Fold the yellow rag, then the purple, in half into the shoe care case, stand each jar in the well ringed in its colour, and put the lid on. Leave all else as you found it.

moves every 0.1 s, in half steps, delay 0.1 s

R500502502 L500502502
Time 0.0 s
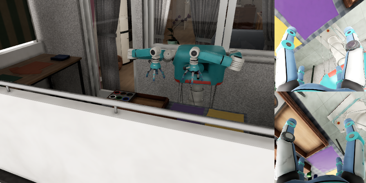C526 R533666657501600500597499474126t500427623i572500623m500572623r428500623e486634709 L600661623500600500403500525126t500573623i573500623m500427623r427500623e668624603

Li502500499r498500499
Li508500496r492500496
Li514500492r486500492
Li519500488r481500488
Li514500491r486500491
Li511500492r489500492
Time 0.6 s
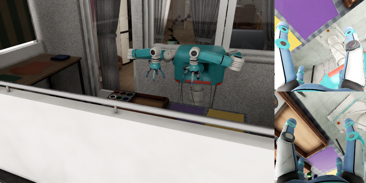C526 R532666657501600500597499474126t500427623i572500623m500572623r428500623e486634709 L600661623500600501403500525126t500573623i588500614m500427623r412500614e668624603

Li505500496r495500496
Li503500497r497500497
hold
Ri502500499r498500499
Ri509500496r491500496
Ri512500494r488500494
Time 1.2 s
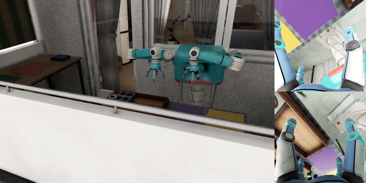C526 R532666657501600500597499474126t500427623i573500623m500572623r427500623e486634709 L600661623500600501403500525126t500573623i596500608m500427623r404500608e668624603

Ri520500487r480500487 Li500500501r500500501
hold
Li500500501r500500501
Ri506500496r494500496
hold
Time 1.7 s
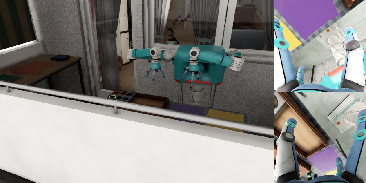C526 R532666657501600500597499474126t500427623i594500610m500572623r406500610e486634709 L600661623500600501403500525126t500573623i596500609m500427623r404500609e668624603

Rt500501500m500499500 Lt500499500m500501500
R511502496500496500500t500509500m500491500 L507502495500496500500t500491500m500509500e511490498
R525504486500492500500t500512500m500488500e502504462 L518506489500492500500t500488500m500512500e523482494
R545508469500484500500t500511500m500489500e504498436 L532510477500486500500t500489500m500511500e538486488
R564512455500476498500t500508499m500490499e511500407 L546514465500478500500t500492500m500511500
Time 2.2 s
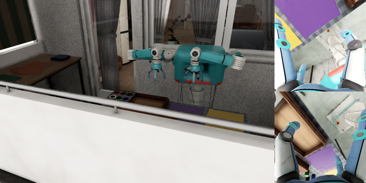C526 R536667655501600500598499478111t500437623i596500608m500562624r404500609e486635705 L603662621500600501402500521112t500563624i595500610m500437624r405500610e670622602

R577514447500472498500t500506500m500490500e522498390 L558518457500472498500t500494500m500511500
R584516444498470498500t500505500m500490500e532490390 L562520451500468498500t500495500m500510500
R588516443498468498500t500506500m500495500e540482391 L565520450500468498500t500495500m500504500
R588514443500466498500t500507500m500496500e549486394 L567518450500468498500t500494500m500503500
R586514441500468498500t500501501i499500501m500492500r501500501 L567518450500468498500t500499500m500508499
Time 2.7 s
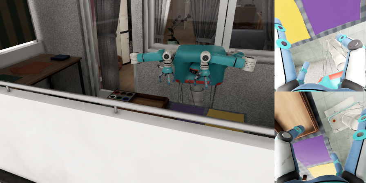C526 R558670640502600501600498506089t500447623i596500609m500550623r404500609e493633677 L619667609501600501400501494090t500553624i595500610m500449623r405500610e687624598

R586516443498468498500t500513500i496500503m500473496r504500503 L565520450500468498500t500487499i499500501m500527495r501500501
R586516443498468498500t500502500i500500499m500501500r500500499e570502414 L565522450500468498500t500498500i502500498m500499500r498500498
R586514443500468498500t500500499i501500499r499500499e571492424 L565520450500466498500m500492501
R586514443500468498500e578494429 L565518450498466500500t500504500
R586516443498468498500e583506434 L565520450498468498500m500494500
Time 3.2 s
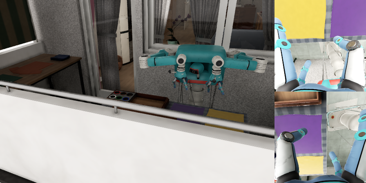C526 R581674624502600503593497536079t500452623i595500609m500545624r405500609e511633652 L637672595502600502407503463080t500548624i594500610m500455623r406500610e705627597

R586514443498468498500 L565518450500468498500
R586516443498468498500 L565520450500468498500
R586514443498468498500 L565518450500468500500
R586514443498468500500 L564518452500468498500
R584514444498468500500 L562518453500470498500
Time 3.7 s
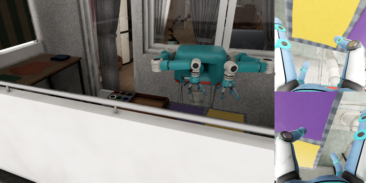C526 R605677609503600503578495562084t500451623i596500608m500549623r404500608e535635637 L654677581503600503422504437084t500549623i594500610m500451623r406500610e721630600

R579514448500470498500 L558518457500472498500
R563512457500476498500 L546514467500476500500
R543508470498484500500 L532510477498484500500
R523504485498492500500 L516506488498492500500
R509502495 L505502497
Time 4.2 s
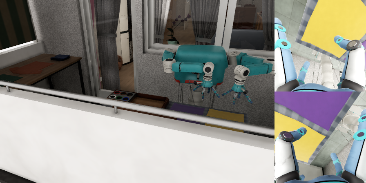C526 R622680597503600504563495578084t500451623i596500608m500549623r404500608e557635632 L667680571503600504437505422084t500549623i594500610m500451623r406500610e729631603

hold
hold
R500502502
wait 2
R500502502 L499502504
hold
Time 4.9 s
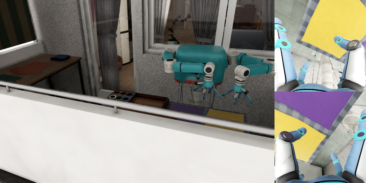C526 R622680597503600504562495578084t500451623i596500608m500549623r404500608e559635632 L667680571503600504438505422084t500549623i594500610m500451623r406500610e729631603

hold
hold
R502502502 B505500505
B518500517
L500504498 B531501532
R501506496500498500500 L503506494 B535501538
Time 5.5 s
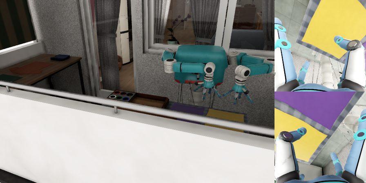C526 R623680594503600504561495579084t500451623i596500608m500549623r404500608e559635627 L668680570503600503439504421084t500549623i594500610m500451623r406500610e730631601

B529502531
B515503511
R499496508 L498496510
hold
hold
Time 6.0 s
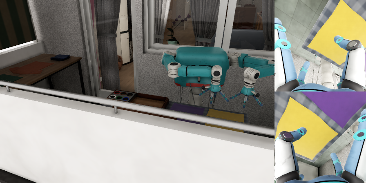C526 R629681582502600504553495584084t500451623i596500608m500549623r404500608e562635610 L676680561502600504446505416084t500549623i594500610m500451623r406500610e735631599

hold
hold
hold
hold
L500502500
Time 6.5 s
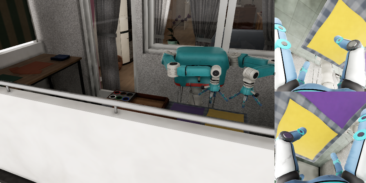C526 R629680582503600504554495584084t500451623i596500608m500549623r404500608e562635610 L676680561502600504446505416084t500549623i594500610m500451623r406500610e735631598

hold
R500502502 L500502502 B500500500
R500514502 L500514500
R500532502500502500500 L500530498500502500500
R500554502500504500500 L499554494500504500500
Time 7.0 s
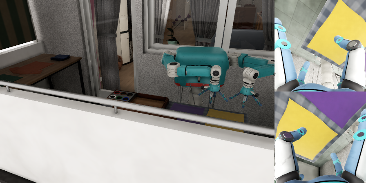C526 R629681582503600504554495584084t500451623i596500608m500549623r404500608e562636611 L676681561502600504446505416084t500549623i594500610m500451623r406500610e735632598

R499572504500506500500 L500572490500506500500
R499578504500506500500 L499578492500506500500
R499574504 L499574494
R500568502 L500568498
R500564502 L500566500
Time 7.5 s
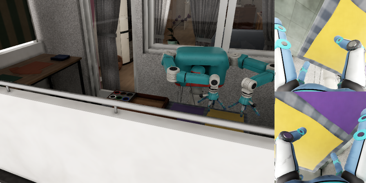C526 R629699582503600504557495582084t500451623i596500608m500549623r404500608e561645611 L675699559503600504442505418084t500549623i594500610m500451623r406500610e733641597

R500554502 L500556502
R500544502 L500544502
R502532502 L500532502
R502524502 L502524502
R500522502 L502520500
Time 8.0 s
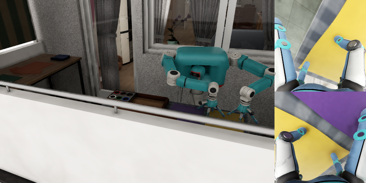C526 R629712582503600504557495582084t500451623i596500608m500549623r404500608e562652612 L675712559503600504442505419084t500549623i594500610m500451623r406500610e732647597

R500522502 L500518500
R500522502 L500514500
L500508500
hold
Rt500499502
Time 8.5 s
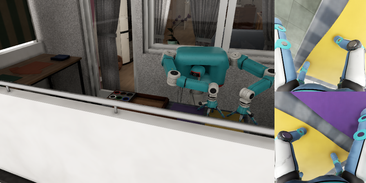C526 R629714582502600502558498582083t500452622i596500608m500549623r404500608e562653612 L675715559502600503442504418084t500548623i594500610m500451623r406500610e732649597

hold
R500512502 L500506500
R500506502 L500504500t500501500
R500504502
Lt500502500
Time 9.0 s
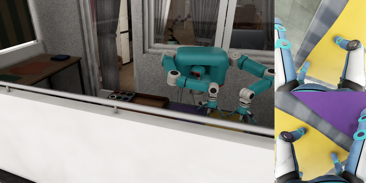C526 R629713582501600502558498582084t500451623i596500608m500549623r404500608e562653612 L675715558502600503442504418083t500548623i594500610m500451623r406500610e732649597

hold
hold
Rt500516500i502500498m500484500r498500498
Rt500519502m500492503 Lt500503500
Rt500517503m500492503
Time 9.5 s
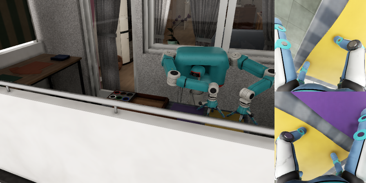C526 R629713582502600503558497582081t500452624i596500608m500546624r404500608e562653612 L675715559502600503442504418083t500548623i594500610m500451623r406500610e732649597

R503508507t500518502m500492502
Rt500522500m500488501
Rt500525498m500487500
Rt500526497m500487499
Rt500527495m500486498 Lt500504501
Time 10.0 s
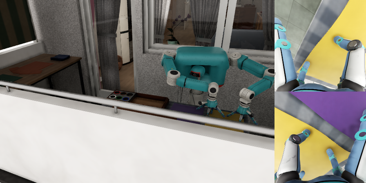C526 R628712581501600501558498581055t500462628i598500607m500531627r402500607e562652612 L675715558502600503442504418083t500548623i594500610m500451623r406500610e732649597

Rt500526494m500486497
Rt500526493m500487497
Rt500519494m500487496 L502504502
Rm500487496
Lt500504500
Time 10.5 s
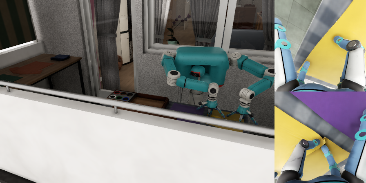C526 R628713582502600503557496582005t500493622i598500607m500512623r402500607e562653612 L675715559502600503442504418084t500548624i594500610m500451623r406500610e732649597

hold
L500504500
Lt500491500i506500494m500509500r494500494
Lt500478501m500513502
Lt500485503i505500495m500508503r495500495
Lt500484503m500508503
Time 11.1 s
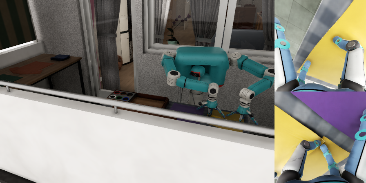C526 R629713582503600504557495582003t500493623i598500607m500509623r402500607e562653612 L675715558502600503442504418073t500543624i597500608m500457624r403500608e732649597

Lt500481500m500510502
Lt500478498m500512500
Lt500475496m500513499
Lt500476494m500514498
Lt500480494m500513498
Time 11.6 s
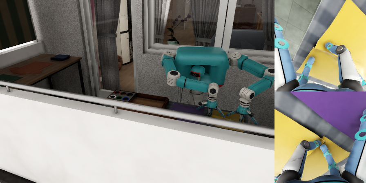C526 R629713582503600504557495582003t500493623i598500607m500509623r402500607e562653612 L675714558502600503442503418037t500522627i598500607m500472626r402500607e732649597

Lm500513497
Lm500513497
Lm500514496
Lm500513496
Lm500512496
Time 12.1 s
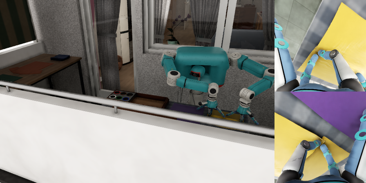C526 R629713582503600504557495582003t500493623i598500607m500509623r402500607e562653612 L675715559503600504442505419003t500502621i598500606m500486624r402500606e732649597

hold
hold
R500500502 L500496502
R500494502 L500492502
R500488500 L500486502
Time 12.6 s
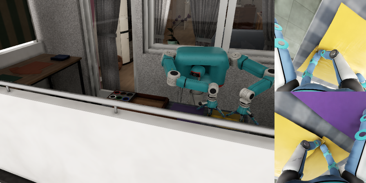C526 R629713582503600504557495582002t500493623i598500607m500509623r402500607e562653612 L675715559503600504442505418000t500503621i599500606m500493622r401500606e732649597

R500482500 L502480502
R500476502 L502476502
R500472502 L500474500
R500472502 L500474500
R500478502 L500478502
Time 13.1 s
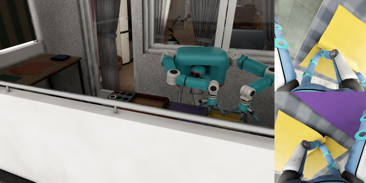C526 R628708582503600504557495582000t500494623i598500607m500507623r402500607e561650611 L675709559503600504442505418000t500503621i599500606m500493622r401500606e733646597

R500488500 L500488502
R500496500 L500496502
hold
hold
R500518502 L502506502t500508502i498500502m500495501r502500502
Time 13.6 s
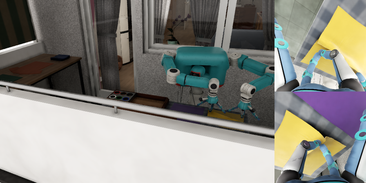C526 R628704582503600504557495582000t500494623i598500607m500507623r402500607e561648611 L675706559503600504442505418000t500503621i599500606m500493622r401500606e733644597

R500534502 L502508502t500517502m500487501
R500540502 L500510502t500523501m500479500
R502536502 L500508500t500524500i499500501m500476500r501500501
R502522502
L500502502
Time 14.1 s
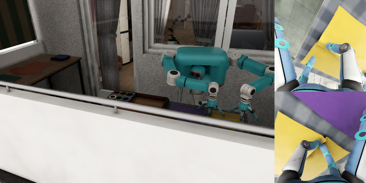C526 R628712582503600504557495582000t500494623i598500607m500507623r402500607e562652612 L675708558503600504442505418044t500530623i597500608m500472623r403500608e733645597

R500502502
hold
hold
L505502509
L507502517
L509500520
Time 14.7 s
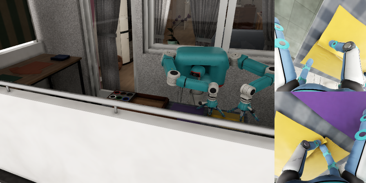C526 R629712582503600504557495582000t500494623i598500607m500507623r402500607e562652612 L676708559503600504442505418056t500535623i596500608m500466623r404500608e733645598

L510500516
L504502511
hold
hold
hold
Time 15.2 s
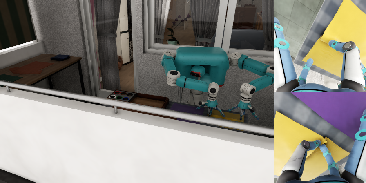C526 R629712582503600504557495582000t500494623i598500607m500507623r402500607e562652612 L677708562503600504442505418056t500535623i596500608m500465623r404500608e736645599

L502516500
L502530500
L500532502
L500526502
L500522502
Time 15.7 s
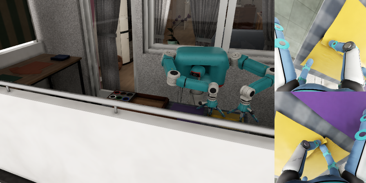C526 R629712582503600504557495582000t500494623i598500607m500507623r402500607e562652612 L677713562503600504442505419056t500535623i596500608m500465623r404500608e736647599

L500520502
L500514500
L502510502
hold
Lt500502501
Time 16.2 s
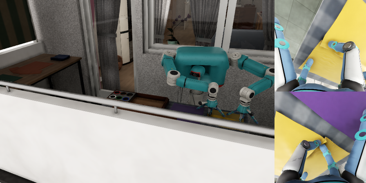C526 R628712582503600504557495582000t500494623i598500607m500507623r402500607e562652612 L677715562502600503442504418055t500533622i596500608m500465623r404500608e735649599

Lt500503501
L502506502
Lt500503502
L502506502t500503502
hold
L502506502t500504501
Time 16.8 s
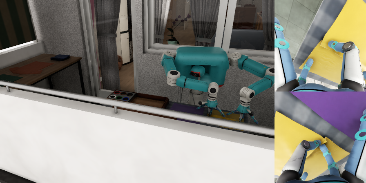C526 R629712582503600504557495582000t500494623i598500607m500507623r402500607e562652612 L677715562502600503442504418055t500533623i596500608m500465623r404500608e736649599

Lt500504501
Lt500491500i503500497m500510500r497500497
Lt500488503m500508502
Lt500486502m500508502
Lt500483500m500508502
Lt500478496m500509501
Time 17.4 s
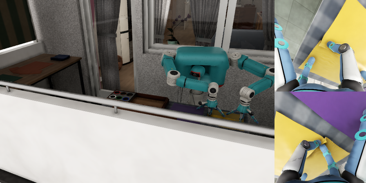C526 R628712582503600504557495582000t500494623i598500607m500507623r402500607e562652612 L676714561501600502442503418043t500529627i598500607m500472624r402500607e736648599

Lt500476494m500511499
Lt500481493m500513497
Lt500488495m500514496
Lm500513496
Lm500513496
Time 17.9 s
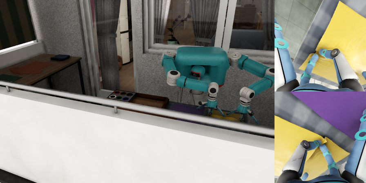C526 R629712582503600504557495582000t500494623i598500607m500507623r402500607e562652612 L677715562502600504442504418006t500504621i598500606m500485624r402500606e736649599

hold
hold
hold
hold
L500498500
L500494500
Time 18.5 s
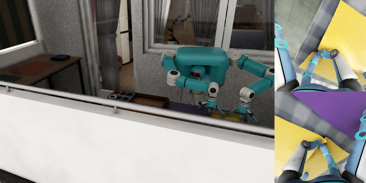C526 R629712582503600504557495582000t500494623i598500607m500507623r402500607e562652612 L677715562503600504442505418000t500503621i598500606m500492623r402500606e735649599

R500494500 L500486500
R500484502 L500480502
R500476502 L500476502
R500474502 L500472502
R502474500 L502472502
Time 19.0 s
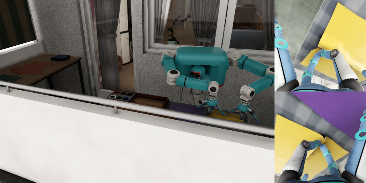C526 R628709582503600504558495582000t500494623i598500607m500507623r402500607e561651611 L677711562503600504442505418000t500503621i598500606m500493623r402500606e736647599

R502478502 L502478502
R500488502 L500488502
hold
hold
hold
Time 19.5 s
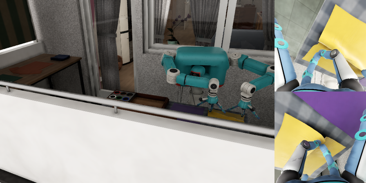C526 R628705582503600504557495582000t500494623i598500607m500507623r402500607e561648611 L677706562503600504442505418000t500503621i598500606m500493623r402500606e736644599

hold
R500504500 L494502487498500500500t500510502i498500502m500493500r502500502
R500508500 L485504467498496502500
R500514502 L474504445495492503500
R502518502 L467506430495490503500m500496501
R502518502 L468518436495492503500
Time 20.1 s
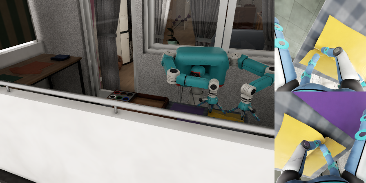C526 R628706582503600504557495582000t500494623i598500607m500507623r402500607e561649611 L674707555501600502445503417011t500513623i597500608m500488622r403500608e731645596

R500518502 L475530452496494501500
R502516502 L488534474
R501516504 L495534491
R499512504 L500530500498500502500
R500510502 L502522502
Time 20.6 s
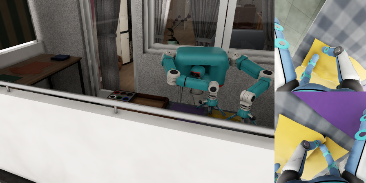C526 R629710582503600504557495582000t500494623i598500607m500507623r402500607e562651612 L669714544500600500448500414014t500513623i597500608m500486623r403500608e721650593

L502512502
hold
hold
hold
L496508497t500501501
L493504491m500500501
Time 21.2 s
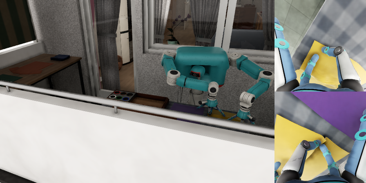C526 R628711582503600504557495582000t500494623i598500607m500507623r402500607e562652612 L669716544500600499448499414014t500513623i597500608m500486623r403500608e721651593

L486504484m500501501
L479506478
L475510476m500507499
L474510474m500511497
L474510474m500516495
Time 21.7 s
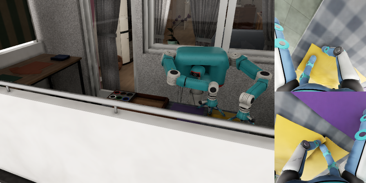C526 R629711582503600504557495582000t500494623i598500607m500507623r402500607e562652612 L666715540500600500449500414026t500514624i597500608m500475627r403500608e715651591

L475504478t500500499m500519493
L486484488m500520493
L496458497m500508497
L503448505m500498501
L503456505m500494502
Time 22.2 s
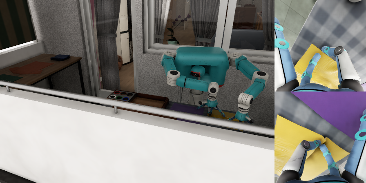C526 R628711582503600504557495582000t500494623i598500607m500507623r402500607e562652612 L662711535500600500449500414008t500514623i597500608m500493621r403500608e709649590

L502476502
hold
hold
hold
L507502517t500509500m500490500
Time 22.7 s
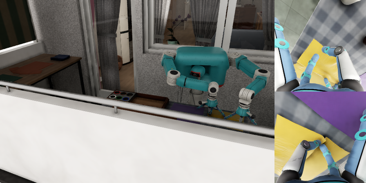C526 R629711582503600504557495582000t500494623i598500607m500507623r402500607e562652612 L662705536500600499449499414014t500514623i597500608m500487623r403500608e710646590

L516504537498500502500t500516500m500483500
L528508555495500503500
L534508566493500505500
L535508572493500505500
L531508570493500503500
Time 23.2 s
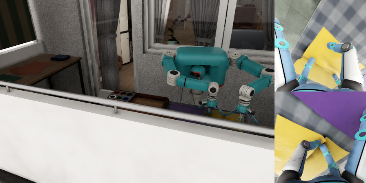C526 R629711582503600504557495582000t500494623i598500607m500507623r402500607e562652612 L668706548497600495449494414045t500530623i597500608m500471623r403500608e724646593

L525508557495500503500
L518506541497500504500
L510504524
L503500509500500500500
hold
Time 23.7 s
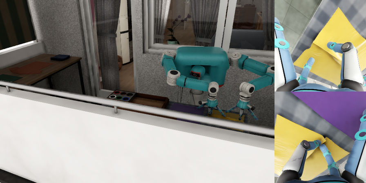C526 R629711582503600504557495582000t500494623i598500607m500507623r402500607e562652612 L673707559495600492449490415047t500530623i597500608m500470623r403500608e737646600

hold
L499502494505500497500t500505500m500495500
L498502486507500495500t500513500m500487500
L498502473513500492500t500518500m500482500
L499502465518500489500
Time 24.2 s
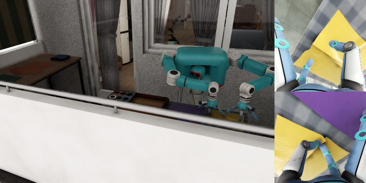C526 R628711582503600504557495582000t500494623i598500607m500507623r402500607e562652612 L673707557498600496449495414062t500538623i597500608m500463623r403500608e735646598

L498502461520500487500t500507500
L496504461520500487500
L497514471516500490500
L499522482509500493500
L501524492505500497500
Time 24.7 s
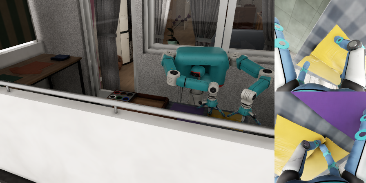C526 R628711582503600504557495582000t500494623i598500607m500507623r402500607e562652612 L672709548508599513449515415084t500548623i597500608m500452623r403500608e720647592

L500524498
L500524500
L500520500
hold
L501508504
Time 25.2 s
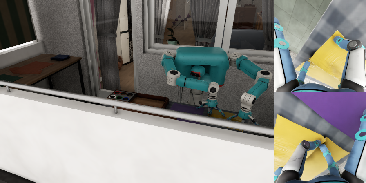C526 R628711582503600504557495582000t500494623i598500607m500507623r402500607e562652612 L672714547508599514449516415083t500547623i597500608m500452623r403500608e716650591

hold
Lt500502501
L502508502
L498506498
L493506493t500503500
L488506486
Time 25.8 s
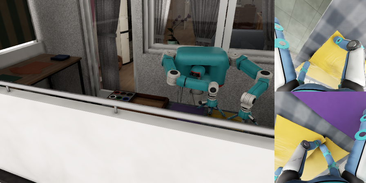C526 R629711582503600504557495582000t500494623i598500607m500507623r402500607e562652612 L672714546508599514449516415082t500546623i597500608m500452623r403500608e716650591

L487506482t500507500
L485504481t500509501
L485504479t500510501
L485502481t500511500
L488496486t500511500
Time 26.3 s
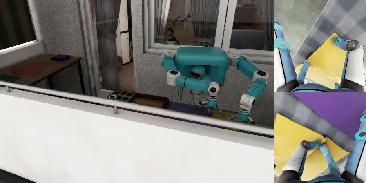C526 R629711582503600504557495582000t500494623i598500607m500507623r402500607e562652612 L669714542508599514449516415080t500545623i597500608m500452623r403500608e709650590

L494478497
L500462510498500502500t500504500
L510466536493500503500t500496500
L517484559491500505500t500494500
L521496570491500507500
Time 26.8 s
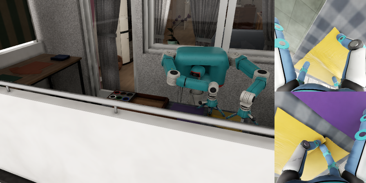C526 R628711582503600504557495582000t500494623i598500607m500507623r402500607e562652612 L668708543507599512449514415089t500554623i597500608m500452623r403500608e712647590

L520498568491500507500
L515498557491500505500
L510500540495500503500
L505500521498500502500
hold
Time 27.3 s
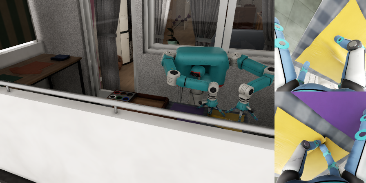C526 R629711582503600504557495582000t500494623i598500607m500507623r402500607e562652612 L672706558503600504449505414085t500549623i597500608m500452623r403500608e730645596

hold
hold
L502514500t500497500m500505500e500498500
L504528501
L502530500
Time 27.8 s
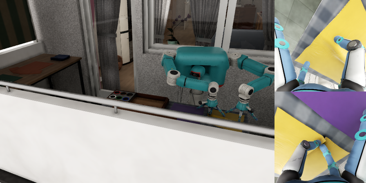C526 R628711582503600504557495582000t500494623i598500607m500507623r402500607e562652612 L673708559503600504449505414081t500548623i597500608m500453623r403500608e731645596

L502528502t500497500
L500524502m500505500
L500522502t500489499i498500502m500516498r502500502
L500520500t500497500i499500500m500504500r501500500
L500516500t500501500m500496500
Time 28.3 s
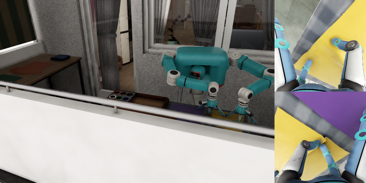C526 R629711582503600504557495582000t500494623i598500607m500507623r402500607e562652612 L673715559503600504449505414063t500540623i596500609m500464622r404500609e731648596

L502512502i501500499r499500499
Lt500506501i503500497r497500497
Lt500506501i503500497r497500497
Lt500507501i503500497r497500497
Lt500508501i502500498r498500498
L500508502t500508501i502500498r498500498
L500506502t500509501
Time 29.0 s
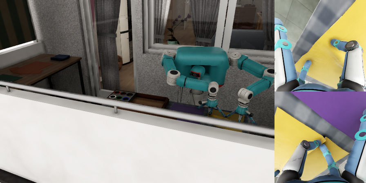C526 R629711582503600504557495582000t500494623i598500607m500507623r402500607e562652612 L673715559502600503449503414069t500540622i593500611m500457623r407500611e731649597

Lt500509502i502500498r498500498
Lt500510502i502500498r498500498
Li502500498r498500498
Lt500510501i504500496r496500496
Lt500491500i506500494m500509501r494500494
Lt500485503m500508503
L500508500t500487504i506500494m500508503r494500494
Lt500484502i506500494m500508503r494500494
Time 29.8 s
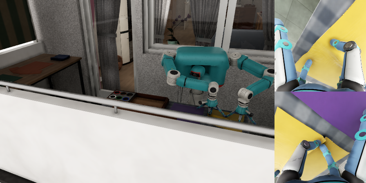C526 R628711582503600504557495582000t500494623i598500607m500507623r402500607e562652612 L672715558502600502449503414061t500537624i593500611m500462624r407500611e731649597

Lt500479498i506500494m500510501r494500494
Lt500475496i506500494m500512500r494500494
Lt500474494i506500494m500513499r494500494
Lt500478493m500514498
Lm500514496
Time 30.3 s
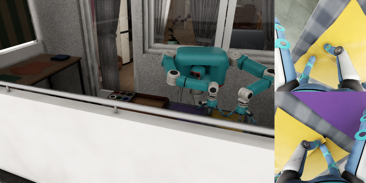C526 R628711582503600504557495582000t500494623i598500607m500507623r402500607e562652612 L672715558501600502449502414028t500517626i597500608m500476626r403500608e731649596

Li502500498m500514496r498500498
Lm500514496
hold
Lm500514495
Lm500512495
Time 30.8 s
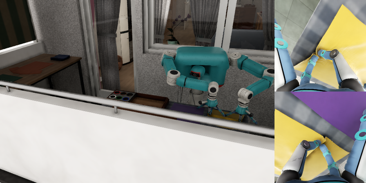C526 R629711582503600504557495582000t500494623i598500607m500507623r402500607e562652612 L673715559503600504449505414004t500503621i599500606m500486625r401500606e730649596

hold
hold
hold
L500502498
L500496498
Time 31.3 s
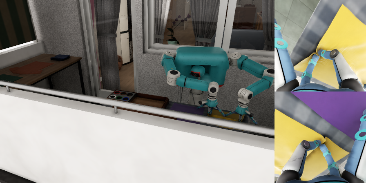C526 R629711582503600504557495582000t500494623i598500607m500507623r402500607e562652612 L673715559503600504449505414001t500503621i599500605m500489624r401500606e730649596

R500498500 L500488500
R500490502 L500480502
R500480502 L500474502
R500476502 L500472502
R500476502 L500474502
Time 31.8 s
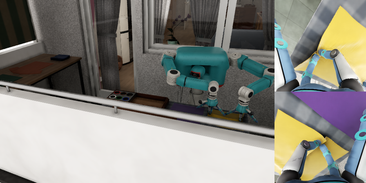C526 R628709582503600504557495582000t500494623i598500607m500507623r402500607e561650611 L673711559503600504449505414000t500504621i599500605m500491623r401500606e731647596

R502478502 L500478502
R502486500 L500488502
hold
hold
R500502502
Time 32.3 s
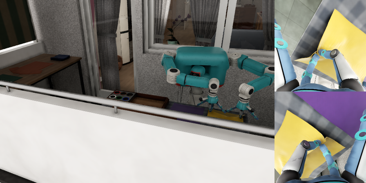C526 R629704582503600504557495582000t500494623i598500607m500507623r402500607e561648611 L673707559503600504449505414000t500504621i599500605m500491623r401500606e731645596

hold
R500500502 L502498502
R500484502 L502482502500502502500
R500464500498502500500 L500460502
R500438500498502502500 L500432502498504502500
R500416500498502502500 L500410502498506502500
R502402502498500502500 L500396502498508502500
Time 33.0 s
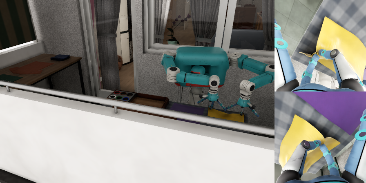C526 R628697582502600503558496581000t500494623i598500607m500507623r402500607e561643611 L673698559502600503447504415000t500504621i599500605m500491623r401500606e732641597

R502400502497500504500 L499396504498508502500
R500402500497502504500 L499398504496506501500
R500410500498502502500 L499406504498506502500
R500432500498502502500 L500426502498506502500
R500458500e508478503 L500452502
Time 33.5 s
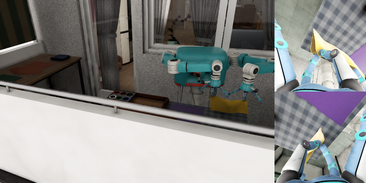C526 R629670582501600501559499581000t500494623i598500607m500507623r402500607e562628611 L673671559500600500442500419000t500504621i599500605m500491623r401500606e733628598

R502480502e506492501 L502478502
Re502498500
hold
hold
L500500502
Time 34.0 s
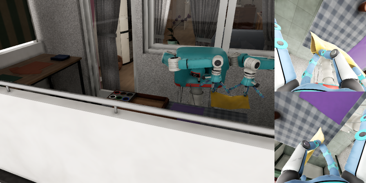C526 R629664582500600500559500580000t500494623i598500607m500507623r402500607e563625611 L673664559500600500441500419000t500504621i599500605m500491623r401500606e732625598

hold
hold
hold
B493500497
B481500492
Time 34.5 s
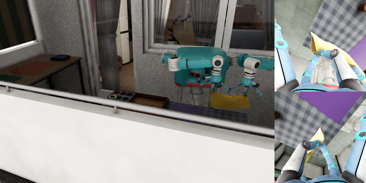C526 R629664582500600500559500580000t500494623i598500607m500507623r402500607e563625611 L673664559500600500441500419000t500504621i599500605m500491623r401500606e732625598

B468500485
B456500480
R499500504498500500500 B446500474
B441500471
B440500469
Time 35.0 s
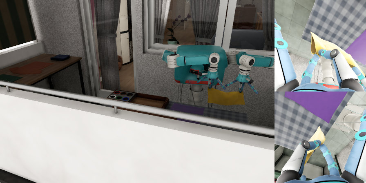C526 R628664601500600500563500578000t500494623i598500607m500507623r402500607e564625633 L671664576500600500437500422000t500504621i599500605m500491623r401500606e732625612

L500502502 B443499468
L498502500500502500500 B450499469
L500502500 B461498470
B473498473
B487497476
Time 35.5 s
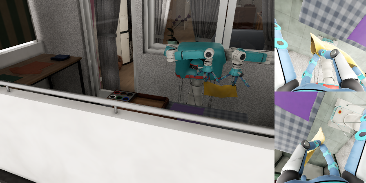C526 R629664629500600499568500574000t500494623i598500607m500507623r402500607e566625664 L670664601500600500432499427000t500504621i599500605m500491623r401500606e733625633

B501497476
B515496472
B527495466
B537495463
B544494461
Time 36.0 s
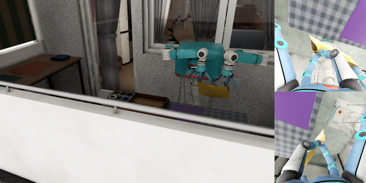C526 R614664628500600499577500564000t500494623i598500607m500507623r402500607e557625672 L651664596499600500423499436000t500504621i599500605m500491623r401500606e718625619

B549493454
B552491450
L496502499 B552490450
B550488456
R502500502 B545486466
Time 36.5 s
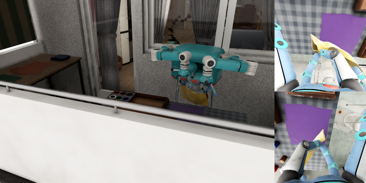C526 R578664613500600500590500543000t500494623i598500607m500507623r402500607e534625670 L606664572500600500410500457000t500504622i599500605m500491623r401500606e677625579

B537485477
B527484490
R508498503 L508498503 B516482506
hold
hold
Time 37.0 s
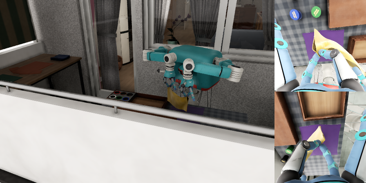C526 R555664607500600500595500531000t500494623i598500607m500507623r402500607e520625670 L577664563500600500405500470000t500504622i599500605m500491623r401500606e649625560

hold
hold
hold
hold
hold
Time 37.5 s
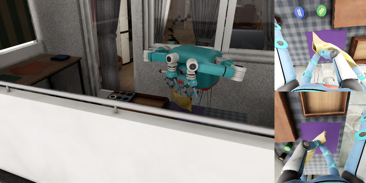C526 R558664606500600500594500533000t500494623i598500607m500507623r402500607e521625667 L582664562500600500405500467000t500504622i599500605m500491623r401500606e653625561

R500502502
L502502502
hold
L502500500 B500500500
hold
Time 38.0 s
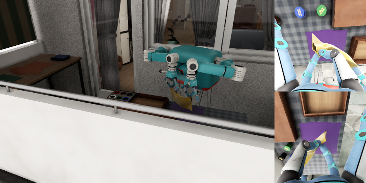C526 R558664606500600500594500533000t500494623i598500607m500507623r402500607e521625667 L582664562500600500406500467000t500504622i599500605m500491623r401500606e653625561

hold
hold
hold
R504500501
L503500505
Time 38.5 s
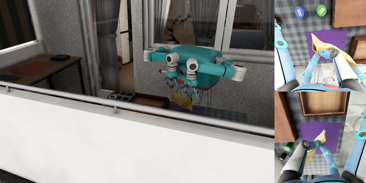C526 R558664606500600500594500533000t500494623i598500607m500507623r402500607e521625667 L582664562500600500405500467000t500504622i599500605m500491623r401500606e653625561

hold
L502502500
hold
hold
hold
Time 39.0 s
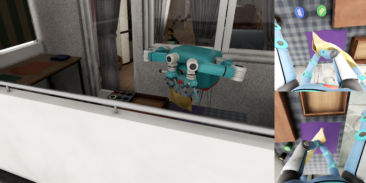C526 R559664606500600500594500533000t500494623i598500607m500507623r402500607e521625667 L582664562500600500405500467000t500504622i599500605m500491623r401500606e653625561

R500502502
L500502502
hold
L500500502
hold
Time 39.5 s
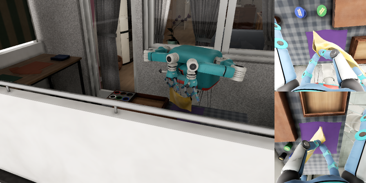C526 R559664606500600500594500533000t500494623i598500607m500507623r402500607e521625667 L582664562500600500406500467000t500504622i599500605m500491623r401500606e653625561

hold
hold
hold
hold
hold
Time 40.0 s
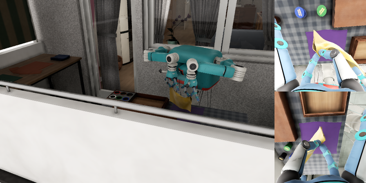C526 R559664606500600500594500533000t500494623i598500607m500507623r402500607e521625667 L582664562500600500406500467000t500504622i599500605m500491623r401500606e653625561

hold
R483502505500496500500 L488504510500496500500
R460502510500490500500 L474506520500490500500
R431504513500482500500 L454508533500484500500
R412506516500476500500 L440510543500478500500
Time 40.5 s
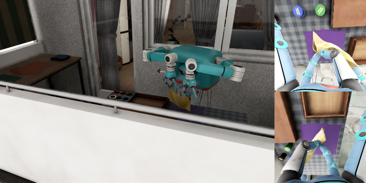C526 R554664606500600500593500537000t500494623i598500607m500507623r402500607e518625669 L579664564500600500407500464000t500504622i599500605m500491623r401500606e650625561

R400508520500474500500 L429512551500474500500
R395508522500474500500 L424512555500472500500
R393506521500474502500 L422512556500472502500
R393506521500472502500 L424512557500472502500
R393506521502472502500 L422512556500472500500
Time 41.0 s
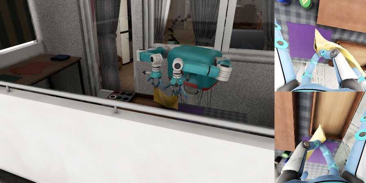C526 R528666611500600499582500557000t500494623i598500607m500507623r402500607e505627679 L560667577500600500418500443000t500504622i599500605m500491623r401500606e631626567

R393506521502472500500 L422512556500472500500
R394506520500472500500 L422512554500472502500
R396506520500472502500 L424512555500472502500
R400506520500474502500 L431512554500474500500
R408504518500476500500 L438510547498478500500
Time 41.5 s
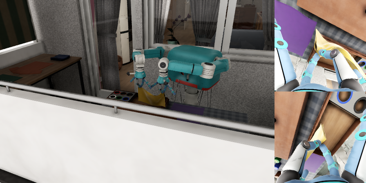C526 R498667616500600500564500576000t500494623i598500607m500507623r402500607e498628687 L538670591500600500436500423000t500504622i599500605m500491623r401500606e610626581

R431504513500480500500 L454508533498482500500
R456502509500486502500 L470506522500488502500
R479500505 L488504510
R493500503 L497502504
hold
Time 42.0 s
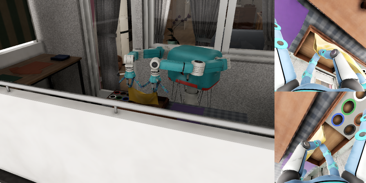C526 R482667618500600499552500585000t500494623i598500607m500507623r402500607e497628689 L527672599500600500447500415000t500504622i599500605m500491623r401500606e599627592

L502500502500500500500
hold
hold
R504500501
hold
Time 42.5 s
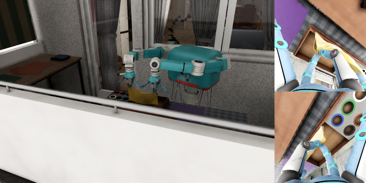C526 R481667618500600499552501585000t500494623i598500607m500507623r402500607e497628689 L527672599500600500447500415000t500504622i599500605m500491623r401500606e599627592

hold
hold
hold
R505514497 L505516497
R507532491500498500500 L507532493
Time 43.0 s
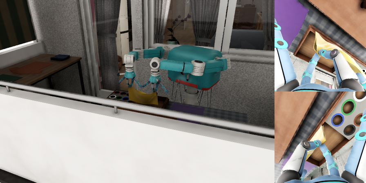C526 R482667618500600499552501585000t500494623i598500607m500507623r402500607e497628689 L527672599500600500447500415000t500504622i599500605m500491623r401500606e599627592

R511552492 L511550492500498500500
R516562501 L516558499
R526554530 L524552528500498500500
R531540562 L529542557
R532538576 L531538572
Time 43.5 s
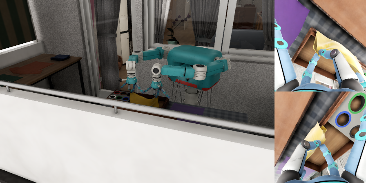C526 R485680619500600500551500586000t500494623i598500607m500507623r402500607e495635691 L531684600500600500448500414000t500504622i599500605m500491623r401500606e602633587

R532542576500498498500 L531538574
R533548572500498498500 L529544569
R531550570 L529546569
R527550561501500504500 L526546563
R525548548505500509500 L522546552
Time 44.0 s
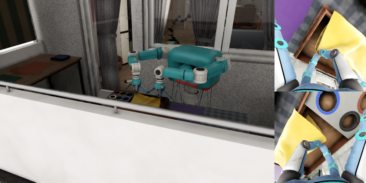C526 R493692639500600500551500586000t500494623i598500607m500507623r402500607e486641712 L538695619500600500448500414000t500504622i599500605m500491623r401500606e603639586

R520548538508500511500 L518546541
R516548529508500511500 L515546533
R509542518505500507500 L509540520
R503534507 L503532509
R502520500 L500518502
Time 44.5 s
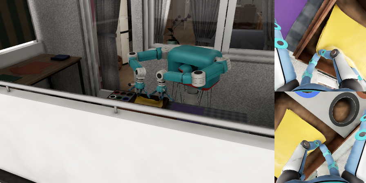C526 R497704648491599505551500586000t500494623i598500607m500507623r402500607e485645716 L543707629500600500448500414000t500504622i599500605m500491623r401500606e602645588

hold
L502500500
R500500502
hold
hold
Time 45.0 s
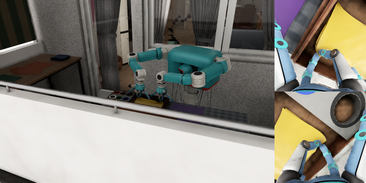C526 R497707648491599505551500586000t500494623i598500607m500507623r402500607e485647716 L543709630500600500448500414000t500504622i599500605m500491623r401500606e602646588

hold
R500500502
hold
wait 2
R500500498t500489500i498500502m500510500r502500502 L500500498t500514502i497500503m500491500r503500503
R499498494t500478500m500521500 L499498496t500526501m500481500
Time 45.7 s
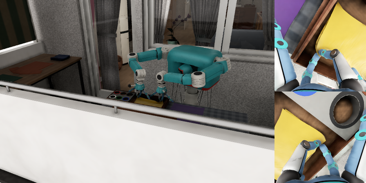C526 R497706648491599505551500586001t500493623i598500607m500507623r402500607e485646716 L543709629500600500448500414000t500505622i599500605m500491623r401500606e602646588

R499492492t500471500m500529500 L499492494t500533499m500471499
R497486493t500473500m500528500 L497486493t500527499m500472500
R497476495t500477500m500529500 L497476493t500515500
R499464496m500525500 L499464496m500485501
R498450498m500520499 L501448496m500494501
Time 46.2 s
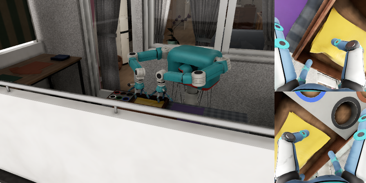C526 R496702646491599505551500586073t500456623i596500608m500542623r404500608e485645715 L542704628500600500448500414069t500542623i597500608m500460623r403500608e602644588

R502440498m500507500 L504440499m500499500
R515442492m500498500 L511436498
R531452483m500495501 L524442490
R554472468500500498500 L549464469
R574492457501502496500m500497500 L574488455500502500500
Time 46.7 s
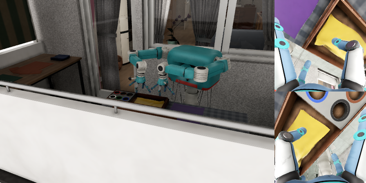C526 R500688643491600505551500586086t500451623i596500608m500551623r404500608e486638712 L545688625500600500448500414072t500543623i597500608m500457623r404500608e604636585

R585502451499502496500 L587500447502502498500
R587506451499502496500m500499500 L589504447
R585506451499502496500 L587506449502502498500
R585506451499502496500 L587506447
R586504453499502496500 L587506447
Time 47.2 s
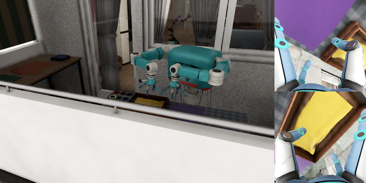C526 R523688630495600505553498585084t500451623i596500608m500549623r404500608e493639695 L568688611500600502447501415072t500543623i597500608m500457623r404500608e624635569

R584504453499500496500 L587506447500502498500
R585504451499500496500 L587504447
R585504451499502496500 L587504447502502498500
R584504453499502496500 L587506449
R583504452499502496500 L585506449
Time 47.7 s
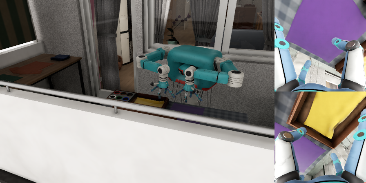C526 R546689617499600505554496584084t500451623i596500608m500549623r404500608e506641678 L592689597501600503446503416072t500543623i597500608m500457623r404500608e652635560

R578504456499502496500 L581506450501500496500
R571504461499500496500 L574504455
R553504470499500496500 L558504469500502498500
R535504481 L538502480
R516502490 L518502491
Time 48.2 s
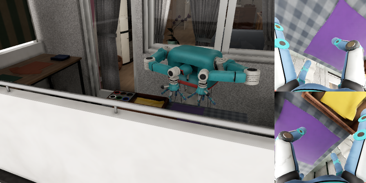C526 R564690607503600504554495584084t500451623i596500608m500549623r404500608e521641666 L611690586502600504445504417072t500543623i597500608m500457623r404500608e677632561

hold
hold
hold
Ri490500508
Ri483500512
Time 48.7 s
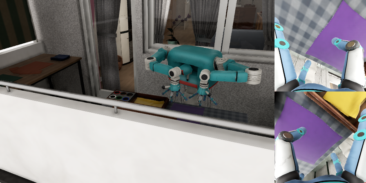C526 R565690606503600504554495584084t500451623i596500609m500549623r404500608e523641664 L612690585503600504445504417072t500543623i597500608m500457623r404500608e680631562

Ri483500511
Ri482500510
Ri481500508
Ri480500507
Ri480500505
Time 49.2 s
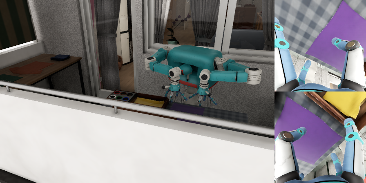C526 R565690606503600504554495584084t500451623i569500625m500549623r404500608e523641664 L612690585503600503445504417072t500543623i597500608m500457623r404500608e680632562

Ri481500504
Ri484500502
Ri488500500
Ri492500499
Ri494500499
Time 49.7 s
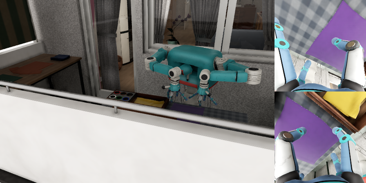C526 R565690606503600504554495584084t500451623i545500629m500549623r404500608e523641664 L612690585503600503445504417072t500543623i597500608m500457623r404500608e680632562

Ri494500498
Ri494500498
Ri494500498
Ri494500498
Ri494500497
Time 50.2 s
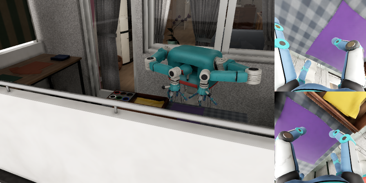C526 R565690606503600504554495584084t500451623i536500626m500549623r404500608e523641664 L612690585503600503445504417072t500543623i597500608m500457623r404500608e680632562

R502502502i495500497
R501510504501500504500 L499514506502498500500
R499520508505500509500 L494530509
R499534508508498513500 L492548511500498500500
R498546510510498514500 L492560511500498500500
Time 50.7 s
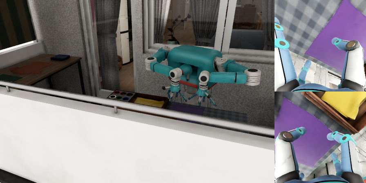C526 R565693607499600506554495584084t500451623i530500623m500549623r404500608e524642664 L611694586503600504446505416072t500543623i597500608m500457623r404500608e679633561

R499558508507500509500 L496566510
R499564504 L499564504
R502560502 L500554502
R502550502 L502544502
R502536502 L502534502
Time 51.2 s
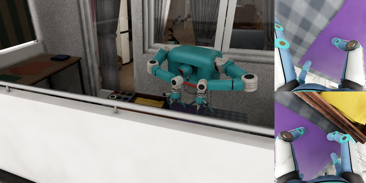C526 R564708608493599510554495584084t500451623i530500623m500549623r404500608e527648663 L610710587503600505447505416072t500543623i597500608m500457623r404500608e676643560

R502526502 L500526500
R502522500 L500522500e496502499
R502520500 L502518502e498502500
R500512502 L502512502
R502510502 Lt500501501
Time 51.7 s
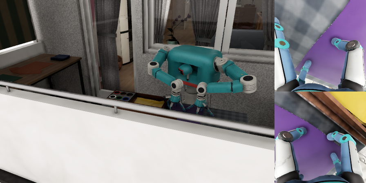C526 R564713608493599510554496584084t500451623i530500623m500549623r404500608e528652663 L610715587502600504447504415072t500542622i597500608m500457623r404500608e675645561

hold
hold
R500506502 L502508502
R500504502 L502504502
hold
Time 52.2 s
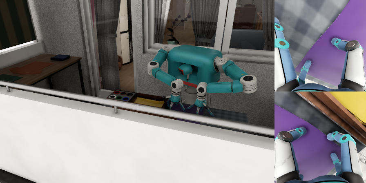C526 R564713608492599509554497584084t500451623i530500623m500549623r404500608e528652663 L610715587502600503447503415072t500542623i597500608m500457623r404500608e675645561

Lt500501501
hold
hold
Rt500517500m500485500r498500498
Rt500516504m500493504 Lt500502500
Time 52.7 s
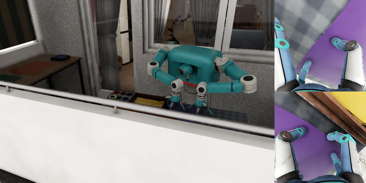C526 R564713608493599509554496584083t500451623i530500623m500548623r404500608e528652663 L610715587502600503447504415072t500542623i597500608m500457623r404500608e675645561

Rt500514504m500492503
R503506505t500516502m500492502
Rt500521500m500488501
Rt500524498m500487500
Rt500526497m500487499
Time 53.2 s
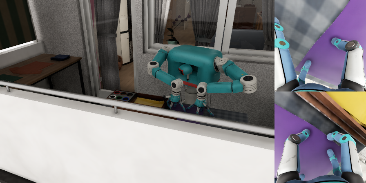C526 R563712607492599508554498584058t500462628i530500623m500533627r402500607e528651663 L610715587502600504447504415072t500542623i597500608m500457623r404500608e675645561

Rt500526495m500486498 Lt500502501
Rt500526493m500486497
Rt500522493m500487497
Rm500487496
Rm500487496
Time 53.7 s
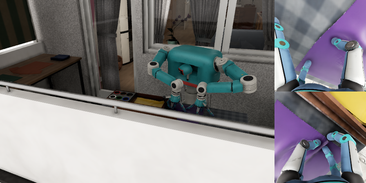C526 R564713608493599510554496584006t500495622i530500623m500515624r402500607e528652663 L610715587502600504447504415072t500542623i597500608m500457623r404500608e675645561

Rm500490496
Rm500491497
hold
hold
Lt500480500i503500497m500512501r497500497
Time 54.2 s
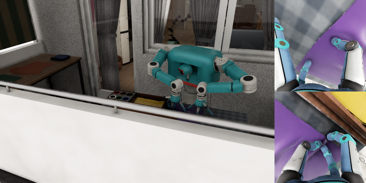C526 R564713608493599510554495584000t500496622i530500623m500510624r402500607e528652663 L610715587502600504447504415072t500542623i597500608m500457623r404500608e675645561

Lt500486504m500508503
Lt500485503m500508503
Lt500481499m500508502
Lt500476497m500511501
Lt500475495m500512499
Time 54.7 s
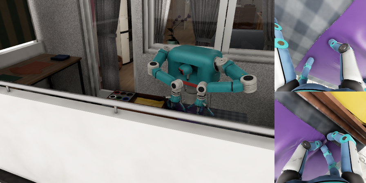C526 R564713608493599510554495584000t500496622i530500623m500509624r402500607e528652663 L609714586501600502447502415052t500534628i599500606m500468626r402500606e675645561

Lt500475494m500513498
Lt500478493m500513497
Lm500513497
Lm500512497
Lm500512497
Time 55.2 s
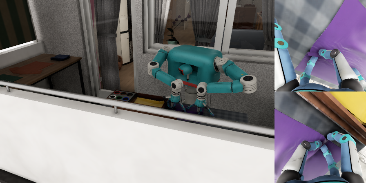C526 R564713608493599510554495584000t500496622i530500623m500509624r402500607e528652663 L610715588502600504447505416007t500503621i599500606m500483624r402500606e675645561

Lm500513496
hold
hold
R500498500 L500500498
R500492500 L500494498
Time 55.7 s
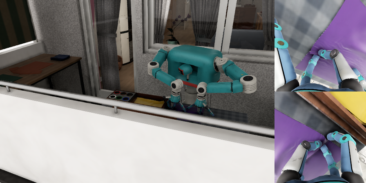C526 R564713608493599510554495584000t500496622i530500623m500509624r402500607e528652663 L610715588503600505447506416001t500503621i599500606m500489624r402500606e675645561

R500486500 L500486500
R502482502 L502480502
R502476502 L502476500
R500474500 L500474500
R500474500 L500474502
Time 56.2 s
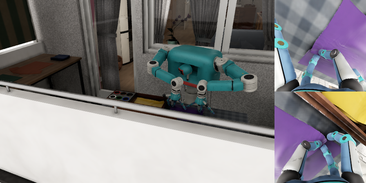C526 R564708608493599510554495584000t500496622i530500623m500509624r402500607e527649663 L610710587503600504447505416000t500504621i599500606m500490624r402500606e676643561

R502478502 L502478502
R502488502 L502488500
hold
hold
hold
hold
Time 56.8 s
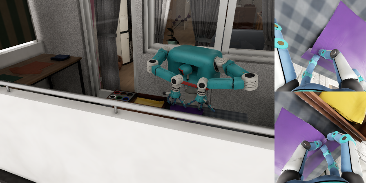C526 R564704608493599510554495584000t500496622i530500623m500509624r402500607e527647663 L610706587503600505447505416000t500504621i599500606m500490624r402500606e676641561

hold
R502502500
hold
R502502500
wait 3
R500510498 L500510500
R499520496 L498520498
R499528496502500500500 L499528496
R499530496 L499530494
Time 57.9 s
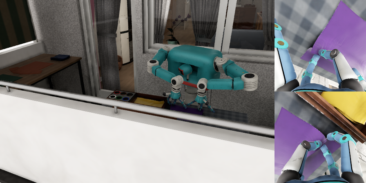C526 R564706607493599510554495584000t500496622i530500623m500509624r402500607e528648663 L610708587503600504447505416000t500504621i599500606m500490624r402500606e676642560

R499528496 L499528494502500500500
R498524498 L499522496
R500514498 L500514500
R500506500
hold
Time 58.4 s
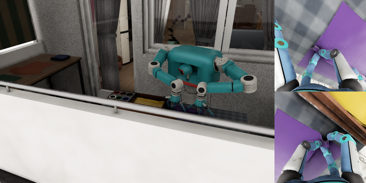C526 R563712606493599511554495584000t500496622i530500623m500509624r402500607e530651662 L609714586502600506447506416000t500504621i599500606m500491624r402500606e675645561

L502504500
Lt500509502
Lt500513500
Lt500514500
Lt500516500
Lt500520501
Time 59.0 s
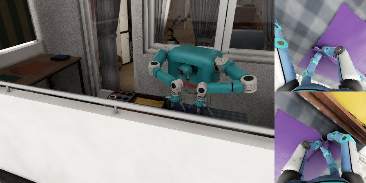C526 R563712606493599511554495584000t500496622i530500623m500509624r402500607e530651662 L610714586503600506447506416006t500516622i599500606m500496621r402500606e675645561

Lt500518501
hold
hold
hold
hold
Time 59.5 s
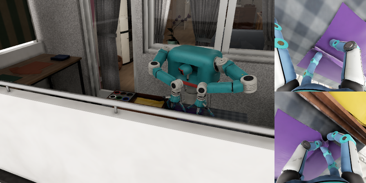C526 R563712606493599511554495584000t500496622i530500623m500509624r402500607e530651662 L610714586503600506447506416028t500538623i599500606m500497620r402500606e675645561

Rt500491501
Rt500488499
Rt500486500
Rt500483501
Rt500479502
Rt500482501
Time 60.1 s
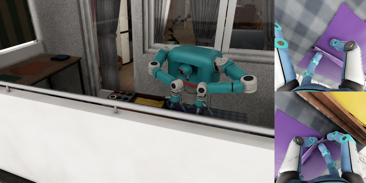C526 R563712606493599511554494584009t500480622i530500623m500503620r402500606e530651662 L610714586503600506447506416028t500538623i599500606m500497620r402500606e675645561

hold
hold
hold
hold
R502506502 L500506502
R502508502 L500508502
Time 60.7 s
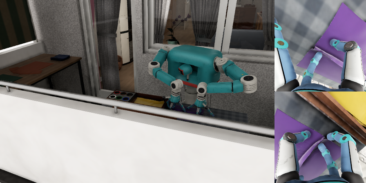C526 R563712606493599511554494584027t500462623i530500623m500502620r402500606e530651662 L610714586503600505447506416028t500538623i599500606m500497620r402500606e675645561

R502508500
L502504500
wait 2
Rt500517501
Rt500512504
Rt500514503
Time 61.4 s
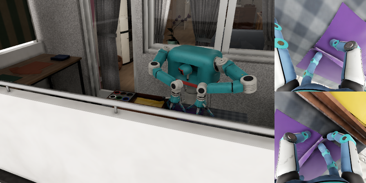C526 R563713606493599510555495584025t500464624i530500623m500502620r401500606e530651662 L609715586502600505446506416027t500538623i599500606m500497620r402500606e675646561

R503508507502498498500t500519499
Rt500523496
Rt500524494 L502504502500498498500
Rt500520494
R504506503
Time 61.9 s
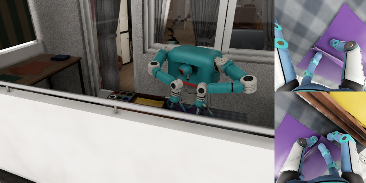C526 R563713606493599510554496584003t500486625i530500623m500502620r402500606e530651662 L609715586503600505447506415027t500538623i599500606m500497620r402500606e675646561

hold
hold
Lt500493500
Lt500487504
Lt500488504
Lt500485502
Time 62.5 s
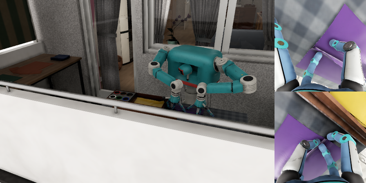C526 R563713606493599511554495584000t500491624i530500623m500504621r402500606e530651662 L609715585502600505447505415025t500536624i599500606m500497620r402500606e675645561

Lt500478497
Lt500476495
Lt500475494
Lt500482494
hold
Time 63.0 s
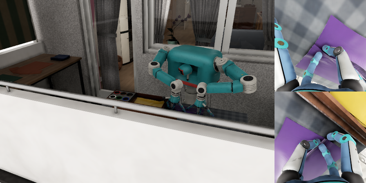C526 R563713606493599511554495584000t500491624i530500623m500504621r402500606e530651662 L609715585502600504447505415003t500513624i599500606m500497620r402500606e675645561

L502504502
hold
hold
R504500503e500508502 L502500500
R504496503 L502496500
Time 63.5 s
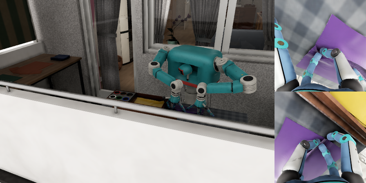C526 R563713606493599511554495584000t500491624i530500623m500504621r402500606e530651662 L610715586503600505447506415000t500508623i599500606m500495621r402500606e675646561

R502490502 L500490502
R500482500 L500482502
R500476500 L502476500
R500472502 L502474500
R500474502 L500474500
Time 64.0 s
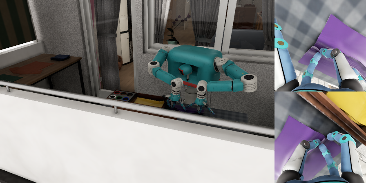C526 R563708606493599511554494584000t500491624i530500623m500504621r402500606e529650662 L610710586503600505447506415000t500508623i599500606m500495621r402500606e675643561

R500478500 L500478502
R502488500 L502488502
hold
hold
hold
R500484502 L500484500
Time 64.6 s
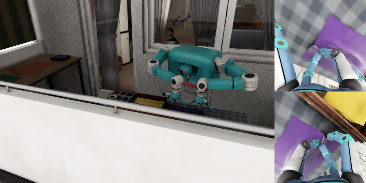C526 R563704606493599511554494584000t500491624i530500623m500504621r402500606e529647662 L610706586503600505447506415000t500508623i599500606m500495621r402500606e676641560

R500464502496500497500 L500464502e500472500
R500438500494500497500 L502438502498502502500
R500418500492500497500 L502418502495502503500
R502404500493500495500 L502404502495500503500
R500400502493502495500 L502398502
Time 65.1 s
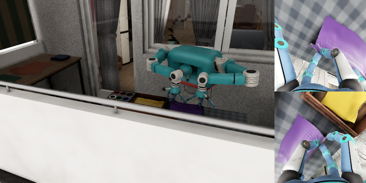C526 R563692606495600508554496584000t500491624i530500623m500505621r402500606e526641663 L609693585502600504446504416000t500508623i599500606m500494621r402500606e677633561

R495400503491502494500 L498398502498500502500
R488404502491500494500 L489402504496500501500
R454434507 L460426510496500501500
R421466512498498500500 L427458513
R403494513 L407488513
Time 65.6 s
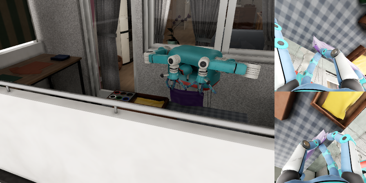C526 R559667607500600500554500584000t500492624i530500623m500505621r402500606e520628667 L606668586500600500447500415000t500508623i599500606m500494622r402500606e673623562

R399508514 L398506516500498500500e394500501
R399512514 L400514517
R398512516 L398514516
R398512516500498500500 L398514516
R397512514 L398514516500498502500
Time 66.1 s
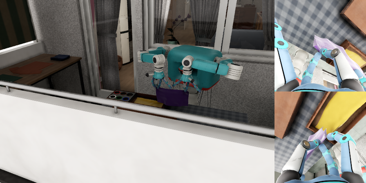C526 R532667610500600500553500585000t500492624i530500623m500505621r402500606e507629677 L579668590501600500447501415000t500508623i599500606m500494622r402500606e645623563

R400512515 L400512518
R400512517500498502500 L400512518
R398510516 L398512516
R399510514 L398514516500498500500
R405512513 L404512515
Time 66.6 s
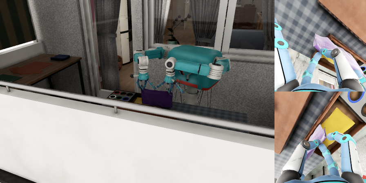C526 R504670613500600500552500586000t500492624i530500623m500505621r402500606e500631685 L551671594500600500448501415000t500508623i599500606m500494622r402500606e620626573

R415510513 L415512515
R436506510502498502500 L435508512
R458504508 L458506508
R483502503 L482502501
R496502501 L496502501
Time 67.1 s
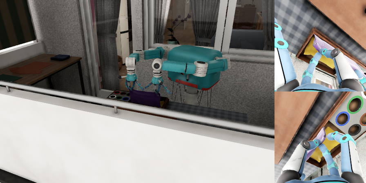C526 R484672615500600500551500586000t500492624i530500623m500505621r402500606e499631686 L530673597501600500449501414000t500508623i599500606m500494622r402500606e602627589

hold
hold
hold
hold
hold
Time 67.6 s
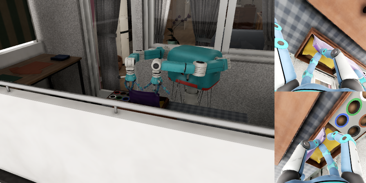C526 R483672615500600500551500586000t500492624i530500623m500505621r402500606e499631686 L529673597500600500449500414000t500508623i599500606m500494622r402500606e601627589

hold
hold
Ri515500501
Ri519500502
Ri519500501
Ri519500499
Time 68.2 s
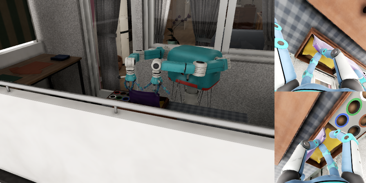C526 R483672615500600500551500586000t500492624i540500624m500505621r402500606e499631686 L530673597500600500449500414000t500508623i599500606m500494622r402500606e601627589

Ri519500497
Ri519500496
Ri519500495
Ri519500493
Ri517500493
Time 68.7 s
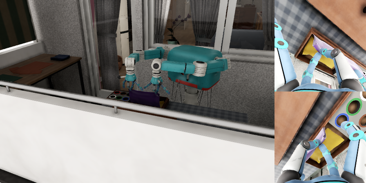C526 R483672615500600500551500586000t500492624i568500621m500505621r402500606e499631686 L530673597500600500449500414000t500508623i599500606m500494622r402500606e601627589

Ri514500494
Ri510500495
Ri508500496
R502498500i507500496 L500498500
R501486496i506500496 L499488496
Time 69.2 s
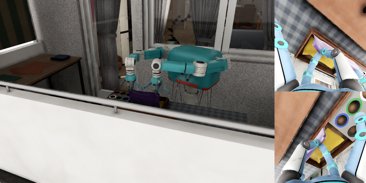C526 R483672615500600500551500586000t500492624i588500613m500505621r402500606e499631686 L530673597500600500449500414000t500508623i599500606m500494622r402500606e601627589

R499478492i506500496 L499480492
R499494492i505500496 L499496492
R501520496 L501522496500498502500
R501544504 L501544504
R506554513 L506552513500500500500
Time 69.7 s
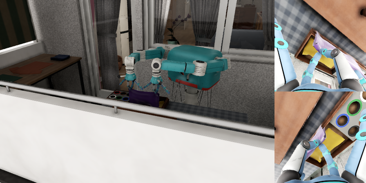C526 R483671614500600500551500586000t500492624i596500608m500505621r402500606e501630683 L529673595500600500449500414000t500508623i599500606m500494622r402500606e601627590

R516550537 L516550539
R527540561498500498500 L526540563
R532536576e452534587 L530538576
R536540581e460532587 L532542578
R536546579 L532548576
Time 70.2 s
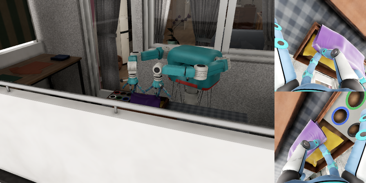C526 R487683625500600499551500586000t500492624i595500608m500505621r402500606e491638698 L534685607500600500449500414000t500508623i599500606m500494622r402500606e603632586

R533550574 L531552572
R530552564502500502500 L528552565
R526552555505500507500 L523552556
R521552544508498511500 L519554544
R517552535510498514500 L515552533
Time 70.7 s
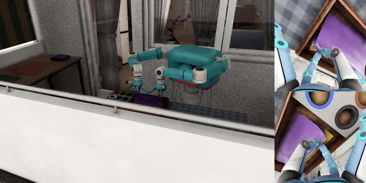C526 R495696643497600501551500586000t500492624i595500608m500505621r402500606e485645715 L541698625500600500449500414000t500508623i599500606m500494622r402500606e602639587

R511544520 L509544520
R505534507 L503534509
R502518502 L500520500
R502508500
R502502500500500502500
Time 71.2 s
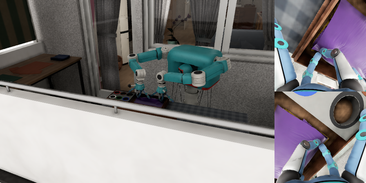C526 R497706648491599505551500586000t500492624i595500608m500505621r402500606e485649717 L543708630500600501449501414000t500508623i599500606m500494621r402500606e602645588

hold
hold
hold
hold
R497486493498500498500 L499486494
R493468483497500495500 L495470483
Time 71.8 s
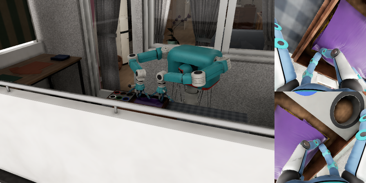C526 R497706648491599505551500586000t500492624i595500608m500505621r402500606e485649716 L543708629500600501449501414000t500508623i599500606m500494621r402500606e602645588

R487448470495500491500 L489448470
R482432459494500489500 L484432459
R479418454493500491500 L481418454
R479414452495502493500 L483414453
R481410454 L483408455
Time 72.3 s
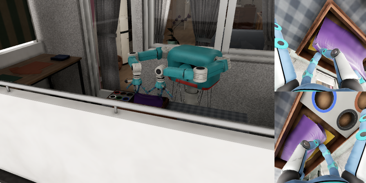C526 R492689638499600500551500586000t500492624i595500608m500505621r402500606e486643711 L539691619500600501449500414000t500508623i599500606m500494622r402500606e603636586

R481410454 L483408455
R480414450 L481416452
R477426444 L479426444
R472454433 L474452433
R469480426 L471480429
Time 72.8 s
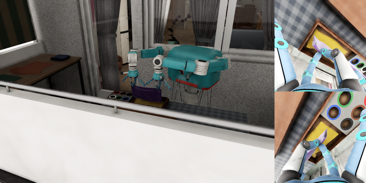C526 R487666624500600500551500586000t500492624i595500608m500505621r402500606e492631697 L533668605500600501449500414000t500508623i599500606m500494622r402500606e603624587

R473496439 L475496439
R482500459 L484500459
R491502482500500502500 L493500483
L499502496
hold
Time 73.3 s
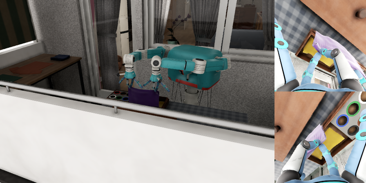C526 R482665612500600500551500586000t500492624i595500608m500505621r402500606e505627679 L528667593500600501449500414000t500508623i599500606m500494622r402500606e600623592

hold
hold
hold
hold
hold
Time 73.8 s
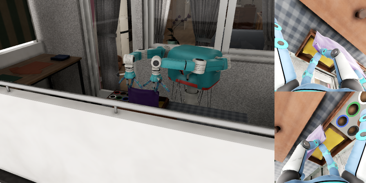C526 R482665612500600500551500586000t500492624i595500608m500505621r402500606e505627679 L528667593500600500449500414000t500508623i599500606m500494622r402500606e600623592

hold
hold
hold
hold
hold
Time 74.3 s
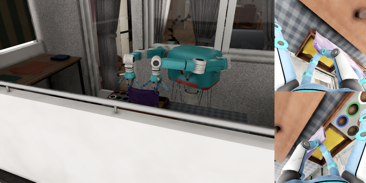C526 R482665612500600500551500586000t500492624i595500608m500505621r402500606e505627679 L528667593500600500449500414000t500508623i599500606m500494622r402500606e600623591

hold
hold
hold
hold
hold
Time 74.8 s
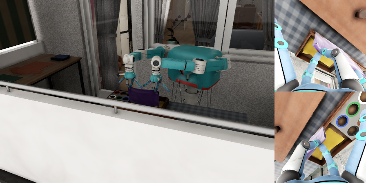C526 R482665612500600500551500586000t500492624i595500608m500505621r402500606e505627679 L528667593500600500449500414000t500508623i599500606m500494622r402500606e600623591

R502500500
hold
hold
hold
hold
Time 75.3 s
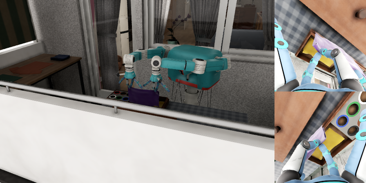C526 R482665611500600500551500586000t500492624i595500608m500505621r402500606e505627679 L528667593500600500449500414000t500508623i599500606m500494622r402500606e600623591

hold
hold
hold
hold
hold
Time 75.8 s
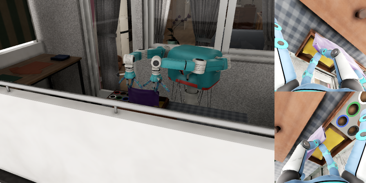C526 R482665611500600500551500586000t500492624i595500608m500505621r402500606e505627679 L528667593500600500449500414000t500508623i599500606m500494622r402500606e600623591

hold
hold
hold
hold
R502518502 L502516502
R503538505 L502536502
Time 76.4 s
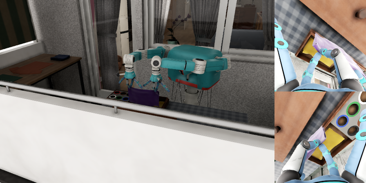C526 R482665611500600500551500586000t500492624i595500608m500505621r402500606e505627679 L528667593500600500449500414000t500508623i599500606m500494622r402500606e600623592

R503558509 L503558505
R506564513 L506568513
R516556537 L516556537
R529540561 L526540563
R534534578498500498500 L532536578
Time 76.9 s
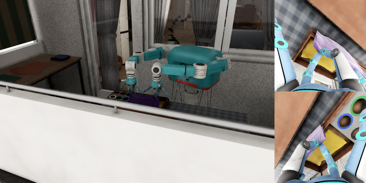C526 R484680617500600500551500586000t500492624i595500608m500505621r402500606e499635686 L531682598500600500449500414000t500508623i599500606m500494622r402500606e602630588

R536536581 L532538580e506524491
R536544579 L532544576
R535548574 L531550574
R532548568502500502500 L530552568
R529552561503498505500 L526554563
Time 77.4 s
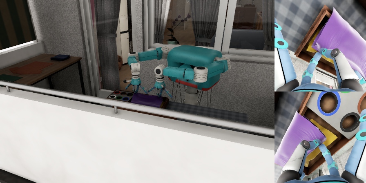C526 R493691638500600500551500586000t500492624i595500608m500505621r402500606e487642709 L539693619500600500449500414000t500508623i599500606m500494622r402500606e603636586

R523552548507498509500 L520552550
R518552539508500513500 L516552539
R512546524506500511500 L510546524
R506538511 L506538511
R504522503502500500500 L502522502
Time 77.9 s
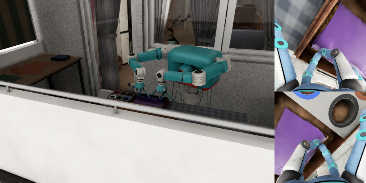C526 R497704648491599505551500586000t500492624i595500608m500505621r402500606e485647717 L543706630500600500449500414000t500508623i599500606m500494622r402500606e602643588

hold
hold
hold
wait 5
R497488493498500500500 L497486491
R493470483497500495500 L493470481
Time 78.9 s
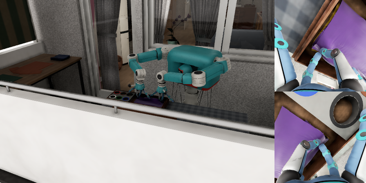C526 R497706648491599506551500586000t500492624i595500608m500505621r402500606e485649716 L543708629500600501449500414000t500508623i599500606m500494621r402500606e602645588

R487450470495500491500 L489450470
R482436459494500489500 L484434461
R479424454493500491500 L483422455
R479416452495500493500 L483416453
R481412454 L483412455
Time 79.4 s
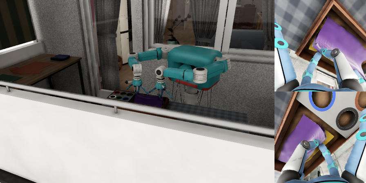C526 R493691639499600501551500586000t500492624i595500608m500505621r402500606e486643711 L539693620500600501449500414000t500508623i599500606m500494622r402500606e603637586

R483414455 L483414455
R478420448 L480418450
R475432441 L477430442
R471456431 L473456431
R469482428 L471484429
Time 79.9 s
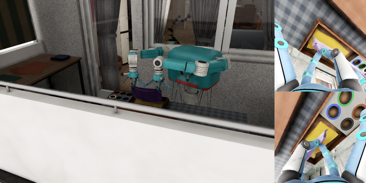C526 R487669625501600500551500586000t500492624i595500608m500505621r402500606e492631696 L534671606500600501449500414000t500508623i599500606m500494622r402500606e603625587

R477498442 L477498442
R484502463 L486500463
R490502484500502502500 L495500483
hold
R500502500
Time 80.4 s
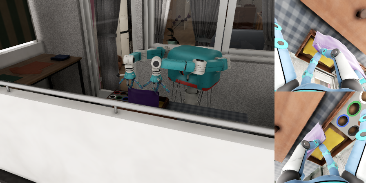C526 R482666612500600500551500586000t500492624i595500608m500505621r402500606e505628680 L528668593500600501449500414000t500508623i599500606m500494622r402500606e600624591

hold
hold
R502500502
hold
hold
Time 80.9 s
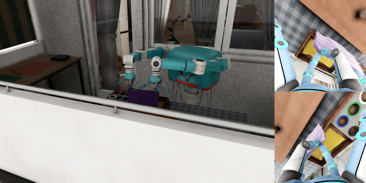C526 R482666611500600500551500586000t500492624i595500608m500505621r402500606e505628679 L528668593500600500449500414000t500508623i599500606m500494622r402500606e600624591

hold
hold
hold
hold
R502518502 L500518502
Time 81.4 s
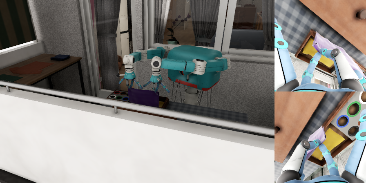C526 R482666612500600500551500586000t500492624i595500608m500505621r402500606e505628679 L528668593500600500449500414000t500508623i599500606m500494622r402500606e600624591

R502538502 L500536502
R502558502 L500558502
R504568503 L502570502
R505572507 L505574507
R506570515 L506570513
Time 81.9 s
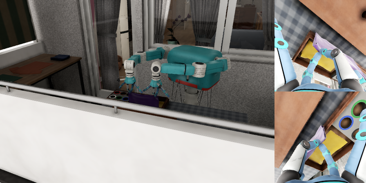C526 R482677612500600500551500586000t500492624i595500608m500505621r402500606e502634681 L528679593500600500449500414000t500508623i599500606m500494622r402500606e601630589

R512558528 L512558526
R518546541 L518548541
R522538550 L521538548
R524534550 L520534550
R523528548502498502500 L520528550
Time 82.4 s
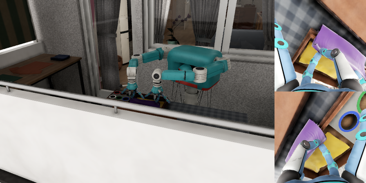C526 R485692620500600500551500586000t500492624i595500608m500505621r402500606e494642692 L532694601500600500449500414000t500508623i599500606m500494622r402500606e603637586

R521522548503498505500 L521524548
R523518548505500507500 L523520548
R522518550505500507500 L520518550
R522518550505500509500 L520518550
R522518550505500507500 L520518550
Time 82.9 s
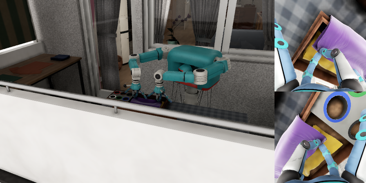C526 R491698633495600503551500586000t500492624i595500608m500505621r402500606e489645704 L537700614500600500449500414000t500508623i599500606m500494622r402500606e603640586

R523514548503500505500 L521516548
R521512546 L521514548
R519512546 L521512548
R517512543 L517514543
R512518526 L510520526
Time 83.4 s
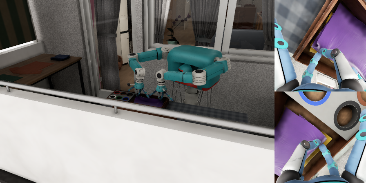C526 R496702646490599505551500586000t500492624i595500608m500505621r402500606e485646714 L542704627500600500449500414000t500508623i599500606m500494622r402500606e602642587

R505522509 L505522509
R502518500 L502516500
hold
hold
hold
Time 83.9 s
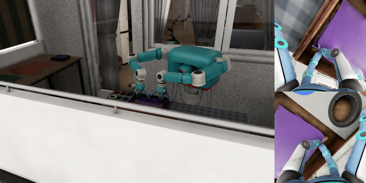C526 R497706649491599505551500586000t500492624i595500608m500505621r402500606e485648717 L543708630500600501449500414000t500508623i599500606m500494622r402500606e602644588

R500498498t500497499i499500502m500507502r502500502 L501500496t500505500i498500502m500493502r502500502
R499496496t500487498m500518502 L499496494t500515500m500482502
R499492494t500475498i500500501m500529501 L497492493t500527499i498500502m500471501
R497488491t500474499m500528500 L497488493t500526500m500472500
R497476491t500475500m500527500 L499476494t500525500m500473500
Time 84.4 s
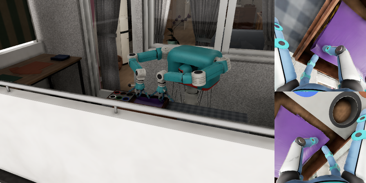C526 R497705648491599505551500586026t500480623i596500609m500519623r403500608e485647716 L543707629500600501449501414028t500522623i597500608m500480623r403500608e602644588

R499464494t500481501i501500499m500525500 L499462494t500518500m500480500
R498448498m500515500 L500448498t500511500
R500442502m500507500 L502440500
R502450502m500501500 L509434497t500501500
R501464504 L520434491500502500500m500499500e515472484
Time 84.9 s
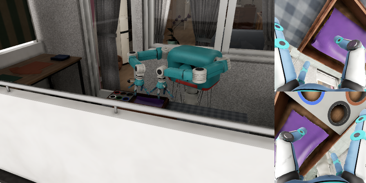C526 R496694647491599505551500586084t500452623i595500609m500549623r404500608e485642715 L542695628500600501449500414083t500549623i597500608m500452623r403500608e602637587

R500470512500502500500 L545448475500514500500e536478463
R499470520500504500500 L570468456500526500500
R500470526498510500500 L587484449500530500500
R499478532498516498500 L591494448500530500500
R496486538498516498500 L589496447498530500500
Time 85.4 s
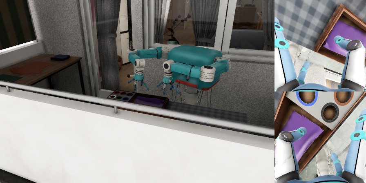C526 R496684650491599505554501584084t500451623i595500610m500549623r404500608e484637719 L556683619500600501436500423084t500548623i597500608m500451623r403500608e615632576

R497490544498516498500 L592496446498530498500
R498490548496518497500 L592496446500530498500
R496492548496518497500 L592496446500530500500
R496492548498518498500 L592496446500530500500
R496492548498518498500 L592496446500530498500
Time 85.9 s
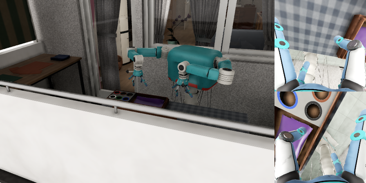C526 R495681662494600503567501574084t500451623i595500610m500549623r404500608e483634731 L581682605499600500417500444084t500548623i597500608m500451623r403500608e640631563

R497492546498516498500 L590496445498528498500
R496492548498516498500 L590496445498528498500
R496492548498516498500 L590496445500530500500
R496492548498516498500 L591496448500530500500
R497490546498518498500 L591496448500530500500
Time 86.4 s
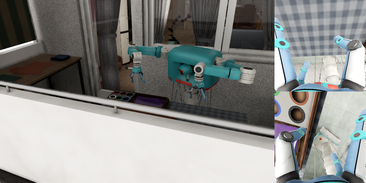C526 R493678674497600502578501563084t500451623i595500610m500549623r404500608e484631745 L605680590500600500405500468084t500548623i597500608m500451623r403500608e672629561

R499492544496518497500 L592496446500530498500
R497494542496514497500 L592496446500530498500
R498494538498512498500 L590496445498530500500
R497494530500510500500 L585496449498530500500
R498496524500508500500 L578496454500526500500
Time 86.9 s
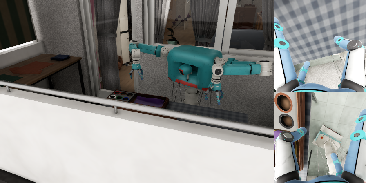C526 R492676686500600500586500551084t500451623i595500610m500549623r404500608e488627758 L630679575500600500400500495084t500548623i597500608m500451623r403500608e702622573

R499500518500506500500 L560498465500520498500
R500500512500504500500 L540500476500514498500
R499500506 L518502487500508500500
hold
hold
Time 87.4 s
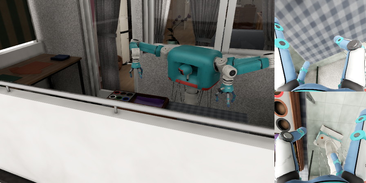C526 R492675690500600500589500546084t500451623i595500610m500549623r404500608e490625763 L644678567500600501401500512084t500548623i597500608m500451623r403500608e713615584

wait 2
L502500502
Lt500504501i496500503m500496501r504500503
Lt500512502i489500508m500489501r511500508
Lt500516502i482500512m500481501r518500512
Lt500518499i481500511m500481499r519500511
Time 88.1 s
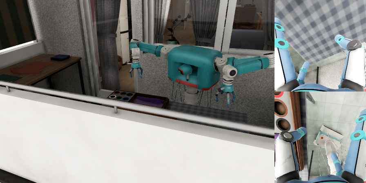C526 R492675690500600500589500547084t500451623i595500610m500549623r404500608e490625763 L644678567500600500401500512093t500553624i592500612m500447624r408500612e714615584

hold
Lt500508498i492500504m500494499r508500504
Lt500503499
hold
hold
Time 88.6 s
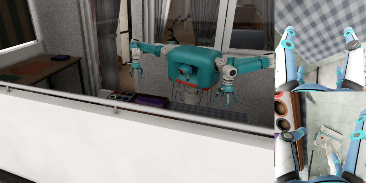C526 R492675690500600500588500547084t500451623i595500610m500549623r404500608e490625763 L644678567500600500401500512126t500573623i574500623m500427623r426500623e714615584

Rt500496501i498500501m500503501r503500503
Rt500489502i491500507m500511502r511500509
Rt500483501i483500511m500518501r519500513
Rt500482499i482500510m500519499r520500512
Rt500487498r515500507
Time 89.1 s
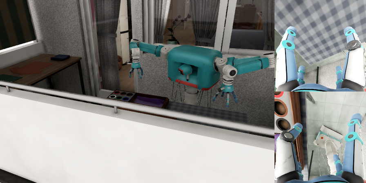C526 R492675690500600500588500547113t500437625i581500620m500563625r416500618e490625763 L644678567500600500401500512126t500573623i573500623m500427623r427500623e714615584

Ri495500501
Ri500500498r503500501
Ri503500498
R500502500t500505500i498500497m500497499r505500500 L498502502t500495500i496500500m500504500r504500500
R501504494498502500500t500513500i490500498m500489499r513500500 L484504510500498500500t500487500i488500500m500512500r512500500
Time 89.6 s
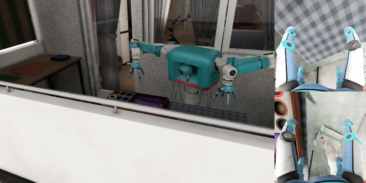C526 R492675690500600500588500547126t500427623i571500624m500572623r427500623e490625763 L644678567500600500401500512126t500572623i573500623m500427624r427500623e714615584

R502506486t500512500m500489500r512500500 L467506519500494500500t500488500i488500500r511500500
R501508478t500510500i490500499m500489500r512500500 L440510533500492500500t500490500i490500499m500510499r510500499
R501510470t500506500i489500500m500488500r512500500 L420512542500488500500t500494500i490500499m500510499r510500499e431534438
R502514462500502500500t500505500i488500500m500489500r512500500 L409512548500486500500t500496500i489500500m500510500r511500500
R503514454t500504500i488500500m500489500r512500500 L407512552500486500500t500496500i488500500m500511500r512500500
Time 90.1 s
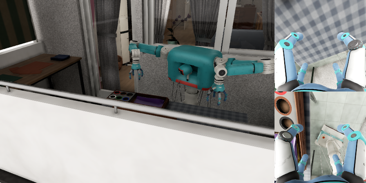C526 R492677684500600499589500546097t500444623i555500623m500555623r446500623e488627758 L629679574500600500400500504099t500556623i555500623m500445623r444500623e704621574

R502514448500502500500t500506500i488500500m500488500r512500500 L406514554500486502500t500495500i487500500m500512500r512500500
R503516446500504500500t500507500i488500500m500488500r512500500 L404514554500486502500t500493500i488500500m500511500r512500500
R503518446t500509500i488500500m500488500r512500500 L404512554500486500500t500492500i488500500m500512500r512500500
R505518446500502500500t500509500i488500500m500488500r512500500 L404512554500486500500t500491500i488500500m500512500r512500500
R505516444500502500500t500508500i488500500m500488500r512500500e493508440 L404514554500486502500t500491500i488500500m500512500r512500500
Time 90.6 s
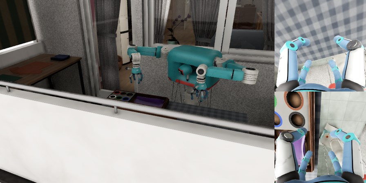C526 R493681670500600500590500543071t500454623i537500623m500538623r464500623e484633743 L603683588501600500400501492073t500547623i538500623m500461623r462500623e673631561

R505516444500502500500t500511500i488500500m500487500r512500500e497508445 L406514554500486502500t500489500i488500500m500512500r512500500
R503516446498504500500t500512500i488500500m500487500r512500500 L406512554500486500500t500488500i488500500m500513500r512500500
R505516446t500513500i488500500m500487500r513500500 L404512554500486500500t500488500i488500500m500513500r512500500
R505520446500502500500t500513500i489500500m500488500r508500500 L406514554502486502500t500487500i488500500m500513500r513500500
R503518444500502502500t500513500i494500500m500494500r506500500 L406512554502486502500t500487500i494500500m500506500r506500500
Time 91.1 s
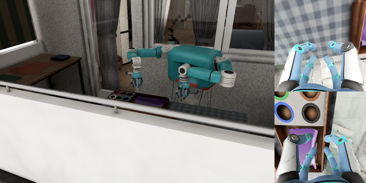C526 R494685654501600500591500541035t500471624i520500624m500520624r481500624e483637728 L577686602501600500402501478038t500530623i521500624m500479624r479500624e641635563

R504522450t500513499i495500499m500495499r504500499 L406512554500486502500t500487499i495500499m500506499r506500499
R503526458500502500500t500508496i487500494m500487494r514500494 L406512554500486502500t500496498i493500497m500508497r507500497
R503532466498502500500t500503500i498500500m500498500r502500500 L406514554500486500500t500488493i478500488m500522488r522500488
R504536476t500506498i491500496m500491496r509500496 L409516550500486500500t500498500i498500499m500503499r502500499
R502536488t500515493i482500488m500482488r518500488 L424532543500488502500t500490496i489500493m500512493r512500493
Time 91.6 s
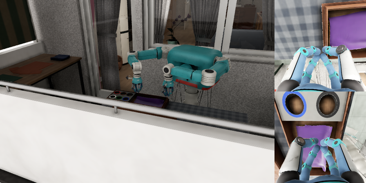C526 R494692642500600500592500539011t500485622i510500621m500510622r490500621e485641715 L551689616501600501406501466007t500513620i506500619m500493620r494500619e614638576

R501532494t500499500i501500500m500502500r499500500 L444548534500492502500t500484491i478500483m500523482r522500483
R503524496t500496503i508500504m500507503r492500504 L469552519t500503502i504500502m500497501r496500502
R502518498 L489542508t500504502i501500501m500501500r499500501
Rr495500502 L498524502t500505504i509500504m500493503r491500504
Ri502500501 Lt500500501i500500501m500502500r500500501
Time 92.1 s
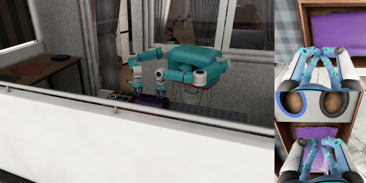C526 R495698640500600500592500539013t500486623i513500623m500513623r487500623e486645713 L540700622500600501408501461008t500512621i508500620m500491621r492500620e603643586

R502500502 Lt500493497i490500495m500512494r510500495
Lt500501501i503500502m500497502r497500502
hold
Lm500494502
R500508502 L502510502
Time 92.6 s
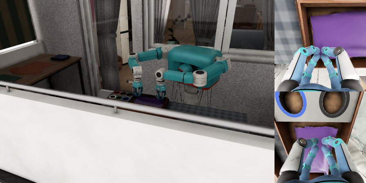C526 R495698641500600499592500539014t500486623i514500623m500514623r486500623e486645713 L540700622500600500408500461011t500513623i511500622m500488623r489500623e603644586

R500522502 L502522502
R502536502 L502536502r499500500
R502544502 L502546502
R500544502 L502544502
R500534500 L502534500
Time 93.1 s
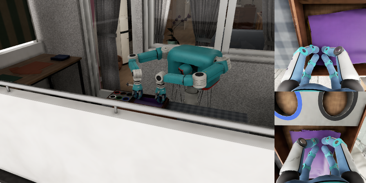C526 R494706641500600500592500539014t500486623i514500623m500514623r486500623e486648714 L540708622500600501408500461014t500514623i513500623m500486623r487500623e603647587

R502524500 L500524500
R502520502 L500520500
R500516502 L502516502
hold
hold
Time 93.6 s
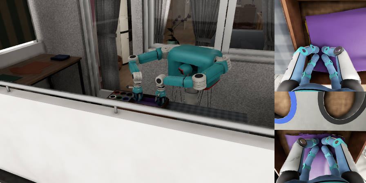C526 R494711641500600499592501539013t500487623i513500623m500514623r486500623e487651713 L540713622500600500408500461014t500514623i513500623m500487623r487500623e603650588

Li501500501
R502510502 Lm500499501
Rt500499500
R502506502 L500506500
R502502502 L502504502i502500501
R503502507 L503504505
R506502513 L505504509m500499501
R507502517t500500501 L506504513
R507502517 L506504513
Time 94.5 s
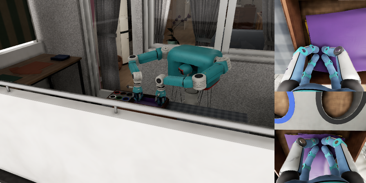C526 R495710642500600499592501539014t500486623i513500623m500514623r486500623e486651714 L540713622500600500408500461014t500514623i514500623m500487623r487500623e603650588

Ri502500501 L505504509
Lm500498501
hold
Lm500497501
R502502502t500505499i497500500m500496500r504500500 L501502504t500496500i496500500m500503501r504500500
R500488502t500506499i495500500m500495500 L502490502t500495500i495500500m500504500
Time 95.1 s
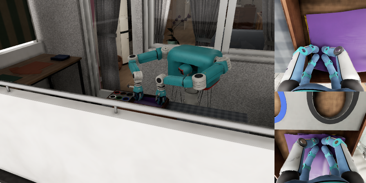C526 R495710643500600499592500539014t500486624i513500623m500514623r486500623e486651716 L541712624500600500408500461013t500514623i514500623m500487623r487500623e603650588

R498476498t500506500m500495500r505500500 L500478500t500495500i495500500m500505500r505500500
R491474478500500500500t500505500i495500500m500495500r505500500 L495476483t500495500i494500500m500506500r505500500
R484482461t500505500i495500500m500495500r505500500 L490482464t500495500i494500500m500505500r505500500
R478494450t500506500i494500500m500494500r506500500 L486492449t500495500i494500500m500506501r506500500
R476500448t500503499r504500499 L482498447t500495499i492500501m500508501r507500500
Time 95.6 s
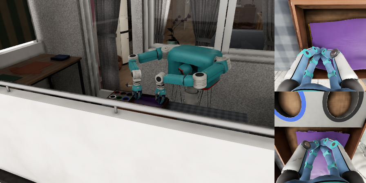C526 R493705638500600500592500539001t500493624i508500624m500508624r491500624e487649712 L539708619500600500408500461002t500507624i508500625m500492625r492500624e603648587

R478506450t500508496i488500494m500488494r512500494 L483506453t500492496i488500494m500512494r511500494
R481510456t500512493i483500490m500484490r517500491 L488510462t500493496i489500493m500510493r510500494
R488518474t500514492i480500488m500481488r519500489 L494520477t500494497i492500494m500507494r507500496
R496524489t500507497i491500495m500492496r509500496 L498524489t500494497i491500494m500509494r509500495
R500524498t500506497i492500496r507500496 L500522500t500493497i490500495
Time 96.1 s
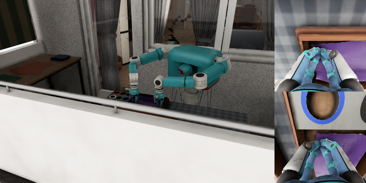C526 R488708627500600500592500539000t500495624i507500625m500506624r493500624e491650700 L536710608500600501408500461000t500506624i507500625m500493625r493500625e604648586

R500518500t500506497m500493496 L500516502t500494497m500509495
R502510502t500508495i488500493m500489493r511500493 L500510502t500489494i483500491m500518492r516500491
Rt500514492i481500488m500482488r518500489 Lt500484490i476500484m500524486r522500485
R500508500t500517489i476500484m500478485r523500485 L500508500t500483489i475500483m500525485r523500484
hold
Lt500484490
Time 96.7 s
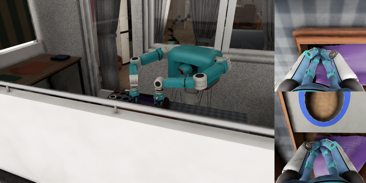C526 R488710627500600499592500539000t500495624i507500624m500505624r494500624e492652700 L536712608500600500408500461000t500505624i507500625m500495625r493500624e604650586

hold
Lm500525484
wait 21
R500504500 L500506500
R502502502 L502502500
R503502507 L501502504
R506502513t500516490 L503504507
R507502517 L504504511
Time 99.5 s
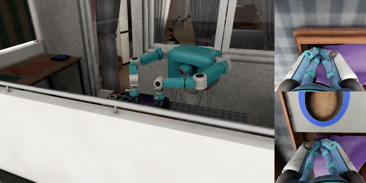C526 R488710627500600500592500539000t500495624i506500624m500505624r493500624e491651700 L536712608500600501408500461000t500505624i507500625m500495626r493500624e604649586

R507502517 L504504511
R507502517 L504504511
R508502515 L504504511
R504502511 L505504509
hold
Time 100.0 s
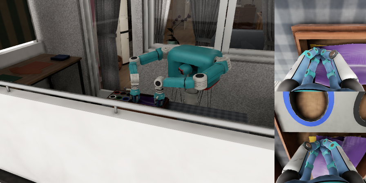C526 R490710631500600499592500539000t500495624i506500624m500505624r493500624e490651704 L536712610500600500408500461000t500505624i507500625m500496626r493500624e604649586

hold
hold
hold
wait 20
R502500502 L502502502
R502494502 L504494503
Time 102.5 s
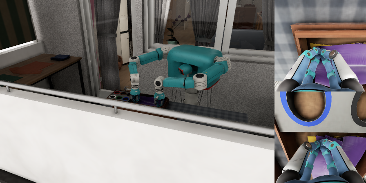C526 R490710632500600500592500539000t500495624i506500624m500505624r493500624e489651705 L537712611500600500408500461000t500505624i507500625m500496626r493500624e604649586

R502484502 L503486505
R503472507 L505474509
R506464511 L506464513
R508454515 L508454515
R507450517 L509450518
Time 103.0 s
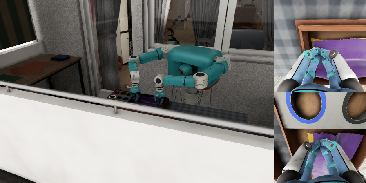C526 R490705633500600500592500539000t500495624i507500624m500505624r493500624e488649706 L537707612500600500408500461000t500505624i507500625m500495626r493500624e604647585

R505460517 L508458515t500487493i481500488m500518487r518500489
R506472513 L504474513t500494497i491500495m500508494r508500496
Rt500510494i485500491m500487492r514500492 L503488507t500495497i492500495m500506494r507500496
Rt500505497i492500496m500493496r507500496 Lt500495497i492500495m500506495r507500496
Lm500507495
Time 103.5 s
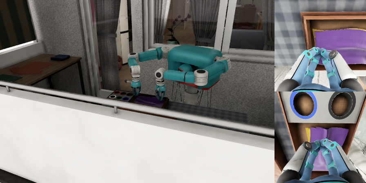C526 R492695636500600500592500539000t500495624i507500624m500505624r493500624e487644710 L539697615500600500408500461000t500506624i507500625m500494625r493500625e604641585

Ri492500496m500493496 Li491500495m500508496
R502500500t500505497i492500496m500493496r507500496 L502498500t500495497i492500496
R502494500t500498499i500500498m500501499r499500499 L502482500500504500500t500504499i501500498m500498498r498500498
R500486500t500483500i515500499m500516500r485500500 L506464499500510500500t500520500i519500500m500480500r480500500
R500476502t500477499i524500498m500525499r476500499 L532452489500520500500t500532500i531500499m500469499r469500499
R501468504t500478499i523500499m500524499 L561450475500528500500t500527499m500471499
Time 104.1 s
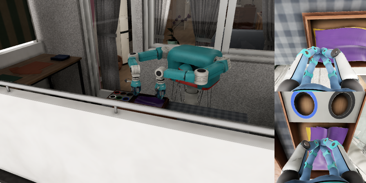C526 R492694636500600500592500539006t500490624i510500624m500509623r489500624e487643709 L539693615500600500407500464009t500512624i511500624m500490623r488500624e605639584

R502460511i515500500m500515500 L585468465500530500500i518500499m500481499
R501456518m500507500 L600488459500528500500t500505499
R499462534i502500500 L604498458500528500500m500497500
R498470548 L604498456500528500500r499500500
R499482557 L604498458500526498500i500500499
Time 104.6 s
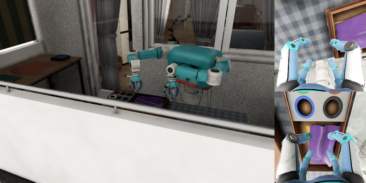C526 R491684640500600500592500539051t500468623i532500623m500532623r468500623e486638713 L561686606500600500401500490064t500539623i539500624m500461623r461500623e624635569

R498492561t500501500 L604498458500526498500t500499500i499500500r501500500
R498494561r501500500 L604500458498528498500
R498494561 L602500458498528500500
R498494561 L602498458500526500500
R498492561 L604498456500526498500
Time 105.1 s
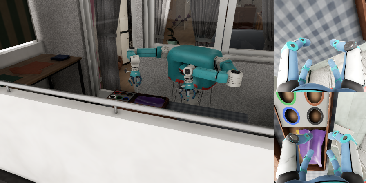C526 R490680656500600499592500539050t500469623i532500623m500532623r468500623e483635729 L589685594500600500401500515063t500538623i538500623m500461623r462500623e653634560

R498492561 L604498456500528498500
R498494561 L602498458500528500500
R497494558 L604498458500526500500
R499494559 L604498458500526498500
R498492561 L604498458500528498500
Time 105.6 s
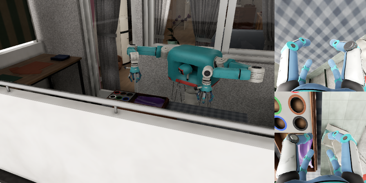C526 R489678672500600499592500539050t500469623i532500623m500532623r469500623e484632745 L617684582500600500408499539063t500538623i538500623m500461623r462500623e688628564

R498492561 L604498458498528500500
R497494556 L604498456498528500500
R498496552502500500500 L604498456500528498500
R497496542 L600500457500528498500e559452584
R499496534 L591500462500526500500e545464576
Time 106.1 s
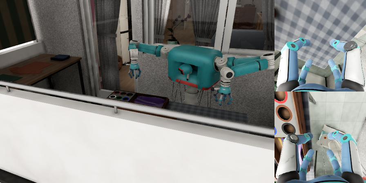C526 R489676687500600500592500539050t500469623i532500623m500532623r469500623e489627760 L645683571500600500421500561063t500538623i538500623m500461623r462500623e714614585

R500498526 L569498471500520500500
R499498516 L548498479500512500500
R499502508 L524502490500506500500
R500502502
hold
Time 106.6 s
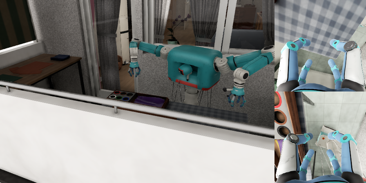C526 R488675693500600500592500539050t500469623i532500623m500532623r469500623e492625766 L662683564500600500431500573063t500538623i538500623m500461623r462500623e722607598

hold
hold
hold
L500502502
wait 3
B500500494
B500500484
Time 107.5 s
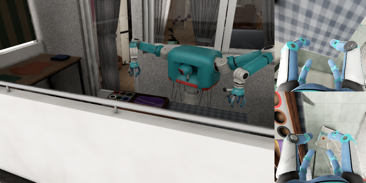C526 R488675693500600500592500539050t500469623i532500623m500532623r469500623e492625766 L662683564500600500431500573063t500538623i538500623m500461623r462500623e722607598

B500500471
R501502504 L500502502 B500499460
B500498450
R500504502500502500500 L496502499 B500497441
L498502500 B500496434
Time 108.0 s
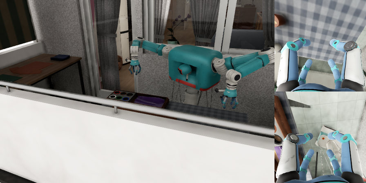C526 R490675710500600500596500527050t500469623i532500623m500532623r469500623e501625779 L645683559500600500441500581063t500538623i538500623m500461623r462500623e711608587

B500495428
R500502502 L498502500 B500493423
B500492421
B501490420
B501487422
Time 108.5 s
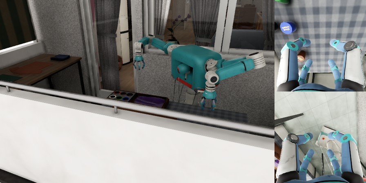C526 R500675743500600500600500500050t500469623i532500623m500532623r469500623e529624806 L609683556500600500465500594063t500538623i538500623m500461623r462500623e681608565

B501486427
B501484433
B501482440
B501480450
R498502500 L502502500 B500479458
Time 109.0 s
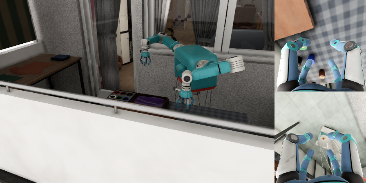C526 R516675771500600500596500473050t500469623i532500623m500532623r469500623e562624825 L572683562500600500491500600063t500538623i538500623m500461623r462500623e644608552

B499478469
B499477477
B498476484
R500502500 L502502500 B501475496
R500502498500498500500 B510475499
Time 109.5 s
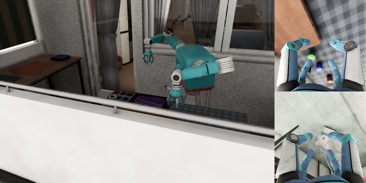C526 R523675779500600500594500465050t500469623i532500623m500532623r469500623e576624829 L560683566500600500500500600063t500538623i538500623m500461623r462500623e627608549

R498502500 B523475509
L494504499 B536476519
R492504497 B546478521
B553479521
L502502500 B557480521
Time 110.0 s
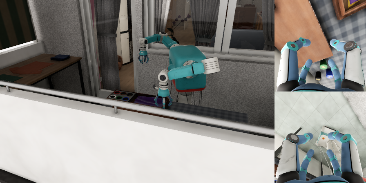C526 R507675782500600500592500462050t500469623i532500623m500532623r469500623e565625830 L536683568500600500504500600063t500538623i538500623m500461623r462500623e606607549

B559481522
B558482522
B554482522
B546483522
B534484522
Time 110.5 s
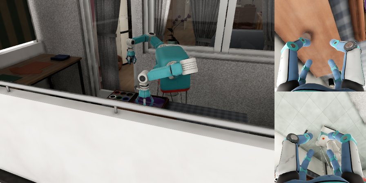C526 R476675782500600500592500462050t500469623i532500623m500532623r469500623e533625830 L505683567500600500504500600063t500538623i538500623m500461623r462500623e574607548

B522484523
B510484524
B501484532
B498485537
R502500498 B497486539
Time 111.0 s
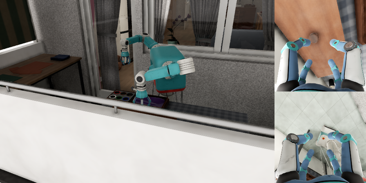C526 R463675776500600500595500467050t500469623i532500623m500532623r469500623e516625828 L504683564500600500498500600063t500538623i538500623m500461623r462500623e570607549

L498502500 B497487552
R498502498 L502502498 B497488562
B498490566
B498492568
B498493567
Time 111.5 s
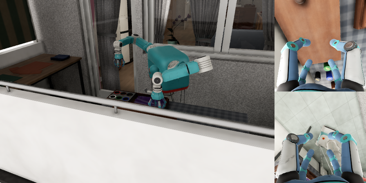C526 R447675756500600500599500487050t500469623i532500623m500532623r469500623e490625818 L531683557500600500478500598063t500538623i538500623m500461623r462500623e597607554

B498495560
B499497546
B499498531
L498502500 B500499517
R504502503
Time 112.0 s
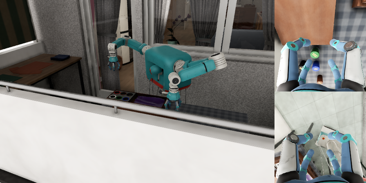C526 R437675737500600500600500504050t500469623i532500623m500532623r469500623e467625804 L555683555500600500461500592063t500538623i538500623m500461623r462500623e622607565

hold
L500502500
hold
hold
hold
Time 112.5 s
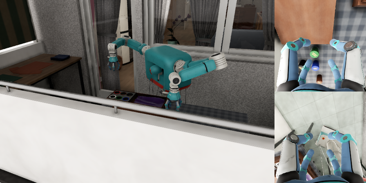C526 R437675736500600500600500505050t500469623i532500623m500532623r469500623e466625803 L555683555500600500461500592063t500538623i538500623m500461623r462500623e623607566

hold
L514504490
L526506478
L544508463
L556512452
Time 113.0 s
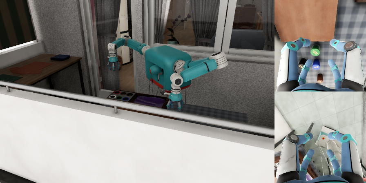C526 R437675736500600500600500505050t500469623i532500623m500532623r469500623e466625803 L558684551500600500461500592063t500538623i538500623m500461623r462500623e624607567

L556524452
L547538461
L528552474
L514560488
L504554499
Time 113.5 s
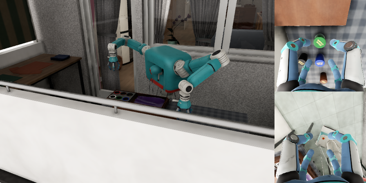C526 R437675736500600500600500505050t500469623i532500623m500532623r469500623e466625803 L570693542500600500461500592063t500538623i538500623m500461623r462500623e627604571

L500538500
L500520502
hold
hold
L500502500
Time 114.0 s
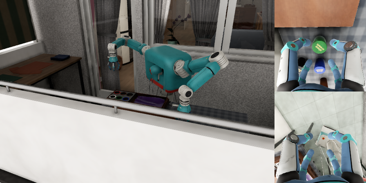C526 R437675736500600500600500505050t500469623i532500623m500532623r469500623e466625803 L570699542500600500461500592063t500538623i538500623m500461623r462500623e624606568

L500504500t500496500i495500500m500504500r504500500
L498514500t500495500m500505500r505500500
L496526497t500495500i494500500m500505500r505500500
L496534497t500495500i494500500m500505500r505500500
L498536500t500495500i494500500m500505500r505500500
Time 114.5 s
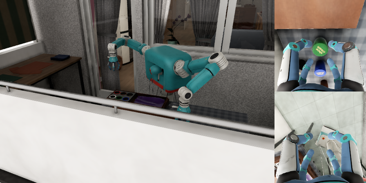C526 R437675736500600500600500505050t500469623i532500623m500532623r469500623e466625803 L569703541500600500461500592054t500533623i533500623m500466623r466500623e623607566

L500534500t500495500i494500500m500505500r505500500
L502530502t500495500i494500500m500505500r505500500
L502518500t500495500i494500500m500505500r505500500
L500508500t500495500i494500500m500505500r505500500
Lt500495500i499500500m500505500r501500500
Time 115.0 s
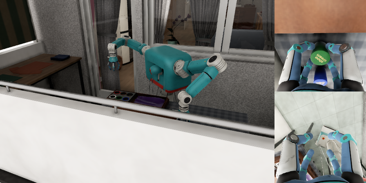C526 R437675736500600500600500505050t500469623i532500623m500532623r469500623e466625803 L569710541500600500461500592040t500525623i525500624m500473623r473500623e620610563

Lt500498499i494500498m500504499r505500498
Lt500493497i487500494m500512495r513500495
Lt500488494i480500490m500519491r520500491
L500498500t500487494i479500490m500520491r521500491
L502482502
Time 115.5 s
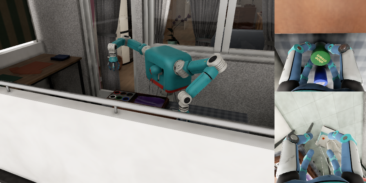C526 R437675736500600500600500505050t500469623i532500623m500532623r469500623e466625803 L569710541500600500461500592036t500523623i523500623m500475623r474500623e620610563

L502462502
L500434502e526482528
L498412502
L480408511
L458420522
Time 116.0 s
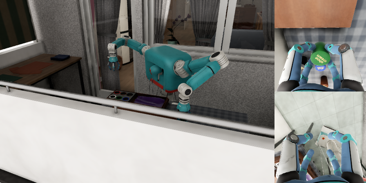C526 R437675736500600500600500505050t500469623i532500623m500532623r469500623e466625803 L568693542500600500461500592035t500523622i523500623m500475623r474500623e625606568

L430454533
L410484542
L401500547
L401504549
L404504554
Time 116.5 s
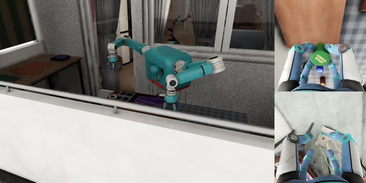C526 R437675736500600500600500505050t500469623i532500623m500532623r469500623e466625803 L547685552500600500461500592035t500523622i523500623m500475623r474500623e618611561

L408504558
L411504563500498502500i482500492m499519491
L414504567e400542468
L418504572
L419502574m499520491
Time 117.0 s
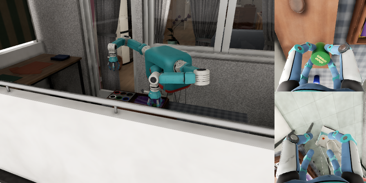C526 R437675736500600500600500505050t500469623i532500623m500532623r469500623e466625803 L522686568500600500461500592035t500522622i521500622m500474623r473500623e594625548

L423504577m499520491
L425504577m499520492
L427504579m498520492r522499491
L426502581i483499493m498520492r522499491
L426502581t500490496i483499493m498521491r522499491e393512536
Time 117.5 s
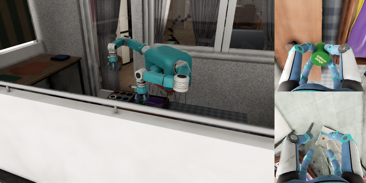C526 R437675736500600500600500505050t500469623i532500623m500532623r469500623e466625803 L501686589500600500461500592035t500522622i521500622m500474623r473500623e563634547

L428502584i483499493m498521491r522499491e396508544
L430504584i483499492m498521491r522499491e403510549
L428504582i483499492m498521491r522499491e408510556
L429500580i483498492m497521491r522498491e413500565
L430502582i483498492m497521490r522498490
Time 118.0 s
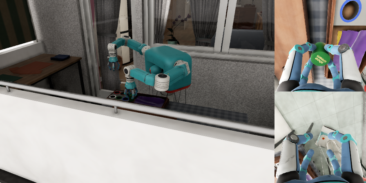C526 R437675736500600500600500505050t500469623i532500623m500532623r469500623e466625803 L480687611500600500461500592035t500522622i521500623m500474623r473500623e535637560

L428504584i483498492m497521490r522498490
L428504582i483498492m497521491r522498490
L433502578i483498492m497520491r522498490
L440502571i483498492m497520491r522498490
L453502555i483498492m497521491r522498490
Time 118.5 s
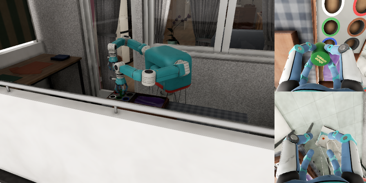C526 R437675736500600500600500505050t500469623i532500623m500532623r469500623e466625803 L461687632500600500461500592035t500522622i521500623m500474623r473500623e515637581

L470502536i483498492m497521491r522498490
L485500516i484498492m497521491r522498490
L497500506i484498493m496521491r522498490
L502500500502500500500i484497493m496521491r522497490
L502502500i484497493m496521491r522497490
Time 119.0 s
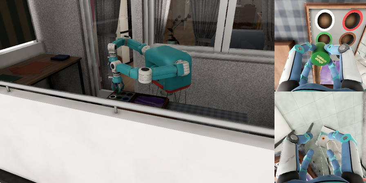C526 R437675736500600500600500505050t500469623i532500623m500532623r469500623e466625803 L455687639500600500461500592035t500522622i521500623m500474623r473500623e509637591

Li484497493m496521491r522497490
L502502502t499491496i484497493m496521491r522497490
L502510514i484497493m496521491r522497490
L502522523i484497493m496521491r522497490
L503540519i485497493m496521491r522497490
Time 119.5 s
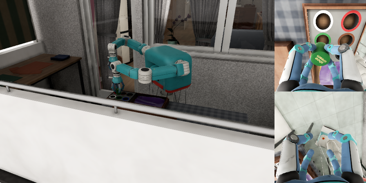C526 R437675736500600500600500505050t500469623i532500623m500532623r469500623e466625803 L455689641500600501461499592035t500522622i521500623m500474623r473500623e509638592

L503552507i485497493m496521491r522497490
L502546500i485497494m496521491r522497490
L502534500i485497494m496521491r522497490
L502528500i485497494m496521491r522497490
L502524500i485497493m496521490r522497490
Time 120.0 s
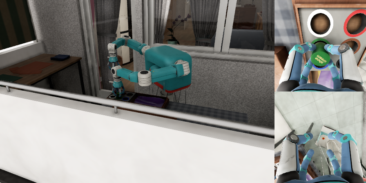C526 R437675736500600500600500505050t500469623i532500623m500532623r469500623e466625803 L455700642500600501461499592035t500522622i522500623m500474623r473500623e509643593

L500514500i485497494m496521491r522497490
Lt499491497i485497494m495521491r522497490
Li485496494m495521491r522497490
Lt499491497i485496494m495521491r522497490
Li485496494m495521491r522497490
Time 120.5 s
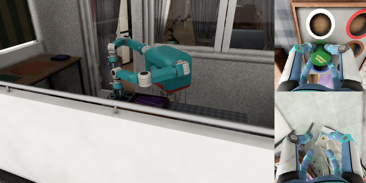C526 R437675736500600500600500505050t500469623i532500623m500532623r469500623e466625803 L455702642500600501461499592035t500522622i522500623m500474623r473500623e509645594

Lt499491496i485496494m495521491r522496490
L502500500t499491496i485496494m495521491r522496490
Lt499491496i485496493m495521490r522496489
Li486496494m495521491r522496490
L502500500i486496494m495521491r522496490
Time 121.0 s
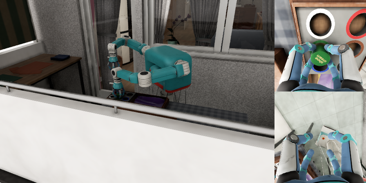C526 R437675736500600500600500505050t500469623i532500623m500532623r469500623e466625803 L455702642500600501461499592035t500522622i522500623m500474623r473500623e509645593

Li486496494m495521491r522496490
Li486496494m495521491r522496490
Lt500496498i493498497m497511496r512498496
L502498500t500500501i499500500m500501500r501500500
L502494500t500501500i501500500m500499500r499500500
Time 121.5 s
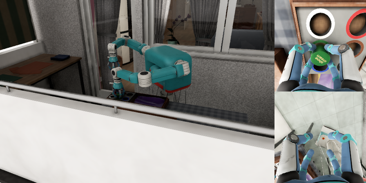C526 R437675736500600500600500505050t500469623i532500623m500532623r469500623e466625803 L455702642500600501461499592036t500523622i522500623m500473623r473500623e509645593

L502488500t500503500i503500500m500498500r498500500
L502478500t500504500i504500500m500497500r497500500
L502466502t500509500i510500500m500492500r493500500
L509458493t500512500i513500500m500489500r489500499
L524456475m500493500r493500500
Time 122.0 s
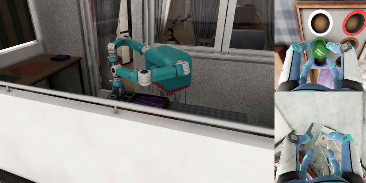C526 R437675736500600500600500505050t500469623i532500623m500532623r469500623e466625803 L455696642500600501461499592050t500530623i529500623m500467623r467500624e509642593

L542468452
L559484434t500502500
L569498422t500501500
L574502417
L574502417
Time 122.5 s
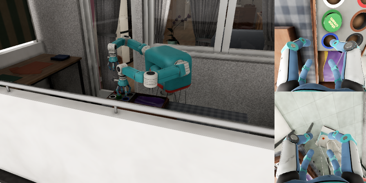C526 R437675736500600500600500505050t500469623i532500623m500532623r469500623e466625803 L469690626500600501461499592063t500538623i538500623m500462623r461500624e518639577

L574502419
L574502419
L572502418
L572502418
L571502420498500500500
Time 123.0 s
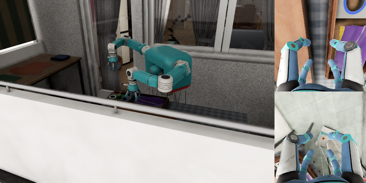C526 R437675736500600500600500505050t500469623i532500623m500532623r469500623e466625803 L489690604500600501461499592063t500538623i538500623m500462623r461500624e540638557

L573502421
L574500419
L574500419
L573502421
L577502423
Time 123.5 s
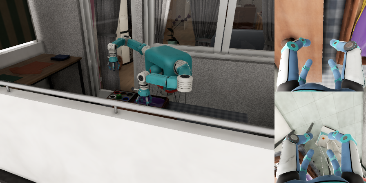C526 R437675736500600500600500505050t500469623i532500623m500532623r469500623e466625803 L509690582500600500461500592063t500538623i538500623m500462623r461500624e569634546

L581502426
L582502428
L584502432
L587502435
L591502438
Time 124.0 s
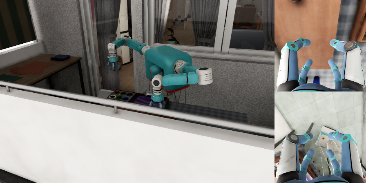C526 R437675736500600500600500505050t500469623i532500623m500532623r469500623e466625803 L531690563500600500461500592063t500538623i538500623m500462623r461500624e598624549

L592502442
L594500444
L595500448e562456554
L597502453
L598502455
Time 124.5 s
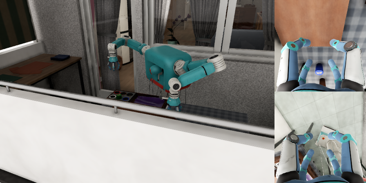C526 R437675736500600500600500505050t500469623i532500623m500532623r469500623e466625803 L556690548499600500460500592063t500538623i538500623m500462623r461500624e620609563

L600502455500500498500
L600502455
L600504457
L589512462
L569530471
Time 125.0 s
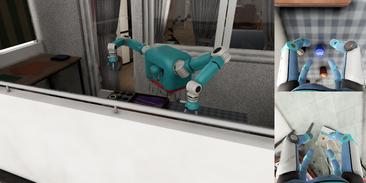C526 R437675736500600500600500505050t500469623i532500623m500532623r469500623e466625803 L583690536500600500460500592063t500538623i538500623m500462623r461500624e630601576

L546542479
L522546491
L507534497
L500516500
hold
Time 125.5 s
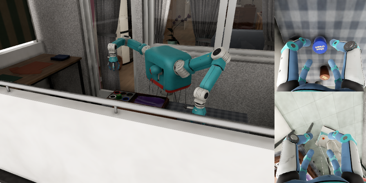C526 R437675736500600500600500505050t500469623i532500623m500532623r469500623e466625803 L591699532500600500460500592063t500538623i538500623m500462623r461500624e630602575

hold
hold
L500514500t500495500i495500500m500505500r506500500
L500528500
L500536500t500495500i494500500m500505500r506500500
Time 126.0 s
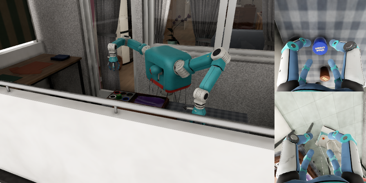C526 R437675737500600500600500505050t500469623i532500623m500532623r469500623e466625803 L591701532500600500460500592058t500536623i536500623m500464623r464500624e629602574

L500538500t500495500i494500500m500506500r506500500
L500534500t500495500i494500500m500505500r506500500
L500530500t500495500i494500500m500505500r506500500
L502518500t500495500i494500500m500506500r506500500
Lt500495501i494500500m500506500r506500500
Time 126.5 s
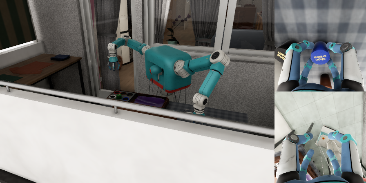C526 R437675736500600500600500505050t500469623i532500623m500532623r469500623e466625803 L591709532500600500460500592043t500528623i527500623m500471623r472500624e626605570

Lt500495501i494500500m500506500r504500500
L500502500t500499500i498500499m500502499r503500499
Lt500495497i490500496m500510496r511500496
Lt500490494i483500492m500517492r518500492
Lt500486493i478500490m500522490r523500489
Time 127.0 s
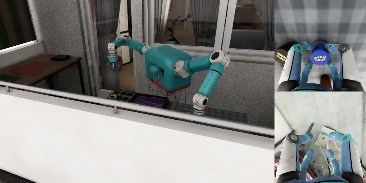C526 R437675736500600500600500505050t500469623i532500623m500532623r469500623e466625803 L591710532500600500460500592037t500524623i525500623m500474623r475500624e626606570

Lr522500490
L502490500t500488495
L502472500i480500491e516494517
L500448500e524488530
L500422502
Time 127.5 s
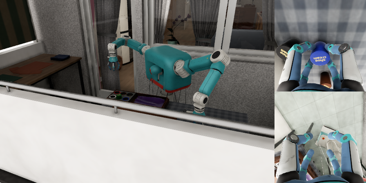C526 R437675736500600500600500505050t500469623i532500623m500532623r469500623e466624803 L591706532500600500460500592036t500523622i524500623m500475623r475500623e628605571

L489408508
L469410517
L443436527
L419472538
L404496543
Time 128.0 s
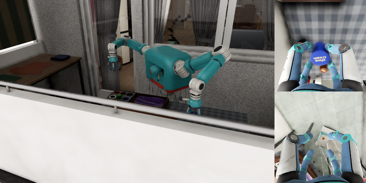C526 R437675737500600500600500505050t500469623i532500623m500532623r469500623e466625803 L582685536500600500460500592036t500523622i524500623m500475623r475500623e632600579

L400502545
L400502545
L402504545
L403504549
L404504554
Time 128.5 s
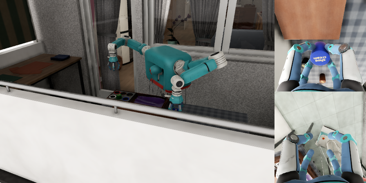C526 R437675736500600500600500505050t500469623i532500623m500532623r469500623e466625803 L555685548500600500460500592036t500523622i524500623m500475623r475500623e622606566

L406502556
L407502560
L411504563e411554451
L414504567e401552460
L418502572
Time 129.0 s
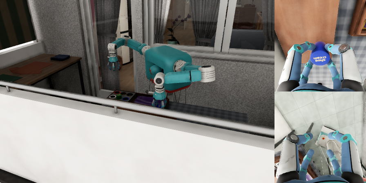C526 R437675736500600500600500505050t500469623i532500623m500532623r469500623e466625803 L530686564500600500461500592036t500523622i524500623m500475623r475500623e602621551

L423504577
L425504579
L428504582500500502500
L432504584
L434502587
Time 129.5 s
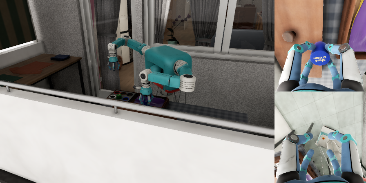C526 R437675736500600500600500505050t500469623i532500623m500532623r469500623e466625803 L509686585500600500461500592036t500523622i524500623m500475623r475500623e573633546

L433502589
L435504589
L437504589i480499491m499521491r522499490
L437502589i480499491m499521491r522499490e404502556
L435502589i480499491m499521491r522499490
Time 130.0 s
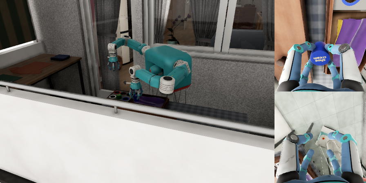C526 R437675736500600500600500505050t500469623i532500623m500532623r469500623e466625803 L490687609500600500461500592036t500523622i524500623m500475623r475500623e543640555

L435504589i480499491m499521491r522499490
L440504586i480499491m499521491r522499490
L442502582i480498491m499521491r522498490
L451502569i480498491m499521491r522498490
L466502549i480498491m499521491r522498490
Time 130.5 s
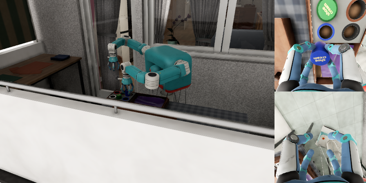C526 R437675736500600500600500505050t500469623i532500623m500532623r469500623e466624803 L473687631500600500461500592036t500523622i524500623m500475623r475500623e520640574

L481502527i480498491m499521491r522498490
Li480498491m499521491r522498490
L500500502i480498491m499521491r522498490
L502500500i480498491m499521491r522498490
Li480498491m499521491r522498490
L502510500i480498491m499521491r522498490
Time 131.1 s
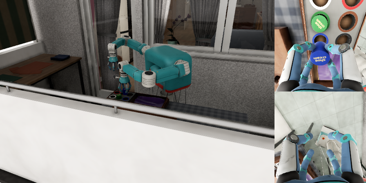C526 R437675736500600500600500505050t500469623i532500623m500532623r469500623e466624803 L469688637500600500461500592036t500523622i524500623m500475623r475500623e515640581

L502526500i480498491m499521491r522498490
L504540501i480498491m499521491r522498490
L502548500i480498491m499521491r522498490
L502546500i480498491m499521491r522498490
L502536502i480498491m499521491r522498490
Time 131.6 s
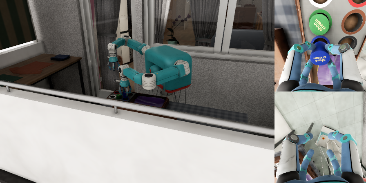C526 R437675736500600500600500505050t500469623i532500623m500532623r469500623e466624803 L470696636500600500461500592036t500523622i524500623m500475623r475500623e515644581

L502528500i480498491m499521491r522498490
L502524500i480498491m499521491r522498490
L500518500i480498491m499521491r522498490
Li480498491m499521491r522498490
Li480498491m499521491r522498490
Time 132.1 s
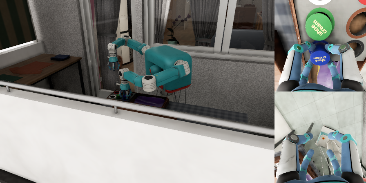C526 R437675736500600500600500505050t500469623i532500623m500532623r469500623e466624803 L469703636500600500461500592036t500523622i524500623m500475623r475500623e516648581

Li480498491m499521491r522498490
Li480498491m498521491r522498490
Lt500494498i489499496m499511496r512499496
L502498500t500501500i499500500m500501500r501500500
L502494500t500501500i501500500m500499500r499500500
L502488500t500502500i502500500m500498500r498500500
L502480500t500503500i503500500m500497500r497500500
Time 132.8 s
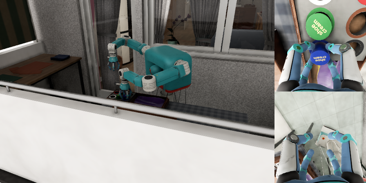C526 R437675736500600500600500505050t500469623i532500623m500532623r469500623e466624803 L470702636500600500461500592040t500525623i526500624m500473624r473500624e516648581

L502468502t500508500i509500499m500492499r492500499
L507458493t500511500i512500499m500490499r489500499
L520452475i510500500m500492500
L536462451r495500500
L552484429t500502500
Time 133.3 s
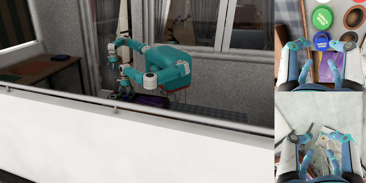C526 R437675737500600500600500505050t500469623i532500623m500532623r469500623e466624803 L472691633499600500461500592060t500537623i537500623m500463623r463500623e517642578

L562498415
L567502409
L567502411
L565502411
L565502411
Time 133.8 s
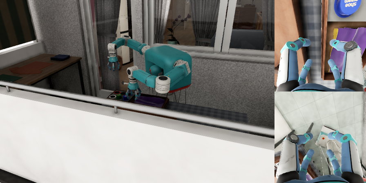C526 R437675736500600500600500505050t500469623i532500623m500532623r469500623e466625803 L489690610499600500461500592062t500538623i538500623m500462623r462500623e536641559

L565502411
L567502411
L569502412
L568500414
L570500416
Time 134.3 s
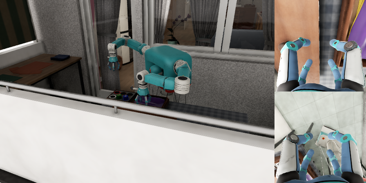C526 R437675736500600500600500505050t500469623i532500623m500532623r469500623e466625803 L507690586500600500461500592062t500538623i538500623m500462623r462500623e565637547

L572502418
L574502419
L576502419
L575502421
L577502423
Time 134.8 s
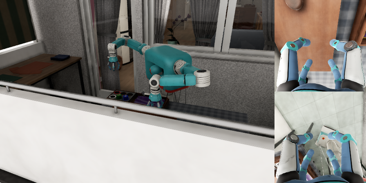C526 R437675736500600500600500505050t500469623i532500623m500532623r469500623e466625803 L527690564499600500461499592062t500538623i538500623m500462623r462500623e595627547

L579502425
L581502426
L585502426
L584500428
L584502430500500498500e539472535
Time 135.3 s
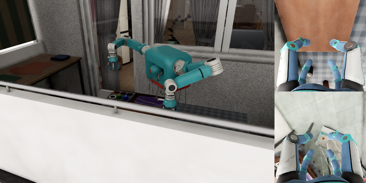C526 R437675736500600500600500505050t500469623i532500623m500532623r469500623e466625803 L549690543499600500460500592062t500538623i538500623m500462623r462500623e614613558

L584502428
L584502430
L586502431
L584502430
L577512435
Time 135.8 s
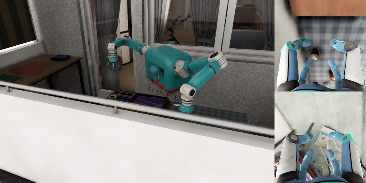C526 R437675737500600500600500505050t500469623i532500623m500532623r469500623e466625803 L572690524500600500460500592062t500538623i538500623m500462623r462500623e622606566

L561530449
L538542468
L519544485
L507534497
L500518500
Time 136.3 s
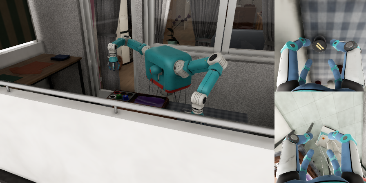C526 R437675736500600500600500505050t500469623i532500623m500532623r469500623e466625803 L584698515500600501460500592062t500538623i538500623m500462623r462500623e621608564

hold
hold
hold
L500512500t500496500i495500500m500505500r505500500
L498526500
L498534498t500496500i495500500m500505500r505500500
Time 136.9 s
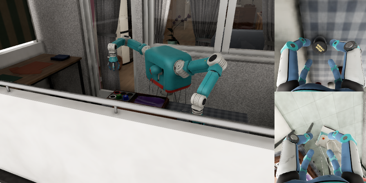C526 R437675737500600500600500505050t500469623i532500623m500532623r469500623e466625803 L583700515500600500460500592061t500537623i538500623m500463623r463500623e620609563

L498534498t500496500i495500500m500505500r505500500
L500532500t500496500i495500500m500505500r505500500
L500528502t500496500i495500500m500505500r505500500
L502516500t500496500i495500500m500505500r505500500
L500506500t500496500i495500500m500505500r505500500
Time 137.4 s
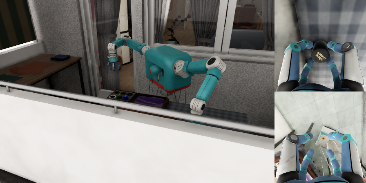C526 R437675736500600500600500505050t500469623i532500623m500532623r469500623e466625803 L583708514500600500460500592047t500530623i530500623m500471623r470500623e618612560

Lt500496500i495500500m500505500r505500500
Lt500496501i495500500m500506500r503500500
Lt500500501i499500499m500502499r501500499
Lt500496498i491500496m500509496r509500496
L502500500t500490495i484500493m500516493r517500493
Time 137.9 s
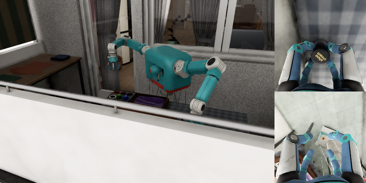C526 R437675736500600500600500505050t500469623i532500623m500532623r469500623e466625803 L583709514500600500460500592039t500527624i526500623m500474624r473500623e618612560

L502484500t500486494i479500491m500521491r521500491
L502460500i481500492
L500430502t500488495i481500492
L497410506m500519492
L481410519e524476530
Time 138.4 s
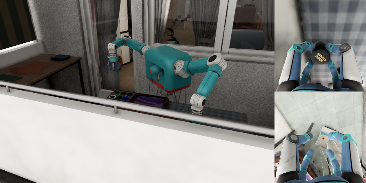C526 R437675736500600500600500505050t500469623i532500623m500532623r469500623e466625803 L583698514500600500460500592036t500525622i524500622m500476623r475500622e620609563

L460424536
L439456555
L424486569
L419500574
L417504574
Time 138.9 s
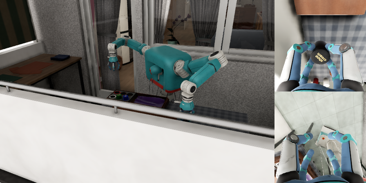C526 R437675736500600500600500505050t500469623i532500623m500532623r469500623e466625803 L568684527500600500460500592036t500525622i524500622m500476623r475500622e623605567

L417504574
L417504574
L417502574
L417502574
L419502574
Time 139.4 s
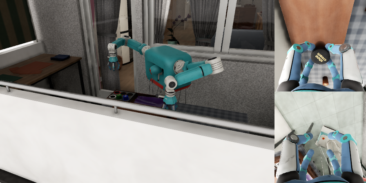C526 R437675736500600500600500505050t500469623i532500623m500532623r469500623e466625803 L545685547501600500460500592036t500525622i524500622m500476623r475500622e615611559

L421504577
L425502579e421550461
L426502583
L428502586500500502500
L431504588
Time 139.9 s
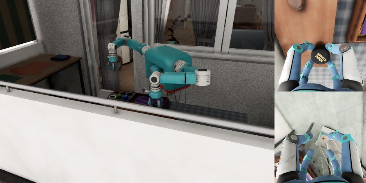C526 R437675736500600500600500505050t500469623i532500623m500532623r469500623e466625803 L524685569500600500461500592036t500525622i524500622m500476623r475500622e595625548

L437504589
L439504592
L442504594e384526516
L446502597e389516525
L450502599
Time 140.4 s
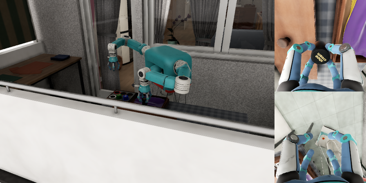C526 R437675736500600500600500505050t500469623i532500623m500532623r469500623e466625803 L506686593500600500461500592036t500525622i524500622m500476623r475500622e565636547

L452504600
L454506600
L455504602
L457502603
L457502603
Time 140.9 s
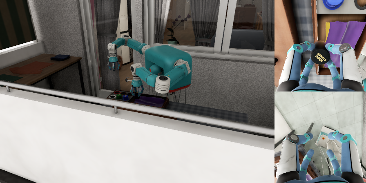C526 R437675736500600500600500505050t500469623i532500623m500532623r469500623e466624803 L493687620500600500461500592036t500525622i524500622m500476623r475500622e536641559

L455504602
L455504602
L458502597
L463502589
L473502569
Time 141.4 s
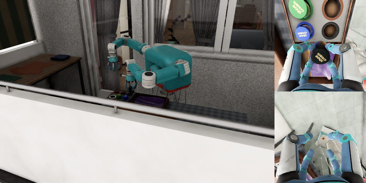C526 R437675736500600500600500505050t500469623i532500623m500532623r469500623e466624803 L481687647500600500461500592036t500525622i524500622m500476623r475500622e515641581

L483502546
L493502521
L499502508
hold
hold
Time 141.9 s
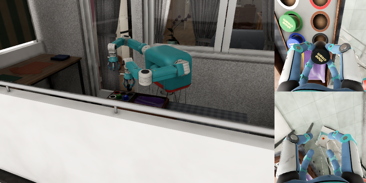C526 R437675736500600500600500505050t500469623i532500623m500532623r469500623e466624803 L477687656500600500461500592036t500525622i524500622m500476623r475500622e509641591

L503516496
L503534496
L503546496
L502546500t500487494i482501492m499519491r519501492
L502540500i482501492m499519491r519501492
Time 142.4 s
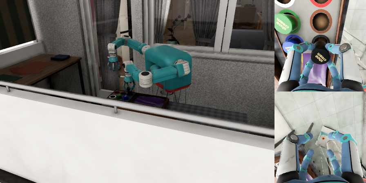C526 R437675736500600500600500505050t500469623i532500623m500532623r469500623e466624803 L477695655500600500461500592036t500525622i524500622m500476623r475500622e510644591

L502532500i482501492m499519491r519501492
L502526500i482501492m499519491r519501492
L502522500i482501492m499519491r519501492
L502514500i482501492m499519491r519501492
Lm499519491r519501492
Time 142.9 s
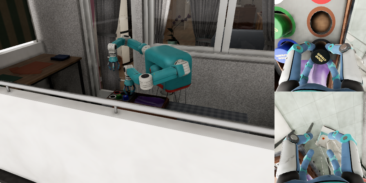C526 R437675736500600500600500505050t500469623i532500623m500532623r469500623e466624803 L478702655500600500461500592035t500525622i524500622m500476623r475500622e511649590

Lm499519491r519501492
Lm499519491r519501492
Lt500490496i486501495m499515494r515501495
Lt500497499i495500499m500505499r505500499
L500496502t500501500i501500500m500499500r499500500
L500490502t500502500i502500500m500498500r498500500
L502484500t500503500i503500500m500497500r497500500
L502474498500498500500t500504500i504500500m500496500r496500500
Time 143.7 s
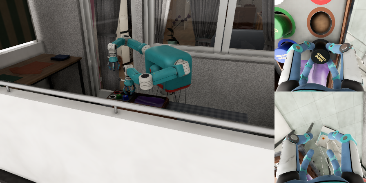C526 R437675736500600500600500505050t500469623i532500623m500532623r469500623e466624803 L477701655500600500461500592040t500527623i526500623m500474623r473500623e510648591

L505462497t500510500i511500500m500489500r490500500
L511456483
L520460461r493500500
L535476435
L546492414
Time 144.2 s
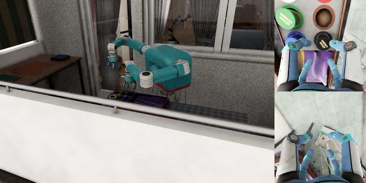C526 R437675737500600500600500505050t500469623i532500623m500532623r469500623e466624803 L479691651500600500460500592060t500537623i536500623m500463623r464500623e512643586

L550500405t500501501i501500500
L550502405
L550502405
L550502405
L550502405
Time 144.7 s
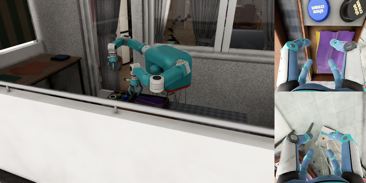C526 R437675736500600500600500505050t500469623i532500623m500532623r469500623e466624803 L492690626500600500460499592063t500538624i538500623m500462623r462500623e530642564

L550502405
L550502405
L550502405
L551502407
L552502405
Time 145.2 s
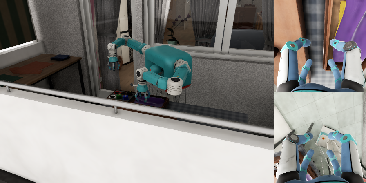C526 R437675736500600500600500505050t500469623i532500623m500532623r469500623e466624803 L506690600500600501460499592063t500538624i538500623m500462623r462500623e557639549

L555502408
L561500412
L566502415
L570502418
L575502425
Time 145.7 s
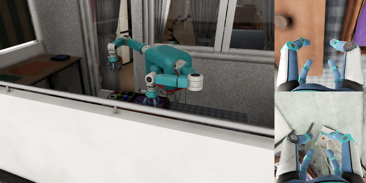C526 R437675736500600500600500505050t500469623i532500623m500532623r469500623e466624803 L521690576500600501460499592063t500538624i538500623m500462623r462500623e587631546

L580500430
L585500435500502500500
L589502437
L592502444e570442558
L595502450
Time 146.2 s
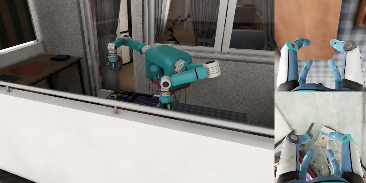C526 R437675736500600500600500505050t500469623i532500623m500532623r469500623e466624803 L544690557500600501460499592063t500538624i538500623m500462623r462500623e612614556

L598502455
L600502459
L601502461
L599502461
L599502461
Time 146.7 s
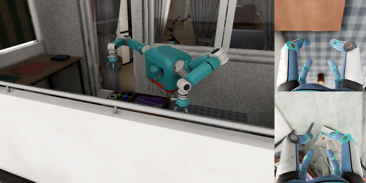C526 R437675737500600500600500505050t500469623i532500623m500532623r469500623e466624803 L570690545499600501460499592063t500538624i538500623m500462623r462500623e626601573

L601502461
L601502461
L599502461e522502528
L599502461e521508522
L599502461e520508515
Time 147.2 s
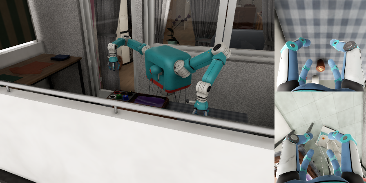C526 R437675737500600500600500505050t500469623i532500623m500532623r469500623e466625803 L597690534499600500460499592063t500538624i538500623m500462623r462500623e633597583

L599502463e517510509
L597506463
L580522468
L558540477
L532546489
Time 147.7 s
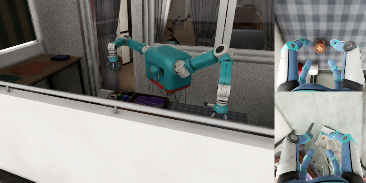C526 R437675737500600500600500505050t500469623i532500623m500532623r469500623e466625803 L623692525499600500460499592063t500538624i538500623m500462623r462500623e637601585

L511538496
L500522500
L500510500
hold
hold
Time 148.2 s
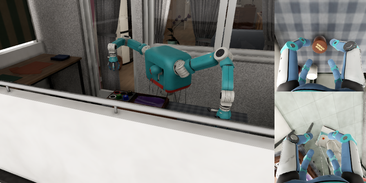C526 R437675736500600500600500505050t500469623i532500623m500532623r469500623e466625803 L627699523500600500460500592063t500538624i538500623m500462623r462500623e636604581

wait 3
L500502500
hold
hold
L496514499t500494500i495500500m500505500r505500500
L494526501
L496534501t500494500i495500500m500505500r505500500
L498534500t500494500i495500500m500506500r505500500
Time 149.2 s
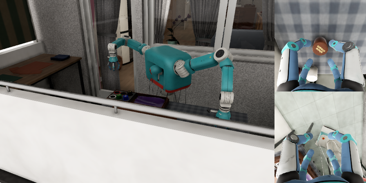C526 R437675737500600500600500505050t500469623i532500623m500532623r469500623e466625803 L626702523500600500460500592056t500534624i535500623m500465623r465500623e635605579

L498532500t500494500i495500500m500505500r505500500
L500528500t500494500i495500500m500506500r505500500
L502516500t500494500i495500500m500506500r505500500
L502506500t500494500i495500500m500506500r505500500
Lt500498500i495500500m500501500r505500500
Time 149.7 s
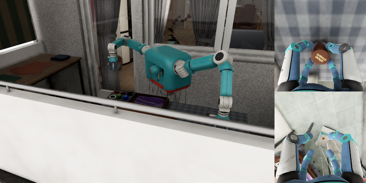C526 R437675736500600500600500505050t500469623i532500623m500532623r469500623e466625803 L626709523500600500460500592040t500525624i528500623m500472623r472500623e634607576

Li495500500r500500499
Lt500500499i495500500r500500499
Lt500492497i494500498m500510497r509500497
L500500500t500487495i488500495m500517494r517500494
L500484500i487500494m500517493r518500494
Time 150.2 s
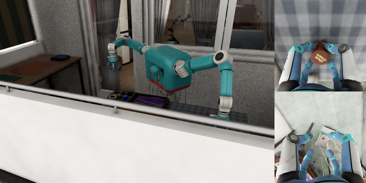C526 R437675737500600500600500505050t500469623i532500623m500532623r469500623e466625803 L626709523500600500460500592037t500523623i524500623m500473624r473500623e634607576

L502462500r516500494
L502434502
L495414503t500488495i487500494m499517493r517500494e517474543
L476410510t500487494i485500493m499519492r519500492e513472543
L452424519t500485493i483500492m499521491r521500491e505472535
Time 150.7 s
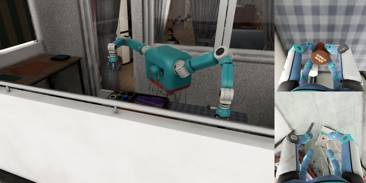C526 R437675736500600500600500505050t500469623i532500623m500532623r469500623e466625803 L625693524500600500460500592036t500523623i523500623m500474623r474500623e636603583

L427454529m499522491r522500491
L407484536i483500492m499522491
L401500539m499522491
L398504541500500500500
L400504541
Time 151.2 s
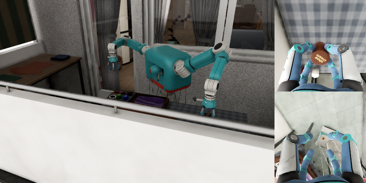C526 R437675736500600500600500505050t500469623i532500623m500532623r469500623e466625803 L602685532500600500460500592035t500522623i523500622m500474623r474500623e635596587

L398504541m499522491
L399502539m499522491
L399502539m499522491
L401502539m498522491
L400502541m498522491e472532447
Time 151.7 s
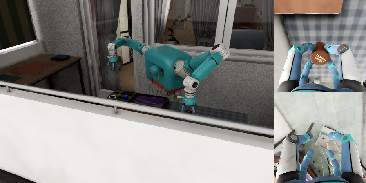C526 R437675736500600500600500505050t500469623i532500623m500532623r469500623e466625803 L575685542500600500460500592035t500522623i523500622m500474623r474500623e628597579

L400502541m498522491
L400502543m498522491
L402504545i483499492m498522491r522499491
L405502550i483499492m498522491r522499491
L408502556i483499492m498522491r522499491
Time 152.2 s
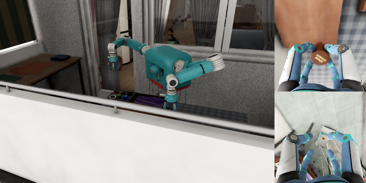C526 R437675737500600500600500505050t500469623i532500623m500532623r469500623e466625803 L547685554500600500461500592035t500522623i523500622m500474623r474500623e617608562

L411502561i483499492m498522491r522499491
L414502567i483499492m498522491r522499491
L418504570i483499492m498522491r522499491
L421504577500500502500i483499492m498522491r522499491e389562474
L427504579i483499492m497522491r522499491e389550486
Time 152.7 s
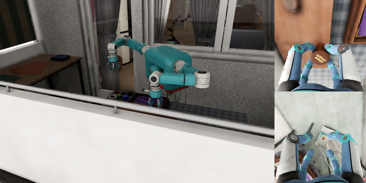C526 R437675736500600500600500505050t500469623i532500623m500532623r469500623e466625803 L524686571500600500461500592035t500522623i523500622m500474623r474500623e594629547

L432502584i483499492m497522491r522499491e383540500
L436502587i483499492m497522490r522499490
L439502590i483499492m497522490r522499490
L443504592i483499492m497522491r522499491
L445504592i483499492m497522491r521499491
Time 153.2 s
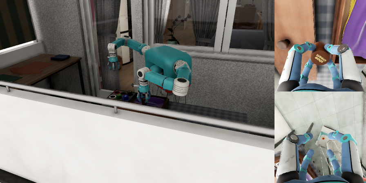C526 R437675736500600500600500505050t500469623i532500623m500532623r469500623e466625803 L505686594500600500461500592035t500522623i523500622m500474623r474500623e563640547

L443504592i483499492m497522491r521499491
L444502594t500486494i483499492m497522490r522499490
L445502592i483499492m497522490r522499490
L445502592i483499492m497522490r522499490
L445502592i483499492m497522490r521499490
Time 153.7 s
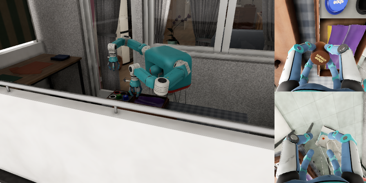C526 R437675736500600500600500505050t500469623i532500623m500532623r469500623e466625803 L489687619500600500461500592035t500522623i523500622m500474623r474500623e535644560

L445502592i483499492m497522490r521499490
L445502592i483499492m497522490r521499490
L444504594i483499492m497522491r521499491
L445504592i483499492m497522491r521499491
L447502589i483499492m496522490r521499490
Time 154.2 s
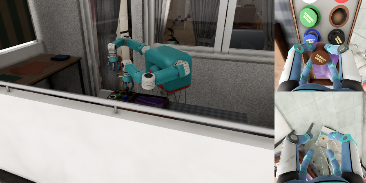C526 R437675736500600500600500505050t500469623i532500623m500532623r469500623e466625803 L474687644500600500461500592035t500522623i523500622m500474623r474500623e514644582

L453502582i483499492m496522490r521499490
L464502561i483499492m496522490r521499490
L477502541i483499492m496522490r521499490
L489500518i483499492m496522490r521499491
L497500506i483499492m496522490r521499491
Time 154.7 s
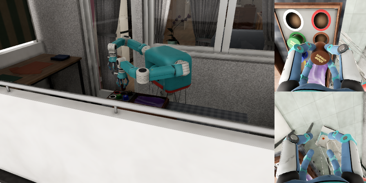C526 R437675736500600500600500505050t500469623i532500623m500532623r469500623e466625803 L463688661500600500461500592035t500522623i523500622m500474623r474500623e505642602

Li483498492m496522490r521499490
Lt499486494i483498492m496522490r521498490
Lt499486494i483498492m496522490r521498490
Lt499486494i484498492m496522490r521498490
L504500501t499486494i484498492m496522490r521498490
Lt499486494i484498492m496522490r521498490
Li484498493m496522491r521498491
Li484498493m496522491r521498491
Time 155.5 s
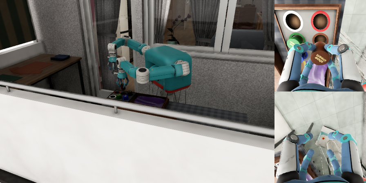C526 R437675736500600500600500505050t500469623i532500623m500532623r469500623e466625803 L463687661500600500461500592035t500522623i523500622m500474623r474500623e505642602

Li484498493m496522491r521498491
Li484498493m496522491r521498491
L500510500i484498493m496522491r521498491
L500526502i484498493m496522491r521498491
L499540504i484498493m496522491r521498491
L500546502i484498493m496522491r521498491
L500544500i484498493m496522491r521498491
L502534500t499487495i484498493m496522490r521498491
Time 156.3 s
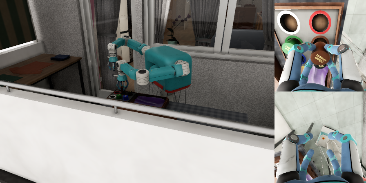C526 R437675737500600500600500505050t500469623i532500623m500532623r469500623e466625803 L463695661500600500461500592035t500522623i523500622m500474623r474500623e505646603

L502528500t499487495i484498493m496522490r521498491
L502524500t499487495i484498493m495522490r521498491
L502518500t499486494i484498493m495522490r521498491
L502510502t499486494i484498493m495522490r521498491
Lt499486494i484498493m495522490r521498491
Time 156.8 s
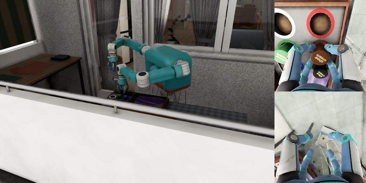C526 R437675736500600500600500505050t500469623i532500623m500532623r469500623e466625803 L463702661500600500461500592035t500522623i523500622m500474623r474500623e506650603

Lt499486494i484498493m495522490r521498491
Lt499486494i484498493m495522490r521498491
Lt500493497i492499497m497512496r511499496
L500498500t500501500i499500500m500501500r501500500
L500494500t500502500i501500500m500499500r499500500
L502488500t500502500i502500500m500498500r498500500
L502478500t500503500i503500500m500497500r497500500
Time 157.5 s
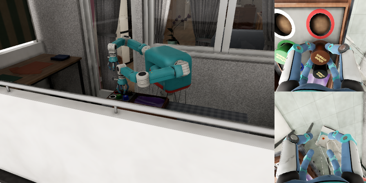C526 R437675736500600500600500505050t500469623i532500623m500532623r469500623e466625803 L463702661500600500461500592039t500525624i524500623m500472624r472500623e506649603

L502466500t500509500i508500500m500492500r493500500
L507458491t500513499i513500500m500489499r488500499
L521456471500498500500i511500500m500492499r492500499
L535466445t500505500r496500500
L549484423m500499500
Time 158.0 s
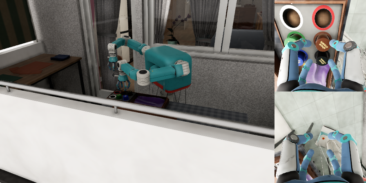C526 R437675737500600500600500505050t500469623i532500623m500532623r469500623e466625803 L465691657499600500460500592062t500538623i536500623m500462623r462500623e506645599

L559498410500498498500
L562502405e556514406
L561502407500498500500
L559502406
L560502404
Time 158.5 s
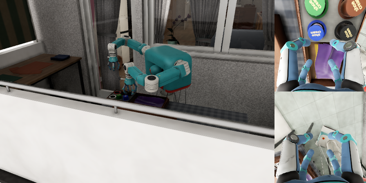C526 R437675736500600500600500505050t500469623i532500623m500532623r469500623e466625803 L481690633499600500459499591063t500538623i538500623m500462623r462500623e519646575

L561502407500498498500
L561502407
L559502406498498500500
L559500406
L561502407
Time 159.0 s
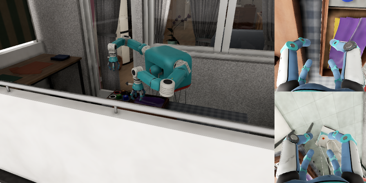C526 R437675736500600500600500505050t500469623i532500623m500532623r469500623e466625803 L498690607499600500457500590063t500538623i538500623m500462623r462500623e543645555

L561502407500498498500
L564502405
L563502409500498500500
L567500411
L572500414
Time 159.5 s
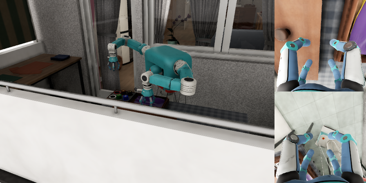C526 R437675736500600500600500505050t500469623i532500623m500532623r469500623e466625803 L515690582500600501456499590063t500538623i538500623m500462623r462500623e574639545

L576502417500498500500
L579502421
L583502426498498500500
L586500429
L589502435500498498500
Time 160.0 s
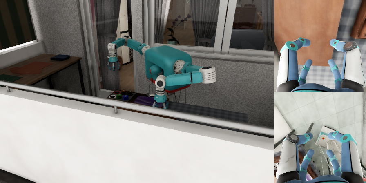C526 R437675736500600500600500505050t500469623i532500623m500532623r469500623e466625803 L536690560499600500455500589063t500538623i538500623m500462623r462500623e604623551

L595502438
L596502442500498500500e555434561
L600500447e547446560
L601502451e540456557
L603502454500498498500
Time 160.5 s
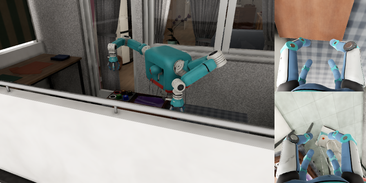C526 R437675736500600500600500505050t500469623i532500623m500532623r469500623e466625803 L562690545499600500453499588063t500538623i538500623m500462623r462500623e620604566

L600502455
L603502454
L605502454500500500500
L603502454500498500500
L603502454
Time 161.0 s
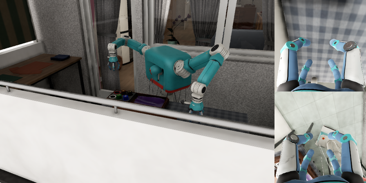C526 R437675737500600500600500505050t500469623i532500623m500532623r469500623e466625803 L590690532500600501452499587063t500538623i538500623m500462623r462500623e627597578

L600502455
L600502455500498500500
L603502454
L603504454
L603504454
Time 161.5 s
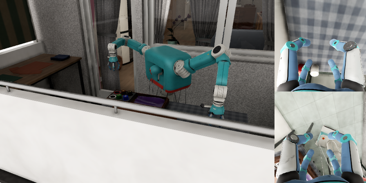C526 R437675737500600500600500505050t500469623i532500623m500532623r469500623e466625803 L618690520499600501450499587063t500538623i538500623m500462623r462500623e631599580

L603502454498498500500
L603502454e506536477
L600502455500498498500e501544468
L592514458
L574532465500498500500
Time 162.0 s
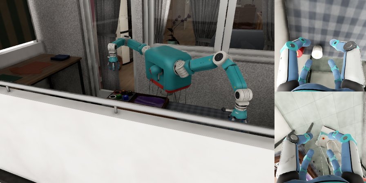C526 R437675737500600500600500505050t500469623i532500623m500532623r469500623e466625803 L645690508500600501449499586063t500538623i538500623m500462623r462500623e633608574

L548540475
L524542488
L511534498498500498500
hold
hold
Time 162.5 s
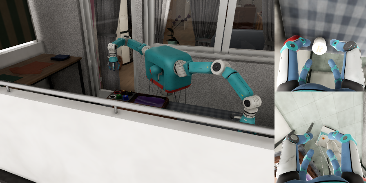C526 R437675736500600500600500505050t500469623i532500623m500532623r469500623e466625803 L654699504500600500448500586063t500538623i538500623m500462623r462500623e628618565

hold
hold
Le513506508
Le522514512
Le524516516
Le522516516
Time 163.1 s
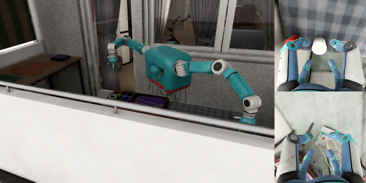C526 R437675736500600500600500505050t500469623i532500623m500532623r469500623e466625803 L654699504500600500448500585063t500538623i538500623m500462623r462500623e630619566

Le522520516
Le520522513
Le520524515
Le518526513
L502502500e516528513
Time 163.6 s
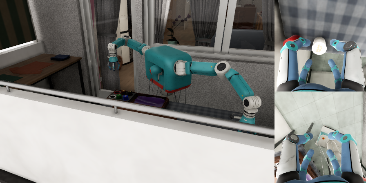C526 R437675736500600500600500505050t500469623i532500623m500532623r469500623e466625803 L654699504500600500448500586063t500538623i538500623m500462623r462500623e636625570

Le515528510
Le513530510
Le511532510
Le509534509
L502504500t500495500i496500500m500504500r504500500e505532505
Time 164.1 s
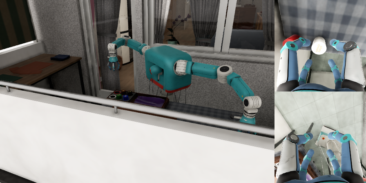C526 R437675737500600500600500505050t500469623i532500623m500532623r469500623e466625803 L654699504500600500448500586063t500538623i538500623m500462623r462500623e640633573

L502514500i495500500m500505500r505500500e500522498
L503524496t500494500m500505500r505500500e495518495
L503532496t500494500i495500500m500505500r505500500
L502534498t500494500i495500500m500505500r505500500
L502532500t500494500i495500500m500505500r505500500
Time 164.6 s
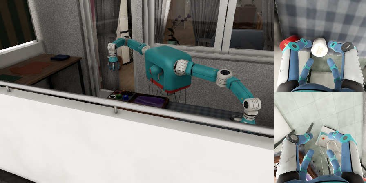C526 R437675736500600500600500505050t500469623i532500623m500532623r469500623e466625803 L654704503500600500448500586051t500531623i533500623m500467623r467500623e640640573

L500526500t500494500i495500500m500505500r505500500
L500516500t500494500i495500500m500505500r505500500
L502508500t500494500i495500500m500505500r505500500
Lt500500499i500500501m500499500r506500500
Li501500500r506500500
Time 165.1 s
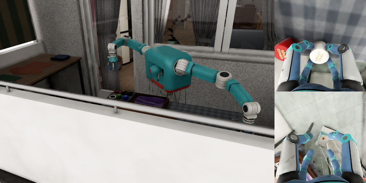C526 R437675737500600500600500505050t500469623i532500623m500532623r469500623e466625803 L654709503500600500448500586038t500524624i527500623m500472624r474500623e639642572

Lt500494498i494500498m500506498r505500498
Lt500488496i486500494m500514495r510500495
Lt500487496i483500494m500517495r513500494
hold
Lm500515495
hold
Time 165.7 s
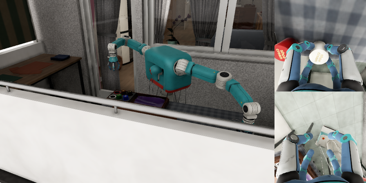C526 R437675736500600500600500505050t500469623i532500623m500532623r469500623e466625803 L655709503500600500448500586036t500522623i526500623m500473623r477500623e639642572

L498502500t500488495i484500494m500516494r513500494
hold
Li483500493m501517493r514500494
Lm501517493
L502490500t500487495i482500493m501517493r515500494
L502472500m501518493e505492505
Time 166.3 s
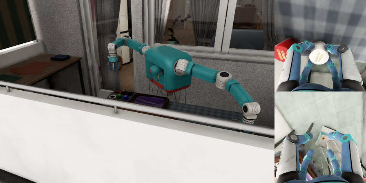C526 R437675736500600500600500505050t500469623i532500623m500532623r469500623e466625803 L654709503500600500448500586035t500522623i526500623m500474623r477500623e639642572

L500448500t500487494m501518492r515500493
L500422500t500486494i481500492m501518492r516500493
L485408506i480500492m501520492r517500493
L461414518500502500500t500485493i479500491m501521491r518500492
L439440529m501521491
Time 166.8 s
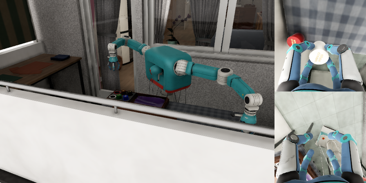C526 R437675736500600500600500505050t500469623i532500623m500532623r469500623e466625803 L653693503500600500448500586035t500522623i526500623m500474623r477500623e641635575

L417472537500502500500m501520492e523462534
L404494541m501521492e515450533
L398502544500502500500m501521492e504442523
L397504546m502521492e494440513
L397504546m502521491e489450506
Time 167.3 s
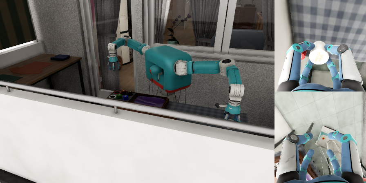C526 R437675737500600500600500505050t500469623i532500623m500532623r469500623e466625803 L631684513501600500450501587035t500522623i526500623m500474623r477500623e646622583

L400504545502502502500m502521491
L400504545m502521491
L402502543500502500500m502521491
L402502543500502500500m502521491
L400502545m502521491e482500475
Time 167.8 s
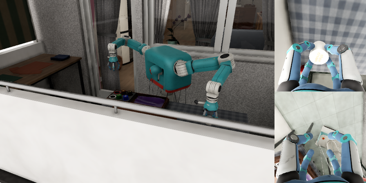C526 R437675736500600500600500505050t500469623i532500623m500532623r469500623e466625803 L603685525500600500451500587035t500522623i526500623m500474623r477500623e643614583

L402502545m502521491e479504468
L400502545500502502500m502521491e471502463
L400502545m502521491e462498458
L400502545500502500500m502521491e457502453
L402502545m502521491e448508447
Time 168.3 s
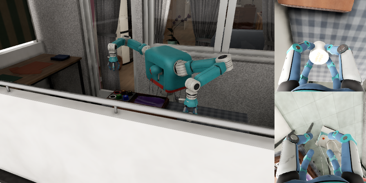C526 R437675737500600500600500505050t500469623i532500623m500532623r469500623e466625803 L576685537500600500452500588035t500522623i526500623m500474623r477500623e635614574

L401502547m502521491
L403502549m503521491
L404502554500502502500m503521491
L406502556m503521491
L410502559m503521491
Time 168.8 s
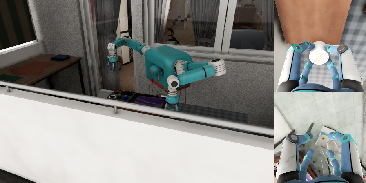C526 R437675736500600500600500505050t500469623i532500623m500532623r469500623e466625803 L549686550500600500454500589035t500522623i526500623m500474623r477500623e618615559

L411502561500502500500m503521491
L411502565m503521491
L412502567m503521491
L416502570t501486494m503521491e395504483
L418502572502502502500m503521491e394502493
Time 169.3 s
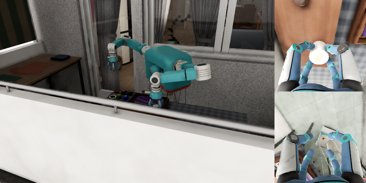C526 R437675736500600500600500505050t500469623i532500623m500532623r469500623e466625803 L524686567501600500455500589035t500522623i526500623m500474623r477500623e593618549

L421502577m503521491e390502503
L423504577500502500500m503521491
L425502577m503521491
L425502579500502502500m503521491
L425502579m503521491r517501493
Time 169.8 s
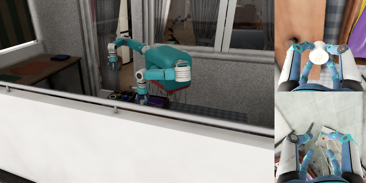C526 R437675736500600500600500505050t500469623i532500623m500532623r469500623e466625803 L502686587501600500456500590035t500522623i526500623m500474623r477500623e562619550

L425502579500502500500m503521491e398504544
L425502579m503521491e403504551
L425502579502502500500i479501490m503521491e410506557
L424502581502502502500m503521491e415504563
L424502581500502502500m503521491
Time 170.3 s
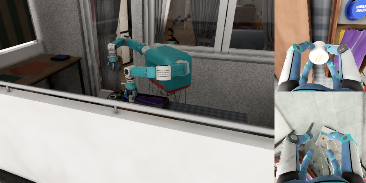C526 R437675736500600500600500505050t500469623i532500623m500532623r469500623e466625803 L481687608501600500457500591035t500522623i526500623m500474623r477500623e535621562

L425502579m503521491
L425502579t501486494m504521491
L427502579502502500500t501486494m504521491
L427502577t501486494m504521491
L427502575500502502500t501486494m504521491
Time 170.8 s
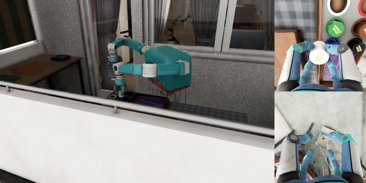C526 R437675736500600500600500505050t500469623i532500623m500532623r469500623e466625803 L460687629501600500459500591035t500522623i526500623m500474623r477500623e515624583

L430502574t501486494m504521491
L442502562500502502500t501486494m504521491
L459502544t501486494m504521491
L478502525t501486494m504521491
L493500509t501486494m504521491
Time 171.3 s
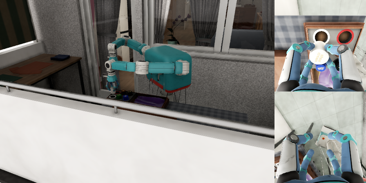C526 R437675737500600500600500505050t500469623i532500623m500532623r469500623e466625803 L443688647500600500460500592035t500522623i526500623m500474623r477500623e504629609

Lt501486494m504521491
Lt501486494m504521491
Lt501486494m504521491
L502510502t501486494m504521491r517501493
L501526504t501486494m504521491r517501493
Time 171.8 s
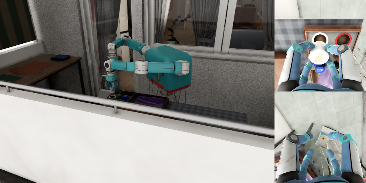C526 R437675736500600500600500505050t500469623i532500623m500532623r469500623e466625803 L441688648500600500460500592035t500522623i526500623m500474623r477500623e504629611

L501540504t501486494i479501491m504521491r517501493
L502548502t501486494m504521491r517501493
L502546500t501486494i479501491m504521491r517501493
L502536500t501486494i479501491m504521491r517501493
L502526500t501486494i479501491m504521491r517501493
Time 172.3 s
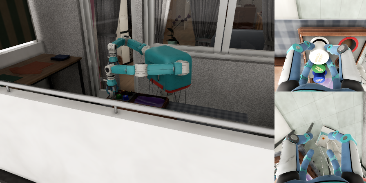C526 R437675736500600500600500505050t500469623i532500623m500532623r469500623e466625803 L441698648500600500460500592035t500522623i526500623m500474623r477500623e503635611

L502524500t501486494m504521490
L502520500t501486494m504521490
Lt501486494i479501491m504521491r516501493
Lt501486494i479501491m504521491r516501493
Lt501486494i479501491m504521491r516501493
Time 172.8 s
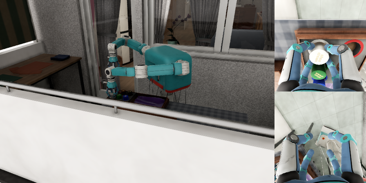C526 R437675736500600500600500505050t500469623i532500623m500532623r469500623e466625803 L442703648500600500460500592035t500522623i526500623m500474623r477500623e503637612

Lt501486494i479501491m504521491r516501493
Lt500493497i489500496m502511496r509500497
L500500500t500499500i499500500m500501500r501500500
L500496500t500501500i501500500m500499500r499500500
L502490502t500503500i502500500m500498500r497500500
L502478502t500503500i503500500m500497500r496500500
L502464500t500509500i507500500m500492500r492500500
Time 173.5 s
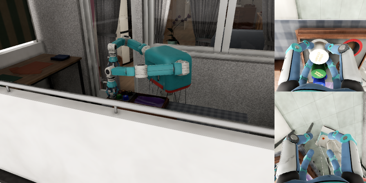C526 R437675736500600500600500505050t500469623i532500623m500532623r469500623e466625803 L442701648500600500460500592041t500525624i528500623m500471623r474500623e503637612

L509456491t500513500i512500500m500488500r488500500
L524454479t500511499i508500500m500492500
L541464458m500497500
L561482437
L573496425
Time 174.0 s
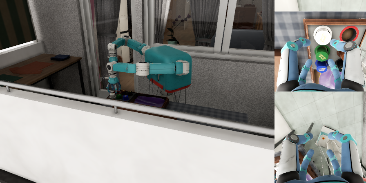C526 R437675737500600500600500505050t500469623i532500623m500532623r469500623e466625803 L448690642499600500460500592064t500538623i538500623m500462623r462500623e506629603

L577502421
L579502421
L577502421
L577502423e567484422
L577502423e572480428
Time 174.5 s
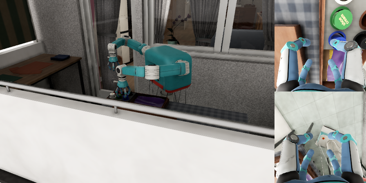C526 R437675736500600500600500505050t500469623i532500623m500532623r469500623e466625803 L468690620499600501460499592064t500539623i538500623m500462623r462500623e520625575

L577500423e577484433
L575502421
L577504421
L577502423
L577500423
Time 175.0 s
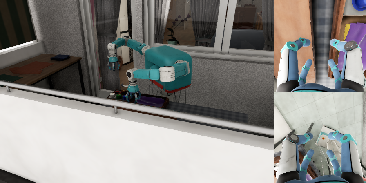C526 R437675736500600500600500505050t500469623i532500623m500532623r469500623e466625803 L489690599500600501460499592064t500539623i538500623m500462623r462500623e543622557

L575500421
L575502421
L577502423
L581502424
L581502426
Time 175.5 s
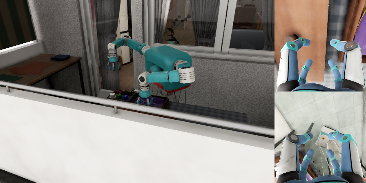C526 R437675736500600500600500505050t500469623i532500623m500532623r469500623e466625803 L510690578500600501460499592064t500539623i538500623m500462623r462500623e571621548

L583502426
L584502428
L586502431498500500500
L585502435496500499500
L587500437494500499500
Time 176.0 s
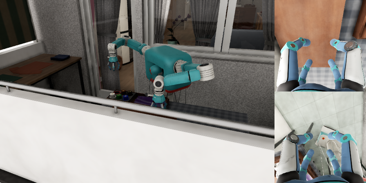C526 R437675736500600500600500505050t500469623i532500623m500532623r469500623e466625803 L533690559499600500460500592064t500539623i538500623m500462623r462500623e600618551

L589502437494500499500
L591502438494500499500
L591502440494500499500e574494544
L592502442
L594502444496500501500
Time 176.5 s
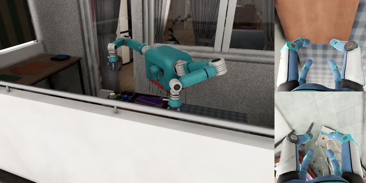C526 R437675737500600500600500505050t500469623i532500623m500532623r469500623e466625803 L557690542500600495460504592064t500539623i538500623m500462623r462500623e622615562

L596502446494500499500
L594500446494500499500
L594502444494500499500
L594502444e533502536
L594502446496500499500e529506531
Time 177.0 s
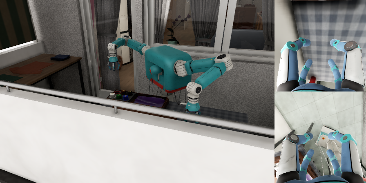C526 R437675736500600500600500505050t500469623i532500623m500532623r469500623e466625803 L583690527500600490460509591064t500539623i538500623m500462623r462500623e635612574

L594502446494500501500
L594502444494500501500
L596502444494500499500
L594502446494500499500e509512506
L594502446494500499500e508516501
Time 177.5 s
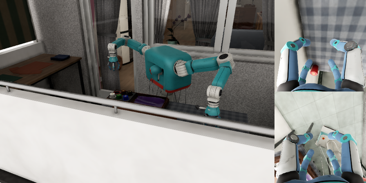C526 R437675736500600500600500505050t500469623i532500623m500532623r469500623e466625803 L609690512499599486460513591064t500539623i538500623m500462623r462500623e641614580

L594502444494500499500e503518494
L592502444494500501500
L592502444
L594502444496500499500
L585512449494500499500
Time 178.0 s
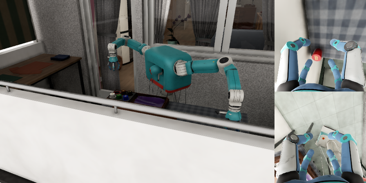C526 R437675737500600500600500505050t500469623i532500623m500532623r469500623e466625803 L634690497499598482460516590064t500539623i538500623m500462623r462500623e641619578

L570528454
L546536463496500499500
L522538475
L508530487
hold
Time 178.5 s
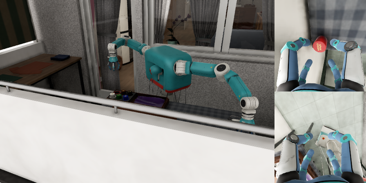C526 R437675736500600500600500505050t500469623i532500623m500532623r469500623e466625803 L647698488499598479460519590064t500539623i538500623m500462623r462500623e634627568

hold
L502502502
hold
L502510498t500495500i495500500m500505500r505500500e504516503
L501520496e508540503
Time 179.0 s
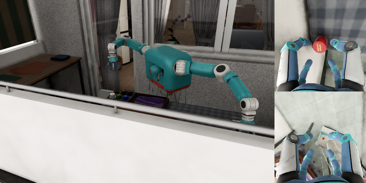C526 R437675737500600500600500505050t500469623i532500623m500532623r469500623e466625803 L647698487499598479460519590063t500539623i538500623m500462623r462500623e633628567

L501530494i495500500m500505500r505500500e506558501
Re500500500 L501536492t500495500i494500500m500505500r506500500e496560497
L501536492i494500500m500505500r506500500e489554494
L501532494t500496500i494500500m500505500r506500500e487542492
L501524496t500496500i494500500m500505500r506500500e488530496
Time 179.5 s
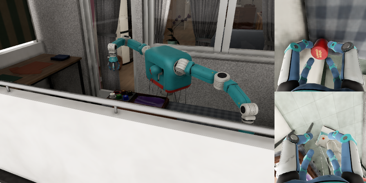C526 R437675736500600500600500505050t500469623i532500623m500532623r469500623e466625803 L647706486499598479460519590048t500531623i530500623m500470623r470500623e633641567

L500512498t500496500i494500500m500505500r506500500e494516499
Lt500496500i494500500m500505500r506500500e498506498
L500502500t500496501i499500500m500500499r501500500
Lt500496500i500500499m500500499
Lt500498499i493500497m500506498r507500497
Lt500493496i484500494m500515495r516500494
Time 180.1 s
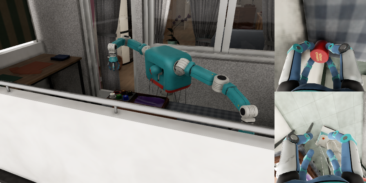C526 R437675737500600500600500505050t500469623i532500623m500532623r469500623e466625803 L647708485499598479460519590040t500525624i527500624m500472623r474500624e632645566

L502492502t500488495i478500491m500522492r522500491
L503474505t500487494i477500490m500522491r523500490
L502450514
L498426526
L490416539500502500500t500488495m500520491e549460548
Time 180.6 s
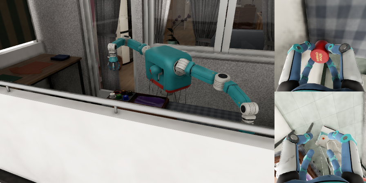C526 R437675736500600500600500505050t500469623i532500623m500532623r469500623e466625803 L648703486499598478460520590036t500524622i525500623m500475623r476500623e635642569

L474416547500504500500e546458554
L453434551500508500500e539446551
L427464553500514500500e527440547
L410488555500518500500e516440537
L406500556500520500500e505438529
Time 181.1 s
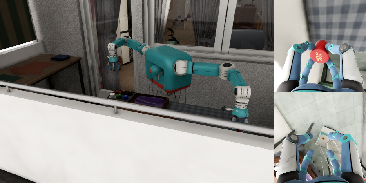C526 R437675737500600500600500505050t500469623i532500623m500532623r469500623e466625803 L637684499498598478466520592036t500524622i525500623m500475623r476500623e646628582

L404502556500520500500e495436519
L404504556502520500500e492450513
L404504556502520502500
L408504554500518502500
L408502554500518500500
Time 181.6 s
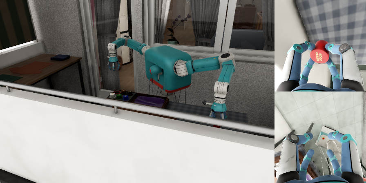C526 R437675736500600500600500505050t500469623i532500623m500532623r469500623e466625803 L611684513494598479483520597036t500524622i525500623m500475623r476500623e646615587

L406502556500520500500
L406502554502520500500e490500484
L408502554502518500500e486502475
L406500554500518500500e482500471
L406502554500518500500e475500464
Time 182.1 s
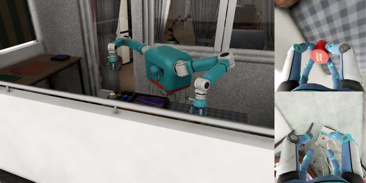C526 R437675736500600500600500505050t500469623i532500623m500532623r469500623e466625803 L586684528491598481500519598036t500524622i525500623m500475623r476500623e643613584

L406502554500520502500
L406502554500520502500
L406502554500518500500
L406502556500518500500i479499491r522499490
L408502556500518500500
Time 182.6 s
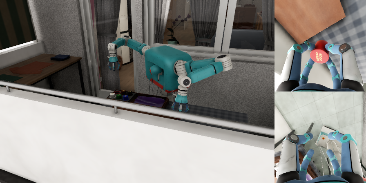C526 R437675737500600500600500505050t500469623i532500623m500532623r469500623e466625803 L560684543488598482517520597036t500524622i525500623m500475623r476500623e633613572

L409502560500520500500
L413502563500520502500
L415502565502518502500
L416502568502518500500
L418502572500520500500
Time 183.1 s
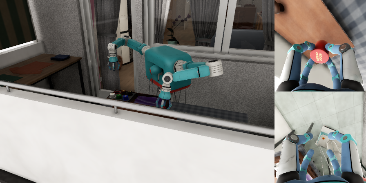C526 R437675736500600500600500505050t500469623i532500623m500532623r469500623e466625803 L535685559485598485534519592036t500524622i525500623m500475623r476500623e613615556

L421502575500520502500e391506471
L425502577500518502500
L427502579500518502500
L430504584502518500500
L434504585500518500500
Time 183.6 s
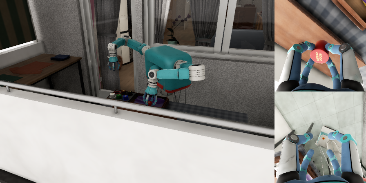C526 R437675737500600500600500505050t500469623i532500623m500532623r469500623e466625803 L513685579482598488550520585036t500524622i525500623m500475623r476500623e583618548

L436502587500518500500
L437502589500518500500
L437504589500518502500e391502535
L439504590500518502500
L439502590502518500500
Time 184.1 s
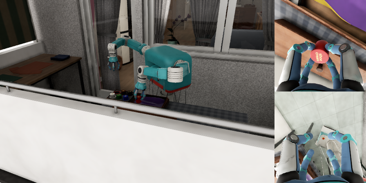C526 R437675736500600500600500505050t500469623i532500623m500532623r469500623e466625803 L495686603480598491563520575036t500524622i525500623m500475623r476500623e552621553

L439504590502518500500
L437504589500518500500
L439502590500518500500
L439502590500518502500e428502574
L439504588500518502500t500487494i479499491r522499490
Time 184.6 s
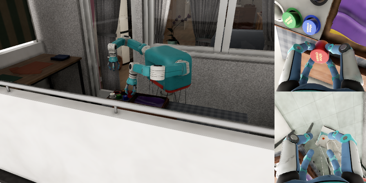C526 R437675736500600500600500505050t500469623i532500623m500532623r469500623e466624803 L478686627480598495575519563036t500524622i525500623m500475623r476500623e527623569

L439504590500518500500i479499491r522499490
L439502588502518500500i479499491r522499490
L439502588502518502500i479499491r522499490
L442502586500518502500i479499491r522499490
L444504582500518500500i479499491r522499490
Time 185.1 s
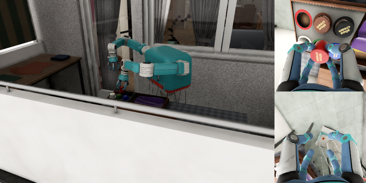C526 R437675736500600500600500505050t500469623i532500623m500532623r469500623e466625803 L461687651479598499584519550036t500524622i525500623m500475623r476500623e510626591

L453504567500514500500i479499491r522499490
L466502549500510502500i479499491r522499490
L481500529i479498491r522499490
Li479498491r522498490
Li479498491r522498490
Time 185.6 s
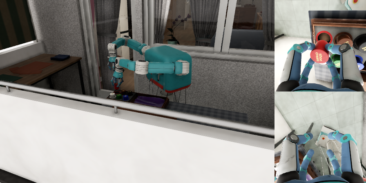C526 R437675737500600500600500505050t500469623i532500623m500532623r469500623e466625803 L449688667479598500590519540036t500524622i525500623m500475623r476500623e504628609

Li479498491r522498490
Li479498491r522498490
Li479498491r522498490
Li479498491r522498490
Li479498491r522498490
Li479498491r522498490
Li479498491r522498490
Li479498491r522498490
Li479498491r522498490
L504504503i479498491r522498490
L504516503i479498491r522498490
L504532501i479498491r522498490
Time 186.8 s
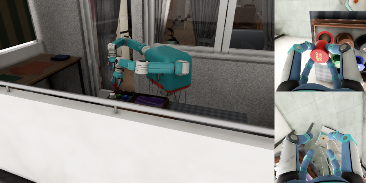C526 R437675736500600500600500505050t500469623i532500623m500532623r469500623e466625803 L449688667478598501589520540036t500524622i525500623m500475623r476500623e504628609

L502542500i479498491r522498490
L500544500500502500500i479498491m500520492r522498490
L500538500i479498491r522498490
L502530500500500500500i479498491r522498490
L502524500i479498491r522498490
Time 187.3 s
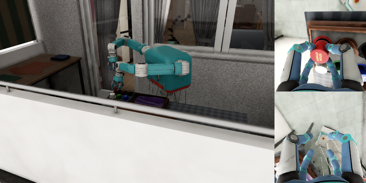C526 R437675736500600500600500505050t500469623i532500623m500532623r469500623e466625803 L449698667479598501590519539036t500524622i525500623m500475623r476500623e504634609

L502522500i479498491r522498490
L502514500i479498491r522498490
Li479498491r522498490
Li479498491r522498490
Li479498491r522498490
Lt500490496i484498494m500516494r517498493
L500498500t500497499i494499498m500506498r506499498
L500494502t500501500i501500500m500499500r499500500
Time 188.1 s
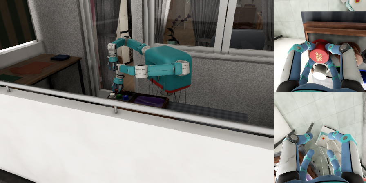C526 R437675736500600500600500505050t500469623i532500623m500532623r469500623e466625803 L449702667479598501590519540036t500524622i525500623m500475623r476500623e503636609

L502488502t500502500i502500500m500498500r498500500
L502482500t500503500i503500500m500497500r497500500
L502472500t500504500i504500500m500496500r496500500
L502460500t500504500i504500500r495500500
L505446497500498498500
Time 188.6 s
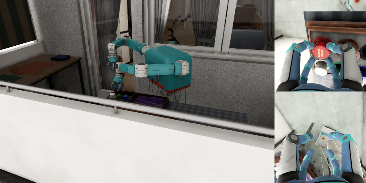C526 R437675736500600500600500505050t500469623i532500623m500532623r469500623e466625803 L449697667478598501590519540044t500528623i528500624m500471623r472500624e504634609

L508440485501496496500
L521454455501494496500
L534476424501492494500
L543494408501492494500t500501501
L543500406499492494500
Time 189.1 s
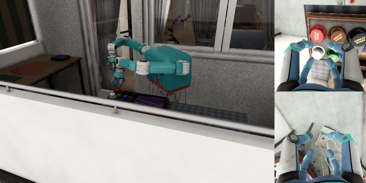C526 R437675737500600500600500505050t500469623i532500623m500532623r469500623e466625803 L453685658481598501588516544049t500531623i531500624m500469623r468500624e507627600

L543502408499494494500
L543502406501494494500
L543500406501494494500
L543502406499492494500
L543502406499492494500
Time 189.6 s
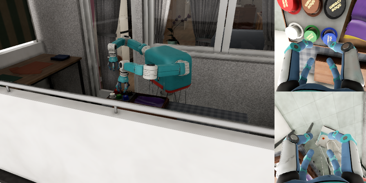C526 R437675736500600500600500505050t500469623i532500623m500532623r469500623e466625803 L465685632487599500586512549050t500532624i531500624m500469623r468500624e519626577

L545502406501494494500
L543500408501494494500e568494440
L543500408499494494500e567490450
L543502406499492494500e570494452
L543504406501492494500e572500457
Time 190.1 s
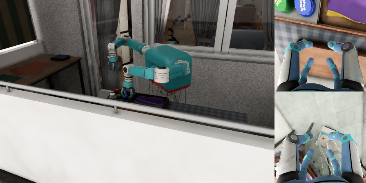C526 R437675736500600500600500505050t500469623i532500623m500532623r469500623e466624803 L477685607492600500583507555050t500532624i531500624m500469623r468500624e537625560

L543500406501494494500e573494463
L545502406499494494500
L543500408499494494500
L543502410501494496500
L540508413501492496500
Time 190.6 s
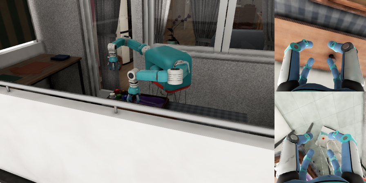C526 R437675736500600500600500505050t500469623i532500623m500532623r469500623e466625803 L489685581497600500580502560050t500532624i531500624m500469623r468500624e556624551

L537514423501494496500
L524522449499496496500
L512528476
L503520492
L500508500500500500500
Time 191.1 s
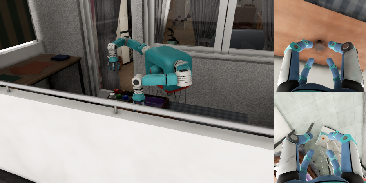C526 R437675736500600500600500505050t500469623i532500623m500532623r469500623e466625803 L497689564500600500577500563050t500532624i531500624m500469623r468500624e567626548

hold
hold
L502500500
hold
L500506500t500496499i496500499m500504499r505500499
L496518497t500492498i489500497m500510497r511500497
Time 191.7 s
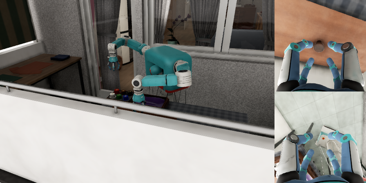C526 R437675736500600500600500505050t500469623i532500623m500532623r469500623e466625803 L497690564500600500577500563050t500532624i531500624m500469623r468500624e567626548

L496532497t500496499i495500499m500504499r505500499
L498542498t500501501i501500501m500499501r499500501
L500542500t500503501i504500501r496500501e496508499
L500536500
L500528502
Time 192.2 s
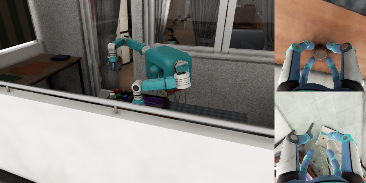C526 R437675736500600500600500505050t500469623i532500623m500532623r469500623e466625803 L496699564500600500577500563043t500529623i528500623m500472623r472500623e565629548

L502522500
L502514500
L502508500
hold
hold
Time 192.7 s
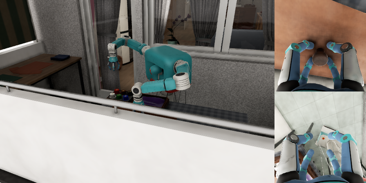C526 R437675736500600500600500505050t500469623i532500623m500532623r469500623e466625803 L496703564500600500577500563044t500529623i528500623m500472623r471500623e564631547

Lt500495500i495500500m500505500r505500500
L500504500
Lt500495500m500505500r505500500
Lt500495500i495500500m500505500r505500500
Lt500495500i495500500m500505500r505500500
Lt500495500m500505500r505500500
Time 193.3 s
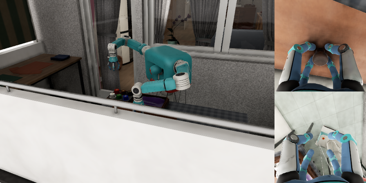C526 R437675737500600500600500505050t500469623i532500623m500532623r469500623e466625803 L496703564500600500577500563032t500523623i523500623m500477623r477500623e564631547

Lt500495500i495500500m500505500r505500500
Lt500495500i495500500m500505500r505500500
Lt500494500i495500500m500505500r505500500
Lt500495500i495500500m500505500r505500500
Lt500499500i499500500r501500500
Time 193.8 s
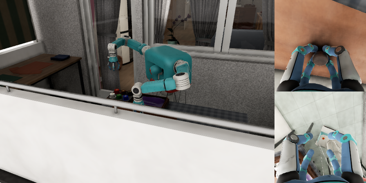C526 R437675737500600500600500505050t500469623i532500623m500532623r469500623e466625803 L496703564500600500577500563020t500516624i516500624m500483624r483500624e564631547

Lt500491495i488500493m500513493r513500493
Lt500483490i477500485m500524485r524500485
Lt500477485i470500478m500530478r531500478
Li471500480r530500479
Lt500479486
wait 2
R502498500 L502498500
R502486500e500494500 L502488500e505500497
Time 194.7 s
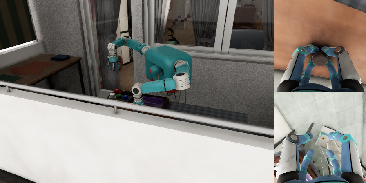C526 R437675737500600500600500505050t500469623i532500623m500532623r469500623e466625803 L496703564501600500577500563016t500514623i514500622m500485623r485500623e564631547

R502472500e498488502 L502470500e509496497
R502460500e498476502 L500454500500500502500e506482499
R502450502e498468500 L500442502e506470501
R502452502e500468500 L502446502e504468501
R502464500e498472500 L502460500e504474503
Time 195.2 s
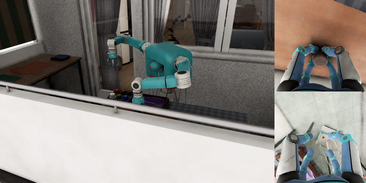C526 R437664736500600500600500505050t500469623i532500623m500532623r469500623e466620803 L496692564500600500577500563016t500514623i514500622m500485623r485500623e566628547

R502466500e498470500 L502462500e502472500
R500460500e498464500 L502456500e502468502
R502458502e500464500 L502454502e502464502
R502460502e500468500 L502458502e500466502
R502468500e498472498 L500464500e502474502
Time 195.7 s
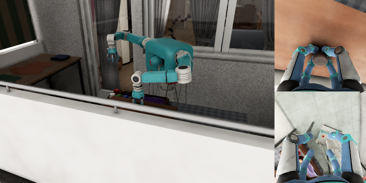C526 R437653736500600500600500505050t500469623i532500623m500532623r469500623e466611803 L496681564500600500577500563016t500514623i514500622m500485623r485500623e566620548

R502466500e498472500 L502462500e502474502
R502466502e500470500 L502464500e502472502
R502474502e500474500 L502472502500500500500e500476502
Re498490500 Le498492502
hold
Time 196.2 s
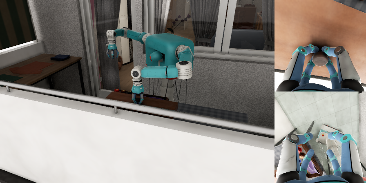C526 R437645736500600500600500505050t500469623i532500623m500532623r469500623e465603803 L496673564500600500577500563016t500514623i514500622m500485623r485500623e566613548

hold
hold
hold
L502496514
L501498531
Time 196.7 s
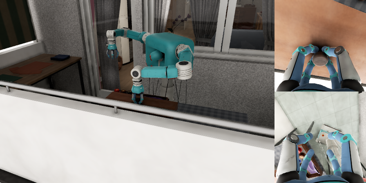C526 R437645736500600500600500505050t500469623i532500623m500532623r469500623e465603803 L496673564500600500577500563016t500514623i514500622m500485623r485500623e566613548

L498498552
L497500570
L496502588
L498502599
L497502605
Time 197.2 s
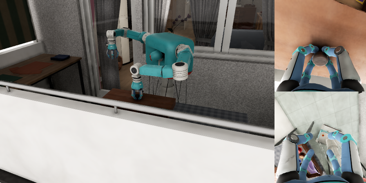C526 R437645736500600500600500505050t500469623i532500623m500532623r469500623e465603803 L495674582500600500577500563016t500514623i514500622m500485623r485500623e561615550

L497502605
L495502607
L495502605
L495500605
L497502605500498500500
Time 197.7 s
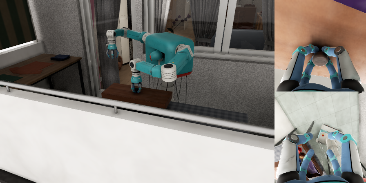C526 R437645736500600500600500505050t500469623i532500623m500532623r469500623e465603803 L494675610500600500577500563016t500514623i514500622m500485623r485500623e545620557

L497502605
L498502599
L497506581
L498512562
L500518538
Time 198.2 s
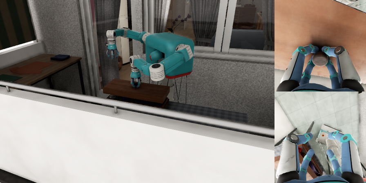C526 R437645737500600500600500505050t500469623i532500623m500532623r469500623e465603803 L492676635501600500577500564016t500514623i514500622m500485623r485500623e528624571

L501520516
L501514504
hold
hold
hold
L504514501
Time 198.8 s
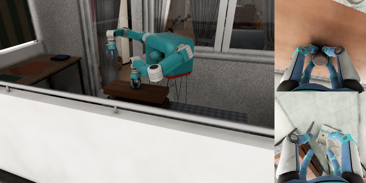C526 R437645736500600500600500505050t500469623i532500623m500532623r469500623e465603803 L492680638500600500577500564016t500514623i514500622m500485623r485500623e525626574

L506530501502502498500
L504540501
L502538500500500500500
L502534500
L502528500
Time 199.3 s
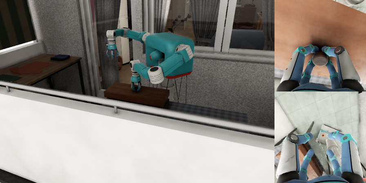C526 R437645736500600500600500505050t500469623i532500623m500532623r469500623e465603803 L493688638501600501577498563016t500514623i514500622m500485623r485500623e527631575

L502524500
L502522500
L500512502
hold
hold
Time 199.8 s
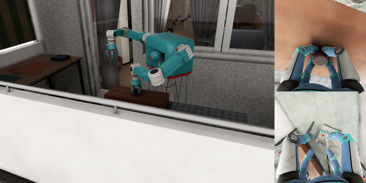C526 R437645736500600500600500505050t500469623i532500623m500532623r469500623e465603803 L493694638501600501577499564016t500514623i514500622m500485623r485500623e527634575

L502498500
L502500500
L502504500
L502510500
L502514500
L502516500
hold
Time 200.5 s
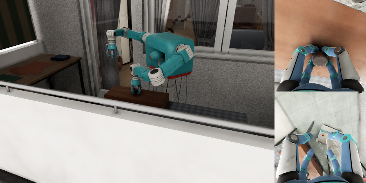C526 R437645737500600500600500505050t500469623i532500623m500532623r469500623e465603803 L492694639501600501577499564016t500514622i514500622m500486622r485500622e527634576

hold
L502510500
L502504500
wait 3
Lt500489494i485500492m500516491r516500491
L502502500t500501500i499500500m500501500r501500500
L502500500t500501500i501500500m500499500r499500500
L504498501t500502500i502500500m500498500r498500500
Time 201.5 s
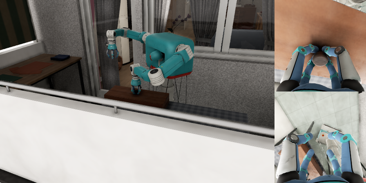C526 R437645736500600500600500505050t500469623i532500623m500532623r469500623e465603803 L492694639501600501577499564017t500515623i515500623m500485623r485500623e527634576

L504496501t500503499i503500499m500497499r497500499
L502494500t500508500i508500500m500492500r492500500
L500488500t500516501i517500500m500482500r484500501
L500482500t500522501i523500501m500476501r477500501
L500470500t500522500i523500500m500478500r477500500
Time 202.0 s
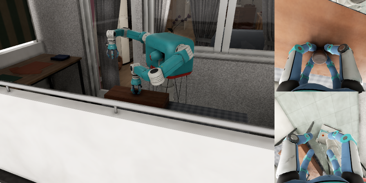C526 R437645736500600500600500505050t500469623i532500623m500532623r469500623e465603803 L493692639501600501577499564036t500525623i524500623m500476623r476500623e527633575

L502458500
L506446499
L512438500
L535438495
L558444491m500499500
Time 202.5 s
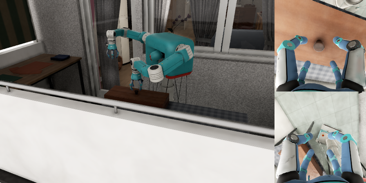C526 R437645736500600500600500505050t500469623i532500623m500532623r469500623e465603803 L494680638501600501577499564079t500547623i546500623m500454623r454500623e526626574

L573456487
L573468487
L556480491
L537490494
L519496497
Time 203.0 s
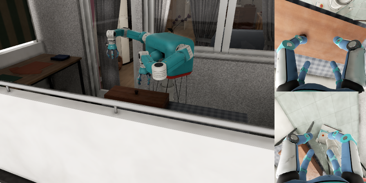C526 R437645736500600500600500505050t500469623i532500623m500532623r469500623e465603803 L510668636501600501577499564080t500547623i547500623m500454623r454500623e532620567

hold
hold
hold
hold
hold
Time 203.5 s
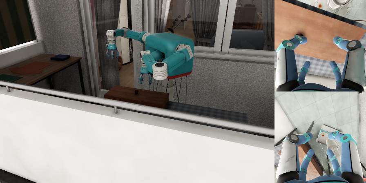C526 R437645736500600500600500505050t500469623i532500623m500532623r469500623e465603803 L512668635501600501577499564080t500547623i547500623m500454623r454500623e533620566

hold
hold
hold
hold
hold
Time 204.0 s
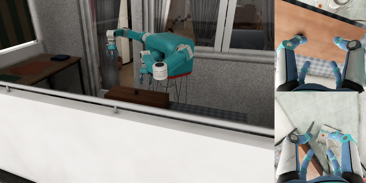C526 R437645736500600500600500505050t500469623i532500623m500532623r469500623e465603803 L512668635501600501577499564080t500547623i547500623m500454623r454500623e533620566

done
